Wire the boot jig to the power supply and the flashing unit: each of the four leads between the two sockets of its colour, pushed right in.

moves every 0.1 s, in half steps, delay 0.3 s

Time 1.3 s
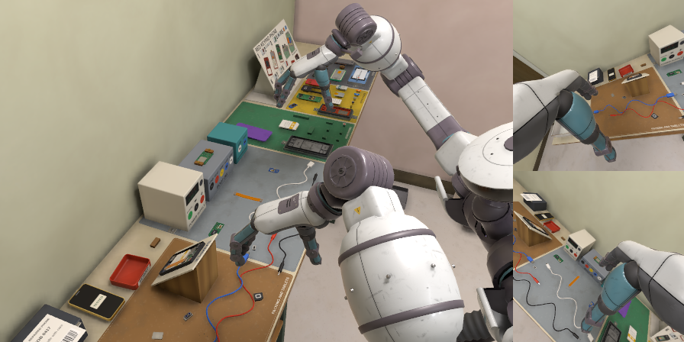C538 R537654524500600500400500507119t521486652i530630654m506630655e627664593 L514659387500600499600500492119t521514652i530370654m506370654e576653285

hold
B500499499
B500495497
B499491494
B499486491
B498481487
B498476484
B498472482
B498469480
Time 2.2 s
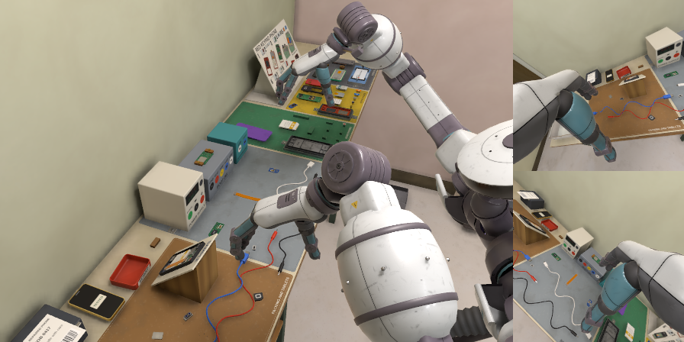C538 R539653529500600500400500508119t521486652i530630654m506630655e630664597 L514660392500600500600500491119t521514652i530370654m506370654e574653290

B497467478
B497465477
B496462475
B496461474
B496460474
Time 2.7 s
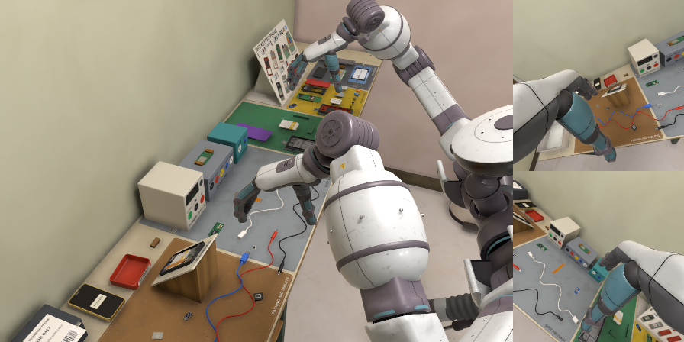C538 R548654553500600500401500515119t521486652i530630654m506630655e644664614 L514660417500600499599500484119t521514652i530370654m506370654e568653312

B497461474
B497461475
B497463475
B497464477
B497467478
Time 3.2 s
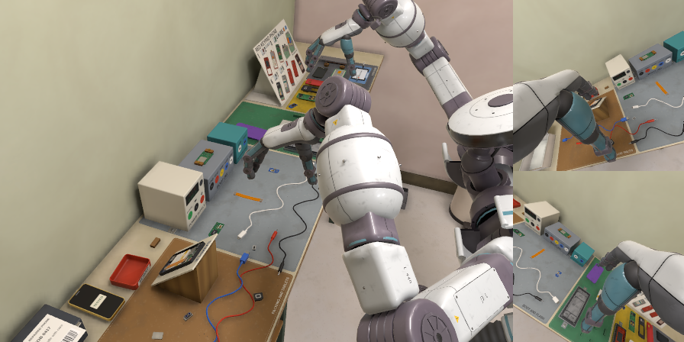C538 R564654584500600500403500524119t521486652i530630654m506630655e665664636 L519659452500600499597500475119t521514652i530370654m506370654e562653342

B497470480
B497473482
B498477485
B499482488
B499486491
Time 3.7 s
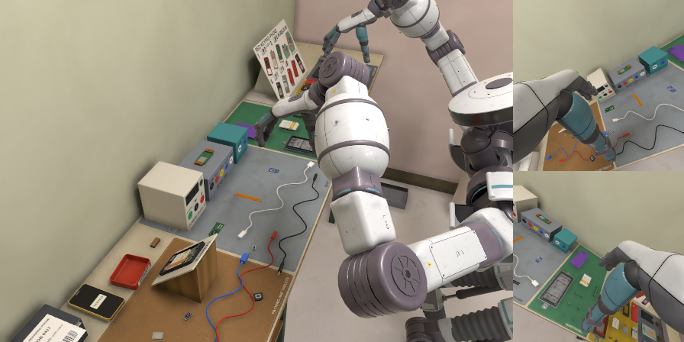C538 R581654611500600500405500531119t521486652i530630654m506630655e686664654 L525659483500600499594500467119t521514652i530370654m506370654e558653369

B499491494
B500496497
hold
hold
hold
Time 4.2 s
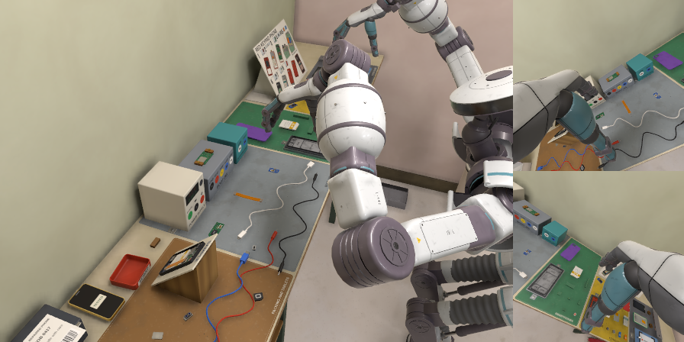C538 R590654623500600500406500535119t521486652i530630654m506630655e697664662 L529659498500600499593500463119t521514652i530370654m506370654e558653383

hold
hold
hold
Li498500500m500515500
Li495500500m500548488
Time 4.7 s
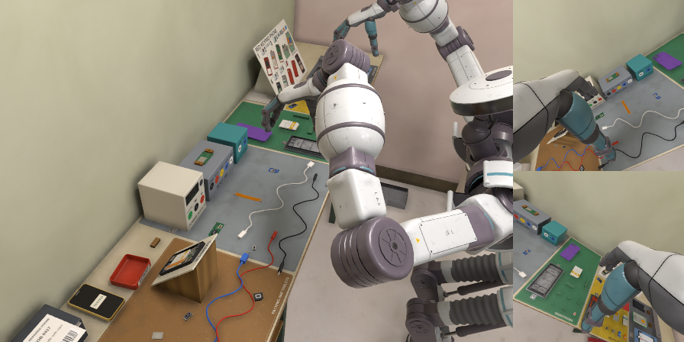C538 R590654623500600500406500535119t521486652i530630654m506630655e697664663 L528659498500600500593500463119t521514652i530370654m506370654e558653383

Li493500499m502569459
Li494500499m503557442
Lm503528452
hold
Lm500501493
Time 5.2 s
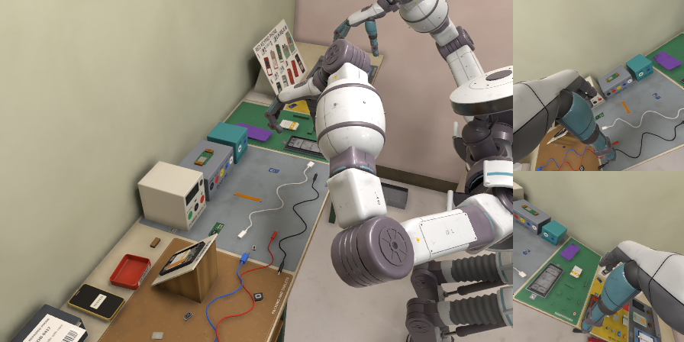C538 R590654623500600500406500535119t521486652i530630654m506630655e697664663 L528659498500600499593500463099t521514652i525371653m506418641e558653383

hold
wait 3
L504496514t500498501i500510502
L509492533500502500500t500494501i500513502
L515492555t500491501i500515501
L521500569502504501500t500489501i500512500
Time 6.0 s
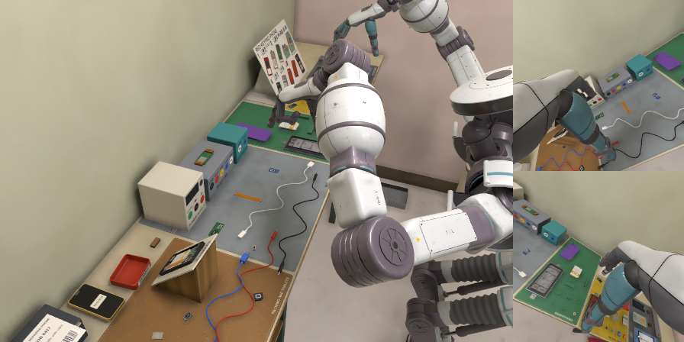C538 R590654623500600500406500535119t521486652i530630654m506630655e697664663 L528659498500600499593500463085t522514652i522371653m508445593e558653383

L520518574503504499500t500489501i500511500e476488551
L518536565503506499500i500510497e479498541
L515552555503506499500t500496498i500510491e482510529
L513562546503506499500t499494499i501510486e483518522
L510568540503506499500t499491500i502509484
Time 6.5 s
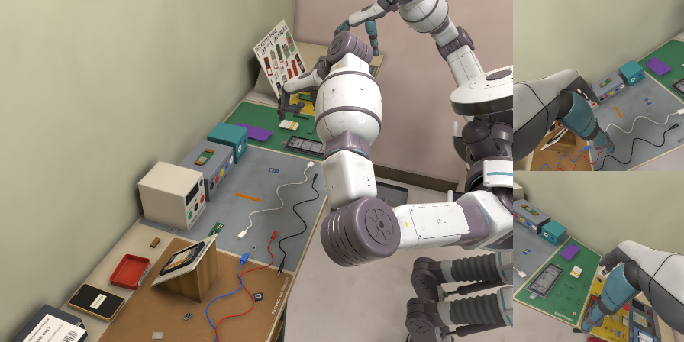C538 R590654623500600500407500535119t521486652i530630654m506630655e697664663 L533660512500600500592500461062t522501655i522391654m508445593e553649394

L509570537t500491499i503509490
L512574536502504501500t501490493i502509495
L512572536503506499500t502488485i501510499
L510570535503506499500t502489481i501510499e486528517
L508570534503506499500t502490486i501505500e488524514
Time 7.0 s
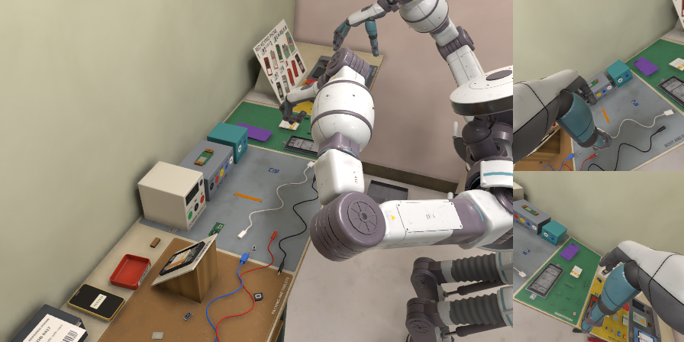C538 R590654623500600500406500535119t521486652i530630654m506630655e697664663 L536675524500600502590500457043t521490653i524408636m508445593e548654401

L510572535502506501500t501491493i501505500
L510572535503506499500t500491498
L511572538503504499500t500493500
L511570538503504499500t500493500
L512570539503506499500t500497500e485532526
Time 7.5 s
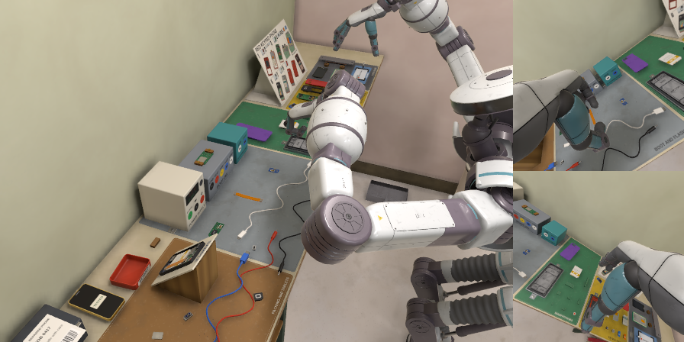C538 R590653623500600500406500535119t521486652i530630654m506630655e697664663 L539694533500600503588501452021t524473634i526419635m508446593e544661406

L510568540504506500500t500497500e488530530
L510566543503506502500t500497500e486532533
L514566545t500498499i500503499m500500499e484534537
L513566546503504499500t500500499i499500500e485536542
L512560548503506499500t500500499i500501500e487530539
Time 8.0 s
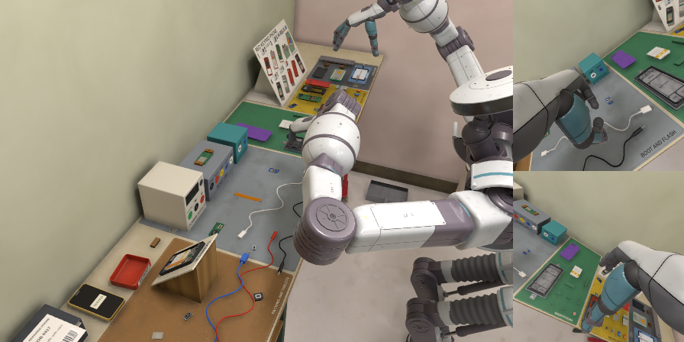C538 R590654623500600500406500535119t521486652i530630654m506630655e697664663 L542712543501600505585501448010t524464633i527422635m508446593e540670413

L511554541t500499500i500498500
L510542535502504501500t500499501i500499500m500500501
L509532526
L506522517503502499500
L502512508
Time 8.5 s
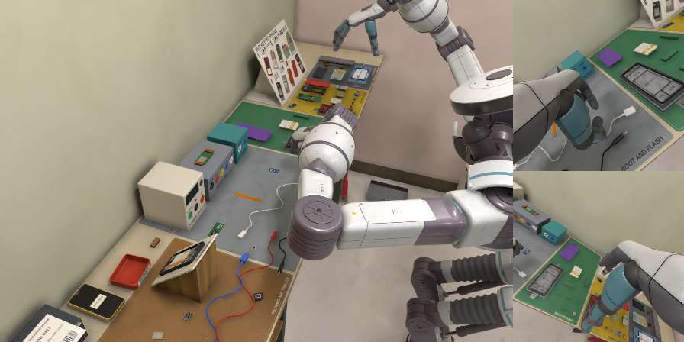C538 R590653623500600500407500535119t521486652i530630654m506630655e697664663 L546728555502600506583502444008t524463632i526423635m508445592e537678424

L501504503
hold
hold
L503520511498500499500
L506540522
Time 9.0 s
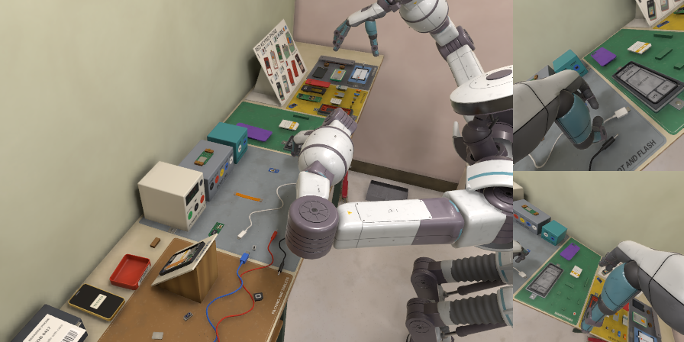C538 R590654623500600500406500535119t521486652i530630654m506630655e697664663 L547733559502600507582503443008t524462633i526422635m509446593e536682427

L508550527497500498500e493522533
L504544521e496516528
L504536514e497516517
L502530505501500498500e500518504
L501524503
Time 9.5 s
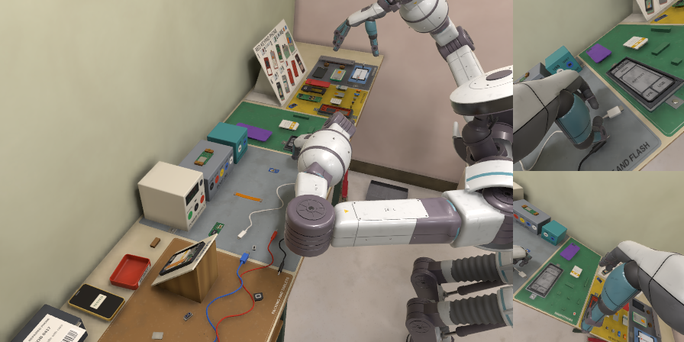C538 R590654623500600500407500535119t521486652i530630654m506630655e697664663 L548740563503600506582501443008t524462633i526422635m509446593e535685432

L500516500
L500508500
hold
hold
hold
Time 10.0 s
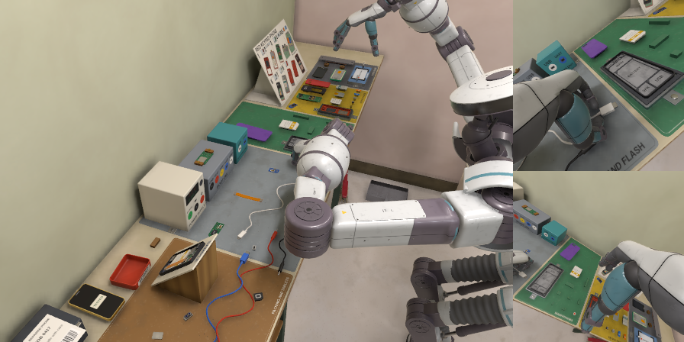C538 R590654623500600500406500535119t521486652i530630654m506630655e697664663 L549747564504600506582500443008t524462633i526422635m509446593e535689434

hold
hold
L498502499
hold
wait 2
L500504500t500497500i500503500
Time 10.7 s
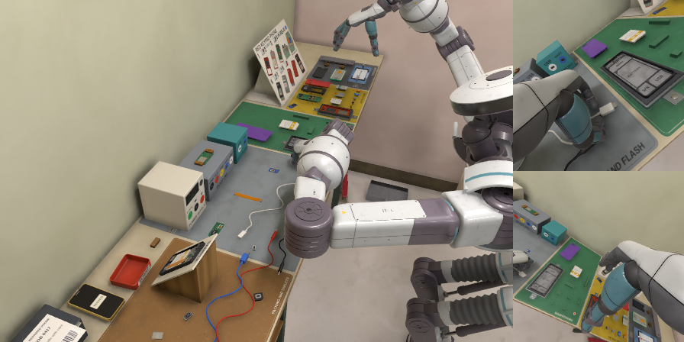C538 R590654623500600500407500535119t521486652i530630654m506630655e697664663 L549747564504600506582500443008t524462633i526422635m509446593e535689434

L500506500t500495500i500505500
hold
L500508500i501504500
Lt500498500i501504500
L500510500
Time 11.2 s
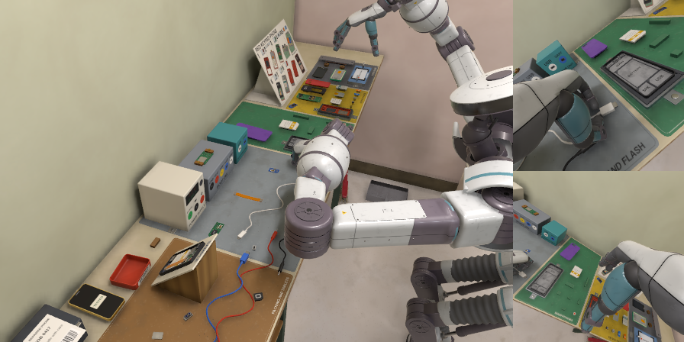C538 R590653623500600500406500535119t521486652i530630654m506630655e697664663 L549747564504600506582500443005t524460633i527424635m509446593e535689434

Lt500497501i500504501
L500512500i500503501
Lt500497501i500504501
Lt500497501i500504501
Lt500497501i500504501
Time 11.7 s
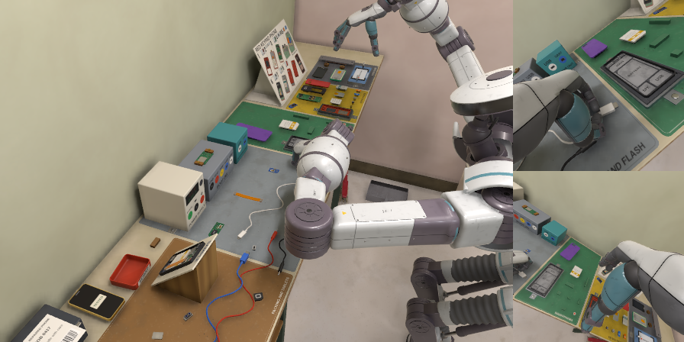C538 R591653623500600500406500535119t521486652i530630654m506630655e697664663 L549747564504600506582500443000t524456633i528430634m509446593e535689434

Lt500500501i500499500
Lt500497498i500503498m500500498
Lm500500497
Lm500500496
Lm500500497
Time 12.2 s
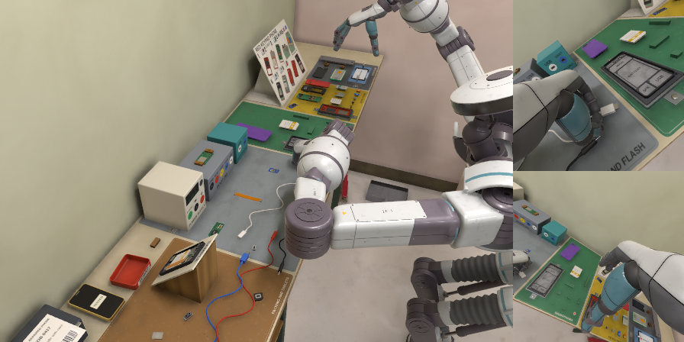C538 R591653623500600500406500535119t521486652i530630654m506630655e697664663 L549747564504600506582501443000t524454633i528433635m509446593e535689434

L500508500
L498502499500494500500
L498492499500486500500
L497480501500480500500
L497468501500474500500m500500499e497476526
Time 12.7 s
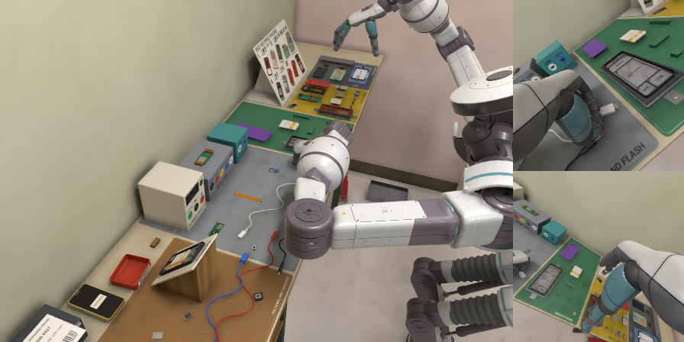C538 R591653623500600500407500535119t521486652i530630654m506630655e697664663 L549747564504600506582501443000t524453632i528433634m509445589e535689434

L495460502499468502500m500500498
L491458500499464502500m500500497
L490462501500462500500
L487466502500462500500
L486468501499462502500e500476541
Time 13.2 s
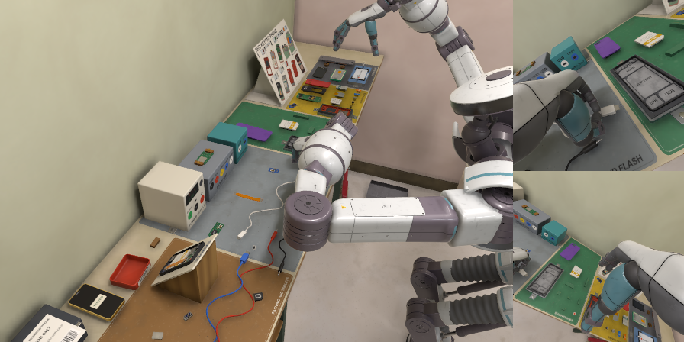C538 R590653623500600500406500535119t521486652i530630654m506630655e697664663 L548741564502600507592501460000t524453632i528433635m509445588e535686439

L483472502499462502500e501468539
L483476502501462503500m500500501e502458540
L481482501499462502500e503450539
L478482502499462502500e506440538
L476484502500462500500e510434535
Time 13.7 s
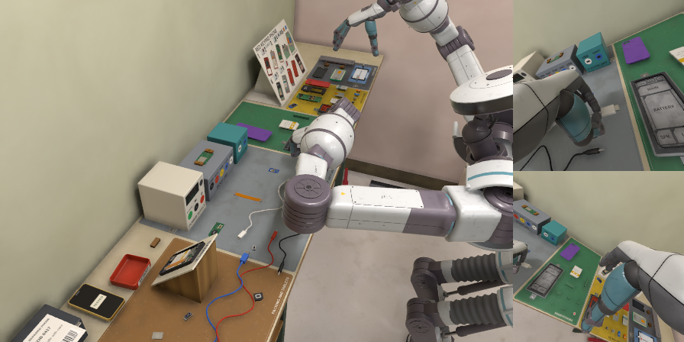C538 R590653623500600500406500535119t521486652i530630654m506630655e697664663 L544732564499600509600501493000t524453632i528433635m509445586e535681448

L476488502500462500500e512438539
L475490504499462502500e511444538
Re497506501 L474496501499462502500e512454539
L471498502499462502500e514456540
L469496503501464503500e516452537
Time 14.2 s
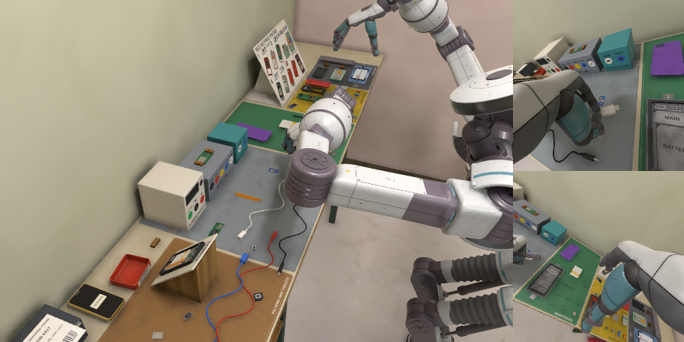C538 R590653623500600500406500535119t521486652i530630654m506630655e697664663 L538728565496600509596502527000t524453632i528433635m509445587e537666457

L471502502499464502500e516458537
L471502502500462500500m500500501e519458540
L470500504500462500500e516468537
L469502503501462503500e512486536
L471506502499462502500e514484540
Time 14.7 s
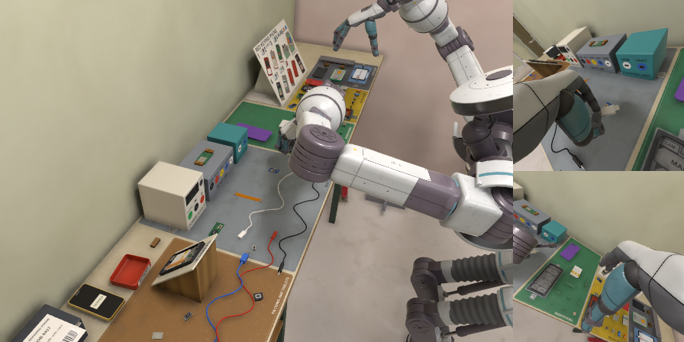C538 R590654623500600500406500535119t521486652i530630654m506630655e696665663 L531728565492599507582503557000t524453632i528433635m509445587e540655467

L469506501499462502500e514486540
L471504502499464502500e514488540
L471508502499464502500e513492537
L472508505501462503500e514494540
L471512502501462503500e512500539
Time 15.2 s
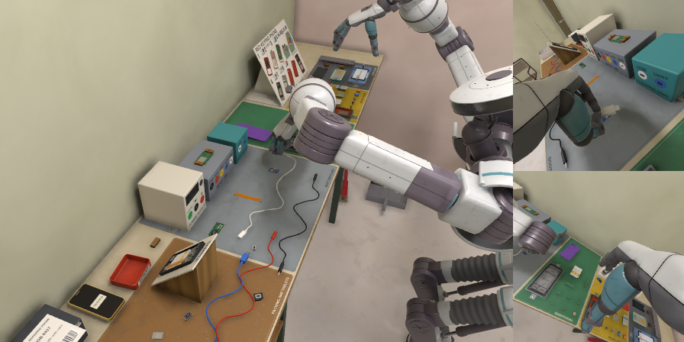C538 R590653623500600500406500535119t521486652i530630654m506630655e696665663 L523729566489599504558503582000t524453632i528433635m509445587e544649477

L474512501500464500500e514498540
L476510502500470500500e513498537
L480508503499476502500e509504528
L487508502499482502500e504510521
L493504501500488500500
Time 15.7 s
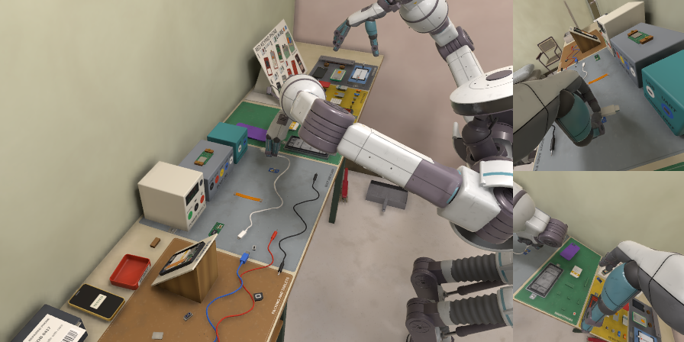C538 R590654623500600500407500535119t521486652i530630654m506630655e696665663 L515731566487599500528504596000t524453632i528433635m509445587e548648486

hold
L498500499m500500499
Lm500500498
Lm500500497
L494502503499502502500
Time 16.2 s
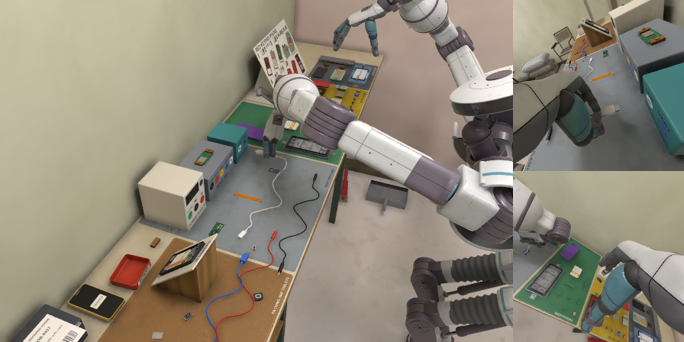C538 R590654623500600500406500535119t521486652i530630654m506630655e697665663 L512733566487599498513504599000t524453632i528433635m509445587e549650491

L474504509500504504500
L459506511499506506500
L455506514499508506500
L461504512
L465502513498504503500
L471502511m500500501
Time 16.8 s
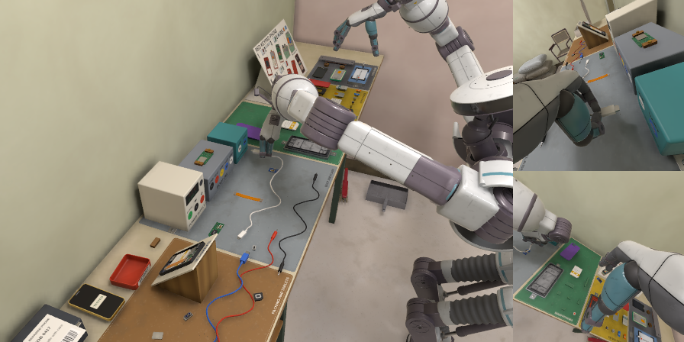C538 R590654623500600500407500535119t521486652i530630654m506630655e697665663 L507733568485599498516505599000t524453632i528433635m509445584e550651493

L476502510
L481500505m500499500
L486498504502500501500m500500499
L491500504
hold
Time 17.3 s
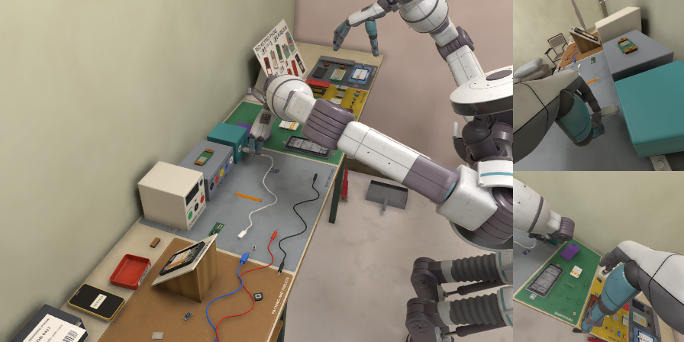C538 R590654623500600500407500535119t521486652i530630654m506630655e697665663 L499734571483598497519507598000t524453632i528433635m509446585e551655497

hold
Lm500500501
Lm500500502
hold
L495500502500498500500m500500502e497510501
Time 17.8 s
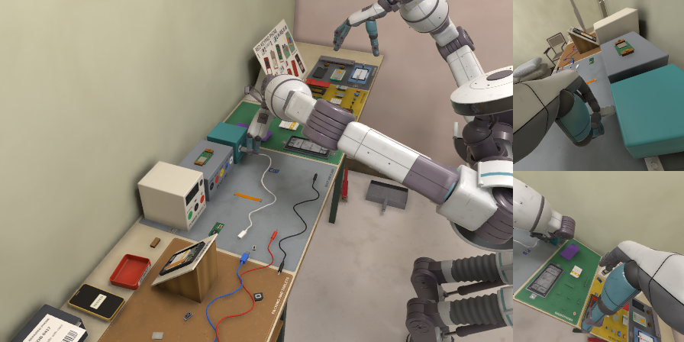C538 R591653623500600500406500535119t521486652i530630654m506630655e697665663 L497734572482598497519506598000t523453632i528433635m509445584e551656498

L492500502502492501500m500500502e496518502
L489502503503488499500i501503499e495526509
L486504504503486499500e495532509
L484500505502490501500t502497499i501504498e498524512
Re496504500 L484506505500494500500i501505498e499526511
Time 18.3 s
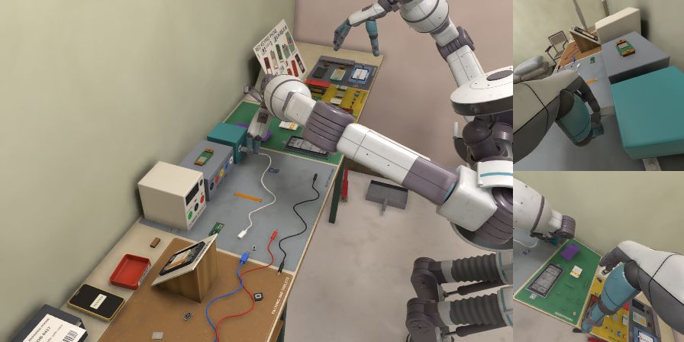C538 R591654623500600500407500535119t521486652i530630654m506630655e697665663 L497734572482598498516505599000t523453632i528433635m509446587e550657498

L481502505t503496499i501506498e500520509
L482502504e498522508
L482500504t503496498i501507496m500500499e499518502
Lt503495498i501509496
L483506502
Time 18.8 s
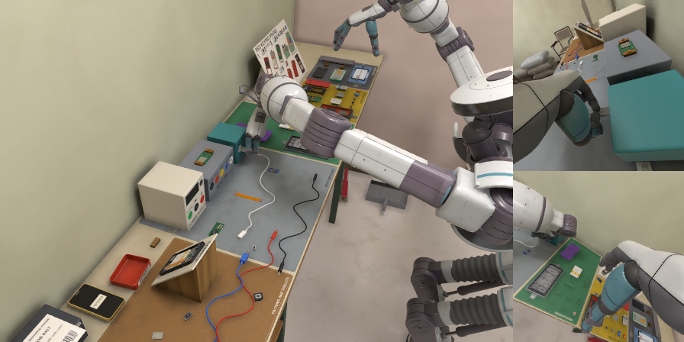C538 R591653623500600500406500535119t521486652i530630654m506630655e696665663 L495734573482598497510504599000t521452632i528432636m509445588e550663500

Lt503499500i501506497
hold
Lm500500501
Ri498500500m500484500
Ri495500500m500452488
Ri493500499m502431459
Ri494500499m503443442
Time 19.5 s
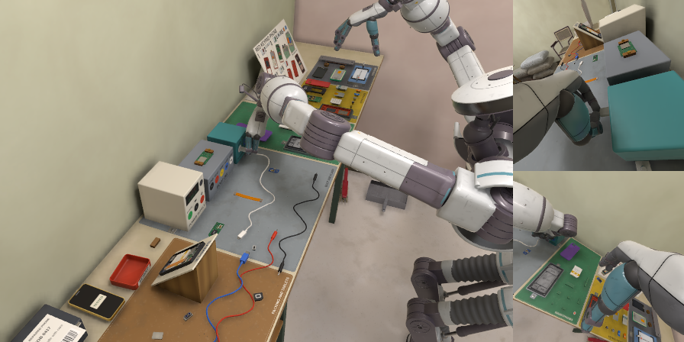C538 R591653623500600500407500535119t521486652i530630654m506630655e697665663 L495733573482598497510504599000t522451632i527431637m509445587e549665500

Rm503472452
hold
Rm500499493
hold
hold
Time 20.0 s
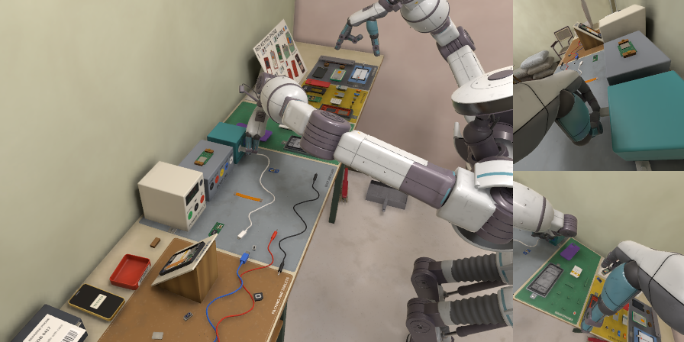C538 R591653623500600500407500535085t521486652i522629653m508555600e697665663 L495733573482598497510504599000t522451631i527431637m509445588e549665500

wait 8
R482500483t500501500i499492502 L491504500m500500501
R467498461500502500500t500505501i499488502 L499502497t503501500i501504497m500500502e502484497
R450494435t500508501i500486501 L505498496t502505501i500498498m500500503
R443490417500502500500t500510501i500488500 L507492495t502508502i499493499m500501504
R440488407500504500500t500510500i500489500e410458481 L514482496t501508502i499492500m500500503e507464499
R439488406499504502500t500510500i500490499e411452475 L518472496m500500502e514452496
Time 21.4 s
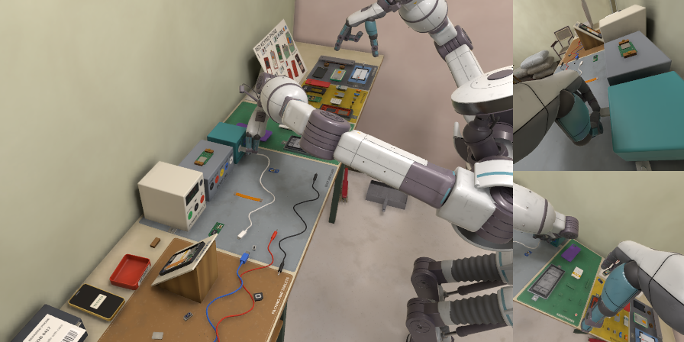C538 R588653620500600500407500536080t521488652i521622654m508554593e693663662 L495733573482598497510504599000t522451631i527431637m509446588e549664499

R440496407499504502500t500511500i501489493e413458471 L528460495i500498500e511446493
R441508409t500511500i502489487e416466471 L530458487500502500500e504454477
R441526409499504502500t500510497i502490483e418478470 L519466458501510498500e490450441
R444540413t501511491i502491488e424484471 L506476425499520497500
R444554416499504502500t502511484i502491494 L496480397499526497500
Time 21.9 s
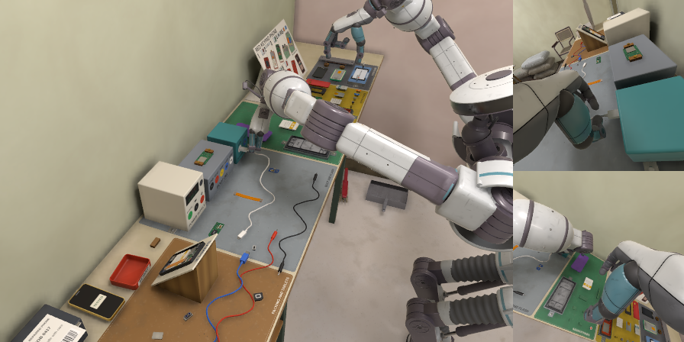C538 R573651597500600499408500539055t522504653i522603653m508554593e670652658 L499728572482598498510504599005t524460633i526424636m509446592e551654498

R449562420499504502500t502510483i501491498 L497478388502530497500
R452568427499504502500t501509488i501490499 L496476385502532497500e487456357
R454568428499504502500t500509495i501494500 L496476385499532497500e496460360
R454570428t500509499i501495500 L498476386499532497500e501472360
R452570427499504502500t500507500i500497500 L496476385499534497500e503490352
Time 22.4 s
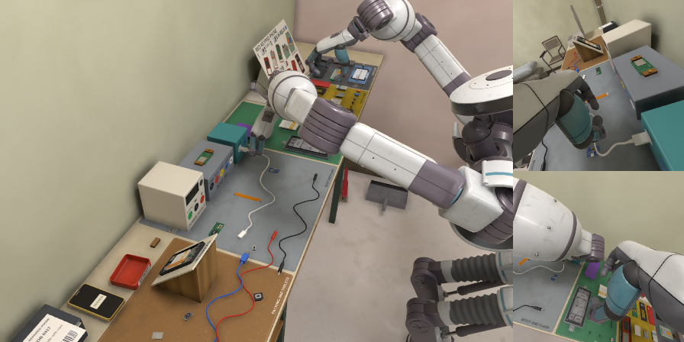C538 R558662576499600499409500542028t524522638i525587636m508554593e650649650 L501721553483599501527504596005t524460634i527424635m509446593e546642473

R450570426t500506500 L493474386499536497500e511494350
R450568426499504502500t500502500 L493474386499536497500e523494350
R452568427498504503500t500502500 L497472388499538497500e532500350
R454570428498504503500t500503500 L499472389498538496500e531530343
R454570428499504502500t500500499i500498499 L497470388499538497500e534554342
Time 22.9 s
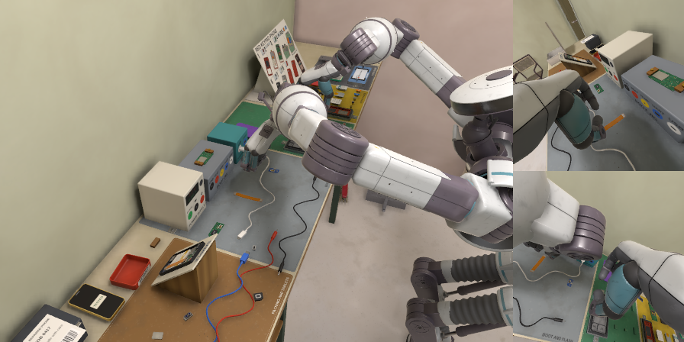C538 R545680557498600498411499545012t524534634i526579635m508554593e631651642 L500715524486599505555503583005t524460634i527424635m509446593e546636435

R453568425t501505498i501494498m500500497 L493472386499538497500e540572344
R451570424499504502500t500502500i500500501m500500499 L493472386498538499500e550576351
R453568425t500503499i500498499m500500499 L495472387498538499500e558580361
R452566427499504502500t500500501i500503501m500500502 L497470388499538497500e567582370
R450562426499504502500i500502500 L495472387499538497500e571584382
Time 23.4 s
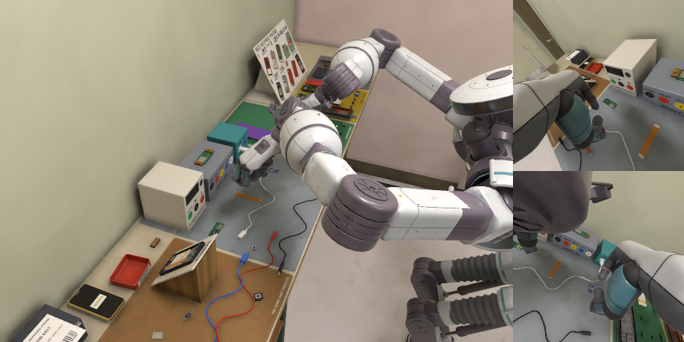C538 R532697538497600497412499548008t524537633i526577634m508554593e612656629 L498707495491599508580503560005t524460634i527424635m509446593e554645395

R448560422499504502500m500500501 L495474387499540497500e579576393
R447556419498504503500 L495476387499540497500e584562405
R448556418 L496482385498538499500e588554414
R448548418500504504500 L496486385500538500500e589548424
R448548418 L496496385498540499500e589544431
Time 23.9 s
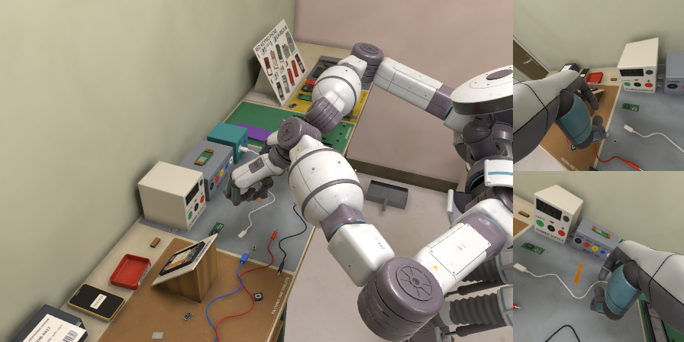C538 R519714519497600496414499551007t524539633i527578635m508554593e596663611 L497700466495599509596502529005t524460634i527424635m509446593e570665363

R448548418499504502500 L496500385498540499500
R451542429499504502500 L496506385498540499500
R459536442 L497510388498538499500
R471524458498502503500 L496508401500534500500
R480514470 L497506420500528500500
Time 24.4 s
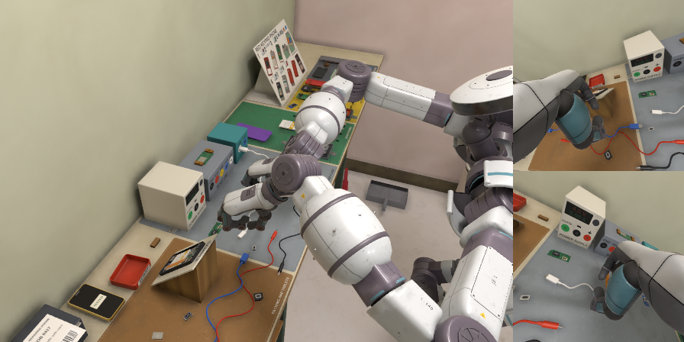C538 R505727498496600496416498554007t524539633i526578635m508554593e582670589 L495697436500600508600501494005t524460634i527424635m509446593e592677344

R489506487 L498504443498520499500
L499504461498514499500
L499502481
L499502493
hold
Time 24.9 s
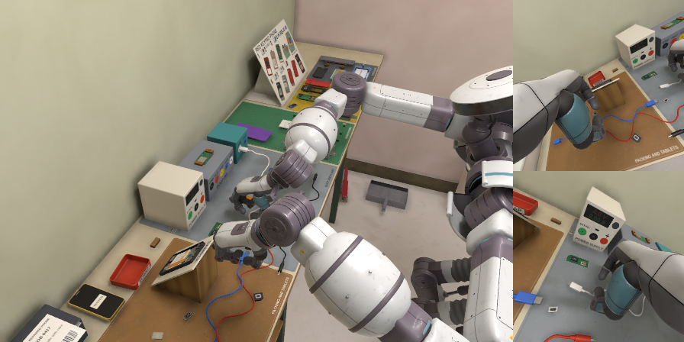C538 R498733487494600495417498556007t524539633i526578635m508554593e578674577 L494699413502600507595500467005t524460634i527424635m509446593e605683337

hold
R498520492
R494538483
R493548480
R493544484e494538485
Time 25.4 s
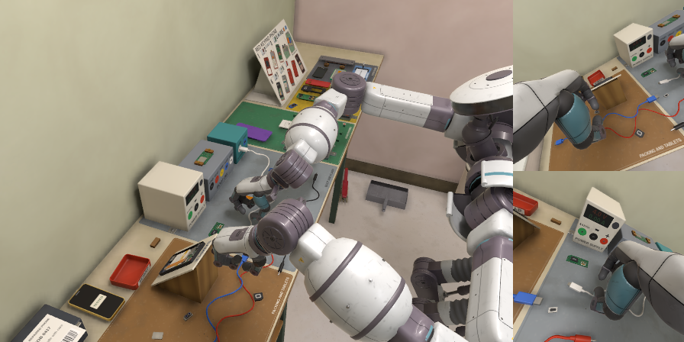C538 R498734487494600495417498556007t524539633i526578635m508554593e578674578 L494700410503600507594500465005t524460634i527424635m509446593e606684336

R496536491e494550490
R500530496e498546496
R500522500500500500500e501528503
R500514500e500512500
Re500506500
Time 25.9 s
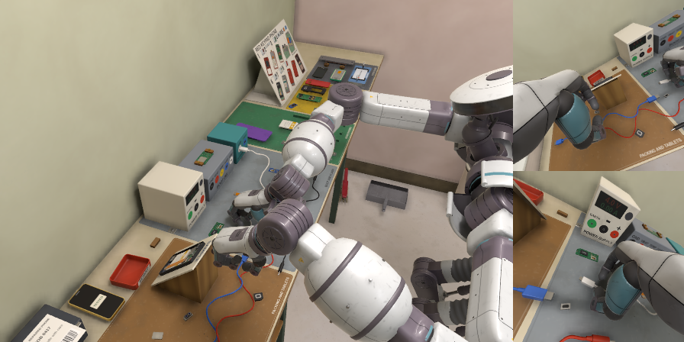C538 R496744483494600495417498556007t524539633i526578635m508554593e576682574 L494700410503600507594500465005t524460634i527424635m509446593e605684336

Rt500499500
hold
hold
R500506500t500503501i500497501
Rt500504501i500496501
R499508502i500496501
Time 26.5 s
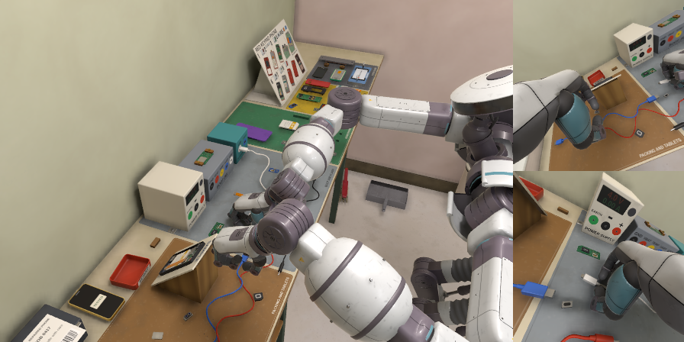C538 R496746483494600495417498555006t524539632i527578635m508554593e576686574 L494700410503600507594500465005t524460634i527424635m509446593e606684336

R499510502t500503500i501495500
R500512500t500502500i501495500
R500512500t500502500
R500512500t500502501i500496501
R499514502t500503501i500496501
Ri500496501
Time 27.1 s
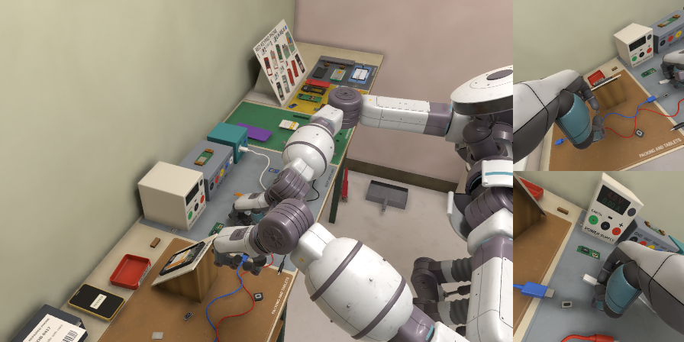C538 R496746483494600495417498556000t524543632i527572635m508554593e576686574 L494700410503600507594500465005t524460634i527424635m509446593e606684336

Rt500503501i500497501
Rt499500500i500499500
Rt500502499i500497499m500500498
R500512500m500500497
R501500503501504498500m500500496
R502484505501510498500m500500497
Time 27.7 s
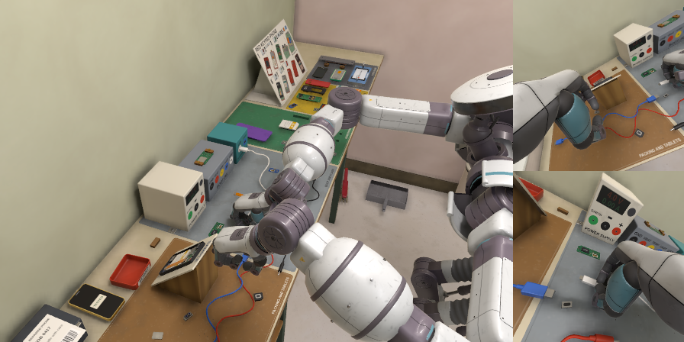C538 R496746484494600495417498556000t524546633i528567635m508554593e576686574 L494700410503600507594500465005t524460634i527424635m509446593e606684336

R500460512502518501500
R500442516502524501500t500503499m500500498
R502436524502532501500
R505442532500536500500m500500498
R504452541500538500500t501504499i501497498e501454494
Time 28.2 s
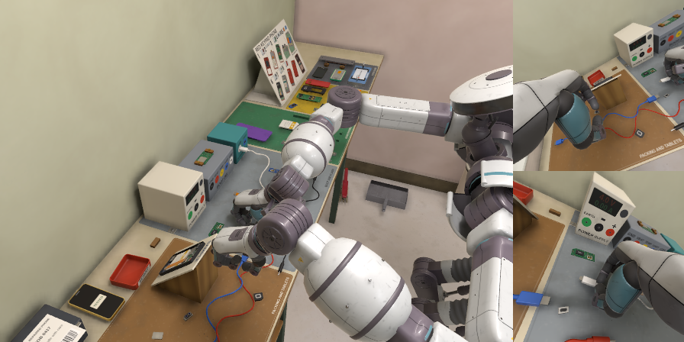C538 R496742485494600496422498563000t524546633i528566635m509554589e576684573 L493700410503600507594500465005t524460634i527424635m509446593e606684336

R505462549502538501500i501496498m500500498e504448500
R506472554502538501500t501505498e506456506
R507480557502538501500t500503499i500497499e506460506
R505488560503538499500m500500501e507468508
R506494563501538498500
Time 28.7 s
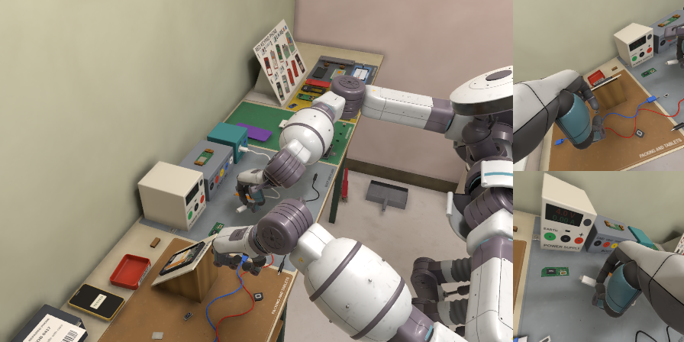C538 R498729495492600498446497584000t524547633i528566635m509554586e576674572 L494700410503600507594500465005t524460634i527424635m509446593e605684337

R505498565500538500500t501504498i501496498e505494516
R507502566502538501500e508472514
R507500566502536501500t501505498i501495497m500500499e510450510
R507500564503536499500t501506498i501494497e513444505
R507500566501538498500t501506497m500500498e514444503
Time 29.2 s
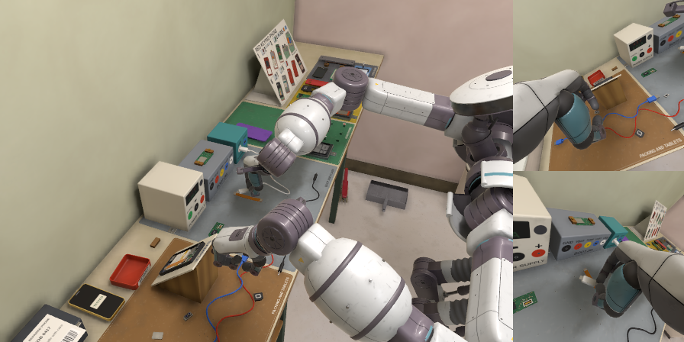C538 R499727511491600502477497597000t524547633i528566636m509554586e578668575 L494700410503600507594500465005t524460634i527424635m509446593e605684337

R507504566500538500500t501504498i501496498e512452502
R505508565500538500500t500503498m500500501e512458500
R506508563500538500500e509456492
R506510563502538501500t500504498e509466496
R506512563502536501500e505490507
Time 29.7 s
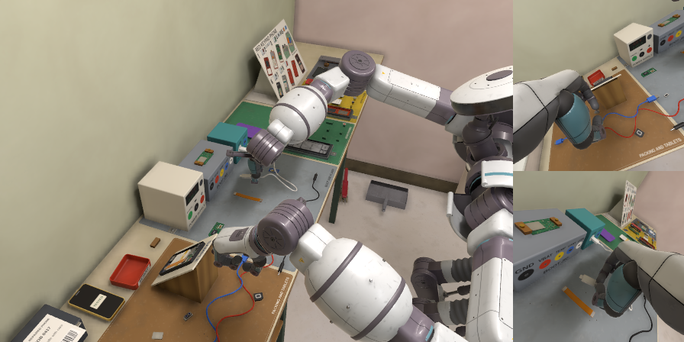C538 R502728528492600505510496599000t524547633i528566636m509554585e581656577 L494700410503600507594500465005t524460634i527424635m509446593e606684336

R503514555501532498500t501505498i501495498
R504516546501528498500t501506497i501495497m500500498
R502512533500520500500m500500497
R502508522500512500500t501506497m500500496
R501502510501506498500m500500496
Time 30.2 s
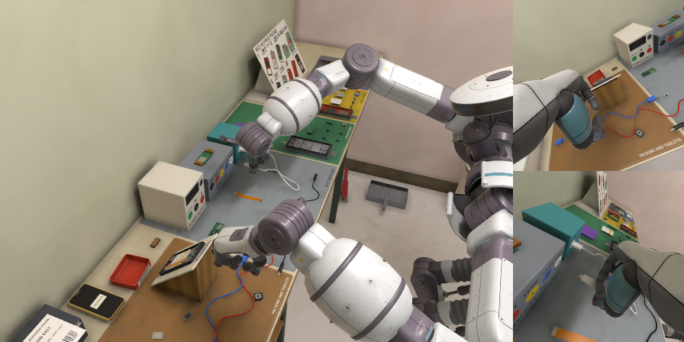C538 R503731544494600508541495591000t524547633i528565635m509554586e583650579 L494700410503600507594500465005t524460634i527424635m509446593e605684337

R501500503
Rm500501497
R500502500
hold
hold
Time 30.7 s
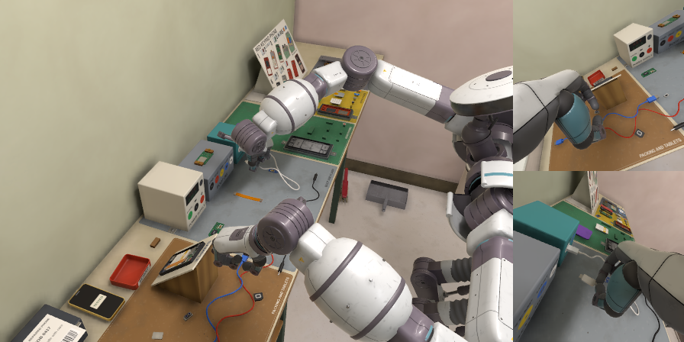C538 R504732548495600509548495587000t524547633i528565635m509554581e583653580 L494700410503600507594500465005t524460634i527424635m509446593e605684337

R491502504497494501500
R481502510496486502500
R476504514494484503500
R477504512494484503500t501507497i500495497
R475504511494486503500t501506498i500495498
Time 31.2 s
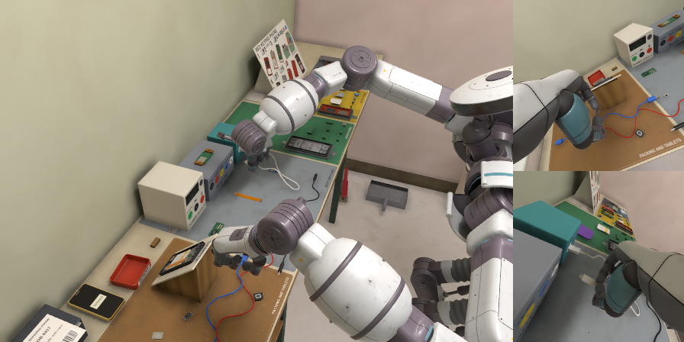C538 R503733548495600508546496589000t524547633i528565635m509555579e583653581 L494700410503600507594500465005t524460634i527424635m509446593e605684337

R474502510495488502500t501507497i501495497
R474502510497492501500t501506497 L500500500
R474502510497494501500i501495497
R477500508
R482498508
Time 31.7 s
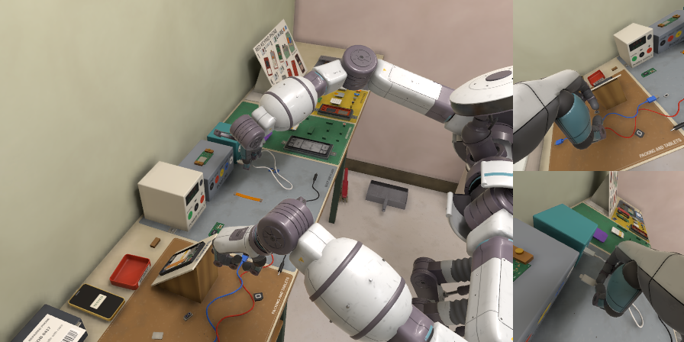C538 R496734551492600502535501594000t524547634i528565635m509555579e584653584 L494700410503600507594500465005t524460634i527424635m509446593e605684337

R486498504
R491500504
Rt502507497i501493497
Rt502508496i501492496
R495500502t503510495i502491495
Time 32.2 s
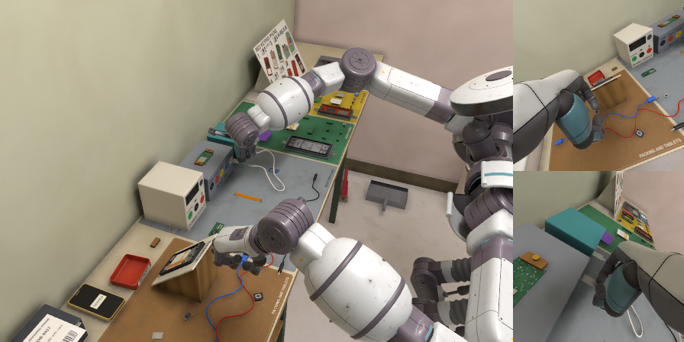C538 R491734553492600501533502594000t523547634i528565635m509555579e583655582 L494700410503600507594500465005t524460634i527424635m509446593e605684337

Rt503511494i502490494
Rt503513493i502488493
R493500505
R490502506i502488493
R486500504
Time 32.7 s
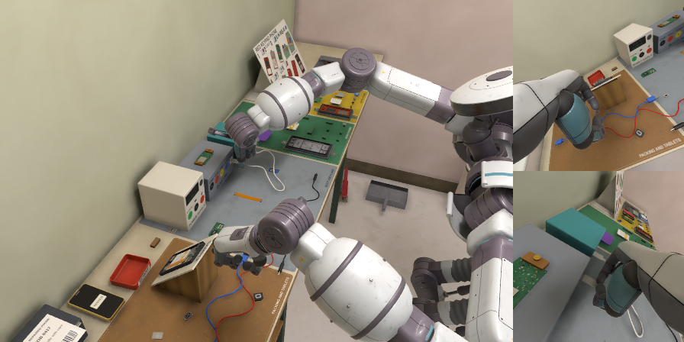C538 R491734553492600501533502594000t523547634i528565636m509555579e583655582 L494700410503600507594500465005t524460634i527424635m509446593e605684337

hold
hold
hold
R493500505500502500500t505515492i503486491
R488502505500514500500t506520488i504481487
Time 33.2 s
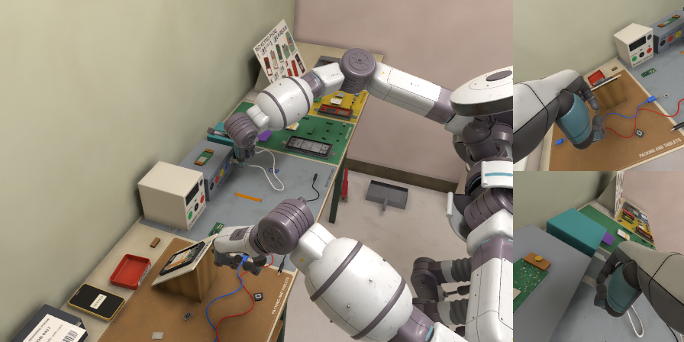C538 R491734553492600501533502594000t521548633i528565636m509555579e583656582 L494700410503600507594500465005t524460634i527424635m509446593e605684337

R484502505499524502500t506521488
R480502507497524501500i505481486
R479502509498516499500i504480486
R482502508
R485500510500504500500
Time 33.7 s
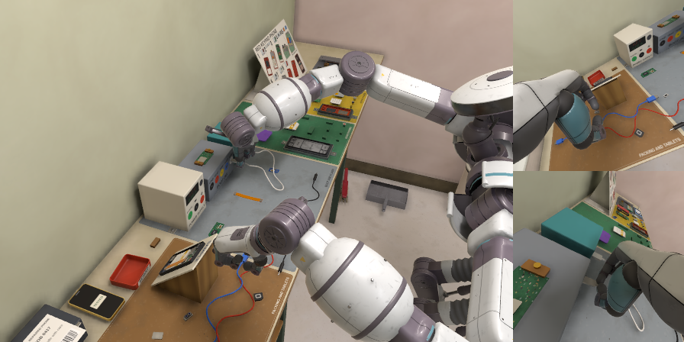C538 R490734553491600501542503591000t520548634i528565636m509555579e582657580 L494699410503600507594500465005t524460634i527424635m509446593e605684337

hold
Rt507521487
R486502508 L495502504t501501500i500499500
R494500506t506514491i503487490m500500503 L497492514i500498500
R502500504t505501497i500500496m500499508 L497482530500502500500t500501500
R505496503t504493499i499510499m500499511 L496486560
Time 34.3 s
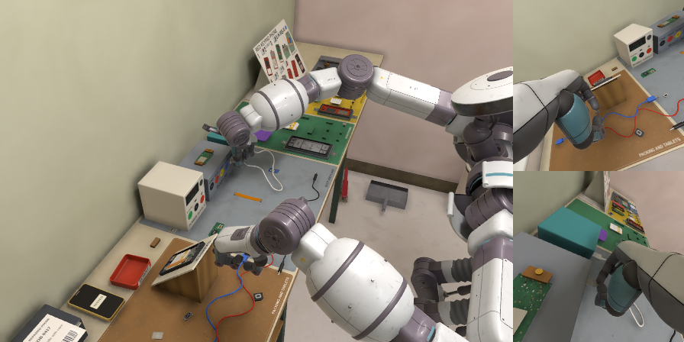C538 R489734553492600501547503588000t520549634i528565636m509555579e580659577 L494699410503600507594500465005t524460634i527424635m509446593e605684337

R509488500t504491500i499512500m500499509 L500496585
R512476500t503491501i498511502m500500506 L503508600499502502500
R516472495t501496501i499504501 L504516599
R523464492t500499500 L502534591
R529460493500498500500m500500501e517462519 L499552580502502501500
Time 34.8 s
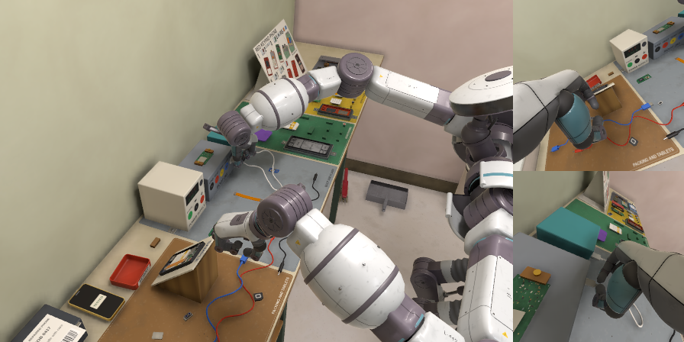C538 R490733553492600501547503588000t524543633i527573635m509554590e581658579 L494697421503600507593500464007t524461634i527422636m509446593e600682339

R544460516500488500500e532448548 L498574561
R560468541501476498500t500501500e549450583 L498586540501502503500
R574472560501466498500e561452603 L498596520501502503500
R575470566501462498500e576450610 L496594507
R575468563499460497500 L495586497
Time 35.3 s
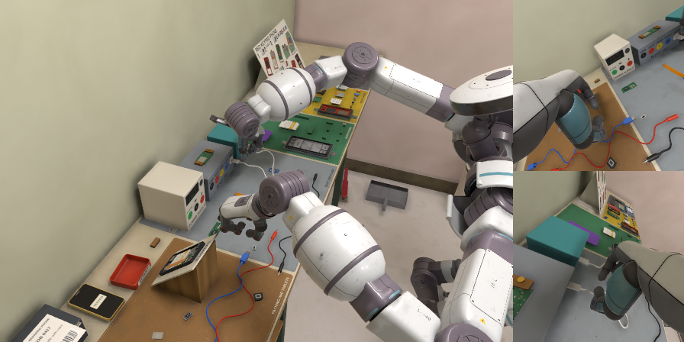C538 R497724553491600501544503590005t524539633i526577636m509554593e586649584 L494708443502600507593501462007t524461634i527422636m509446593e591680344

R571468556499460497500 L496572495
R566466554501460498500 L498554496502502501500
R562468553501460498500 L499536497
R560468552501460498500 L501516498
R558468551499462497500e590482576 L500506500
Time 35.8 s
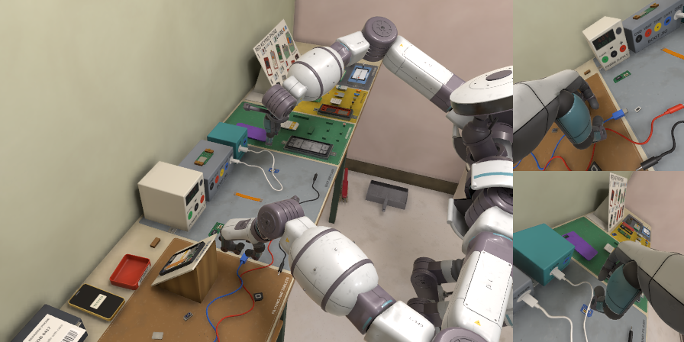C538 R516716568492600499513502599005t525540633i526577636m509554593e605638610 L494730445501600507592502461007t524461634i527422636m509446593e592683344

R558470549498462499500
R558470549500460500500e593514580
R558470549501460498500e589546587
R557470550501460498500e587564586
R557474550500460500500e590564576
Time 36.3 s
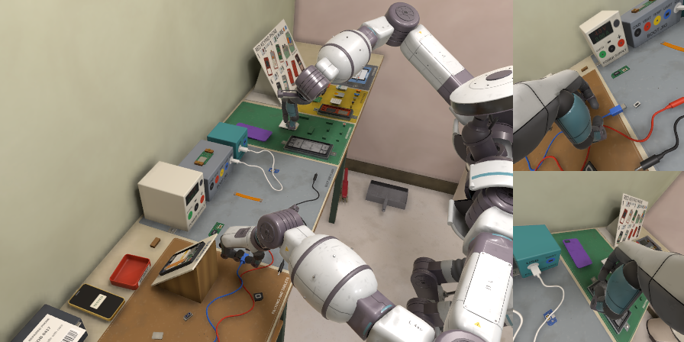C538 R532708581493600497477501597005t525540633i526577636m509554593e628633630 L494735445501600508592502460007t524461634i527422636m509446593e593684343

R557476550500460500500e596564570
R558480549500462500500e599568565
R558484549498462499500e597574557
R558492551501460498500
R557498553501460498500
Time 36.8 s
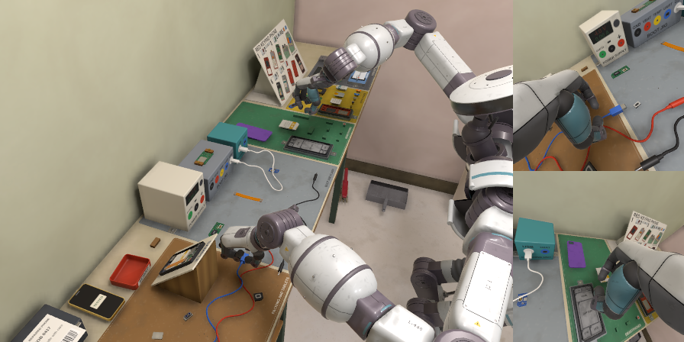C538 R547700593494600496444500583005t525540633i526577636m509554593e652646650 L494735445501600508592502460007t524461634i527422636m509446593e593684343

R558502551500460500500
R558504551498460499500
R552506546498466499500
R543508538500472500500
R531508527500478500500
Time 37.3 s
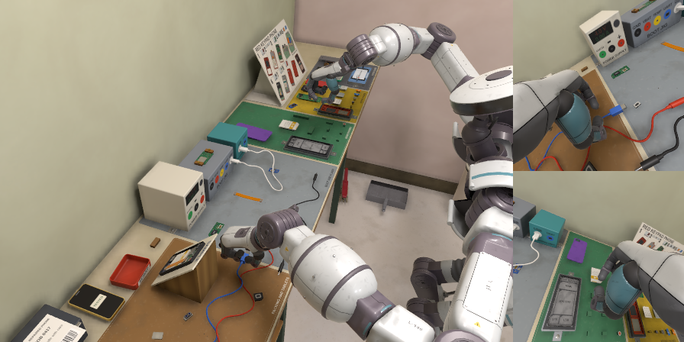C538 R562698606496600495419500558005t525540633i526577636m509554593e679662661 L493735445501600508592502460007t524461634i527422636m509446593e593684343

R520506518498486499500
R510502510498494499500
hold
hold
R498500499500500500500
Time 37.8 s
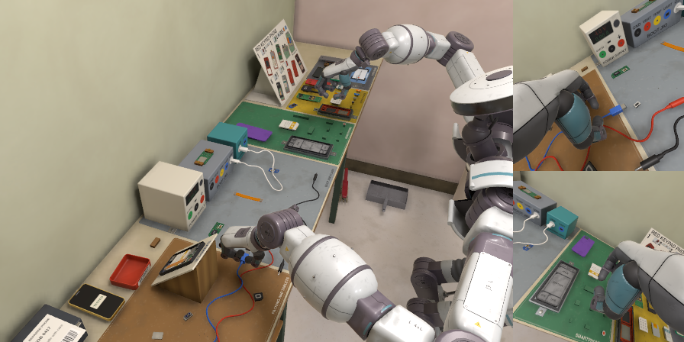C538 R572699614497600494407500537005t525540633i526577636m509554593e698670663 L494735445501600508592502460007t524461634i527422636m509446593e593684343

L499502502t500498500i500502500
L495516509498500496500t500497499i500502499
L490534517494500490500t501494498i501505498m500500497e467492518
R500502500 L488542521495500488500t500500499i500501500m499500500
L490538517496500491500t500497499i500503499m500500499
L497534510497500494500t499502501i499499501m500500502
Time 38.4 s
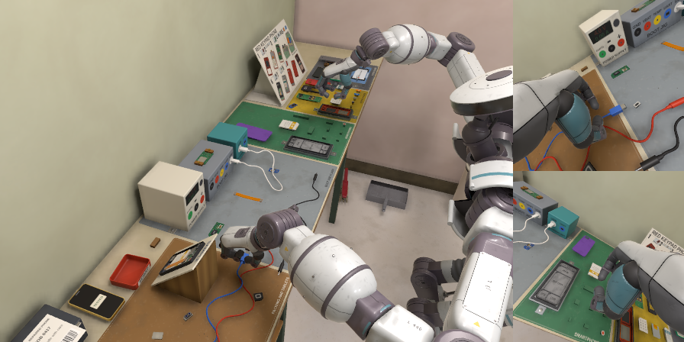C538 R573699615497600494407500536005t525540633i526577636m509554593e698671663 L493736445501600507592501460005t524460633i527423635m509446593e592684344

L500526504t500501501
L500520500t500502501
L500514500
hold
L500504500
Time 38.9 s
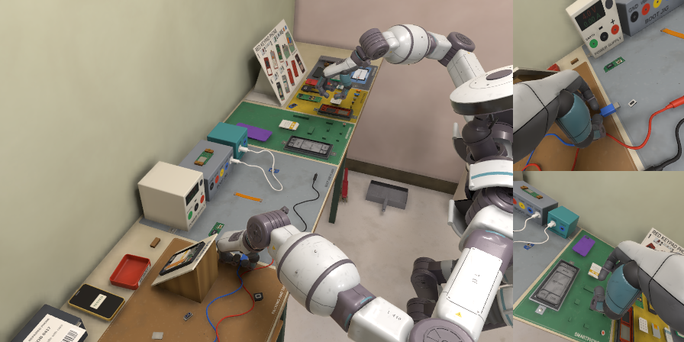C538 R573699615497600494407500537005t525540633i526577636m509554593e698670663 L492745449509600503592493460002t524458633i527425635m509446592e585684348

Li500499501
L500504500
Lt500498500i500500501
L500506500t500495500i500504501
Lt500495500
L502508501t500496500i500504501
L503510499t500497500i500504501
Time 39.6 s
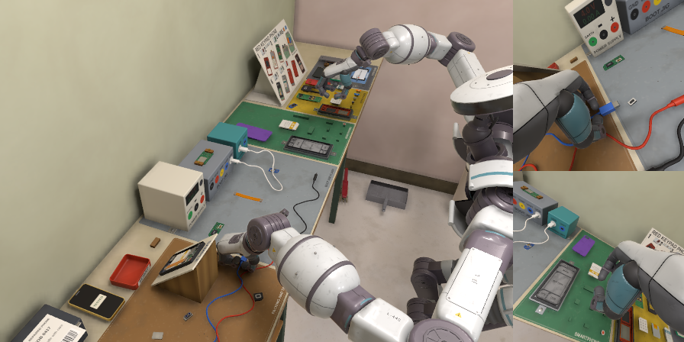C538 R573699615497600494407500537005t525540633i526577636m509554593e698670663 L492747449508600504592494461003t524459633i527425635m509446593e585684348

Lt500497500i500504501
L503512499t500496500i500499501
Lt500500499i500501500
L503514499t501496497i501504498m500500499
Lt502492495i502509496m500501496
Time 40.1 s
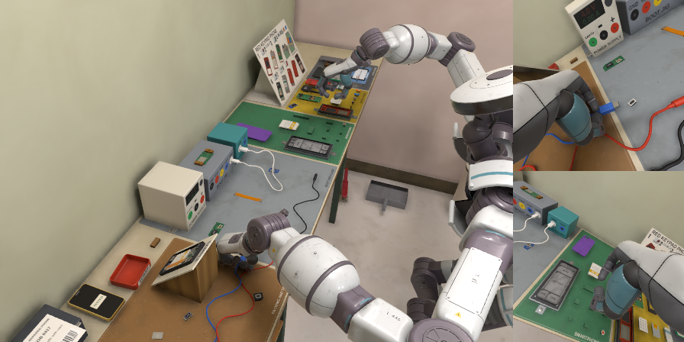C538 R573699615497600494407500537005t525540633i526577636m509554593e699670663 L491747449508600504592494460000t524454634i527431635m509446593e585684348

Lt502488494i502511495
Lm500500496
Lt501490495m500500496
L504508498m500500496
L504496500m500500496
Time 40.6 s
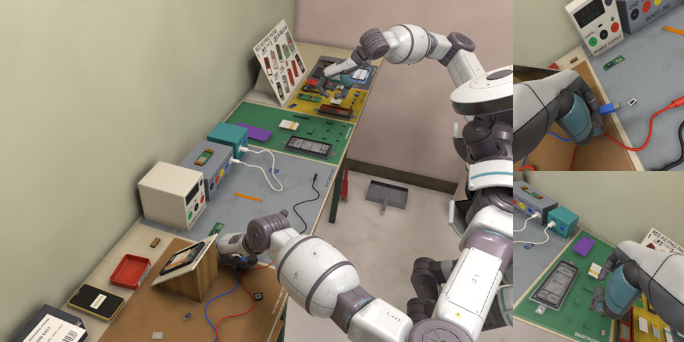C538 R573699615497600494407500537005t525540633i526577636m509554593e698670663 L491747449508600504592494461000t524452632i528432633m509447590e585684348

L503476502m500500496
L503450506498498499500
L505426512500496500500m500500496
L506406515500494500500e490478506
L505394516500494500500e486472508
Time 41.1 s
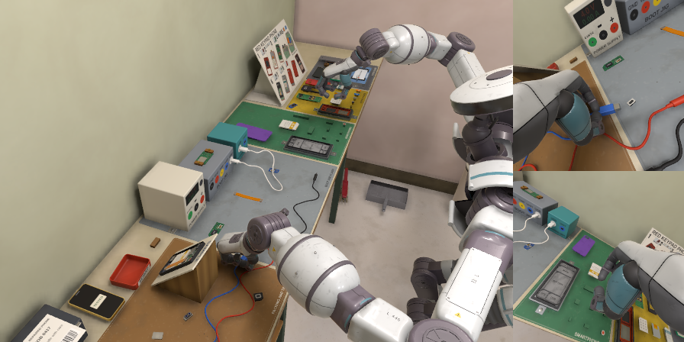C538 R573699615497600494407500537005t525540633i526577636m509554593e699670663 L492746449509600504592494461000t524452632i528433634m509446584e585684348

L505386516500494500500m500498498e484470516
L506388517500494500500e481470517
L505388516500494500500
L506388517498494499500
L506388517498494499500
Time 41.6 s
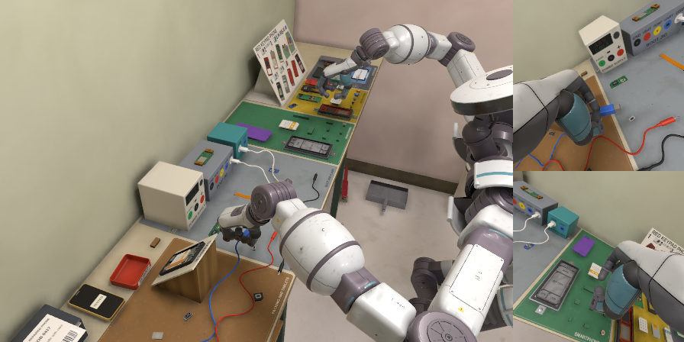C538 R573699615497600494407500537005t525540633i526577636m509554593e698670663 L493722453508600504593494465000t524452632i528433634m509446580e583679350

L506388517500494500500e476458526
L504388518500494500500
L505386519500494500500
L506390522500492500500e465470538
L507394529500490500500
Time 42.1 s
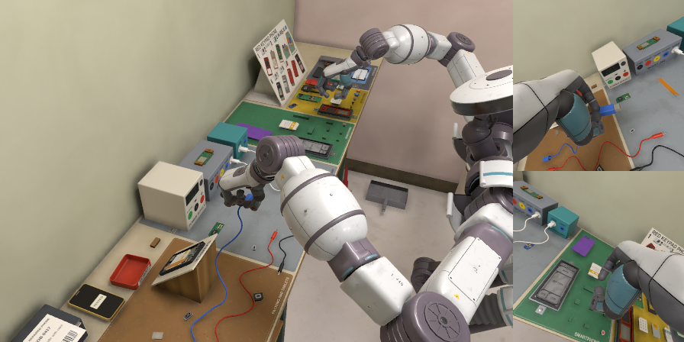C538 R573699615497600494407500537005t525540633i526577636m509554593e698670663 L494693457508600505595494470000t524452632i528433634m509444579e578671355

L512408548504486500500
L515422571508482502500
L522454591510478503500e468458549
L523480602511474504500
L524498608513472505500
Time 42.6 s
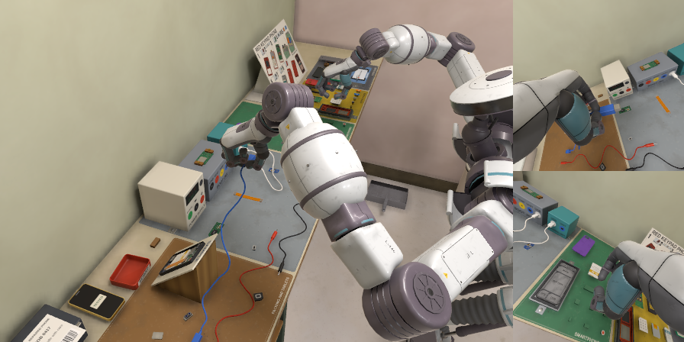C538 R573699615497600494407500537005t525540633i526577636m509554593e698671663 L496665464507599507598495479000t524452632i528433634m509444579e570661365

L523506610515472506500
L523510610515472506500e465472563
L523510610515474506500e467466566
L526506609515474506500
L526506609515472506500
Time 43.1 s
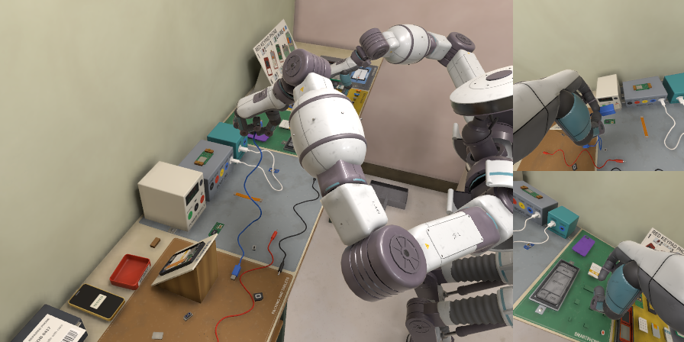C538 R573699615497600494407500537005t525540633i526577636m509554593e698671663 L502659491500598519600500501000t524452632i528433634m509444579e561653379

L523510610513472505500
L523510610513474505500e466470600
L525508611515474506500e472468602
L526506609515472506500e475470610
L525508611515472506500e479470614
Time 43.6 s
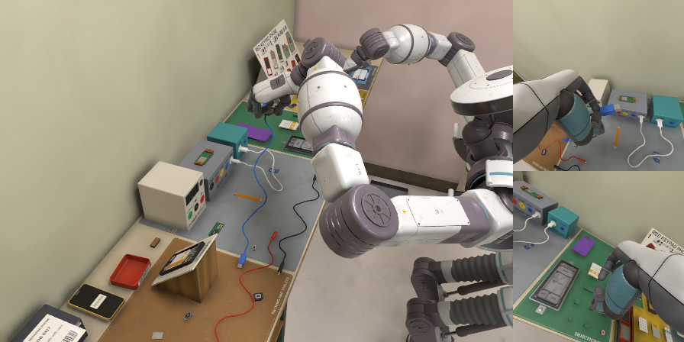C538 R573699615497600494407500537005t525540633i526577636m509554593e698670663 L509661519489595530597503525000t524452632i528433634m509444579e551646400

L525510611514472503500e490462616
L524522608512470502500e491472621
L521536601509468500500e492486629
L514560588504466498500e491504630
L507580573497464494500e491520621
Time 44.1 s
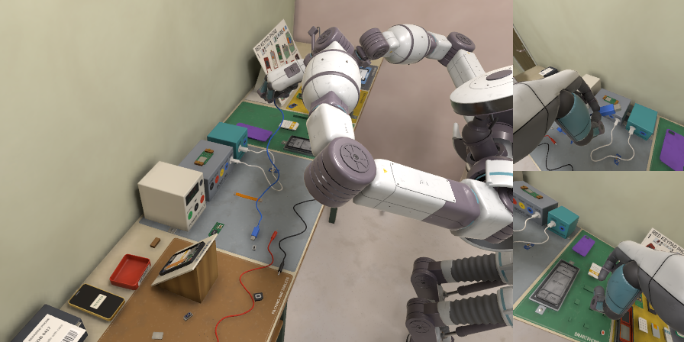C538 R573699615497600494407500537005t525540633i526577636m509554593e698670663 L515663548477589538588502548000t524452632i528433634m509444579e546637428

L500596553493464489500e499514607
L495606536490466485500e511496591
L493606524488466484500e510504584
L495606520488466481500e508516583
L493610521486468480500e510520584
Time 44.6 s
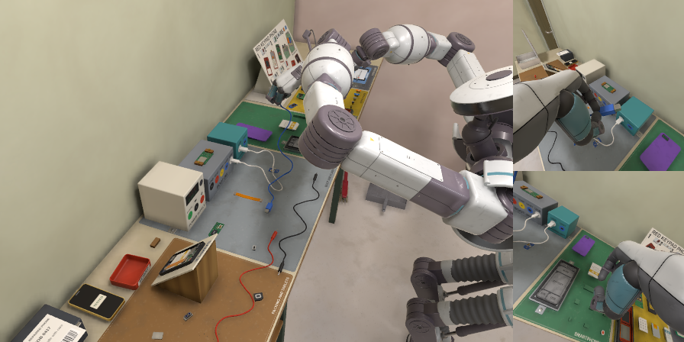C538 R573699615497600494407500537005t525540633i526577636m509554593e698671663 L518680568470590531569498573000t524452632i528433634m509444579e545638459

L492610523488468481500e517514588
L492612523488468481500e514532586
L492608523487468483500e517538588
L492596518488472484500e513546579
L494578515491476488500
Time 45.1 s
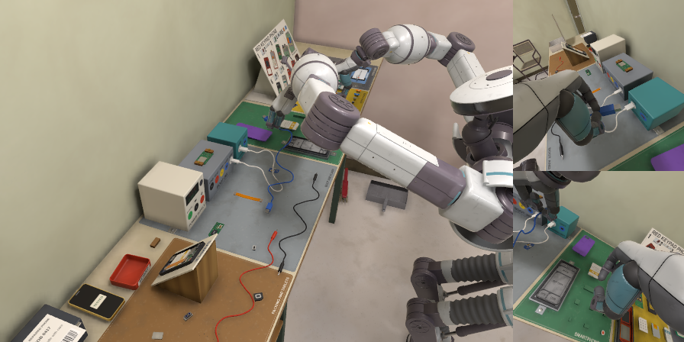C538 R573699615497600494407500537005t525540633i526577636m509554593e698670663 L517708573478597512544499590000t524452632i528433634m509444579e549641480

L494556510493484492500e496562539
L496538507497490494500e489562519
L498520503499494497500
hold
hold
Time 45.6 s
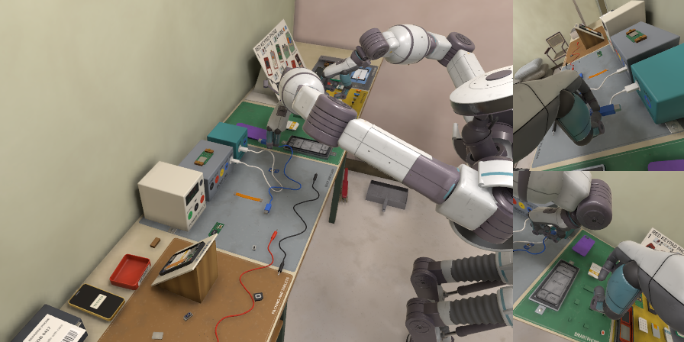C538 R573699615497600494407500537005t525540633i526577636m509554593e698670664 L516731577488599498522504598000t524452632i528433634m509444579e551654498

hold
hold
hold
L488504505495498504500
L477506508492496507500
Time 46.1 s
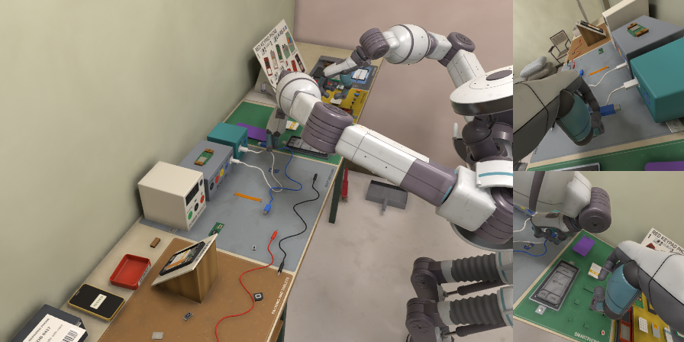C538 R573699615497600494407500537005t525540633i526577636m509554593e698670663 L516733578490599498519504598000t524452632i528433634m509444579e550658499

L473506512489496507500
L471506511489496507500e524506548
Re503496499 L470504513491496508500e525502546
L471502511493496508500e521508540
L474500510e515510531
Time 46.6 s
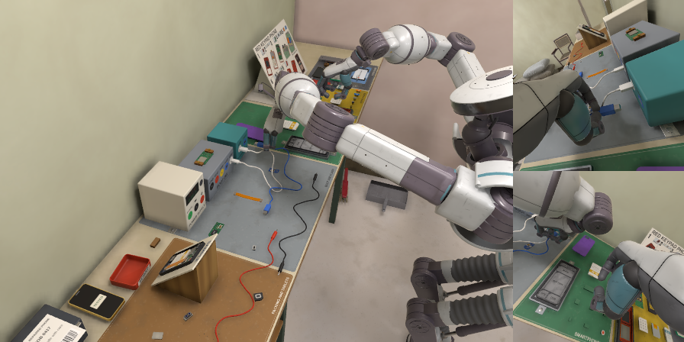C538 R573699615497600494407500537005t525540633i526577636m509554593e698670663 L512734579486599493517510598000t524452632i528433634m509444579e553661504

L477504508
L480500507
L484500505499500502500
L488500505
L493500505
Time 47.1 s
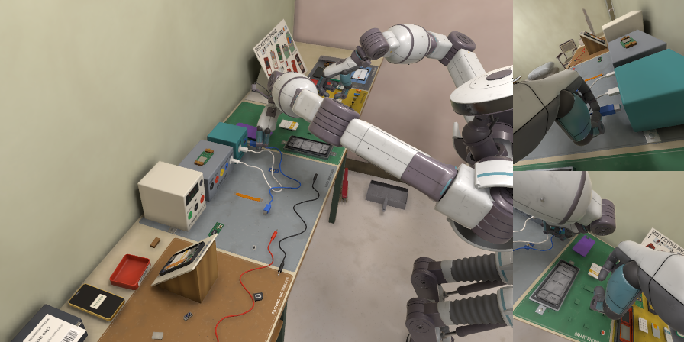C538 R573699615497600494407500537005t525540633i526577636m509554593e699670663 L505735581483598487514515598000t524452632i528433634m509444579e558663513

hold
hold
hold
L495502502500498500500t503485492i503514492
L489502503502494501500t504482490i504517490
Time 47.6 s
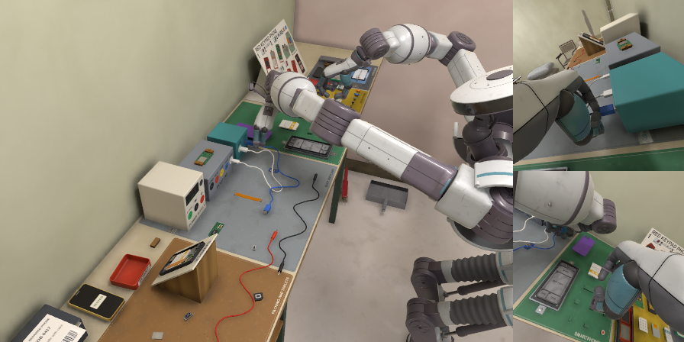C538 R573699615497600494407500537005t525540633i526577636m509554593e699670663 L502735583482597487514516598000t524451632i528433634m509444579e559664515

L486502504502494501500
L486502504500494500500t504482490
L484500505500496500500i504517490e512508516
L484500505e510506515
L481500505t505485492i504516491e510506515
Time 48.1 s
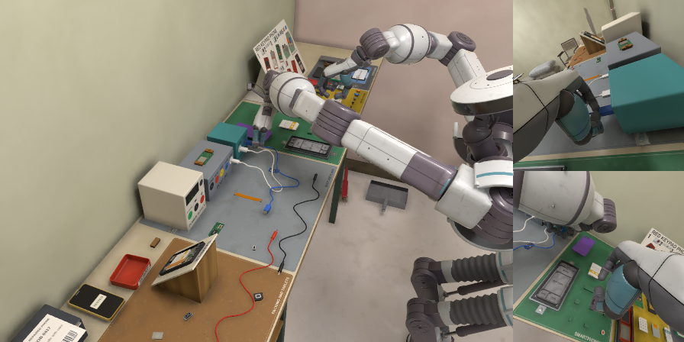C538 R573699615497600494407500537005t525540633i526577636m509554593e699670663 L501735583482597487510515598000t523450632i528433634m509444579e560666517

L478502506t505487493i503515492m500500501
L481504505t504490495i502512494m500500502
Lt504493496i502511495m500501503
Lt504495497i502508496m500501504
Lt503498499i501506498m500501504
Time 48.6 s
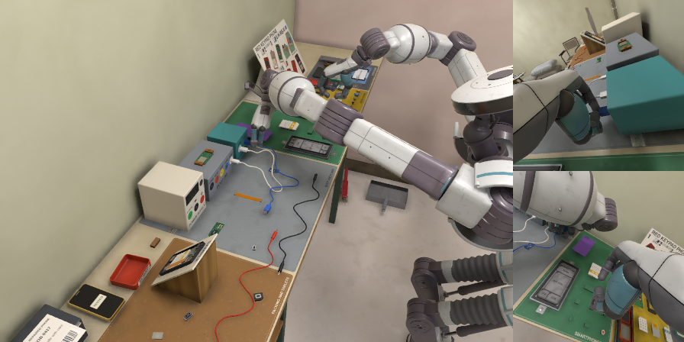C538 R573699614497600494407499537005t525540633i526577636m509554593e699670663 L499734584482597487509515598000t522449632i527432635m509444579e562667520

Li501506498m500500504
Lm500500504
Lt503497498i501508497
hold
Rt500498500i500501500 L486506501
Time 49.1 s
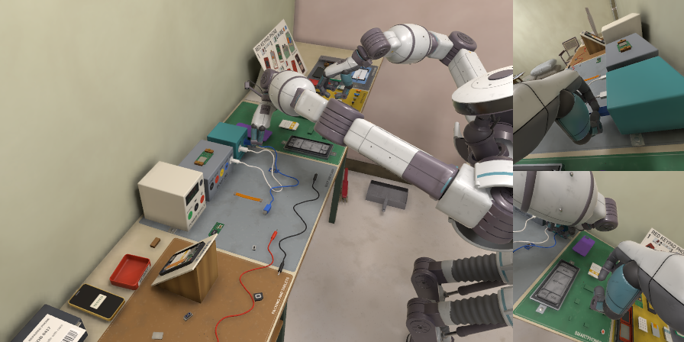C538 R573699614497600494407499537005t525540633i526577636m509554593e699670663 L499734584482597487509515598000t522449633i527430636m509445585e562667520

L495504497t503501499i501503497m500500502
L501502494t503508501i500496499m500501504
L505496496t502510501i499493499m500501505
R495498493 L510488499t502510501i499492500e502482497
R487494474 L516478500t502508501m500499503
R475490451 L522468498t501503500i500499500e506462494
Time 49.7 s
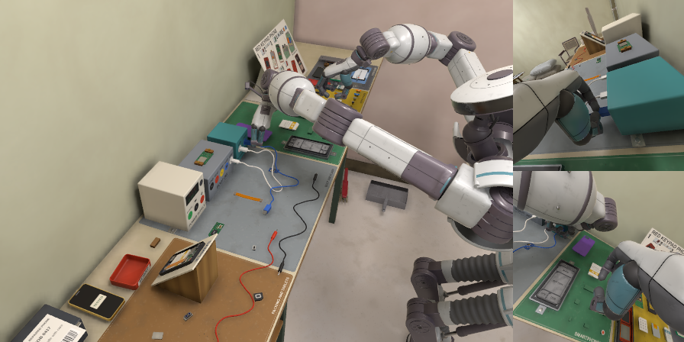C538 R573699615497600494407500537007t524539633i526578636m509554593e699670663 L499734583481597487509515598000t522452632i527431635m509446589e561666518

R457488425 L528462495t500499500e506452490
R446488408500502500500 L526460483501504498500
R443494401e394456479 L515468453501514498500e465448423
R446506401e396460476 L504476420502522497500e443456381
R446520401501502503500e397468471 L503478398502530497500e446446357
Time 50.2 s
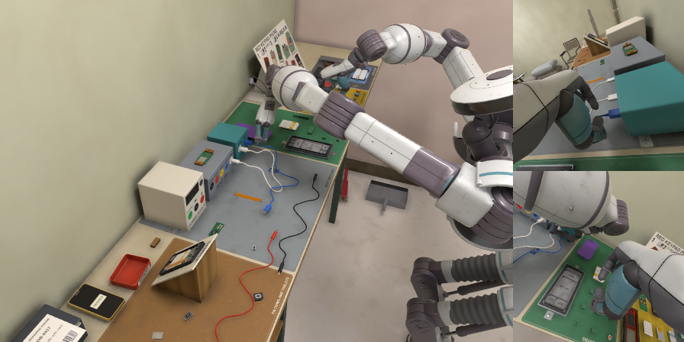C538 R568698606497600494407500537007t524538633i526578636m509554593e689666663 L504728583482597487509515598007t524461633i527424635m509445593e562658517

R447534403e396478469 L502474391502532497500e461436354
R450544410e398486465 L504478412502528497500e476448383
R459542426 L502488455e490474437
R477526459 L501500489499504497500e497494480
Le502498501
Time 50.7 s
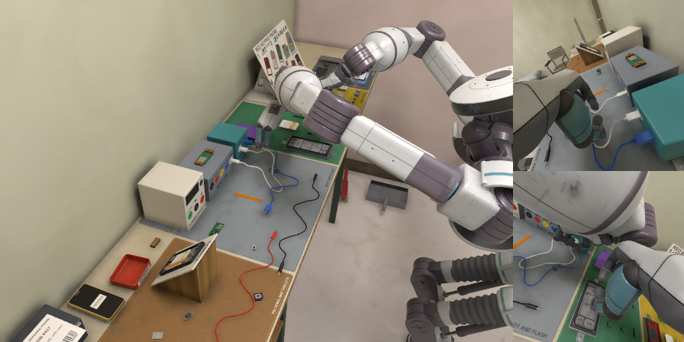C538 R553701581497600494408499538007t524538633i526578636m509554593e662657657 L506721564481598492529514595005t524460633i527424635m509445593e551644489

hold
hold
hold
hold
R497502498 L498500499
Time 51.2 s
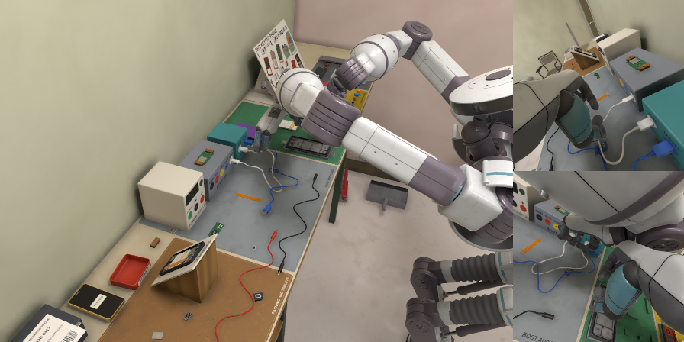C538 R547706572497600494408499538007t524538633i526578636m509554593e650656653 L506720558481598493536513592005t524460633i527424635m509445593e549640481

L498498499
hold
hold
hold
L494482483
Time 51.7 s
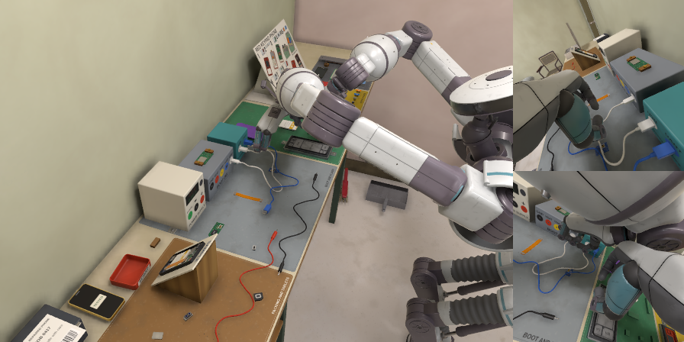C538 R547706571496600494408499538007t524538633i526578636m509554593e650656653 L506720558482598493536513593005t524460633i527424635m509445593e549640481

L488464461502502501500
L490460437504512505500
L500472422506522506500e497460395
L506474409507530508500e501458368
L505474402508534509500e508462353
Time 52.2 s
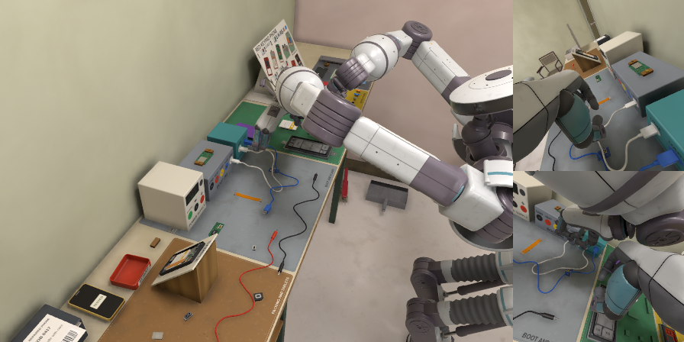C538 R547707571496600494408499538007t524538633i526578636m509554593e650656653 L505716554481598494536513592005t524460633i527424635m509445593e549638477

L505476397506536506500e514472345
L504476399505536503500e517488344
L502476402502538501500e508528339
L501476404499538497500e505562337
L500482406496536495500e511568350
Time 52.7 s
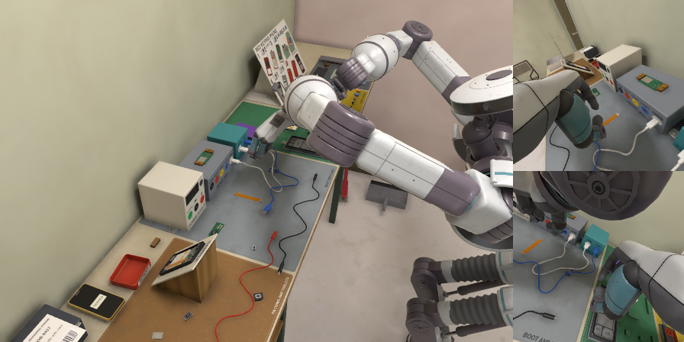C538 R547706571496600494408499538007t524538633i526578636m509554593e650656653 L504709532475597506558511581005t524460633i527424635m509445593e549629443

R498498496 L500482410496536495500e522566359
R489492482500502500500 L503482414494536494500e531562368
R480490461 L503484414493536492500e536570376
R466492435 L501484413493538492500e541578383
R453504416 L499484412495538493500e549574390
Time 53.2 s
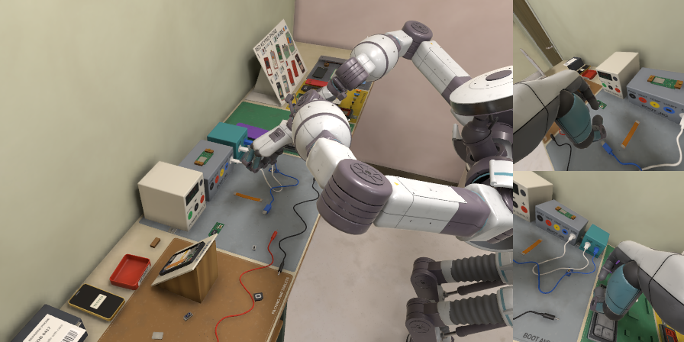C538 R547706571496600494408499538007t524538633i526578636m509554593e650656653 L505703508479597512582510557005t524460633i527424635m509445593e552640404

R450522410502502501500 L501486413495536493500e554570397
R453540412 L503486414495536493500e559560407
R458556419 L503490414494538494500e568548412
R458562424 L502490416496538495500
R460564425501502503500 L502496416496538495500
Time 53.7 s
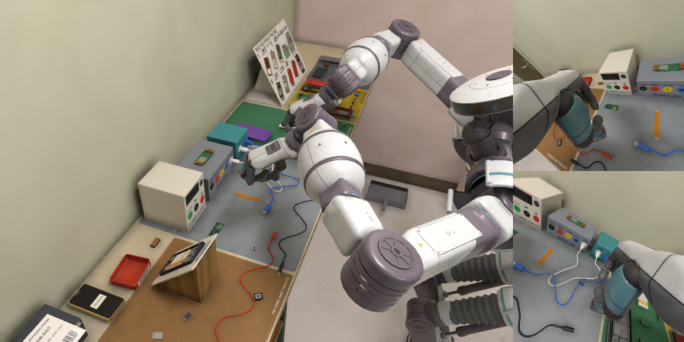C538 R538706554496600494408499539007t524538633i526578636m509554593e632652643 L505699486490599512596507527005t524460633i527424635m509445593e562658374

R458562424 L503502414497538494500e568554433
R457562421 L501506413498538495500
R456558423499502502500 L503508414499536497500
R461548430 L503508426498532499500
R469534441 L502506439498528499500
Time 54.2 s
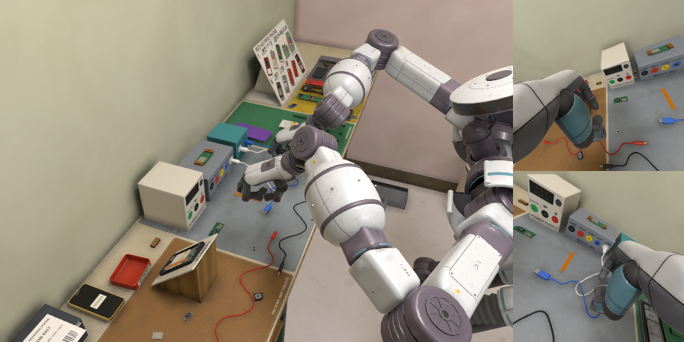C538 R527722534496600495409498541007t524538633i526578636m509554593e611657627 L506697464498600509600503493005t524460633i527424635m509445593e579671354

R478522458 L501506457499520497500
R484516471502502501500 L501504470499514497500
R490508485 L500502484
hold
hold
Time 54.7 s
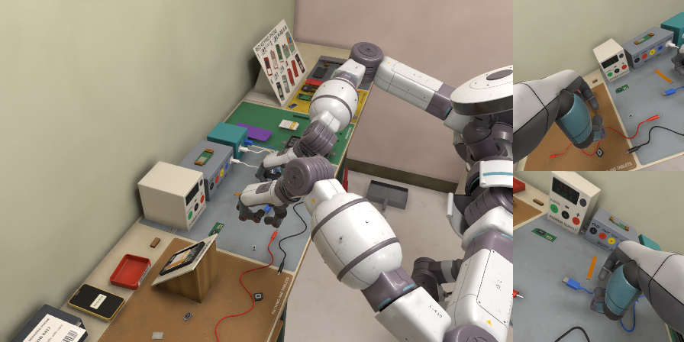C538 R517733518495600495409498542007t524538633i526578636m509554593e597663613 L506699446502600507594501467005t524460633i527424635m509445593e594679343

hold
hold
L500500500
R502500501 L501500503
hold
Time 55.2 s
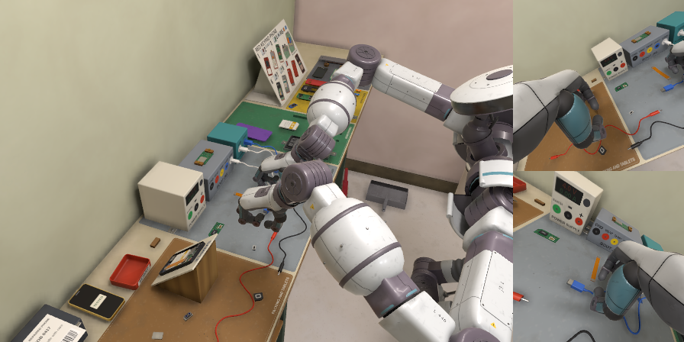C538 R516734516495600495409497542007t524538633i526578636m509554593e595663610 L506700444503600507593500464005t524460633i527424635m509445593e595679342

hold
hold
hold
R498518492499500502500e496504495
R494538485
R494546485499498502500
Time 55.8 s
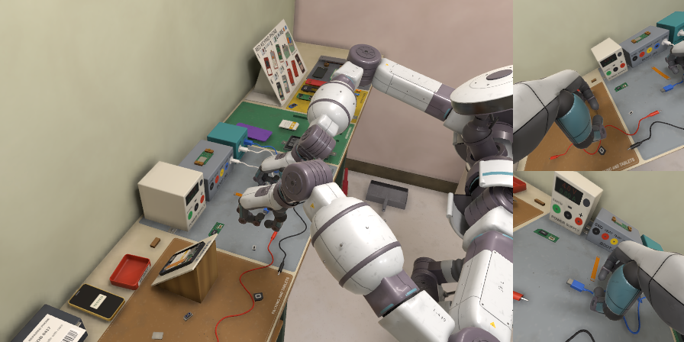C538 R516734516495600495409497542007t524538633i526578636m509554593e595663610 L506700444503600507593500464005t524460633i527424635m509445593e595679342

R493540487 L500500500
R498536492
R500530496
R500520500
R500514500
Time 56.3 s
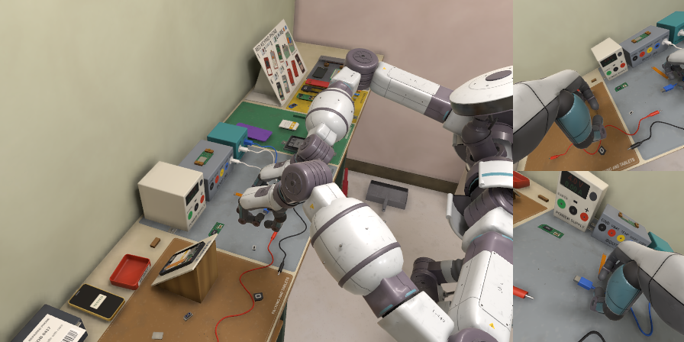C538 R515742513494600495409497542007t524538633i526578636m509554593e593667608 L506700444503600507593500464005t524460633i527424635m509445593e595680342

R500508500
hold
Ri500501500
hold
Rt500502501i500498500
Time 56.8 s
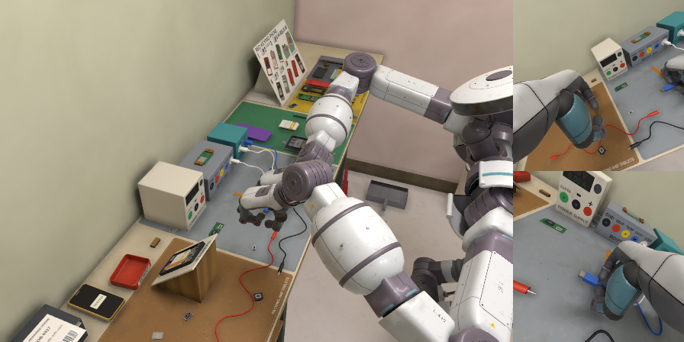C538 R515746513494600495409496542007t524539633i526578636m509554593e592670608 L507700444503600507593500464005t524460633i527424635m509445593e595680342

Rt500504501i501495500
hold
Rt500504500i501495500
R497506501i500495500
Ri500495500
R499506502t500503500i500495500
Ri501495500
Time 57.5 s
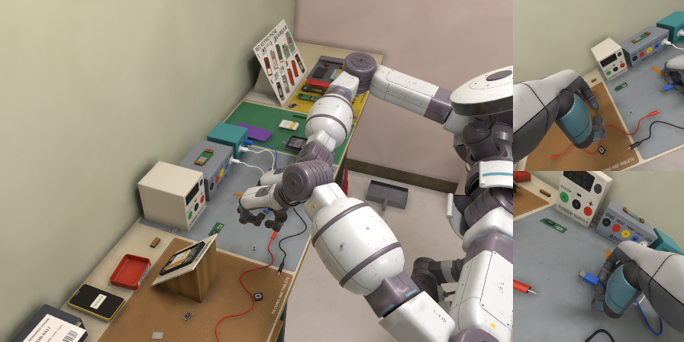C538 R515746512494600495409497542000t524543633i527572635m509554593e592670608 L507700444503600507593500464005t524460633i527424635m509445593e595680342

Rt500503501
Rt500501499i500498499
Rt500506498i501494497m500500497
Rt501511495i502490494m500499496
Rt501512495i502489494
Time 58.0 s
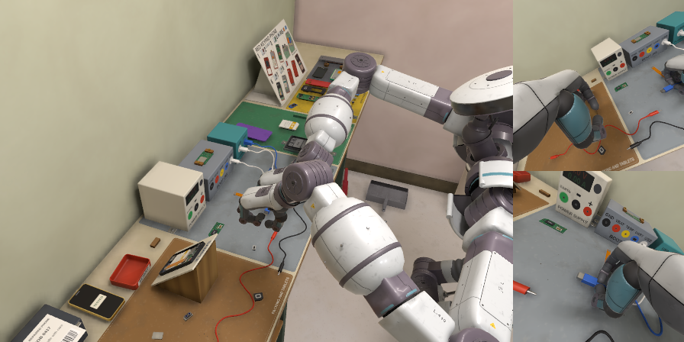C538 R515746513494600494409496542000t525545633i528567636m509554593e592670608 L507700444503600507593500464005t524460633i527424635m509445593e595680342

R500506500m500500496
Rm500500496
R500508500m500500496
Rm500500496
R499510502
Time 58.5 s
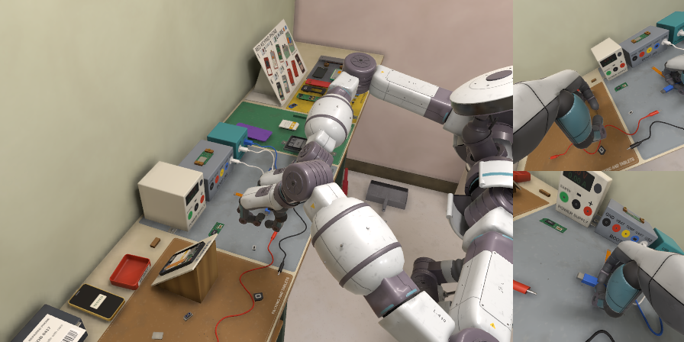C538 R515746513494600495409496542000t524547632i528566635m509554588e592670608 L507700444503600507593500464005t524460633i527424635m509445593e595680342

Rm500500496
hold
Rm500501497
hold
hold
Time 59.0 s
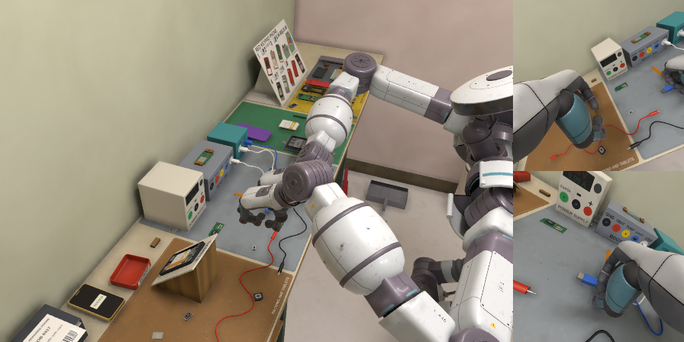C538 R515747513493600494409496542000t524547632i528566634m509554582e592670608 L507699444503600507593500464005t524460633i527424635m509445593e595680342

R497496501500504500500m500501499
R496478500500508500500
R492452498500512500500
R492432498500514500500
R490418501502524501500
R488418505502532501500
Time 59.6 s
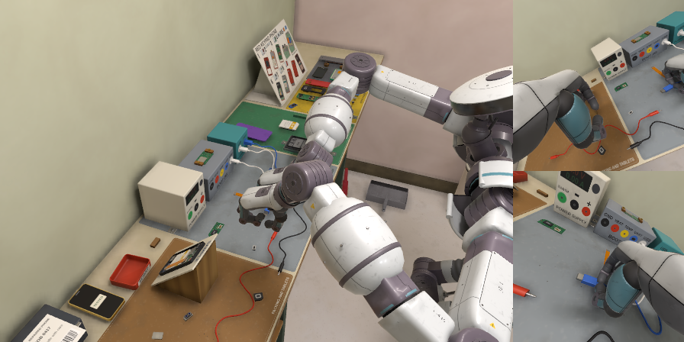C538 R515745513493600495410497544000t524547632i528566635m509555579e592669607 L507700444503600507593500464005t524460633i527424635m509445593e595680342

R485430510502536501500
R485448514502536501500
R486460517502538501500e491472467
R485468519501538503500
R487476518501538503500
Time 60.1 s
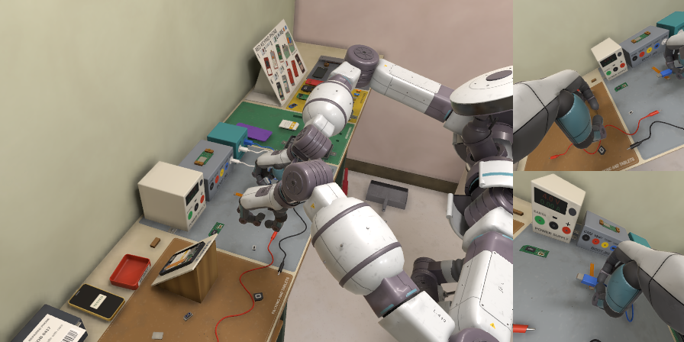C538 R512726514492600496422496563000t524547632i528566635m509555579e590660601 L507700444503600507593500464005t524460633i527424635m509445593e595680342

R486482520502538501500
R486484520502536501500e493472464
R485486522502536501500e496458459
R487488523503538502500e499454458
R488490521503538502500e497462457
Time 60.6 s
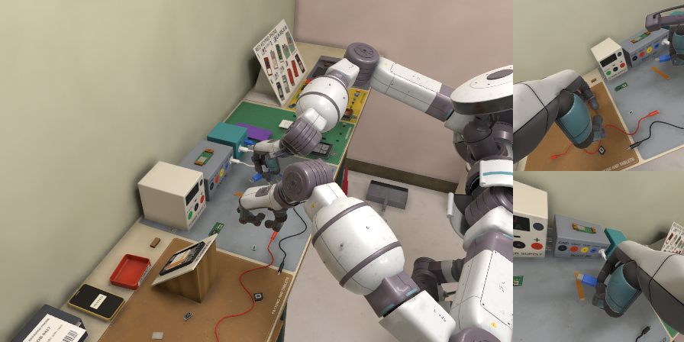C538 R508719519490599500448495585000t524547632i528566635m509555579e588655594 L507700444503600507593500464005t524460633i527424635m509445593e595679342

R488494521502538501500e496476463
R487498523502536501500e496480466
R487502523502536501500e495480460
R487504523502538501500e495488465
R490510522502538501500e492496466
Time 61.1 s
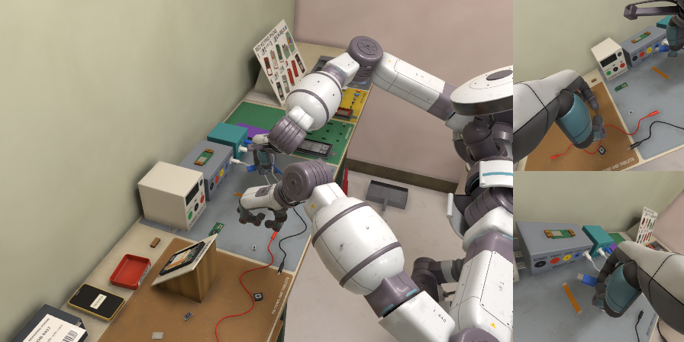C538 R505716525489599505479493597000t524547632i528566635m509555579e587646584 L507700444503600507593500464005t524460633i527424635m509445593e595679342

R490514522502538501500e490506469
R490520522502536501500e485520473
R490526522502536501500e480546486
R492536523502536501500e477560492
R493546521502536501500e481548485
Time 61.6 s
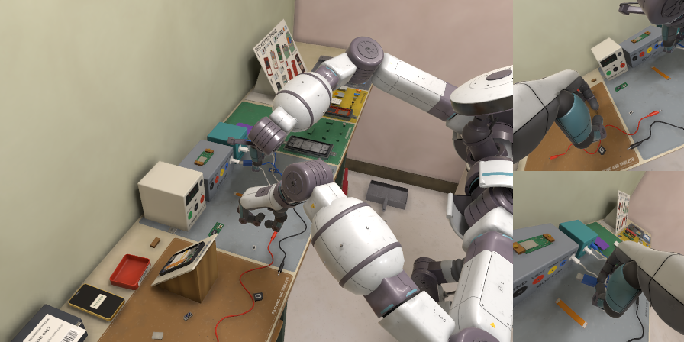C538 R502718531491599509512492599000t524547632i528566635m509555579e585644575 L507700444503600507593500464005t524460633i527424635m509445593e595679342

R495548518502532501500e487530479
R497544514502526501500e489524482
R499538511502520501500e493524489
R498526508502514501500e494516490
hold
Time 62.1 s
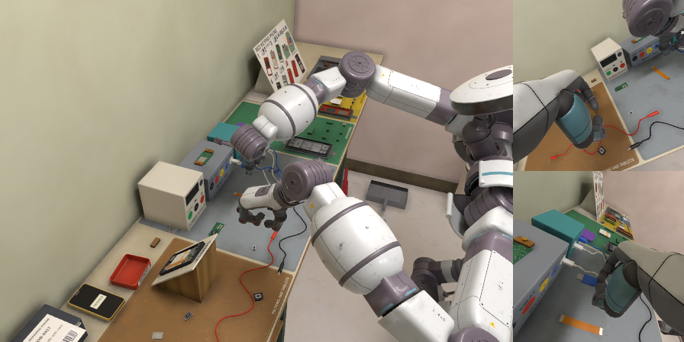C538 R500727536494599512542492590000t524547632i528566635m509555579e580655572 L506700444503600507593500464005t524460633i527424635m509445593e595679342

R499502502
R502498501500500500500
hold
hold
R488502505495498502500
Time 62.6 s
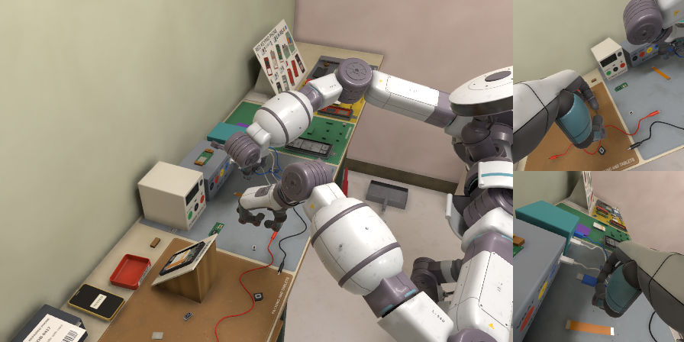C538 R500733538495599514552491585000t524547632i528566635m509555579e579658570 L506700444503600507593500464005t524460633i527424635m509445593e595680342

R481504510489494503500e500512521
R476506514486494504500e500520528
R477506512488494505500e500520525
R475508511489494503500e500518516
R474502510492494502500e500512509
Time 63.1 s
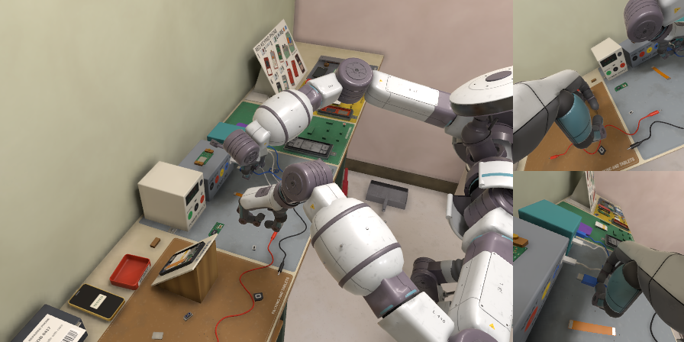C538 R498734539494599511551494586000t524547632i528566635m509555579e579659572 L507700444503600507593500464005t524460633i527424635m509445593e595680342

R474500510e498512499
R477502508e497516494
R481502505499500502500e496520495
R484502505e497520498
R487496507
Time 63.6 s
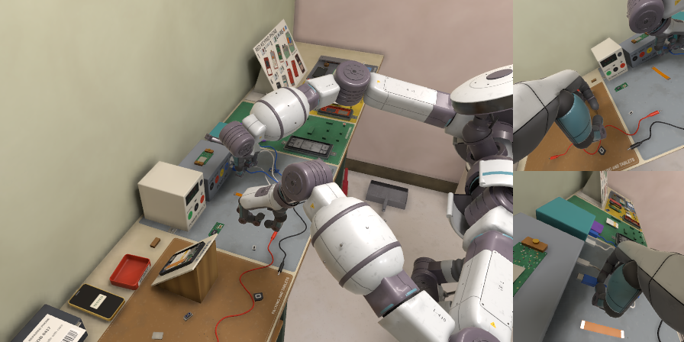C538 R492735542491600502547502588000t524547632i528566635m509555579e579664575 L506699444503600507593500464005t524460633i527424635m509445593e595679342

R494502503
hold
hold
hold
hold
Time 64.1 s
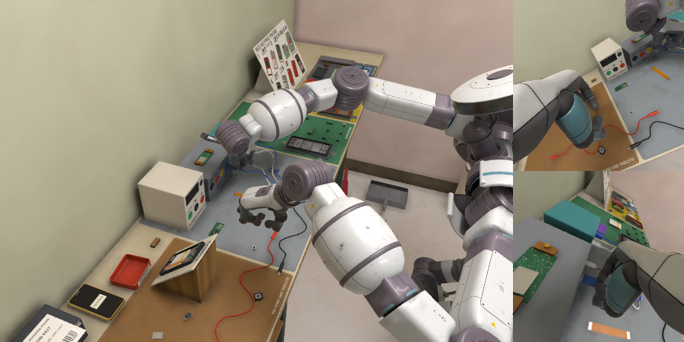C538 R488735543491600501547503588000t524547632i528566635m509555579e578667573 L507700444503600507593500464005t524460633i527424635m509445593e595679342

R496500502500502500500t502513494i502487493
R491500504499512502500t503518490i504482489
R488500505497522501500t503518490i503481488
R484502505498522499500t503518490
R484502505498516499500
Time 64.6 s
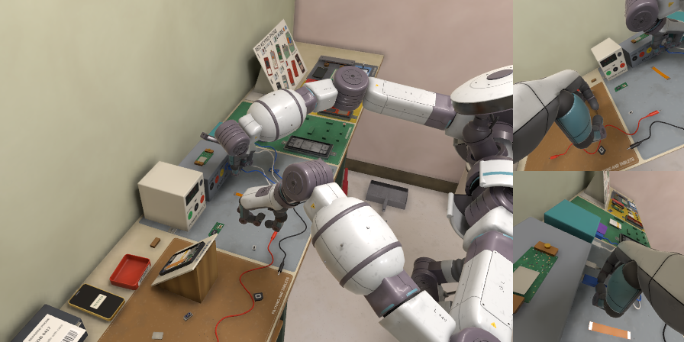C538 R488735543491600501547503588000t524547632i529566635m509555579e578667573 L507700444503600507593500464005t524460633i527424635m509445593e595679342

R483502506500508500500
R481502510
R480504512
R481502510
R481502510
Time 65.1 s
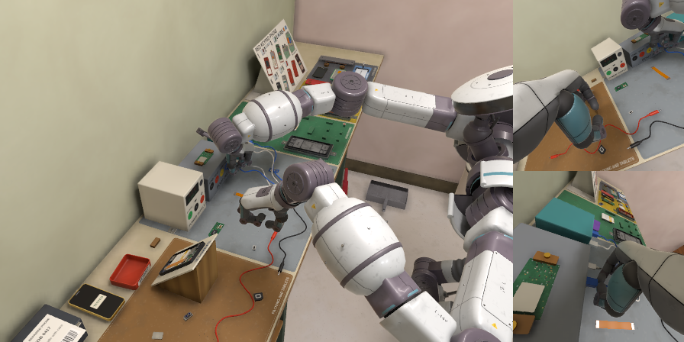C538 R486734543490600501559505581000t522548632i528566635m509555579e576670568 L507699444503600507593500464005t524460633i527424635m509445593e595679342

Rt505518490i504479487
hold
hold
R493502508t505515491i504481488m500500501 Lt500503500i499497500
R502502505t504505495i502491493m500499506
R505498503t503494500i500504498m500500507
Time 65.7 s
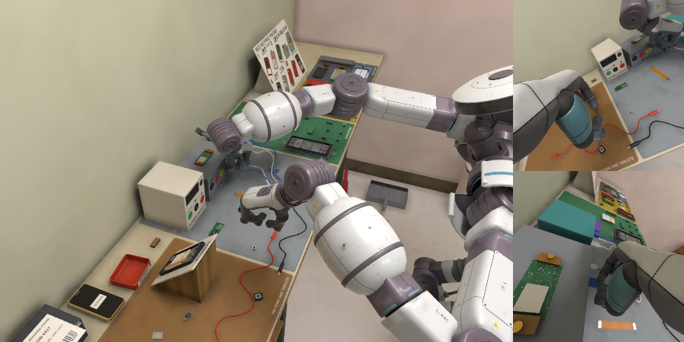C538 R485734543490599502559505581000t522550633i528568636m509555579e576670567 L507699444502600507593500464005t524460633i527424635m509445593e595679342

R509490500t502491501i499509499m500498510 L500500504
R513478498t503491502i498511500m500500509 L510496519
R516468495t502492501i498510501e505472507 L519490540
R523462492t500497500i499503500e510456510 L530488570e467482522
R530458496t499500500i500499500 L537486590500498500500
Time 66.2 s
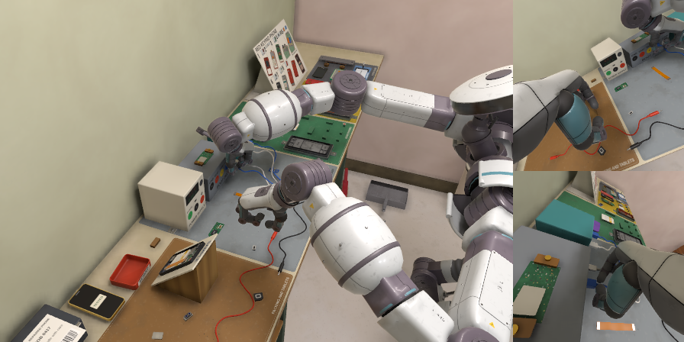C538 R487733544490599502559504580000t523543633i527572635m509554588e576669569 L506700445503600507593500464009t524462633i526421635m509445593e595679342

R543462517498488499500e528426548 L542492600
R558472544499474497500e547404575 L544506601500498500500
R569472564499466497500t500501500e560400593 L543518598
R575470570499462497500e567420605 L543530595500498500500
R573470569499460497500 L540542592
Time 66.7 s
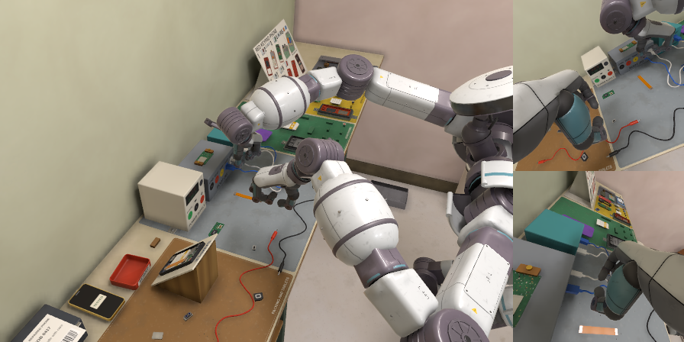C538 R494724544490599501555504584006t524539633i526577635m509555593e580658575 L515698464503600507594500465009t524463633i526421635m509445593e586675348

R569470564501460498500 L537550590499498502500
R565470560501462498500 L536552587e443486555
R562470558499462497500 L537554585e443486560
R560470557499460497500 L539552586502498501500e441488568
R556468555501460498500e576494589 L538554588
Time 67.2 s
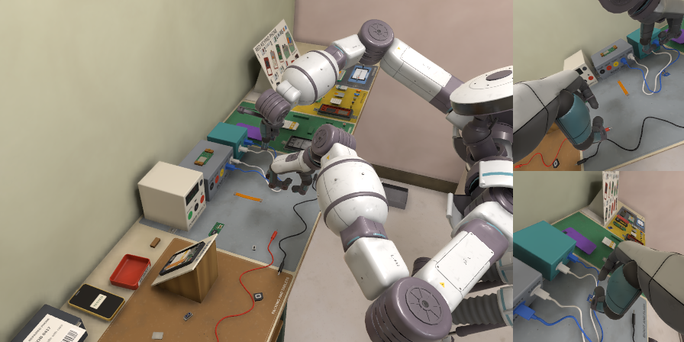C538 R513717561490600499523503597005t524540633i526577635m509555593e598638600 L527707488501600506594501467009t524463633i526421635m509445593e572670361

R556470552501460498500e577498583 L538554588
R556472552501460498500 L536552587500498500500
R556470552500460500500 L537548590
R556470552500462500500e590518581 L540544592e440502606
R556470552501462498500e589538582 L542540593499498502500e445500614
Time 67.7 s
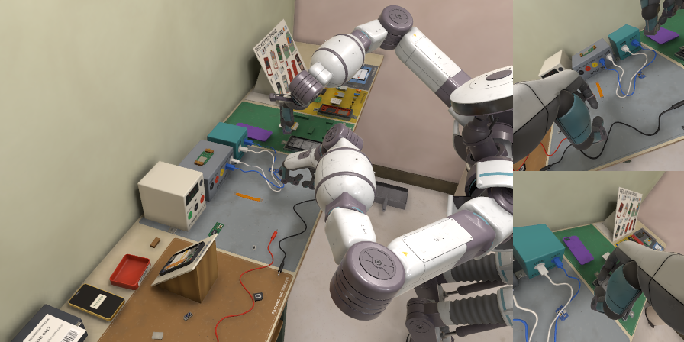C538 R529709575492600496487503599005t524540633i526577635m509555593e618634623 L537721510501600507595501468009t524463633i526421635m509445593e557667379

R555472554501460498500e589556582 L540536592e451500615
R555476554500460500500e590572581 L534532581502498501500e457506604
R555478554498460499500e595568572 L528524569502498501500e471504587
R556484552498460499500e597570564 L521518549
R556486552500460500500e601568557 L516512532
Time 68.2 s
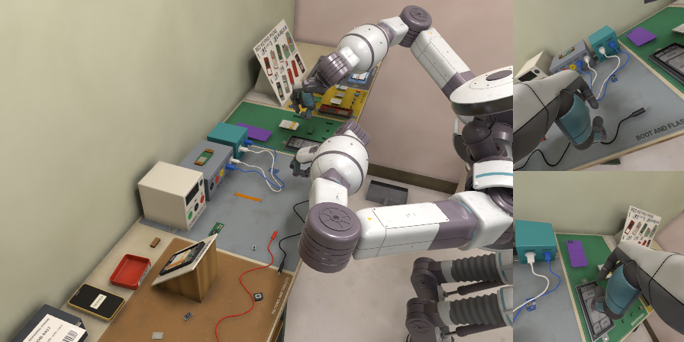C538 R543701588494600495453501588005t524540633i526577635m509555593e642639643 L547731533500600507595502469009t524463633i526421635m509445593e542668407

R557494553500460500500e607556547 L509506517
R556498555500460500500
R558502556500460500500
R557506553500462500500
R550508549500466500500
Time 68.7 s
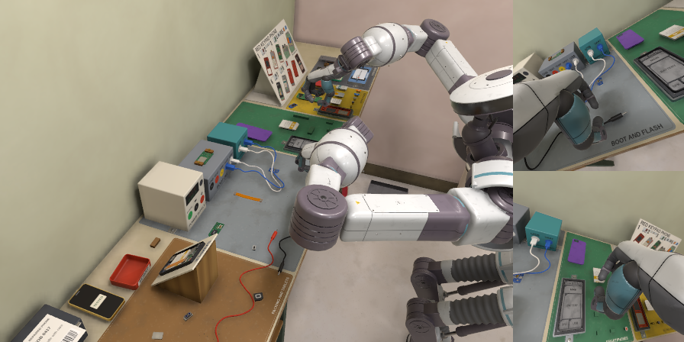C538 R558698601496600494425501566005t524540633i526577635m509555593e668656658 L552735543500600507595502470009t524463633i526421635m509445593e538669422

R539508541500472500500
R529508530500480500500
R520504518498486499500
R511502509498492499500
hold
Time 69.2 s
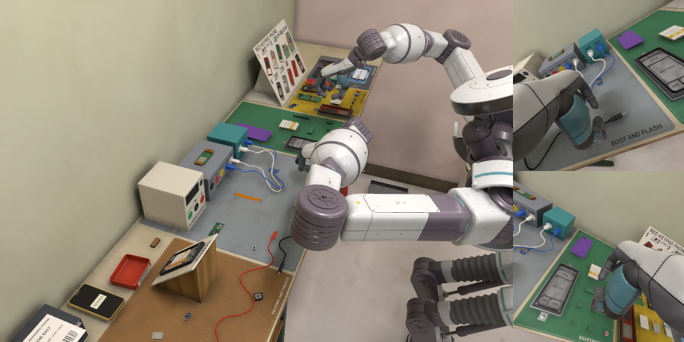C538 R571699613497600494409500541005t524540633i526577635m509555593e694668663 L552735543500600508595502470009t524463633i526421635m509445593e538669422

hold
hold
L503518511
L509534521500502500500
R499500502 L510544526
L507540520
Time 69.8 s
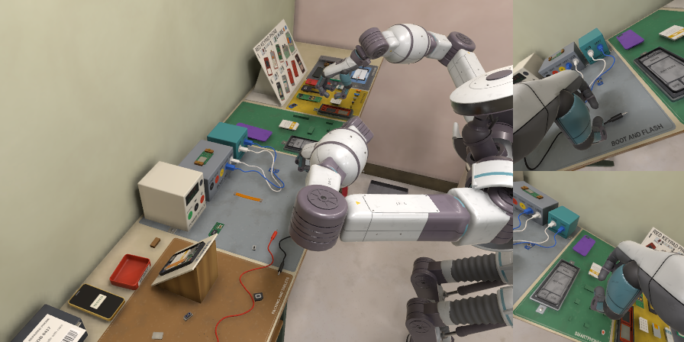C538 R573699615498600493407501536005t524540633i526577635m509555593e699670663 L552735543500600507595502470009t524463633i526421635m509445593e538669422

L504534514
L503528506e497510510
L502522501
L500514500
L500508500
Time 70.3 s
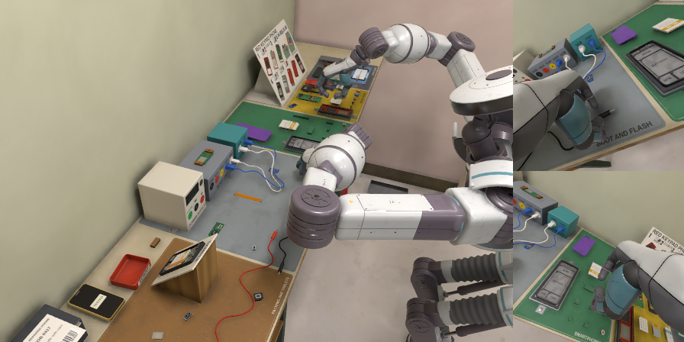C538 R573699615498600493407501536005t524540633i526577635m509555593e699670663 L554744548500600507595502469009t524463633i526421635m509445593e536675429

hold
Li500500501
Lt500501501
Lt500498501i500501501
Lt500495501i500504501
Li500505500
L500506500498502499500
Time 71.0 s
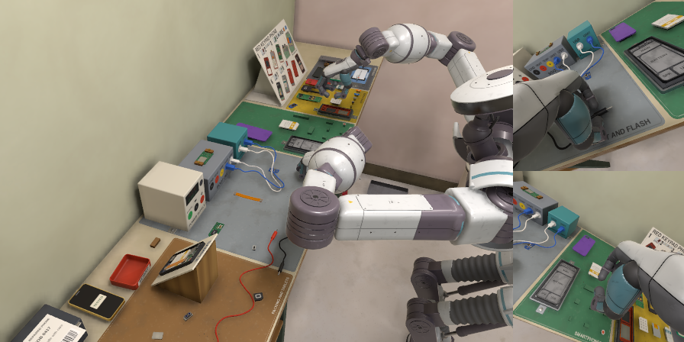C538 R573699615498600493407501537005t524540633i526577635m509555593e699670663 L554747548500600508595502469009t524463633i526421635m509445593e536676430

Lt500498500i500505500
Li500504500
Lt500498500i500504500
Lt500501501i500504501
Lt501500500i500501500
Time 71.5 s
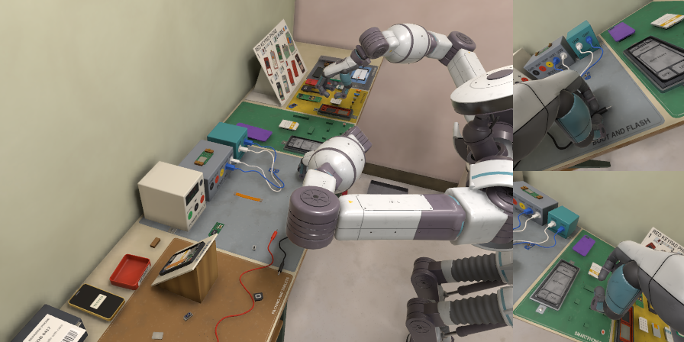C538 R573699615498600493407501537005t524540633i526577635m509555593e699670663 L554747548500600507595502469001t524457633i527427635m509445593e536676430

Lt501496498i501504498m500500497
Lt501491496i501507496m500501496
Lt501490495i502509495
L500504500t501490496i502509496m500500496
Lm500500496
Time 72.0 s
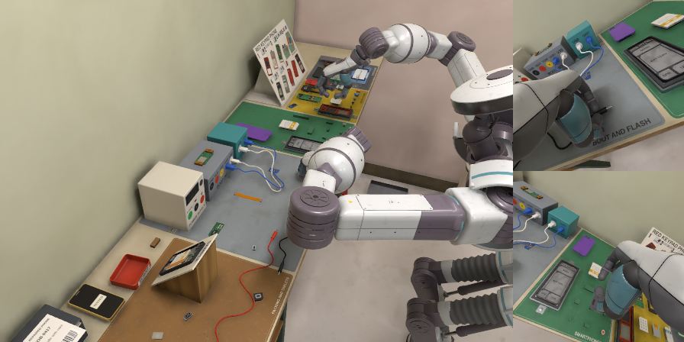C538 R573699615498600493407501537005t524540633i526577635m509555593e699670663 L554747548500600507595502469000t525456632i527430634m509445592e536676430

L500506500m500500496
Li501509496m500500496
L502508501m500500496
hold
L500510500m500500496
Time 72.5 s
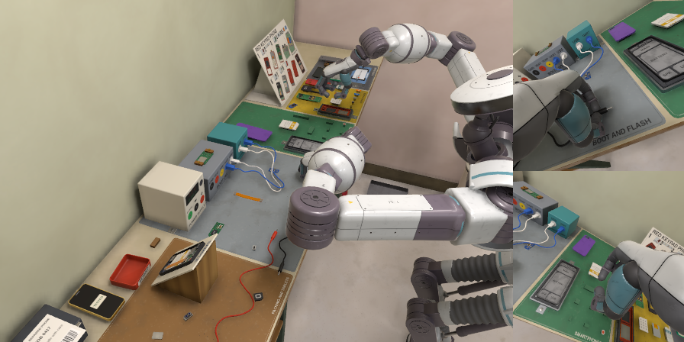C538 R573699615498600493407501537005t524540633i526577635m509555593e699670663 L554747548500600507595502469000t524455631i528431634m509446586e536676430

hold
hold
L500496504500498500500m500499498
L501478510
L499454518498496499500e500468521
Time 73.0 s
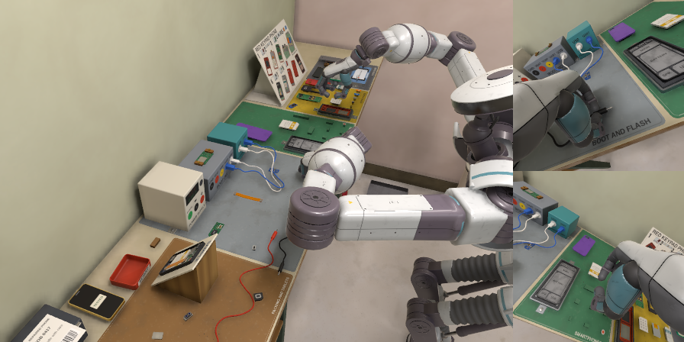C538 R573699615498600493407501537005t524540633i526577635m509555593e699670663 L554747548500600507595503469000t524455631i528431634m509446580e536676430

L501432523498494499500e500456528
L499412530500492500500e502450533
Re503496499 L500402532500492500500e503444536
Re504486498 L498396536500492500500e508438539
L498394536500490500500e510436540
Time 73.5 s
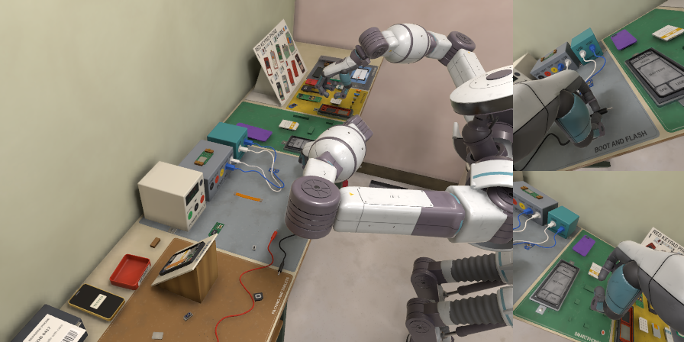C538 R573699615498600493407501537005t524540633i526577635m509555593e699670663 L554737552500600507596502472000t524455632i527431635m509445578e536671433

Re500504500 L498400531500488500500e511440541
L490398529500486500500e514440536
L477422512500478500500
L461444492500468500500
L450480471499464502500
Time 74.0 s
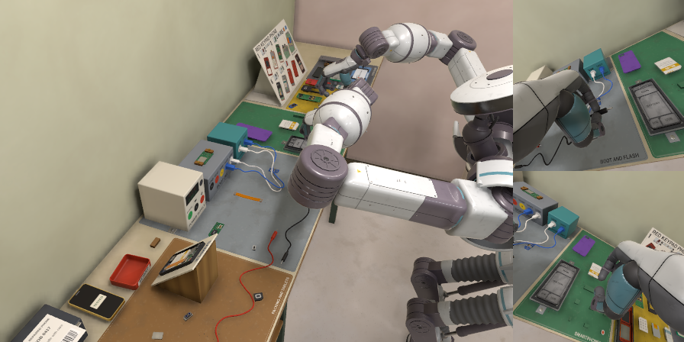C538 R573699615498600493407501536005t524540633i526577635m509555593e699669663 L553710561499600508598502481000t524455632i527431635m509445578e538656443

L444510457499462502500e502494488
L442532449499462502500e507482476
L441538446499462502500e508480474
L443540447499462502500e501498473
L443540447500462500500e504496481
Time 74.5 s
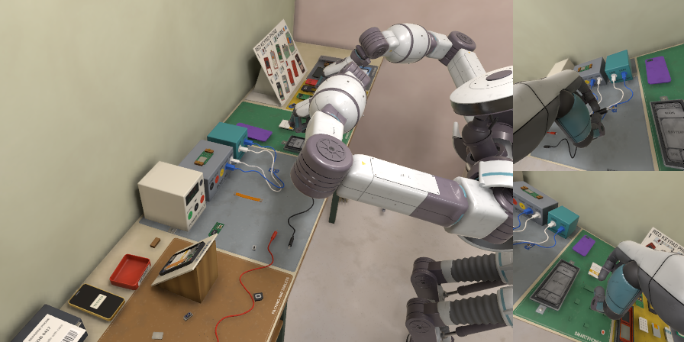C538 R573699615498600493407501537005t524540633i526577635m509555593e699670663 L542703556497600507599502510000t524455632i527431635m509445578e540650444

L441540446500462500500e507486483
L441538446499462502500e504492484
L443538447499462502500e498510487
L443536450497462501500e494518490
L444534452497462501500e502494497
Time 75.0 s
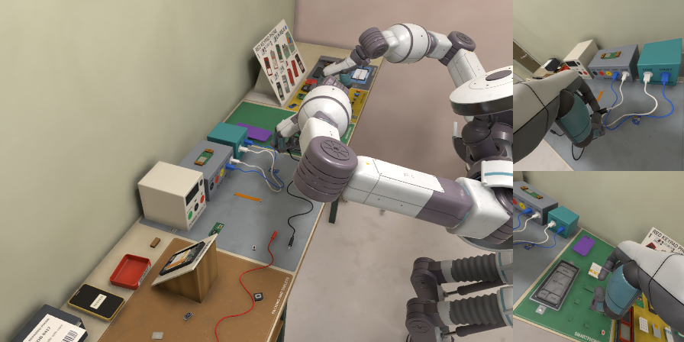C538 R573699615498600493407501537005t524540633i526577635m509555593e699670663 L526713542495600506590502543000t524455632i527431635m509445578e541647438

L446532453499462502500e504488500
L445526455499462502500
L447526456499462502500e496512500
L447528456497462501500e502492505
L446528458499464502500e502490513
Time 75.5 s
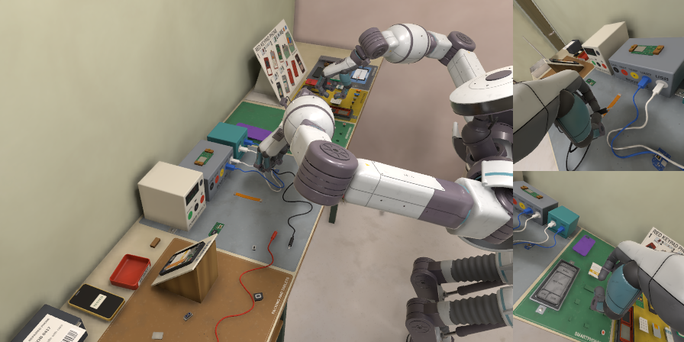C538 R573699615498600493407501537005t524540633i526577635m509555593e699670663 L511722529492600503571503571000t524455632i527431635m509445578e541647435

L447526459499464502500e498504508
L449524460500464500500e493520505
L453520464500466500500e494520503
L460520468499472502500e493518508
L472512477497480501500t503491497i502509495m500499500e498506508
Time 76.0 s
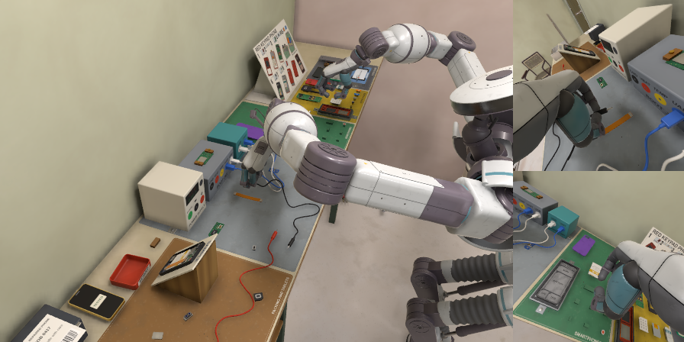C538 R573699615498600493407501537005t524540633i526577635m509555593e699669663 L497729518491600500544504590000t524455632i527431635m509445578e541648436

L483506486497488501500e500494512
L492504493500494500500e502494505
hold
hold
L500500500499500502500
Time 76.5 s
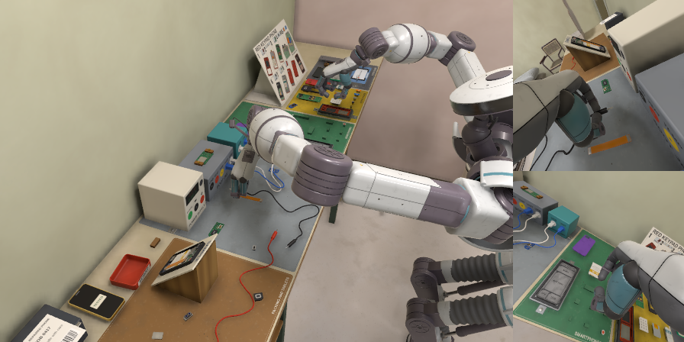C538 R573699615498600493407501537005t524540633i526577635m509555593e699670663 L489733512492600497525505597000t524455632i528431635m509444578e540651438

L500500500
hold
L497500501
L484502505
L469506510
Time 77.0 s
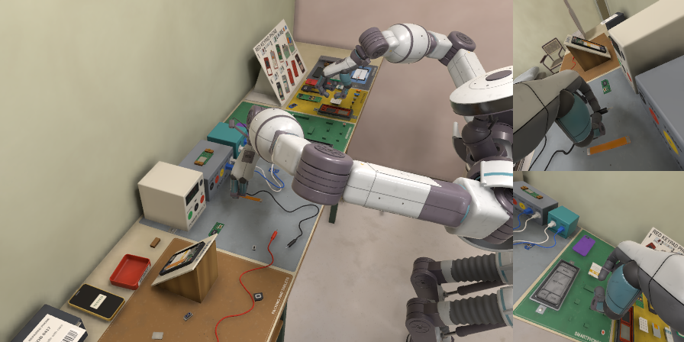C538 R573699615498600493407501537005t524540633i526577635m509555593e699670663 L489733512491600497525505597000t524455632i528431635m509444578e540650438

L462508515
L462508515501500503500
L465504513
L469502510e498504520
L474500509e500500516
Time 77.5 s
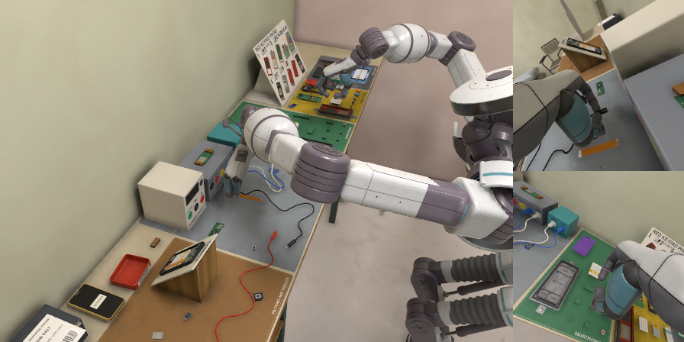C538 R573699615498600493407501537005t524540633i526577635m509555593e699670663 L483734514491600497525505597000t524455632i528431635m509444578e539652442

L477502508e500500516
L483502506
L484500507
L488498505
L492500502
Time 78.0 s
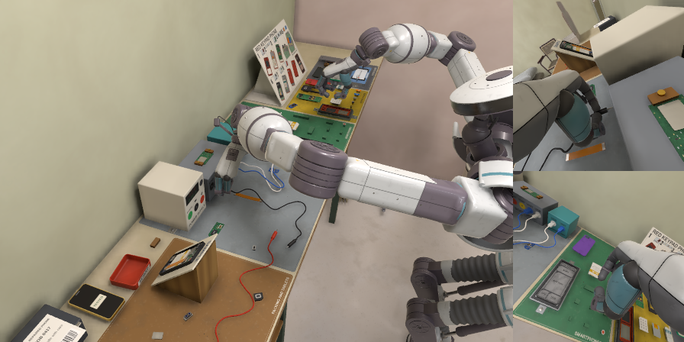C538 R573699615498600493407501537005t524540633i526577635m509555593e699670663 L476734517490600498525505597000t524455632i528431635m509444578e539654447

L497500501
hold
hold
hold
L496500502t503486493i502515491
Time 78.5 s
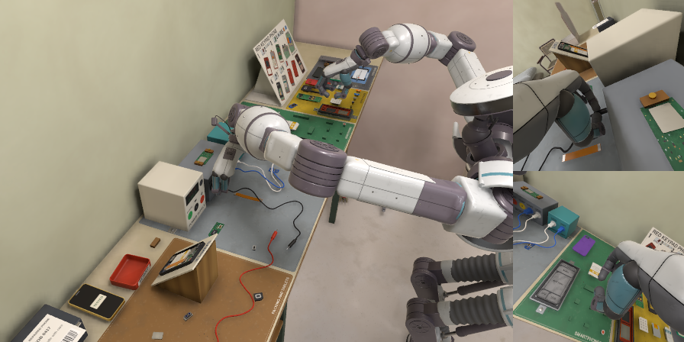C538 R573699615498600493407501536005t524540633i526577635m509555593e699670663 L474734518490599498525505597000t524455632i528431635m509444578e539654449

L494500503500498500500t504483491i503517489
L491502504502496501500t504481491i503519488
L488502505502496501500
L485502506500496500500
L485502506500496500500
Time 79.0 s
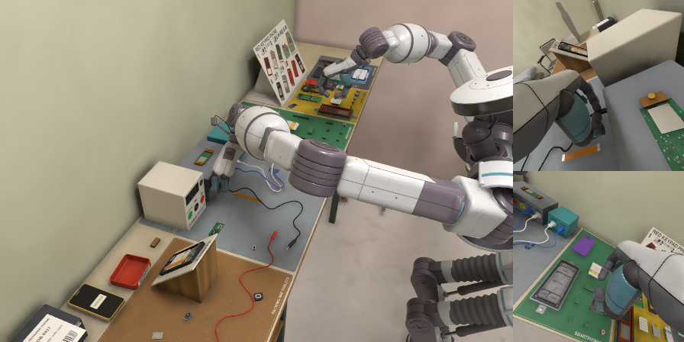C538 R573699615498600493407501536005t524540633i526577635m509555593e699670663 L474734518490599498524505597000t524454632i529431635m509444578e539655449

L485502506500496500500
L484502505
L481504505
L478504506t505482490i504519488
L483504506
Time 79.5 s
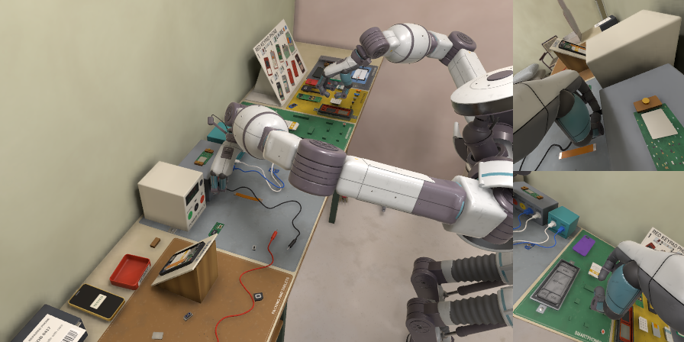C538 R573699615498600493407500536005t524540633i526577635m509555593e699670663 L472734519490599498521504598000t522453632i527431635m509444578e539656451

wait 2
L488502505
hold
L492502502499500497500t503491496i502510495
L497502501t501500500i500501500
L501500498t500501500i500499500
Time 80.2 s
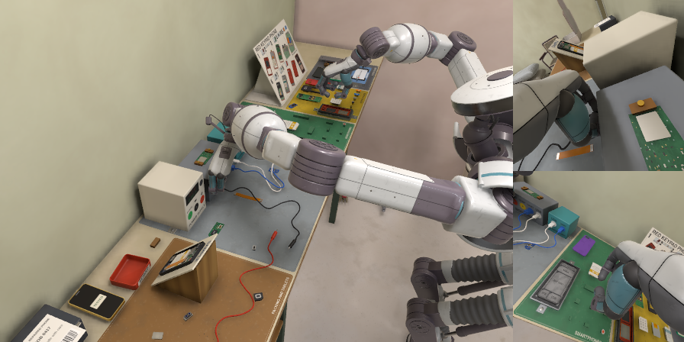C538 R573699615498600493407500536005t524540633i526577635m509555593e699670663 L470734519489599498520504598000t520453632i527431635m509444578e538657453

L503500499
L505494498t500501499i500500499
L510482499t500501500i500499500
L518468496t500505500i499495499m500500501e508474486
L526456494t502507501i499492500m500501506e510466483
L530460492500506500500t503505501i499494500m500500507
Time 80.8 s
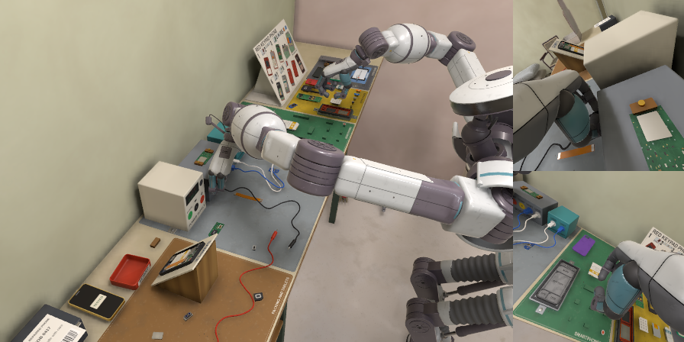C538 R573699615498600493407501537005t524540633i526577635m509555593e699670663 L471734519490599498520504598000t520455632i527429636m509444578e538656452

L524474490501516498500m500500507
L517484491501524498500m500500507
L514486492502530497500t501500500m500501506
L517486491502534497500m500501505
L518484492502534497500t501500500m500501503e512478450
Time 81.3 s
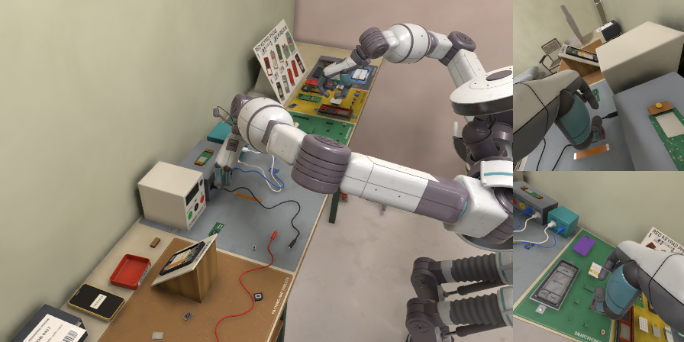C538 R573699615498600493407501537005t524540633i526577635m509555593e699670663 L477725517490599499525504597007t523461633i526422636m509444585e540650446

L518482492501534498500
L518482492501534498500
L517486491502534497500
L515486490502532497500
L514486492502530497500e514488455
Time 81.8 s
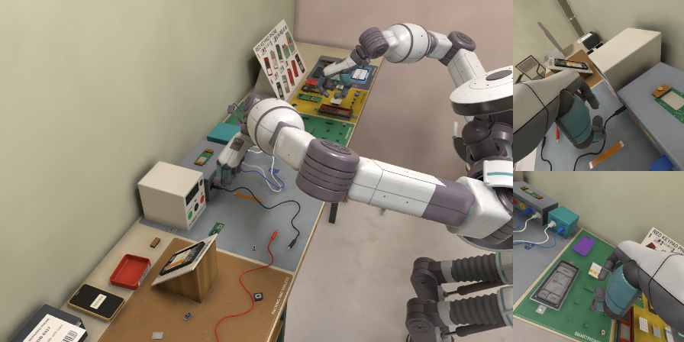C538 R573699615498600493407501536005t524540633i526577635m509555593e699669663 L481721515492600502552502585007t524461633i526422636m509446592e542645434

L515488494501528498500
L512488495503522499500
L508494498503514499500
L504496498501508498500
hold
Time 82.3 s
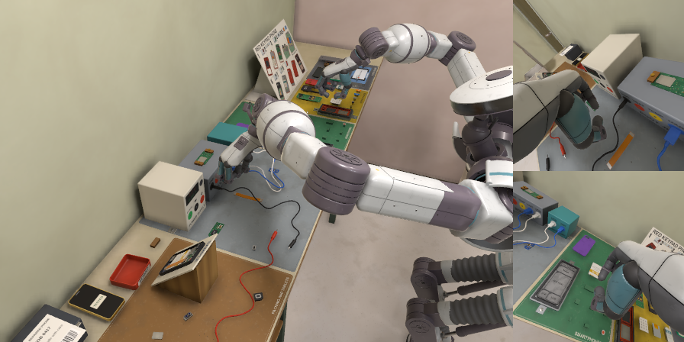C538 R573699615498600493407501536005t524540633i526577635m509555593e699669663 L485718513496600504574500567007t524461633i526422636m509446592e545642422

L500500500
hold
hold
B500502500
B501505500
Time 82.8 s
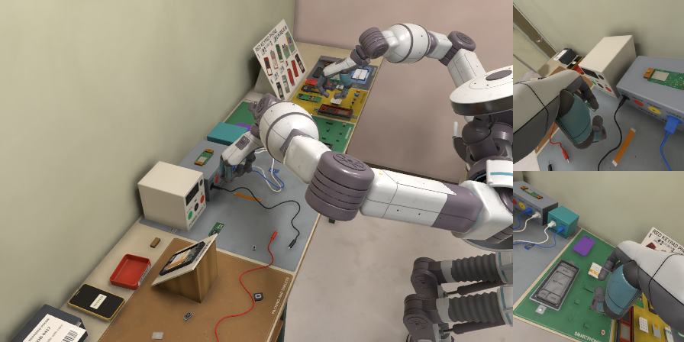C538 R573699615498600493407501537005t524540633i526577635m509555593e699669663 L486717513497600505579499562007t524461633i526422636m509446592e546642419

B502510500
B503516500
B503522500
B504526500
B504530500
B505533500
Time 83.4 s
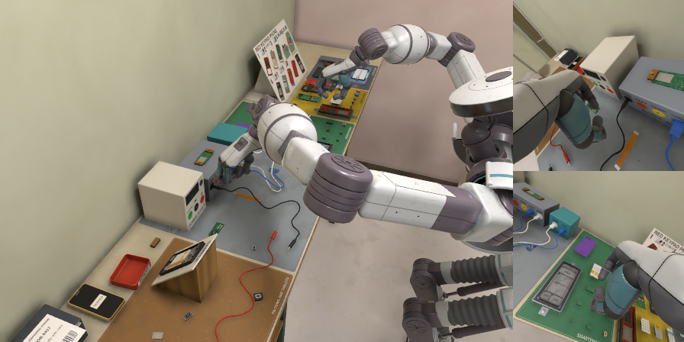C538 R571699612498600493407501537005t524540633i526577635m509555593e697669660 L485717510497600505579499562007t524461633i526422636m509446592e544642416

B505536500
B506538499
B506539499
B506538500
B506537500
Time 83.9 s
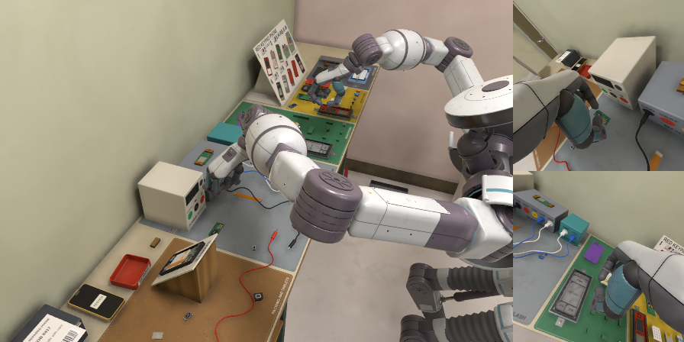C538 R563699598498600493407501536005t524540633i526577635m509555593e689669646 L477717496497600505579499562007t524461633i526422636m509446592e536642402

B506536500
B505534500
B504530500
B504526500
B504521500
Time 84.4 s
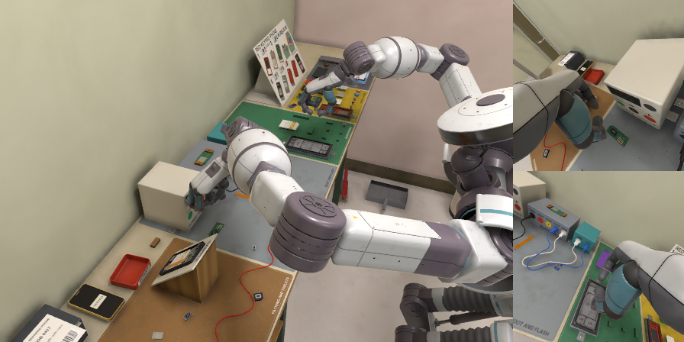C538 R553699581498600493407501537005t524540633i526577635m509555593e679669629 L467717479497600505579499562007t524461633i526422636m509446592e526642385

B503516500
B501510499
B500505500
hold
hold
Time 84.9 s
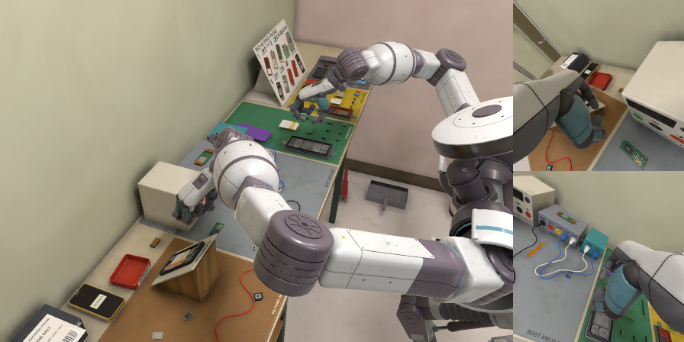C538 R547699570498600493407501537005t524540633i526577635m509555593e673669618 L460717468497600505579499562007t524461633i526422636m509446592e520642374

hold
hold
hold
hold
hold
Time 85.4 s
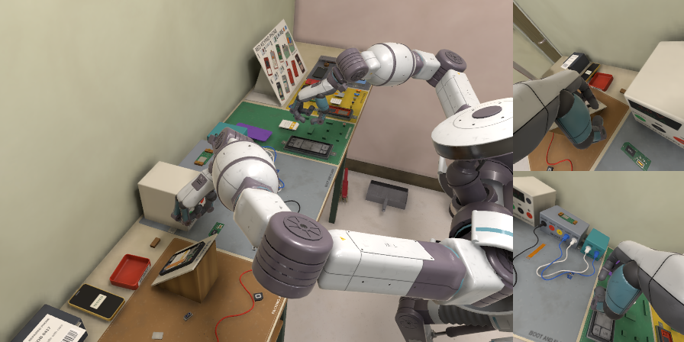C538 R546699569498600493407501537005t524540633i526577635m509555593e673669617 L460717467497600505579499562007t524461633i526422636m509446592e519642373

R497496480t500499500i500501500 L507484488500508500500
R495492456500502500500t500497500i499503500 L515464474500516500500e513506448
R493486423e444488498 L525444452500526500500e523514414
R489486402502504501500i500502500 L531438437500534500500e529528397
R487498394502504501500 L534440432502540501500e537534385
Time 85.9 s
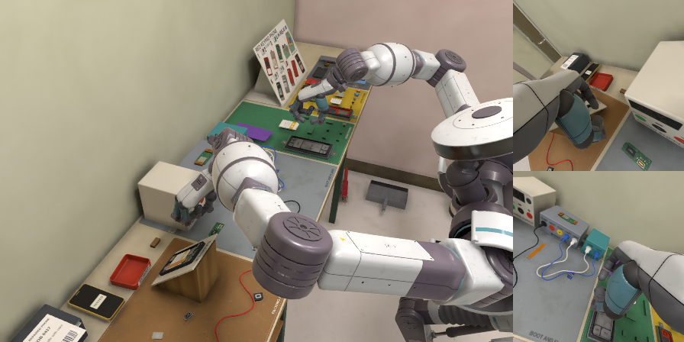C538 R546699568498600493407501537005t524540633i526577635m509555593e672669617 L460716466497600505580499560007t524461633i526422636m509446592e520642372

R487512394502506501500 L535452435502540501500e538548388
R489528397 L535464435500538500500e540550396
R489540402500504500500 L535474435501538498500e543554403
R488548408500506500500 L535482435501540498500e549556406
R489554409500506500500 L535488435501540498500e552554412
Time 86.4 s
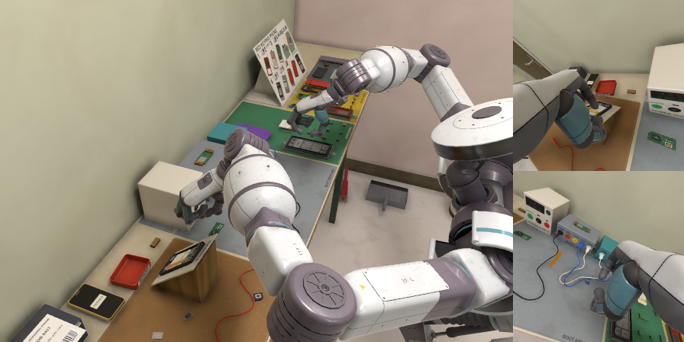C538 R543698545497600494408499540009t524537633i526579635m509555593e654663615 L468701452498600506594500534007t524461633i526422636m509446592e527649346

R489558409499506502500 L533494434500538500500e560542414
R490558412 L535496435502538501500
R490556412500504500500 L536502436501538498500
R489556409502506501500 L533506438501538498500
R489554406502506501500e387494436 L527510444501534498500
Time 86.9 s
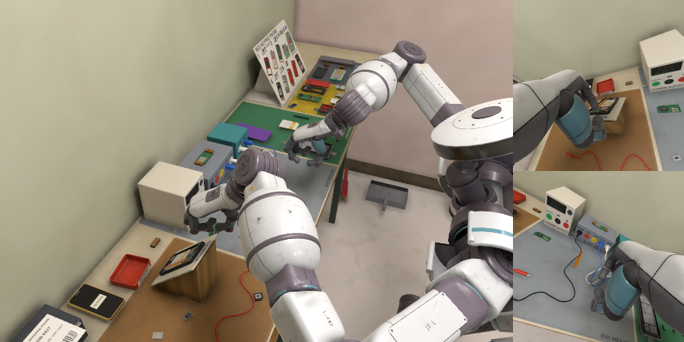C538 R540710520496600494411499545009t524537633i526579635m509555593e630659610 L476697435500600506600500500007t524461633i526422636m509446592e539662323

R489550406502506501500e392480427 L522512453503528499500
R490544405e394486419 L519508467501520498500
R490540405499504502500e399496418 L515504478501514498500
R490538416499504502500e412506420 L508506491501508498500
R491528431500504500500e428510432
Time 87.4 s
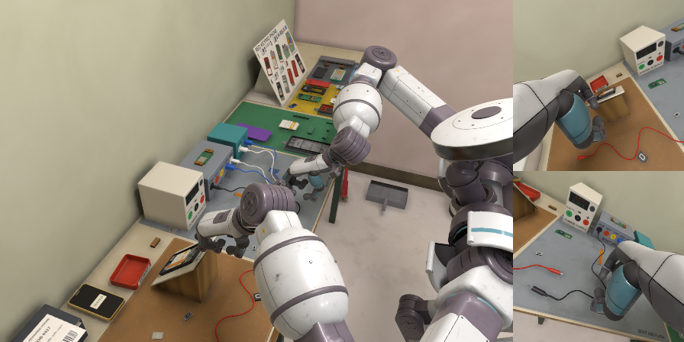C538 R537725497495600495413498549009t524537633i526579635m509555593e601658595 L484698420501600506595501470007t524461633i526422636m509446592e555672305

R493518448500504500500e448510450
R497510464 L499498502
R500508484
R498502495
hold
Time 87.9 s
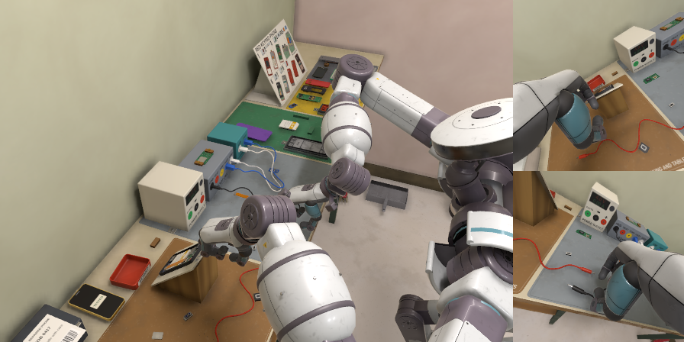C538 R534733477495600495415498552009t524537633i526579635m509555593e580659577 L486699417502600507593500463007t524461633i526422636m509446592e559673303

hold
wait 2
R502500501
hold
hold
R499500502
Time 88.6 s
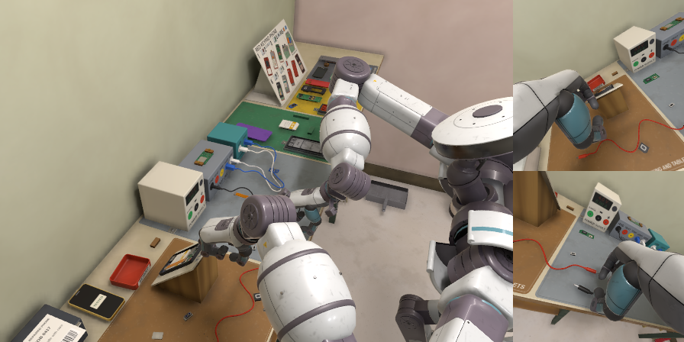C538 R534734474494600495415498552009t524537633i526579635m509555593e578659575 L486699417503600507593500463007t524461633i526422636m509446592e559673303

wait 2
R497518494
R493538487
R492548486
R493542489500498500500
R497534494
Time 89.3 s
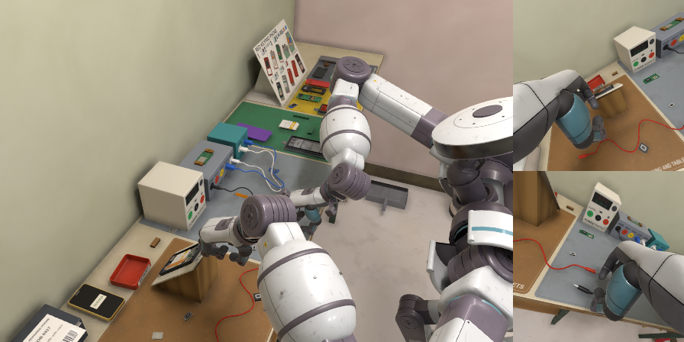C538 R534734475494600495415498552009t524537633i526579635m509555593e578660575 L486699417502600507593500463007t524461633i526422636m509446592e559673303

R499528497
R500522500
R500514500
R500508500
hold
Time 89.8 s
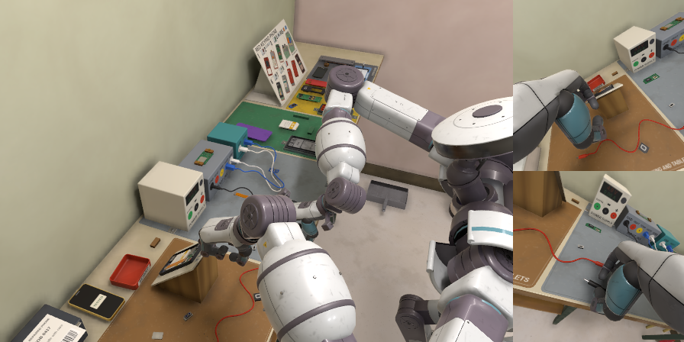C538 R532745472495600495414498552009t524537633i526579635m509555593e574667572 L486699417502600507593500463007t524461633i526422636m509446592e559673303

L500500500
hold
Rt501502501i500498500
Rt500505500i500495500
hold
Ri500495500
R499504502t500502501i500496501
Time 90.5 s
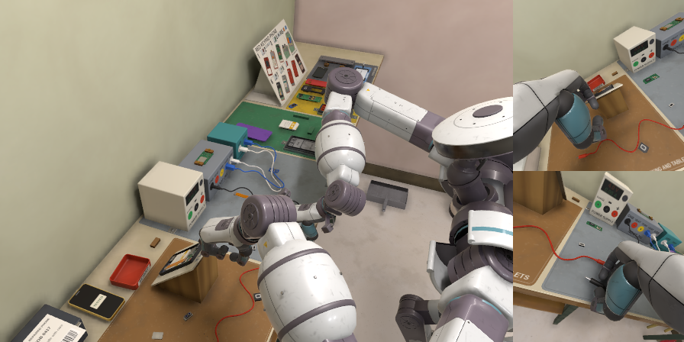C538 R532746472494600495414498552008t524538633i526579635m509555593e574668572 L486699417502600507593500463007t524461633i526422636m509446592e559673303

Ri500496501
Rt500502501i500496501
Rt500503500i500495500
Rt500499500i500499500
Rt501503498i501496498m500500498
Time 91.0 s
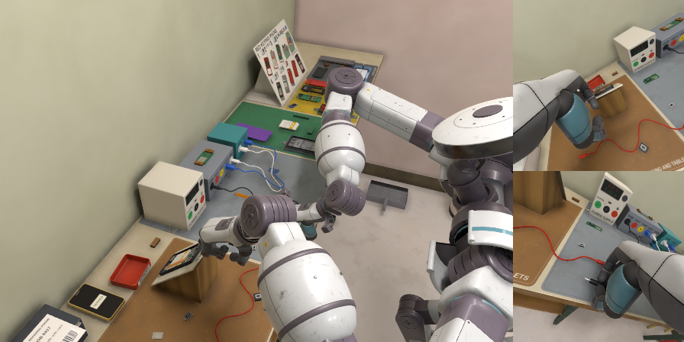C538 R532746472494600495414498552000t524543633i527572635m509555593e574668573 L486699417502600507593500463007t524461633i526422636m509446592e559673303

Rt501508496i501493496m500499496
Rt502511495i502490494
Ri502491495m500500496
R500504500t502511496i502490495m500500496
R500506500m500500496
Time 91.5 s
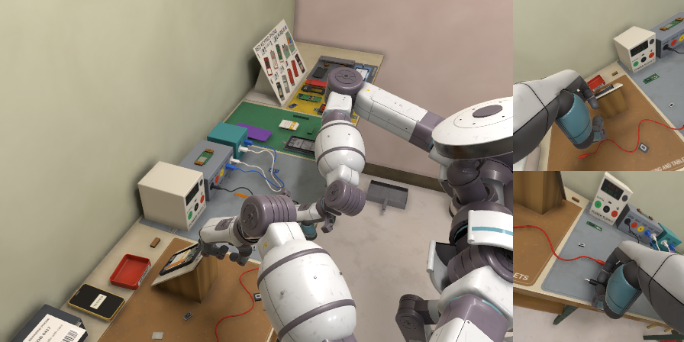C538 R532746472494600495414498552000t524544632i527569635m509554590e574668573 L486699417503600507593500463007t524461633i526422636m509446592e559673303

Rm500500496
R500508500m500500496
hold
R500510500m500500496
hold
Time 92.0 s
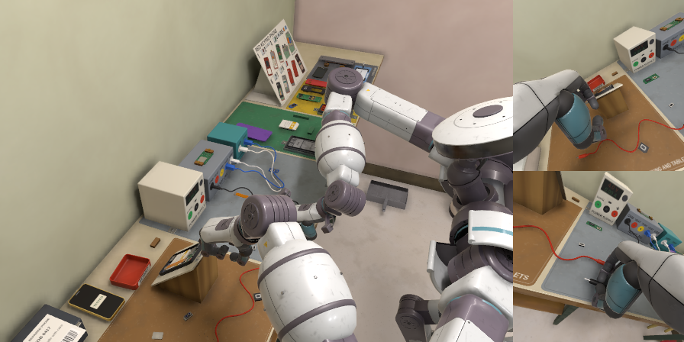C538 R532746472494600495414497552000t524545632i528569634m509554584e574668573 L486699417502600507593500463007t524461633i526422636m509446592e559673303

hold
R497498501501506498500m500502498
R496484500501512498500
R491464500500518500500e491474479
R487450502502524501500e490460476
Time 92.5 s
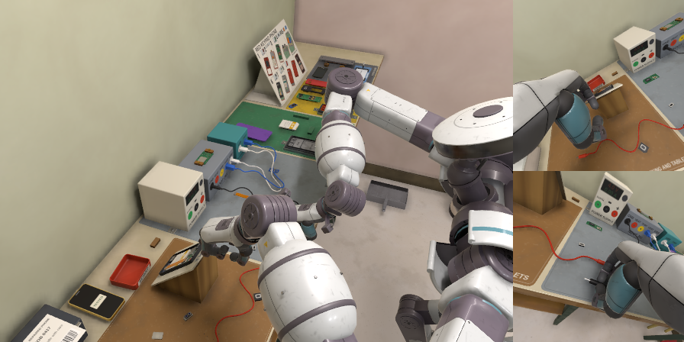C538 R532746472494600495415498552000t524545632i528569634m509554580e574668572 L486699417502600507593500463007t524461633i526422636m509446592e559673303

R480444503502530501500e493432468
R473442503500536500500e496406454
R467450506500538500500e499406449
R461458508502538501500e494436453
R458470509503538499500e491454456
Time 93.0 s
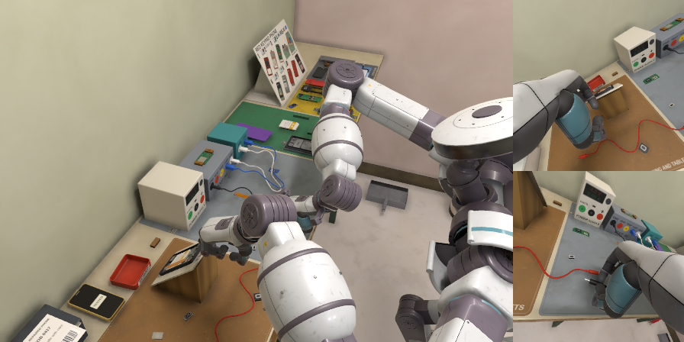C538 R529736473493600496427497568000t524545632i528569635m509556578e572660567 L486699417502600507593500463007t524461633i526422636m509446592e559673303

R455478511503538499500e491454451
R450484511502538501500e489466455
R448490510501538503500e484492463
R447496512502538501500e480504466
R444500514502538501500
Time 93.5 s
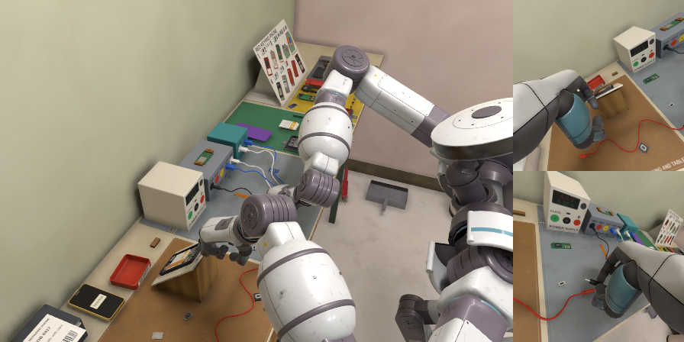C538 R518728475493600500455497589000t524545632i528569635m509556578e570643556 L486699417503600507593500463007t524461633i526422636m509446592e558674303

R444500514502538501500
R445502512502538501500e481500457
R445504512502538501500e486484451
R445506512501538503500e484494452
R446508513501538503500e478516458
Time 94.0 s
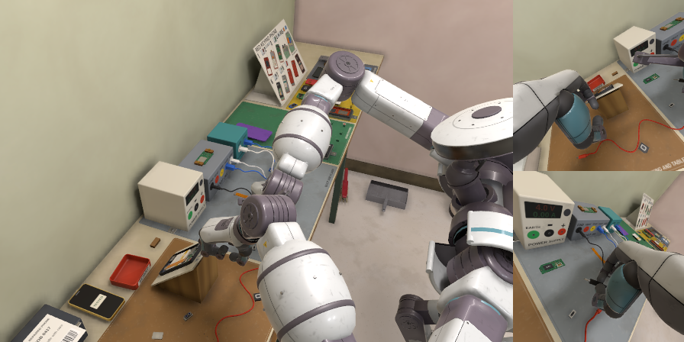C538 R504727479493600503487496599000t524545632i528569635m509556578e565643547 L486699417502600507593500463007t524461633i526422636m509446592e558674303

R446512513502538501500e477524459
R446516513502538501500e478520453
R447516512502536501500e478524453
R453516510501532503500e479542472
R463514509501526503500e477558484
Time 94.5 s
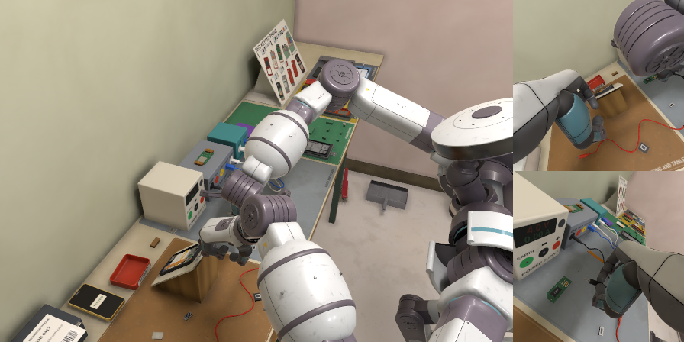C538 R490729483494600506522495597000t524545632i528569635m509556578e560645535 L486699417502600507593500463007t524461633i526422636m509446592e559674303

R474514509500520500500e483552493
R483510506500512500500e488536493
R490506501502506501500e495522497
Re498508496
hold
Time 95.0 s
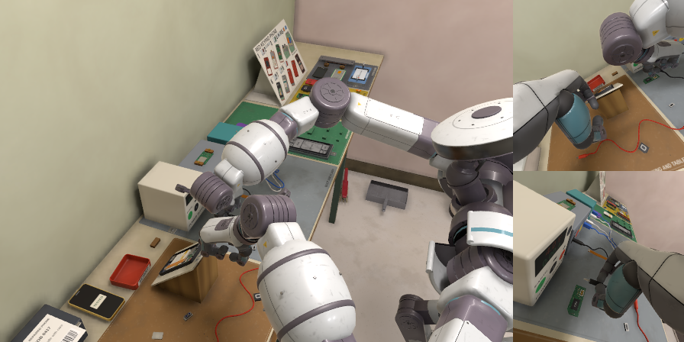C538 R480733485496600508545495589000t524545632i528569635m509556578e554656528 L486699417503600507593500463007t524461633i526422636m509446592e559674303

hold
hold
R481502510497500501500e497514501 Le500498500
R461504517496502502500e493522496
R454506520e492524491
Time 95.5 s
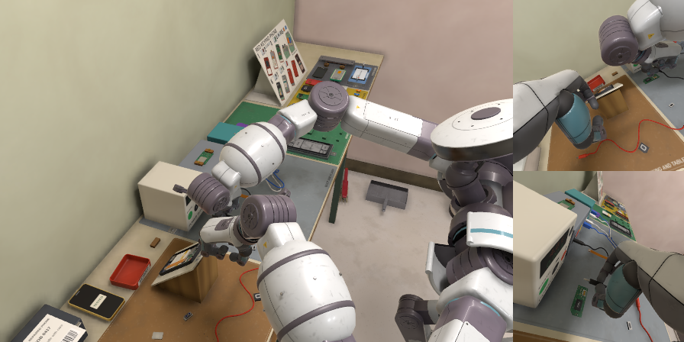C538 R480733485496600509546494588000t524545632i528569635m509556578e553658527 L486699417502600507593500463007t524461633i526422636m509446592e558674303

R459506516499502502500e493524487
R465506513e493524487
R468502512
R474500509
R480500507
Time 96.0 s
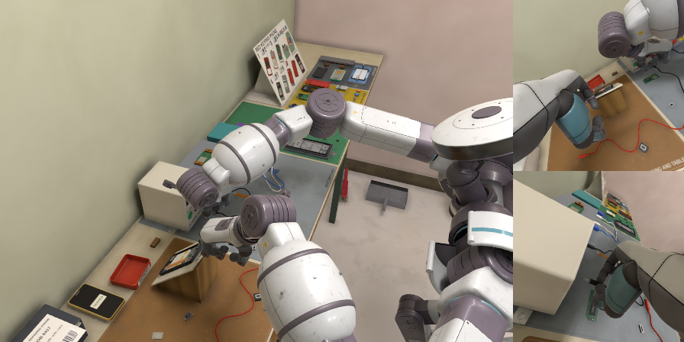C538 R471734489495600506548497588000t524545632i528569635m509556578e552663525 L486699417503600507593500463007t524461633i526422636m509446592e559674303

R485500506
R491500504
R495500502
R497500501499500502500
hold
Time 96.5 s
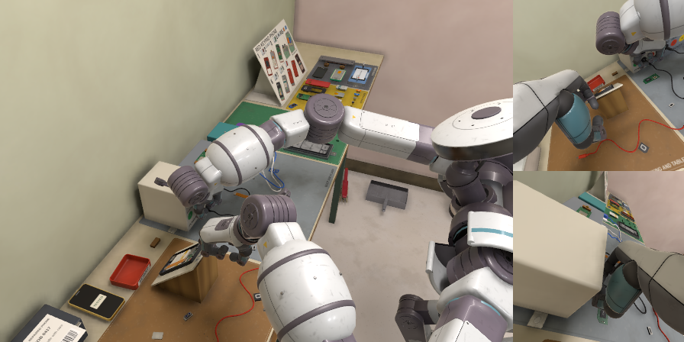C538 R465735491495600507548497588000t524545632i528569635m509556578e550666522 L486699417502600507593500463007t524461633i526422636m509446592e558674303

hold
hold
Rt503512494i502487493m500500501
R495500502502502505500t504517491i504483489
R491502504503504511500t504518491i504482489e499508506
R488502505505506512500t504519490i504481488e499518506
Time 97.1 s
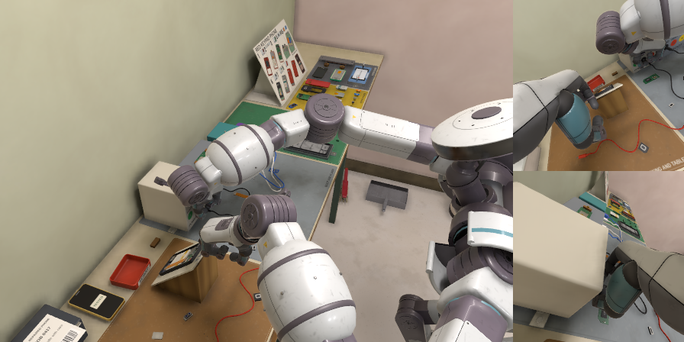C538 R465735491494600506548497588000t524545632i527569635m509556578e550666522 L486699417502600507593500463007t524461633i526422636m509446592e558674303

R488502505504504509500e498516503
R488502505502504508500m500500499e499508502
R487500507502504508500e501504503
R484500507
R483502509502502505500
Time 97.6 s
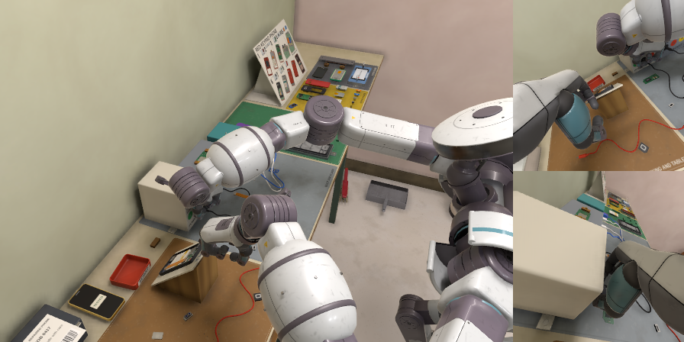C538 R463735492488599509550498586000t523546632i528569635m509556579e550668523 L486699417502600507593500463007t524461633i526422636m509446592e559673303

R481500510
R481502510
R484502507
hold
hold
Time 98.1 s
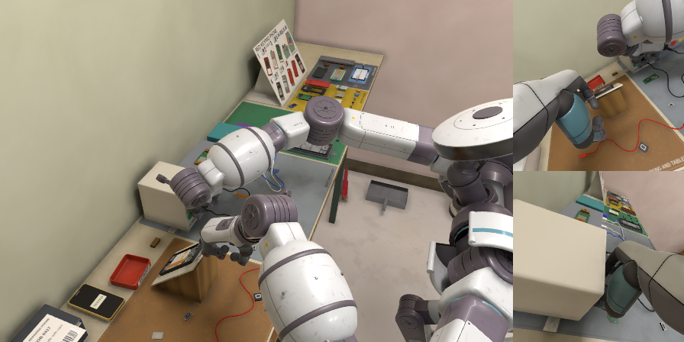C538 R461735493483598511552500585000t521546632i528569635m509556578e550668523 L486699417502600507593500463007t524461633i526422636m509446592e559674303

R493504505t506514493i503485491 Lt500502500i500499500
R501502503t502505498i501494498
R502502501t500499500i501500500
R504498500i500501500
R508490498t500499500i500501500
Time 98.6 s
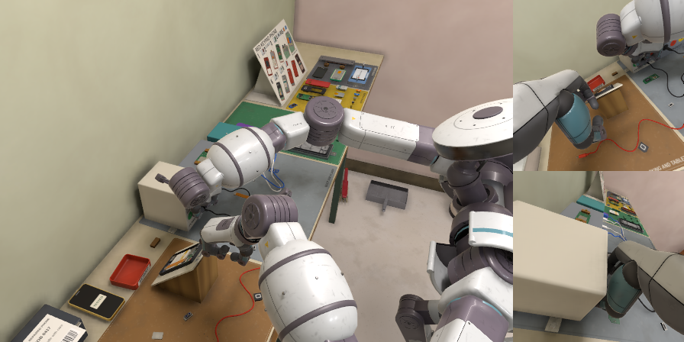C538 R461735493482598511552500585000t520547632i527569635m509556578e550668523 L486699417502600507593500463007t524461633i526422636m509446592e559674303

R515478494i500501500 L501498503
R524464490t500497500i500503500e507470511 L510494519
R534456492t501494500i499508500m500499504e514450515 L520490541
R546460517499488497500t503495500m500498509e526426543 L534496570
R555470545499476497500i499504500m500498509e543408570 L542508588499502502500
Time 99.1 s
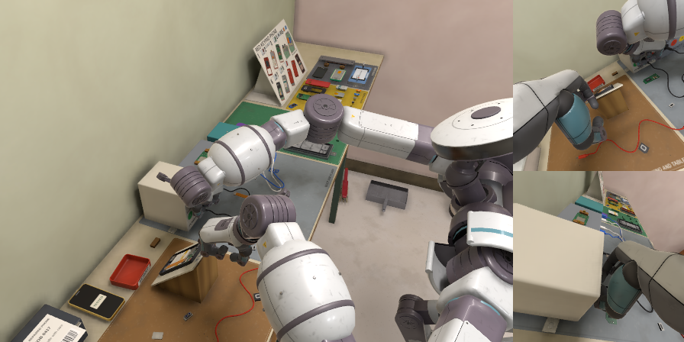C538 R463732492482598511552500585000t520545633i528570636m509556578e551667525 L486699417503600507593500463009t524463633i526421636m509446592e558674303

R565474571498468496500t503499501m500499509e559404595 L545532595
R573474578497464494500m500500506e567426609 L542554588
R571468574498464495500e572442612 L537570581500502500500
R566470570498462495500m500501502 L536578575
R562468565500462496500 L535578573502502501500
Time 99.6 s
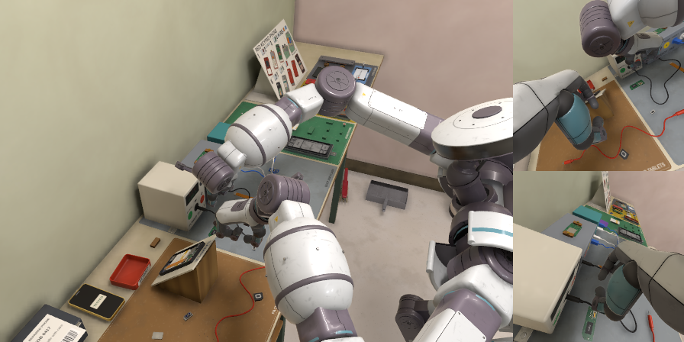C538 R475724498482598509540499592006t523539633i526578636m509554588e559648538 L495701434502600506593501463009t524463633i526421636m509446592e549669311

R562468565500462496500 L535578573e451504550
R560468561500462496500e579484593 L536574578502502501500e447502562
R555468561500464496500e580496594 L538568579e445504572
R553470560500464496500m500500501 L535558573e446508571
R553466557500462496500 L527546561499502502500e455504564
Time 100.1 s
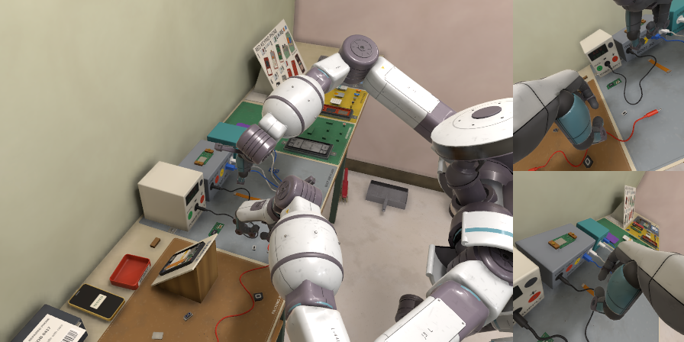C538 R493716516483599502506499600006t524539633i526577636m509555592e579636564 L504720453502600507592501461009t524463633i526421636m509446592e537669323

R555468557500462496500 L521532544
R555468557500462496500e593524583 L516518529
R554468556500462496500e592544584 L507508516502500501500
R553470557499462497500e594556581 L503504506
R553474557499464497500e595566576
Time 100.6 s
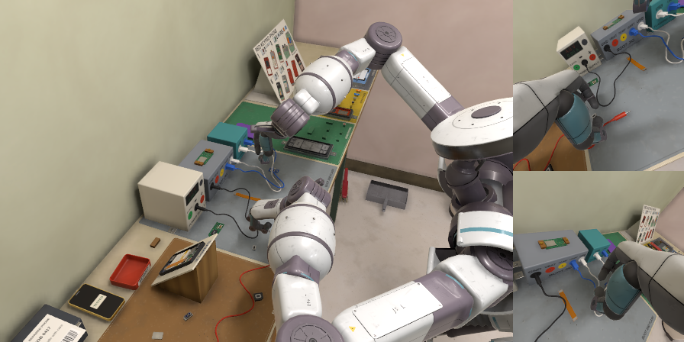C538 R507707530486599497473499596006t524539633i526577636m509555593e602635586 L513734470501600506592502460009t524463633i526421636m509446592e525670340

R554476558500464496500e599564570
R554482558500462496500e600560559
R553486560501462498500e602562551
R555494561501462498500e606560544
R555498561502462497500
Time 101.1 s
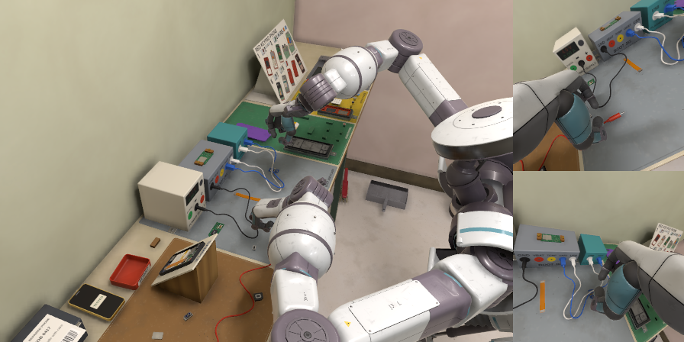C538 R521700545491599494442500582006t524539633i526577636m509555593e627649605 L514735472500600507592503460009t524463633i526421636m509446592e524670342

R556502559502462497500
R554506558501462498500
R550508554499468497500
R541508546501474498500
R528506532501480498500
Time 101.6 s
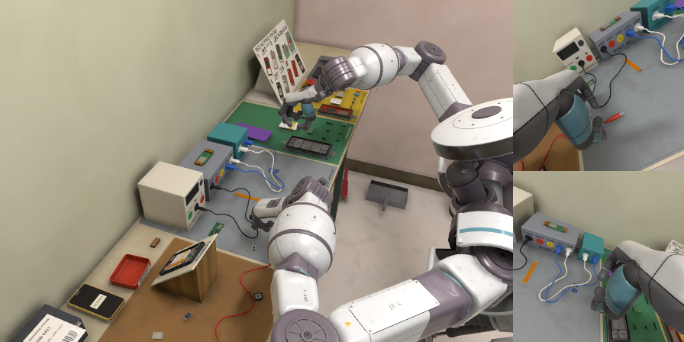C538 R536698560495600494418499557006t524539633i526577636m509555593e654662615 L514735472500600507592503460009t524463633i526421636m509446592e524670342

R519504520501486498500
R510502510500492500500
hold
hold
hold
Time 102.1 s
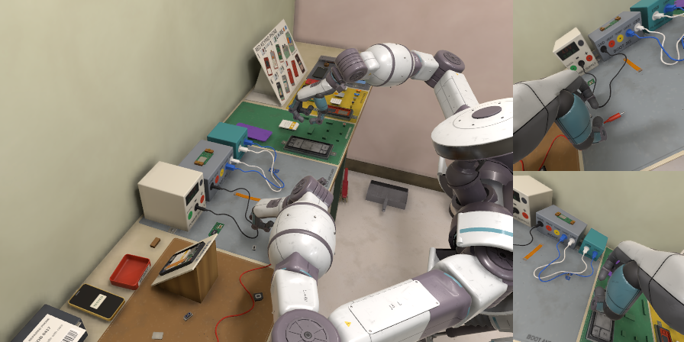C538 R546699570497600494408500538006t524539633i526577636m509555593e672671617 L514735472500600507592503460009t524463633i526421636m509446592e524670342

hold
L504518509
L508536518
L507546520501498498500
L505540516
L504534509
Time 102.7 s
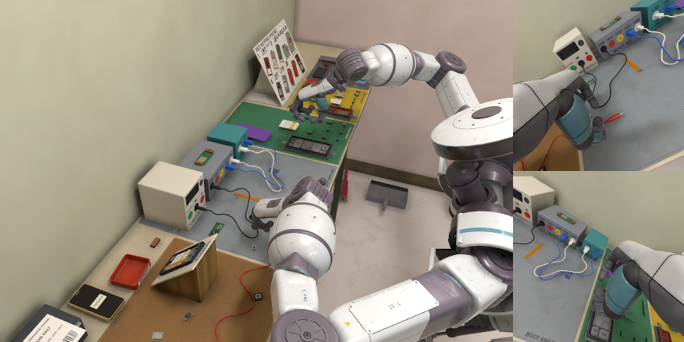C538 R546699570497600494407500537006t524539633i526577636m509555593e673671617 L514735473500600507592503460009t524463633i526421636m509446592e523671343

L502528504e495508509
R500500500 L502522501
L499512502
L500508500
hold
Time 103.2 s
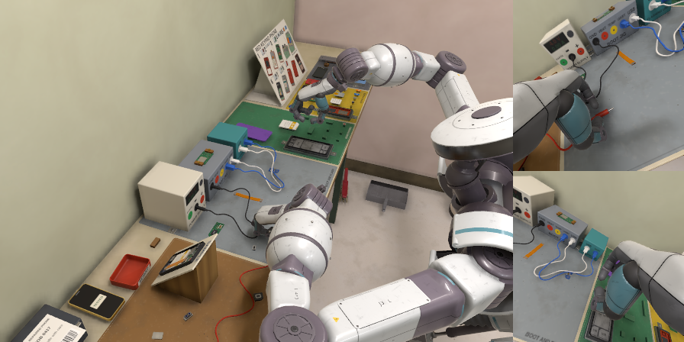C538 R546699571497600494407500537006t524539633i526577636m509555593e673671617 L516746476501600507592502461009t524463633i526421636m509446592e520676348

hold
Lt500496500i500503500
Lt500495500i500505500
hold
Lt500497501i500504501
Li500504501
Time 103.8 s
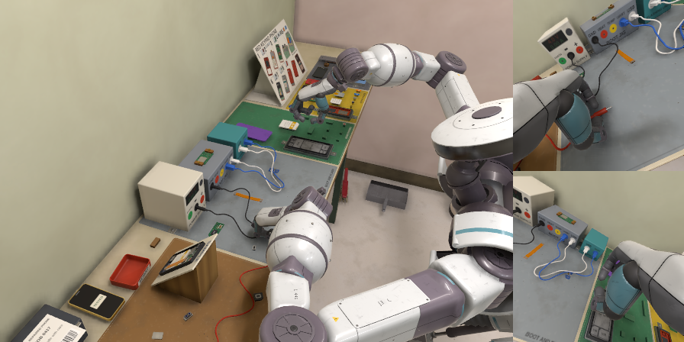C538 R546699571497600494407500537006t524539633i526577636m509555593e673671617 L516747476501600508592502461008t524462633i526421635m509446592e520676348

Lt500498501i500504501
Lt500497500i500505500
Lt500501500i500505500
Lt500499499i500502499
Lt501495497i501505497m500500497
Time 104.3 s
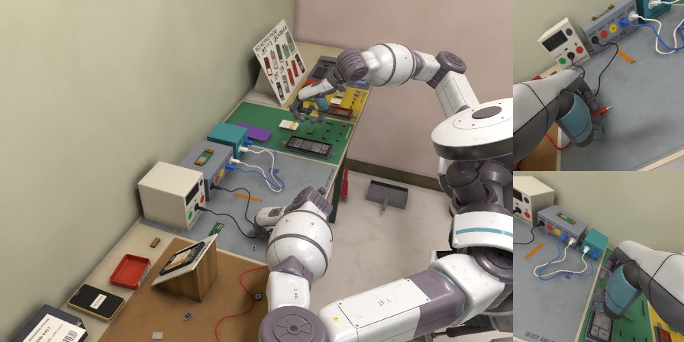C538 R546699571497600494407500537006t524539633i526577636m509555593e673671617 L516747476501600508592502461000t524457633i527428635m509446592e520676348

Lt502490495i502508495m500501496
Lt502489495i502509495
Li502509496m500500496
L500504500m500500496
L500506500m500500496
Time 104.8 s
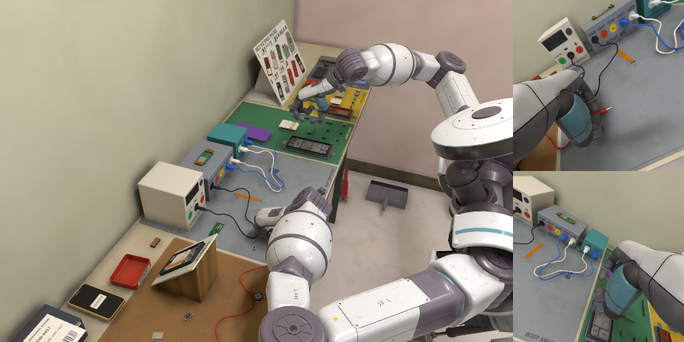C538 R546699571497600494407500537006t524539633i526577636m509555593e673671617 L515747476501600508592502461000t524456632i528431634m509446590e520676348

Li501509496m500500496
L502508501
Lm500500496
L500510500
hold
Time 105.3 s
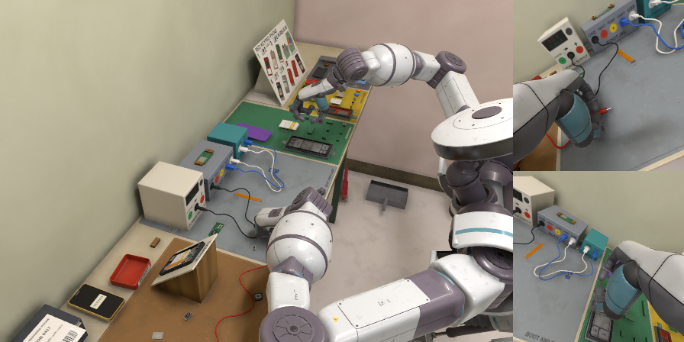C538 R546699571497600494407500537006t524539633i526577636m509555593e673671617 L515747476501600508592502461000t524455632i529432634m509446584e520677348

Lt502490497m500499498
hold
hold
R505496519 L500494500498500499500
R514490540 L499476502498498499500
R524484567498500499500 L499450506500496500500e501468507
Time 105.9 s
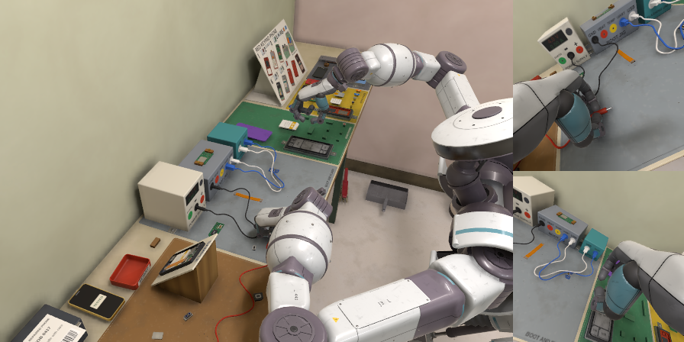C538 R546699571497600494407500537006t524539633i526577636m509555593e673671617 L515747476501600508592503461000t524455632i528432634m509445579e520677348

R532482585 L498426508500496500500
R536484594 L498406508499494502500
R537490597 L496398507499492502500e503448511
R535494596 L494390510500492500500e506436515
R535498596 L494390510500492500500e507436516
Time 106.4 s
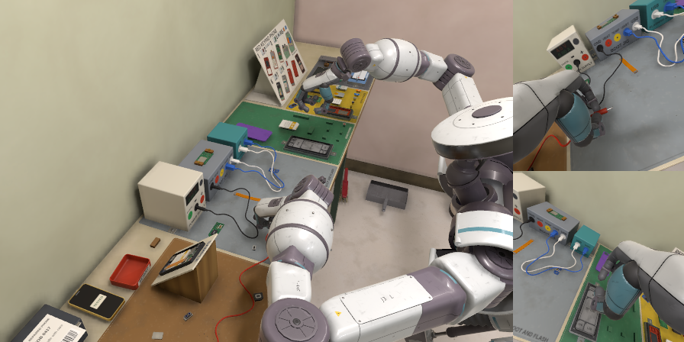C538 R552696585498600493407500537006t524539633i526577636m509555593e681674617 L515736477501600508593502463000t524455632i528431635m509445579e520671349

R535500596 L494386510500492500500e507440516
R536504594 L495390509499492502500e506448517
R535504596 L496390511499492502500e508442523
R535508596501500498500 L499396518499488502500e505438535
R535512596 L510414540499480502500e497434567
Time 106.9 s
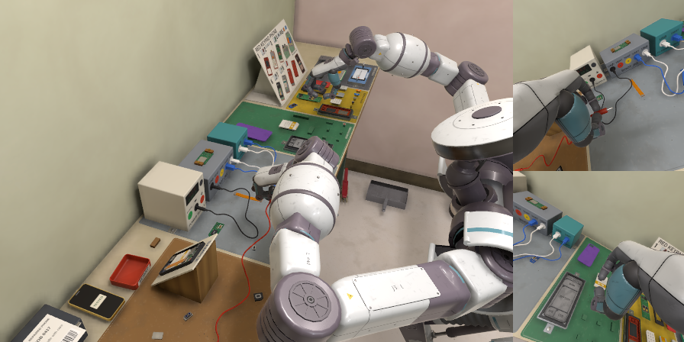C538 R562695610498600493407500537006t524539633i526577636m509555593e694680615 L513707480499600508595503470000t524455632i528431635m509445579e522657352

R535514593 L521444560498470503500e487436601
R531516584 L531488579498464503500e482444630
R525514569 L536520587497462505500e481454643
R518512549 L538544588497462505500e482472653
R512506532 L539550586497462505500e489482657
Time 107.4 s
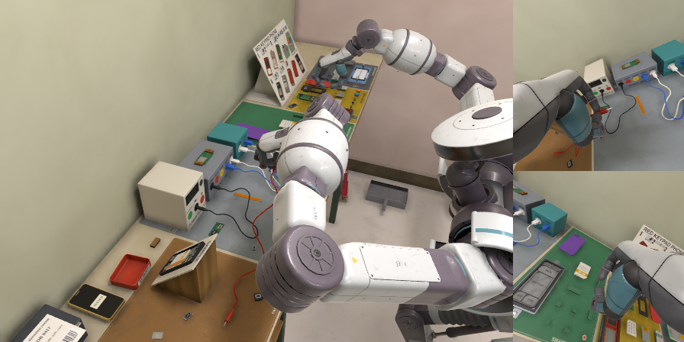C538 R571697633498600493407501537006t524539633i526577636m509555593e702683613 L516686489496600508599505488000t524454632i528431635m509445579e522642365

R506504515 L539556586497462505500e497490659
L540554587499462506500e507494658
R500500500 L542554588499462506500e528474654
L540554587499462506500e538480652
L542550588499462506500e540496649
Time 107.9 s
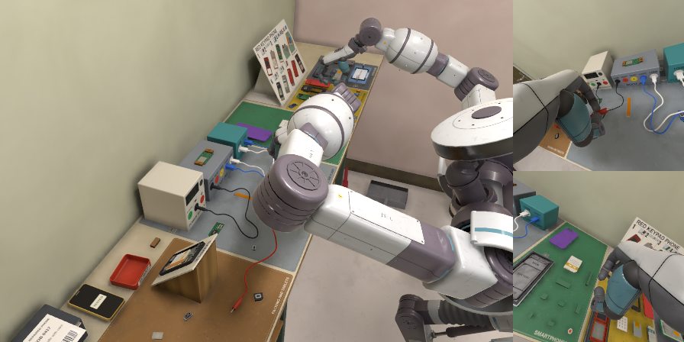C538 R575699643498600493407501537006t524539633i526577636m509555593e704684612 L526698511490599504597509521000t524455632i528431635m509445579e520634403

L540552587498462503500e542514645
L537552585500462504500e534540634
L531554579500462504500
L518552565500464504500e534546602
L498546547498464503500e539524582
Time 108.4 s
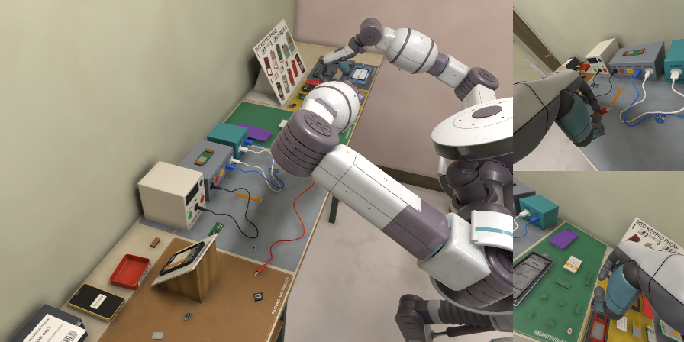C538 R575699643498600493407501537006t524539633i526577636m509555593e705684612 L536711533485599498584514553000t524455632i528431635m509445579e529633442

L469542519498464503500e523520550
L440536492498464503500e502516513
R498500499 L417530464498468503500e485514487
L407522450499474502500e473510466
L405518444499476502500e470510460
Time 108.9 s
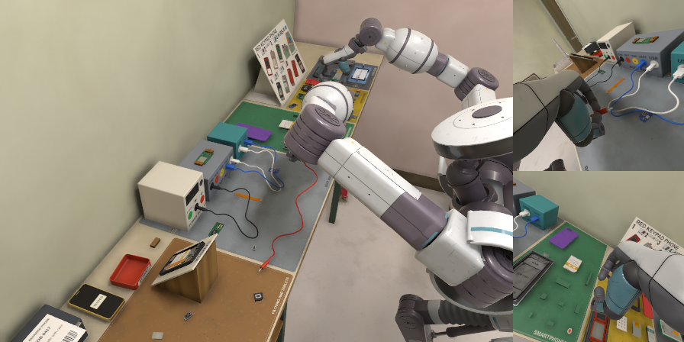C538 R575699643498600493407501537006t524539633i526577636m509555593e704684612 L536724545483598491561518577000t524455633i528431635m509445579e538643466

L408518443499476502500e471514463
L408518443496476502500e475514467
L409518446496478502500e477516468
L419514452498480503500e482512478
L433512460499482502500e487510483
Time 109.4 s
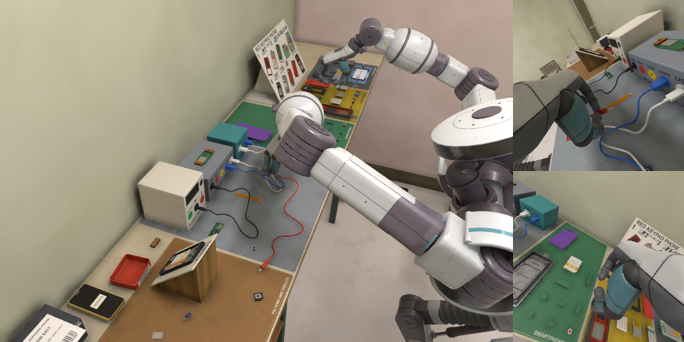C538 R575699643498600493407501537006t524539633i526577636m509555593e704684612 L512729532484598486540520589000t524455632i528431635m509445579e532646459

L451508472499488502500
L467508481499492502500
L483504490
hold
hold
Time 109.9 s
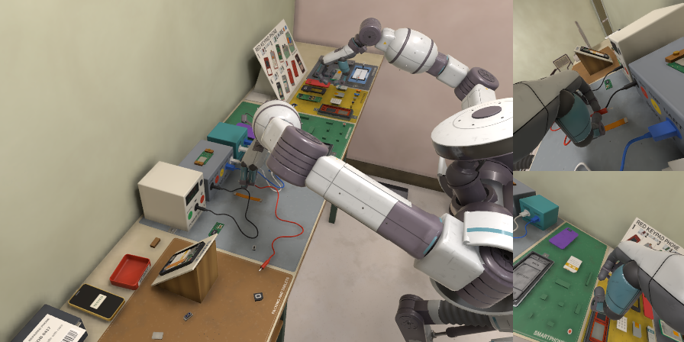C538 R575699643498600493407501537006t524539633i526577636m509555593e704684612 L494733522486597482526522594000t524455632i528431635m509445579e527650454

hold
hold
hold
Lt503491496i501510494m500499500
L502498501
hold
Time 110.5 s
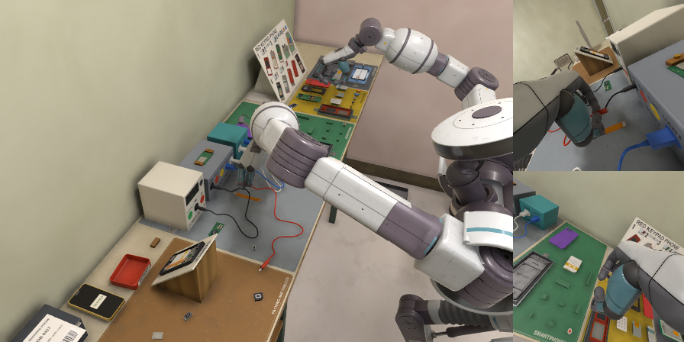C538 R575699643498600493407501537006t524539633i526577636m509555593e704684612 L493733521485597481525522594000t524455632i528431635m509445579e526650453

hold
hold
L481502505500502500500
L465504510499504502500
L456506512501504503500e495526509
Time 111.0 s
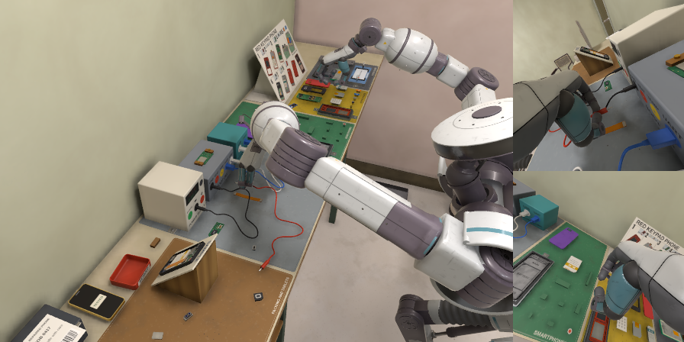C538 R575699643498600493407501537006t524539633i526577636m509555593e704684612 L493733521485597481525522594000t525455633i527431635m509444579e527650453

L459506511501504503500e495524504
L465506510502504501500e495522504
L469502510e497520505
L474502510501502503500
L474500509501502503500
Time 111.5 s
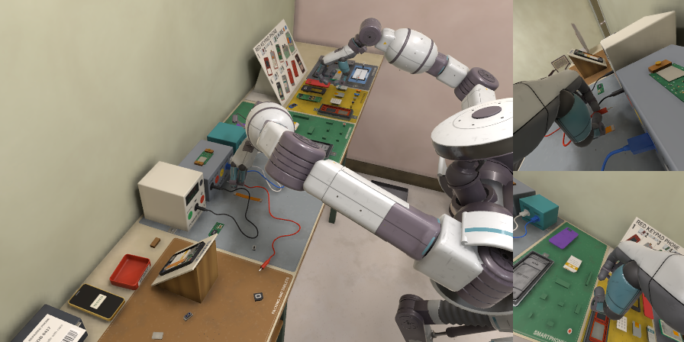C538 R575699643498600493407501537006t524539633i526577636m509555593e704684612 L485734523484597482527522594000t525455633i527431635m509444579e526654455

L480502507
L484500505
L489500503
L492500502
hold
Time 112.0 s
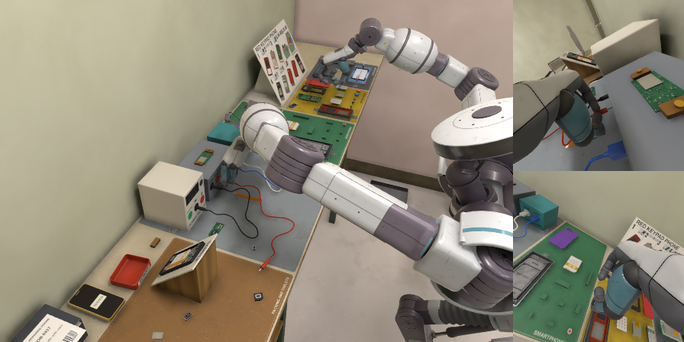C538 R575699643498600493407501537006t524539633i526577636m509555593e704684612 L479734526483597482529522593000t525455633i527431635m509444579e526658457

L497500501
hold
hold
L497500501500498500500t503485493i503515491
L494502503500496500500t504482491i504517489
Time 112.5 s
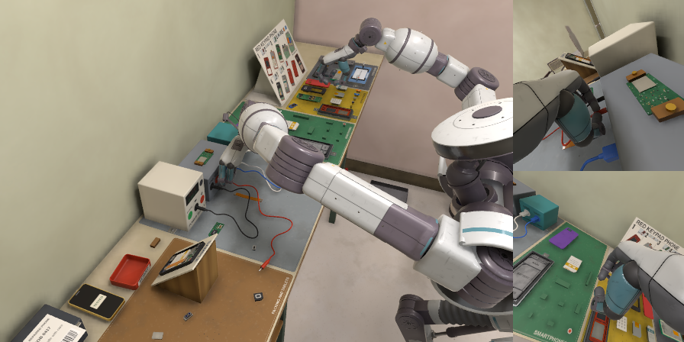C538 R575699643498600493407501537006t524539633i526577636m509555593e705684612 L477734526483597483529522593000t525455633i527431635m509444579e526659458

L490502506500496500500t504481490i504519488
L488502505502496501500
L486502504502496501500
L486502504500496500500
L485502506
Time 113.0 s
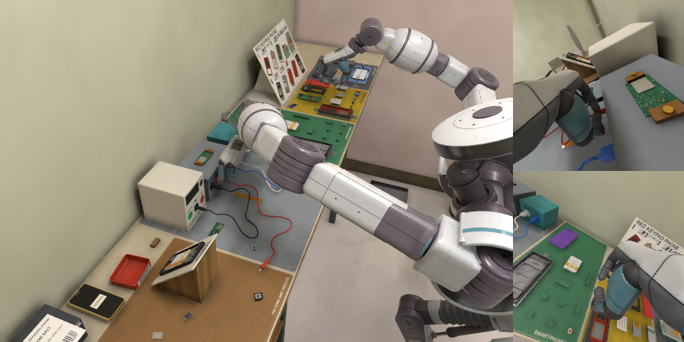C538 R575699643498600493407501537006t524539633i526577636m509555593e705684612 L476734527483597482527522594000t524454632i527431635m509444579e527660459

L483504506500498500500
L481504505
L479504504500498500500t504482490
L484502505
hold
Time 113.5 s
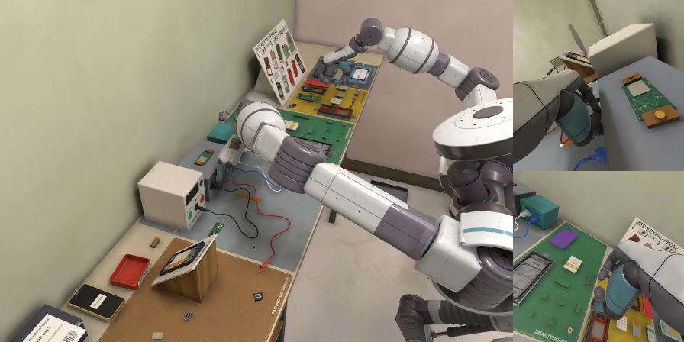C538 R575699643498600493407501537006t524539633i526577636m509555593e705684612 L475734528483597482524522595000t523454632i527431635m509444579e527661461

hold
hold
Rt500498500i499502500 L493502501t503491496i502511495
L499502497t501500500i500501500
L501500498t500501500i500499500
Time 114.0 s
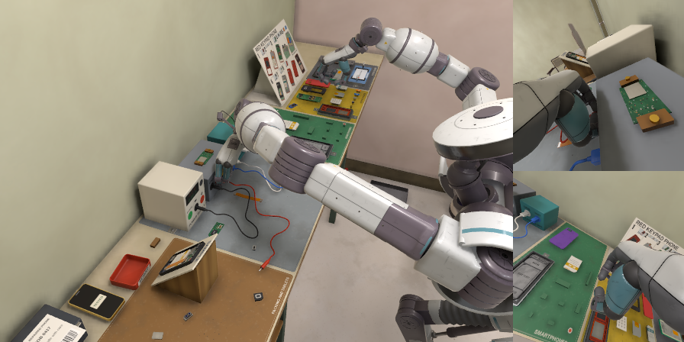C538 R575699643498600493407501537006t524539633i526577636m509555593e704684612 L473734528482597482523521595000t521453632i527431636m509444579e528662461

R498502496 L503498499e504488500
R494498478 L507488499t500500499i500499499e507480504
R486494455500502500500 L513476501t500501500i500499500e508472498
R478490425 L526466499t500505500i499495500m500500501e506466497
R469486404500504500500 L529454493500502500500t502507501i499493500m500501506e509448489
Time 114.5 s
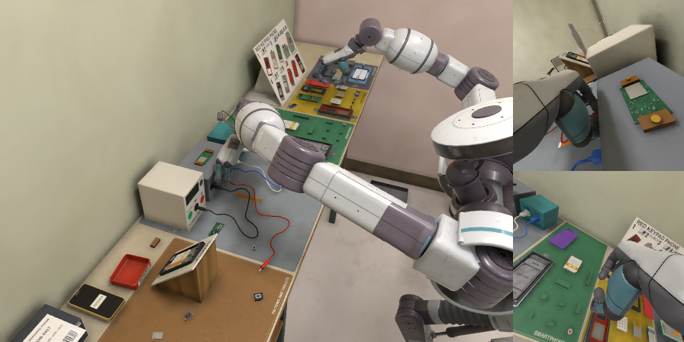C538 R575699643498600493407501537009t524537633i526579636m509555593e705684612 L474734528483597482524521595000t521455633i527429636m509444579e527661461

R469490393 L522458464501510498500t502505501m500500507e490446448
R467488392500504500500 L507456435504520498500t503502501m500500507
R465488391 L499458408505528496500m500500507
R465490388499502502500 L498454398505530496500t501500500m500501506
R468498390499502502500 L500454394502532497500m500501505e485434363
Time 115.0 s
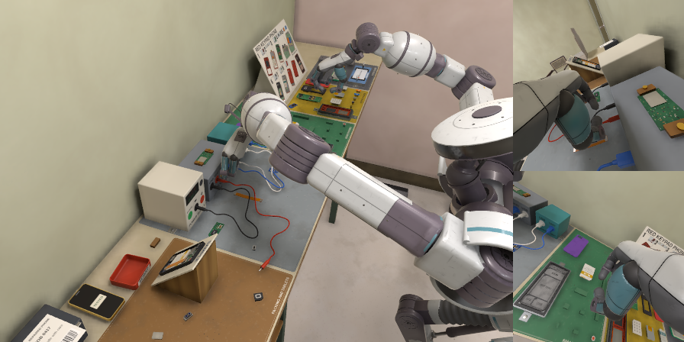C538 R568697622498600493408501539009t524537634i526579636m509555593e702683613 L479724524482597483528521594007t522461633i526423635m509445585e528650457

R469504393499504502500 L499454396502534497500e495438359
R467512396500504500500 L499460396503534495500e498454354
R465520395500504500500 L498464393503536495500e496480341
R466526393 L495470391503536495500e504488339
R468532394500502500500 L496472390501536494500e516488341
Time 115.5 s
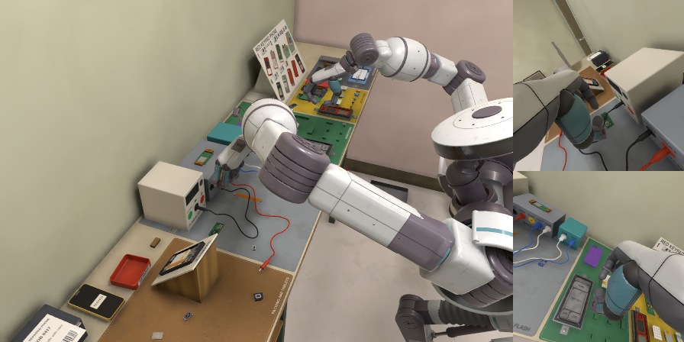C538 R559696593497600494409500542009t524537634i526579636m509555593e692679615 L478713498481598492554518582007t524461633i526422635m509446592e522633422

R469534397500504500500 L498474393501538494500e526492345
R469534397 L500476394501538494500e532504341
R469532397500504500500 L497476395503538495500e539516341
R467532396500504500500 L496478394503538495500e546528345
R468532399499504502500 L496478397503536495500e552538350
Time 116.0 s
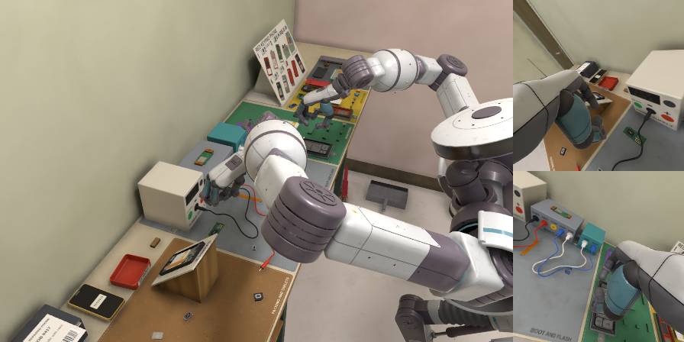C538 R550704567496600494411499545009t524537634i526579636m509555593e675674617 L478705471484599499579513560007t524461633i526422635m509446592e524629381

R469532400e396476485 L498480398501536494500e549570353
R469534400500504500500e389476476 L500480399501538494500e545606355
R468532399e382478470 L497482395503538495500e548626366
R467534396500504500500e378486463 L495488391503538495500e559620379
R467532396e376488455 L494492393500538496500e565614394
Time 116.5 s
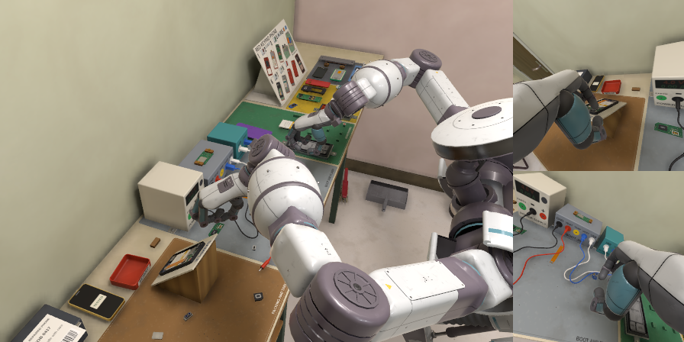C538 R541712541496600494412499548009t524537634i526579636m509555593e650669616 L477700445490599505595508530007t524461633i526422635m509446592e535638341

R469534397502504501500e375490448 L497496395500538496500e570598409
R469532397502504501500e378492440 L498500393500538496500e579578416
R470530395500504500500e380496432 L498504393500538496500
R468528394500504500500e384496425 L497508395498538495500
R467526396e389498416 L497510408498534495500
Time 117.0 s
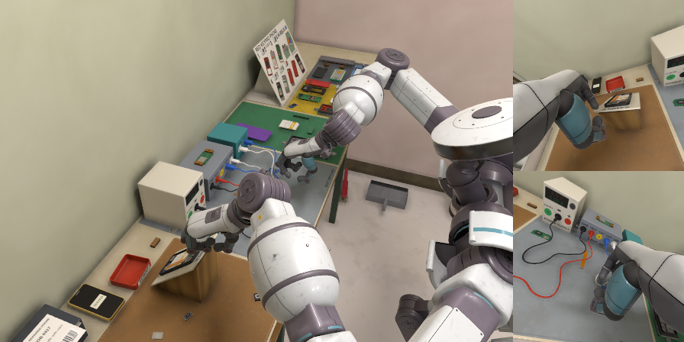C538 R533721514495600495414499551009t524537634i526579636m509555593e619664606 L476697418496600508600504497007t524461633i526422635m509446592e549667311

R467522396501504503500e395498413 L498508423500528496500
R468522394e402504410 L499508444499520497500
R466520393499504502500e407506401 L499504461501514498500
R466520393e415508402 L499502481500508500500
R469520397499504502500e424506402
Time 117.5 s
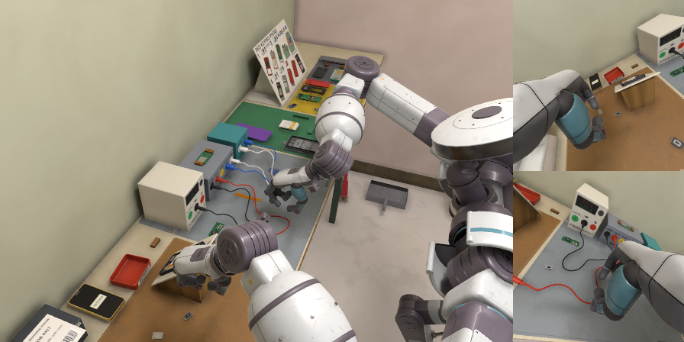C538 R524728487495600495416498554009t524537634i526579636m509555593e589664587 L475699394502600507595500468007t524461633i526422635m509446592e567678297

R472516408e438506407 L500500500
R477514423500502500500e450510421
R482508442 L500498500500500500500
R490510460499502502500 L502502501
R493500480
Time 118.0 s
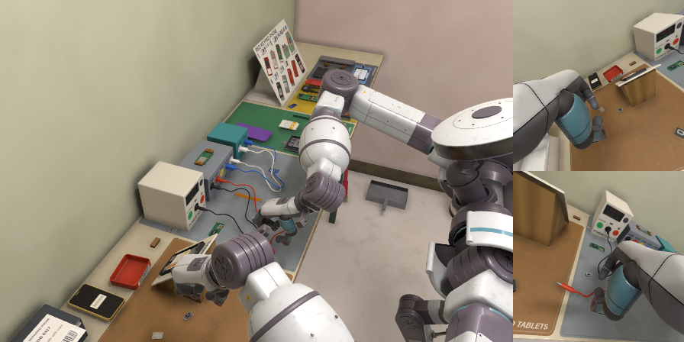C538 R515732462495600495418498557009t524537634i526579636m509555593e567665563 L475699390503600507593500463007t524461633i526422635m509446592e570680295

hold
hold
hold
R497520494
R493538487501498498500
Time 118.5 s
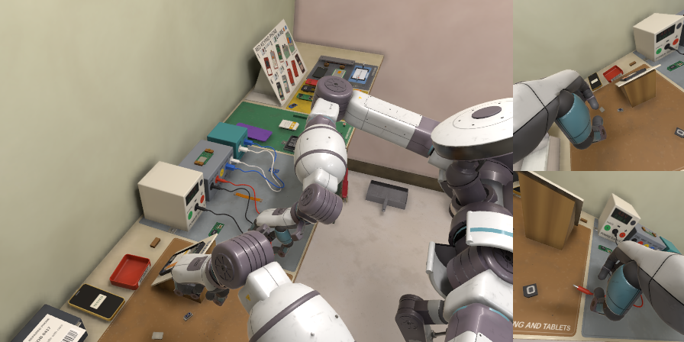C538 R513734454494600495418498558009t524537634i526579636m509555593e561666554 L475699390503600506593500463007t524461633i526422635m509446592e570680295

R494548485
R495542488
R497534494
R499528497
R500522500
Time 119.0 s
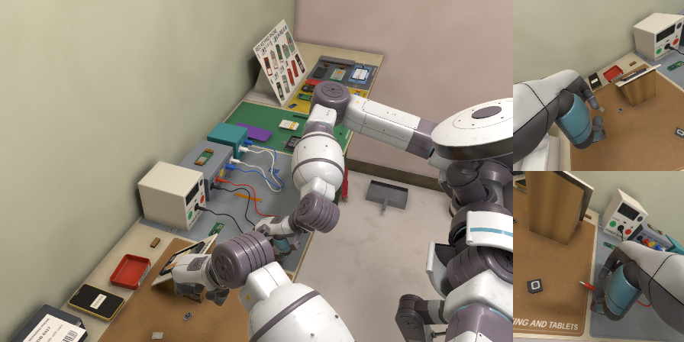C538 R512741452495600496418498557009t524537634i526579636m509555593e560670552 L475699390503600506593500463007t524461633i526422635m509446592e570680295

R500514500
R498506499
hold
Rt501500500
hold
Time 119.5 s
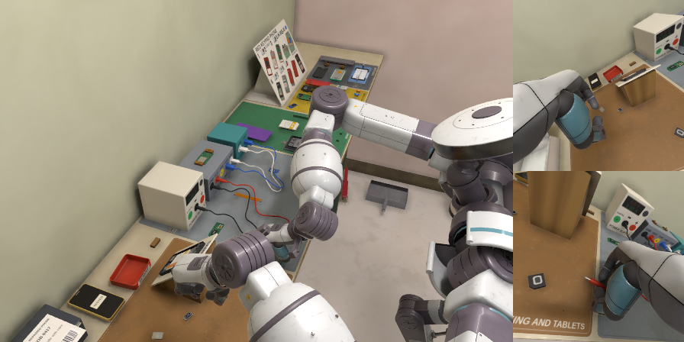C538 R512746452494600496418498557009t524537633i526579635m509555593e559673550 L475699390503600506593500463007t524461633i526422635m509446592e570680295

Rt501502500i500498500
R500506500t500504500i500495500
hold
Rt500503501i501496501
Rt500502501i500496501
Rt500502501i500496501
Rt500503500i500495500
Rt500503500i501495500
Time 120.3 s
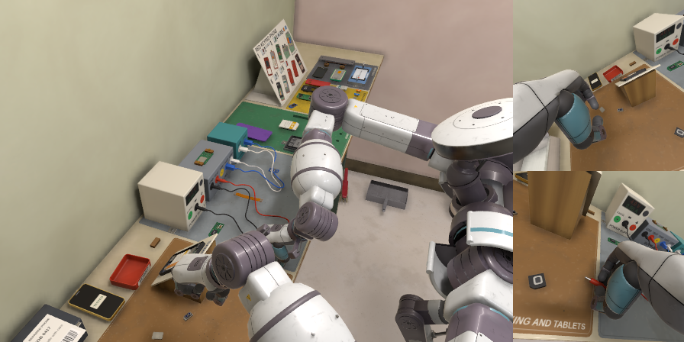C538 R512746451494600495418498557003t524541633i527574635m509555593e559674550 L475699390503600506593500463007t524461633i526422635m509446592e570680295

Rt500499500i500499500
Rt501503498i501497498m500500498
Rt501507496i501493496m500499496
Rt502511495i502491495
Rt501510496m500500496
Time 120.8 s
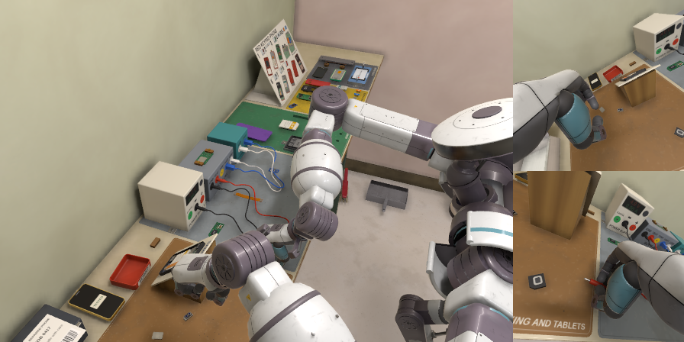C538 R512746451494600495418498557000t524543633i527569635m509555593e559674550 L475699390503600506593500463007t524461633i526422635m509446592e570680295

Rt501510496i501491496m500500496
R500504500i501491496m500500496
R500506500m500500496
R500508500m500500496
hold
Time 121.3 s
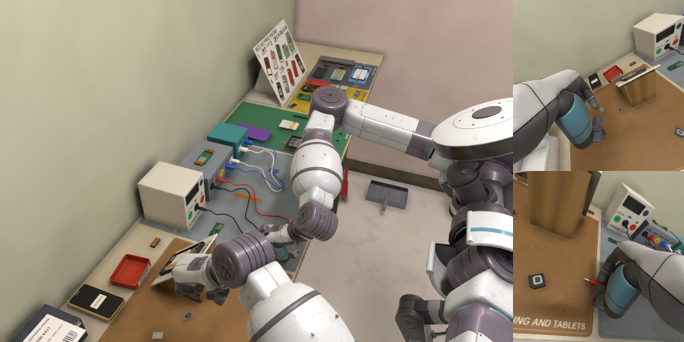C538 R512747452494600495418498557000t524544632i528568634m509554588e559674550 L475699390503600506593500463007t524461633i526422635m509446592e570680295

R500510500m500500496
hold
hold
R499498502499504497500m500501498
R498484503499510497500
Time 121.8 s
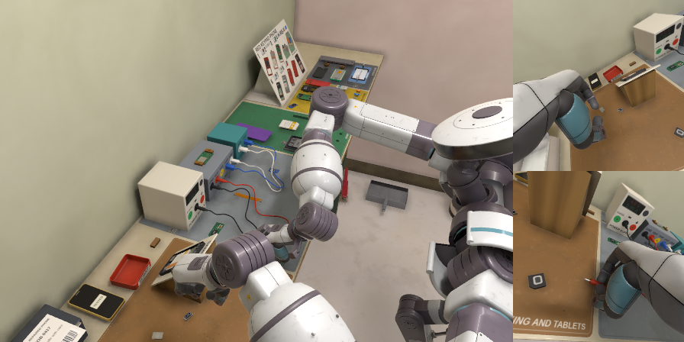C538 R512747451494600495418498557000t524544632i528568634m509554582e559674550 L475699390503600506593500463007t524461633i526422635m509446592e570680295

R494466506498518496500
R492450509496524495500e501456489
R489444515494530494500e505434487
R485442522494534494500e510424487 Le500498500
R481448526494536494500e512428491
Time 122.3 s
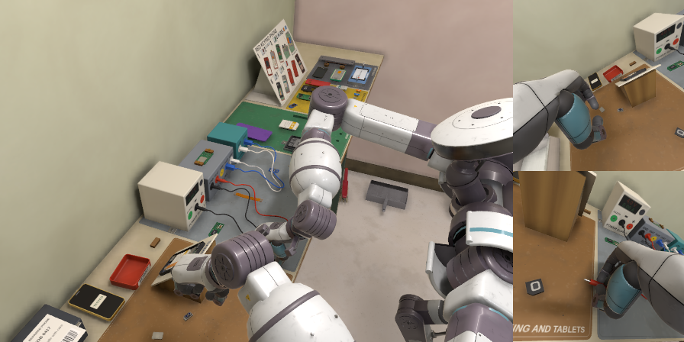C538 R511743452495600495422500562000t524544632i527568635m509555579e558673550 L475699390503600506593500463007t524461633i526422635m509446592e570680295

R480460532494536494500e514434492
R476468535494538494500e515440494
R474476538491538495500e511470504
R473480540491536495500e507492508
R473490544493536496500
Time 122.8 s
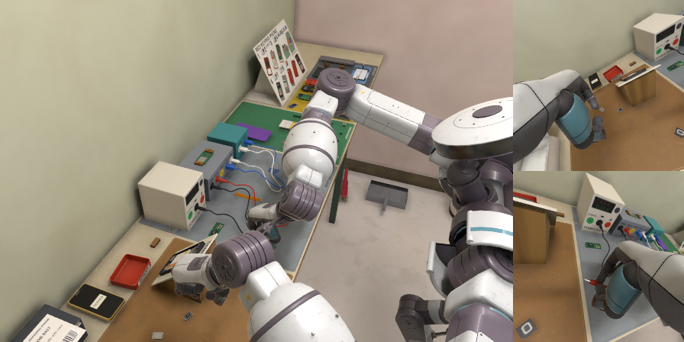C538 R508731458498599490443507582000t524544632i527568635m509555579e561656548 L475699390503600506593500463007t524461633i526422635m509446592e570680295

R470494545493536496500
R470498545493536496500
R470502545492536498500e507494511 L500500500
R470502545492536498500e513476510
R471504548492536498500e508488509
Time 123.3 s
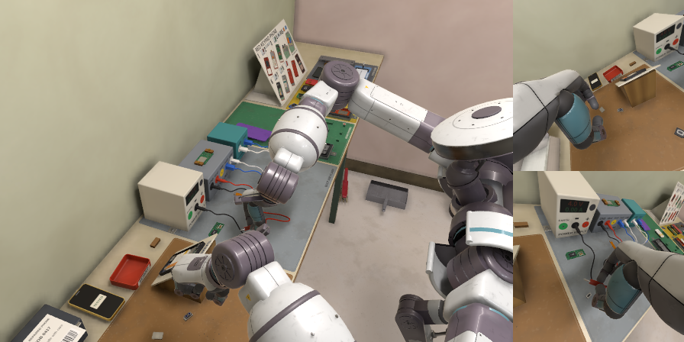C538 R501726468497599483474515595000t524544632i527568635m509555579e563653550 L475699390503600506593500463007t524461633i526422635m509446592e570680295

R472504546492536498500e506506515
R472512546491536500500e501518514
R470512545491536500500
R471514543491536500500
R474516543493536501500
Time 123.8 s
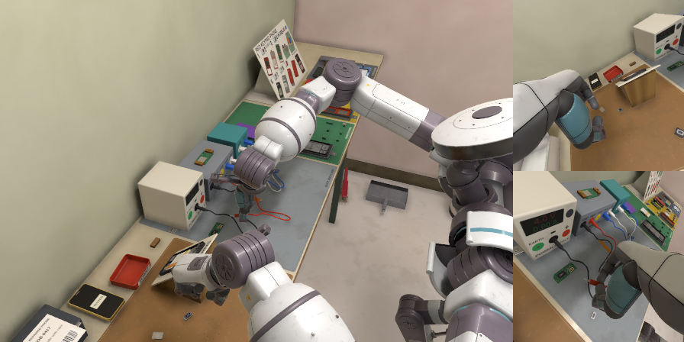C538 R493727480493597477506523597000t524544632i527568635m509555579e565652553 L475699390503600507593500463007t524461633i526422635m509446592e570680295

R477518537492532502500t503510497i502490495m500501500
R481516530494526503500
R487512523496518502500
R492508514497512501500
R496504507498508499500
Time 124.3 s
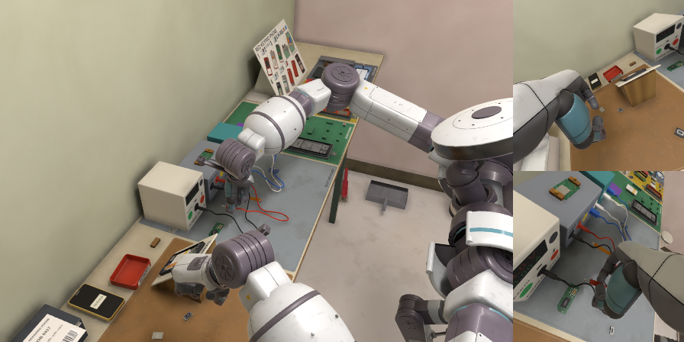C538 R486731491485595473536530588000t524545632i527568635m509555579e566658557 L475699390503600506593500463007t524461633i526422635m509446592e570680295

hold
hold
hold
R483502506501498503500
R467504514
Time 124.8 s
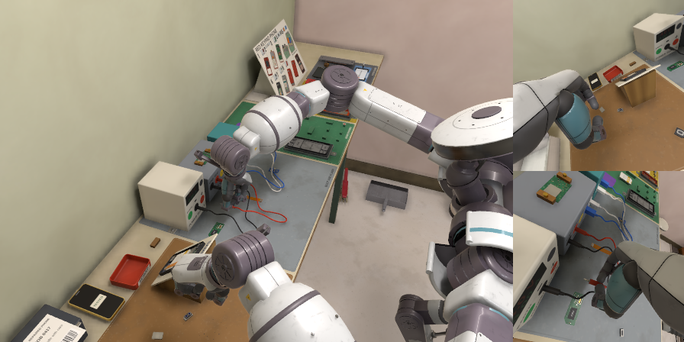C538 R484733494482594473545533583000t524545633i528568635m509556579e566660559 L475699390503600506593500463007t524461633i526422635m509446592e570680295

R461506517500500504500
R462504515
R465502513
R469502510501500503500
R474502509
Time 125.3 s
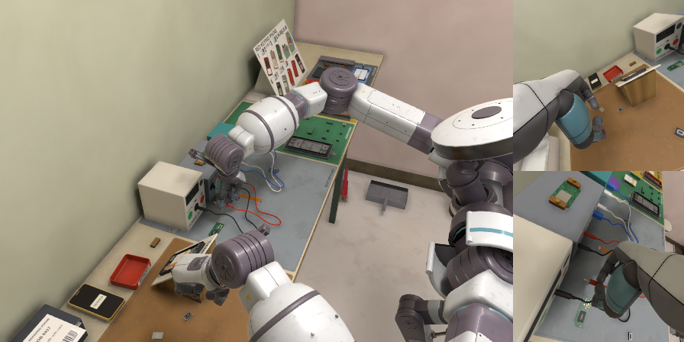C538 R477734497480594473544534583000t524545633i528568635m509556579e565661557 L475699390503600506593500463007t524461633i526422635m509446592e570680295

R476502510
R480500507499500502500
R485500506
R488498505
R492498502
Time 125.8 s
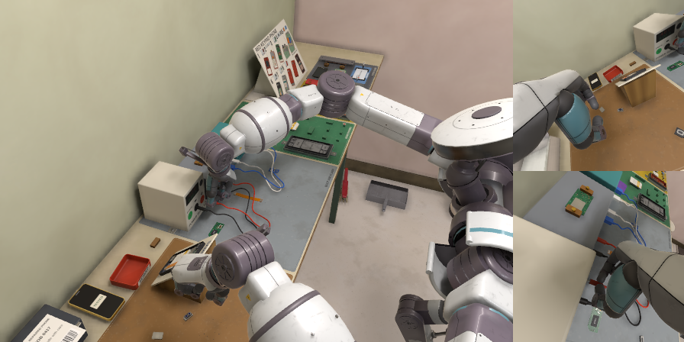C538 R470734499479594473543534583000t524545633i528568635m509556579e563663554 L475699390503600506593500463007t524461633i526422635m509446592e570680295

R496500500
R497500501
hold
hold
R497500501501500503500t503515492i503485490
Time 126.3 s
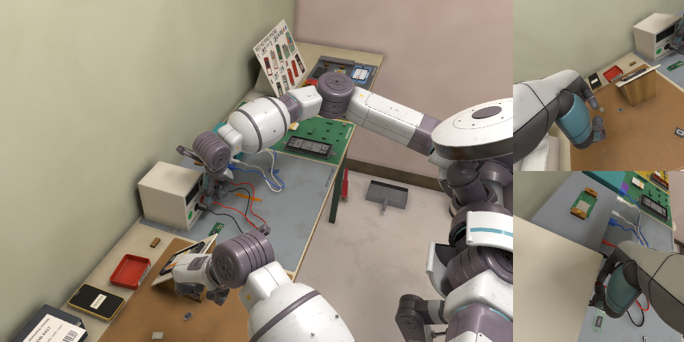C538 R468734500479594472543534583000t524545633i528569635m509556579e562663553 L475699390503600506593500463007t524461633i526422635m509446592e570680295

R492500502503502506500t504518490i504483488
R489500503504504509500t504519490i504481488
R489500503501506510500t504519490
R488502505502504508500
R487500507502504508500e500494500
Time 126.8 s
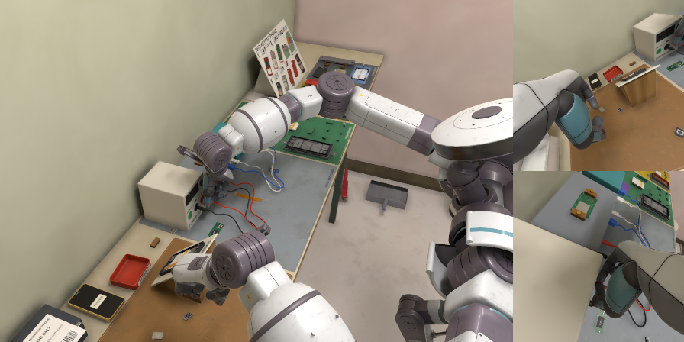C538 R467734500476593474543534583000t524545633i527568635m509556579e562663554 L475699390503600506593500463007t524461633i526422635m509446592e570680295

R485500506e500492496
R483500506500502504500
R482500508501502503500
R479502509t504518490
R483502506
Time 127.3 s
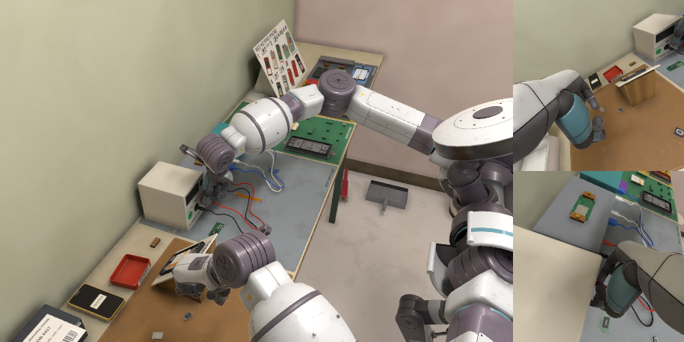C538 R466734501469592476543536583000t523546633i527569636m509556579e563662554 L475699390503600507593500463007t524461633i526422635m509446592e570680295

hold
hold
hold
R494502503t503509495i502489494
R501502503t501500500i500499500
R503502502t500499500i500501500
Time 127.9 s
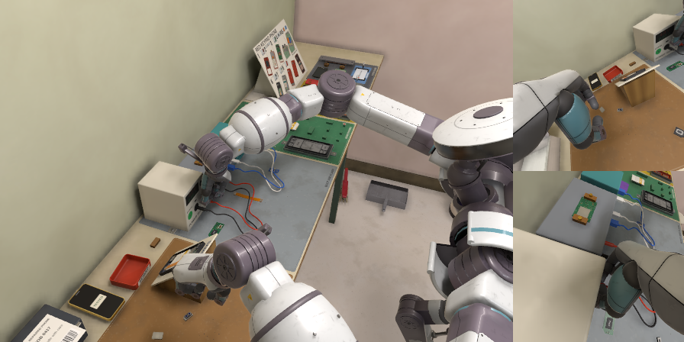C538 R464734501468592477544536582000t520547632i527569636m509556579e562662553 L475699390502600506593500463007t524461633i526422635m509446592e570680295

R504498500
R511488501t500500499i500501500
R518478501t500499500i500501500
R530466503t500495500i499505500m500500501
R538460501500498500500t502492500i499509499m500499506
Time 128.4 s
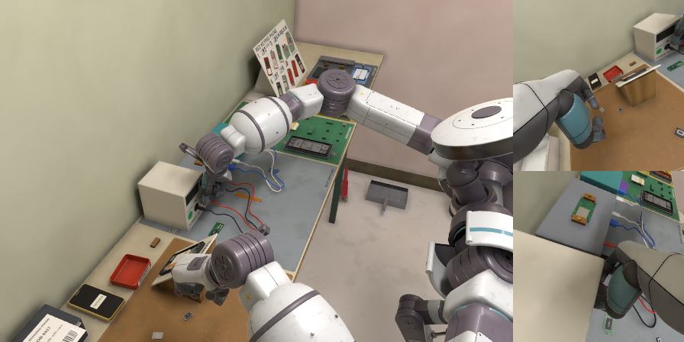C538 R465734502468592477544536582000t520545633i527570636m509556579e563661554 L475699390503600506593500463007t524461633i526422635m509446592e570680295

R538462494504490498500t503489501i499511499m500500507
R533468486510480494500t503488501i499511499m500500507
R531470481516474493500t502489501i499510500m499500507
R532468479517470491500t501494500m499499506
R535466479518468489500m500499505
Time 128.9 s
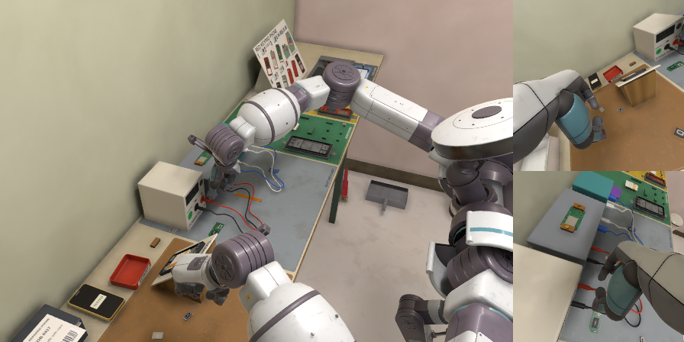C538 R472726502469592477542535584009t522538632i526578635m509555583e567656559 L475699390503600507593500463007t524461633i526422635m509446592e570680295

R537466479518468492500m500499503
R537466479518470492500
R537466479517470491500
R536466477517470491500e511458485
R536468477517470491500
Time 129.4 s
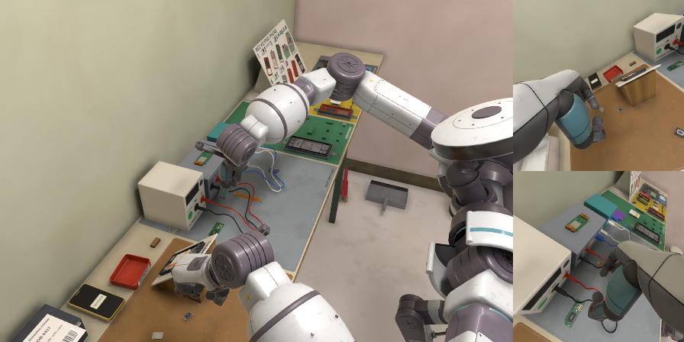C538 R481718497481597484519520596023t524528633i525588635m509554592e568648556 L475699390503600506593500463007t524461633i526422635m509446592e570680295

R532470479516472493500
R527476485513478493500
R519484490509484496500
R513490493505488496500
R506494497
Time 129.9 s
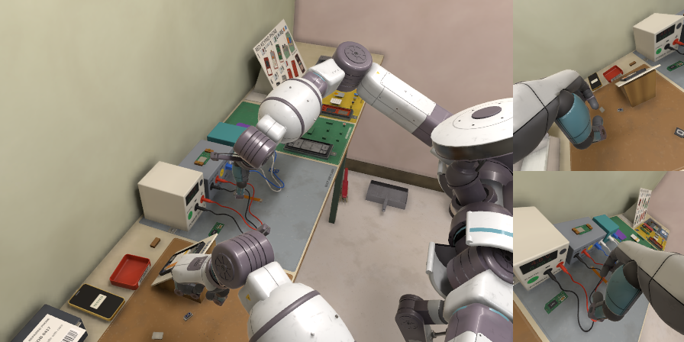C538 R491709491491599495494505600023t524528633i525588635m508554593e571638553 L475699390503600507593500463007t524461633i526422635m509446592e570680295

hold
hold
hold
hold
hold
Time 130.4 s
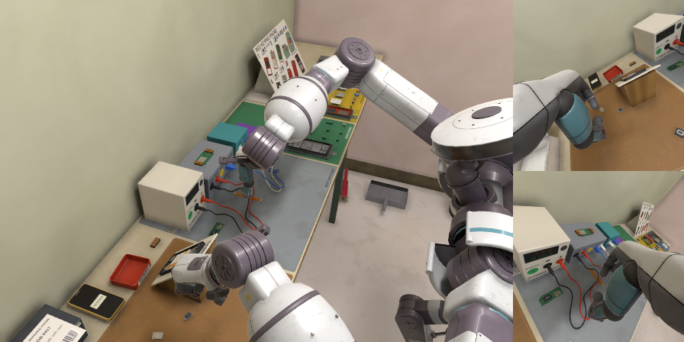C538 R494707490493600498485501599023t524528633i525588635m508554593e572635552 L475699390503600506593500463007t524461633i526422635m509446592e570680295

hold
hold
R500500500502500501500
hold
hold
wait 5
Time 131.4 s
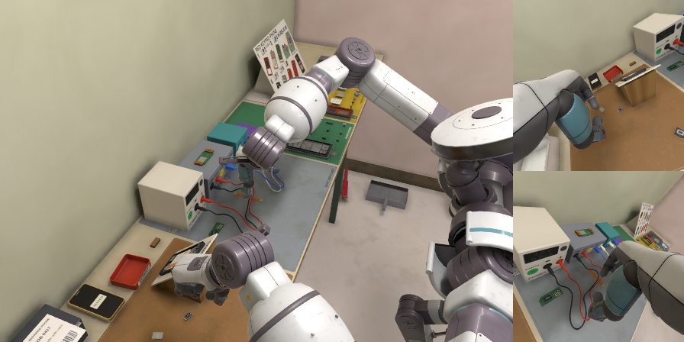C538 R494707490493600499485500599023t524528633i525588635m508554593e572635552 L475699390503600506593500463007t524461633i526422635m509446592e570680295

hold
hold
hold
hold
hold
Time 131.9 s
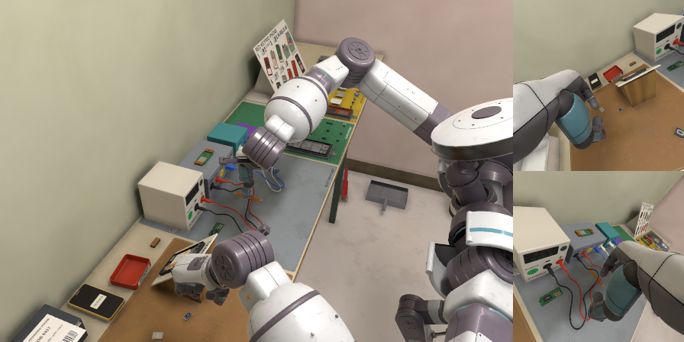C538 R494707490493600499485500599023t524528633i525588635m508554593e572635552 L475699390503600506593500463007t524461633i526422635m509446592e570680295

done
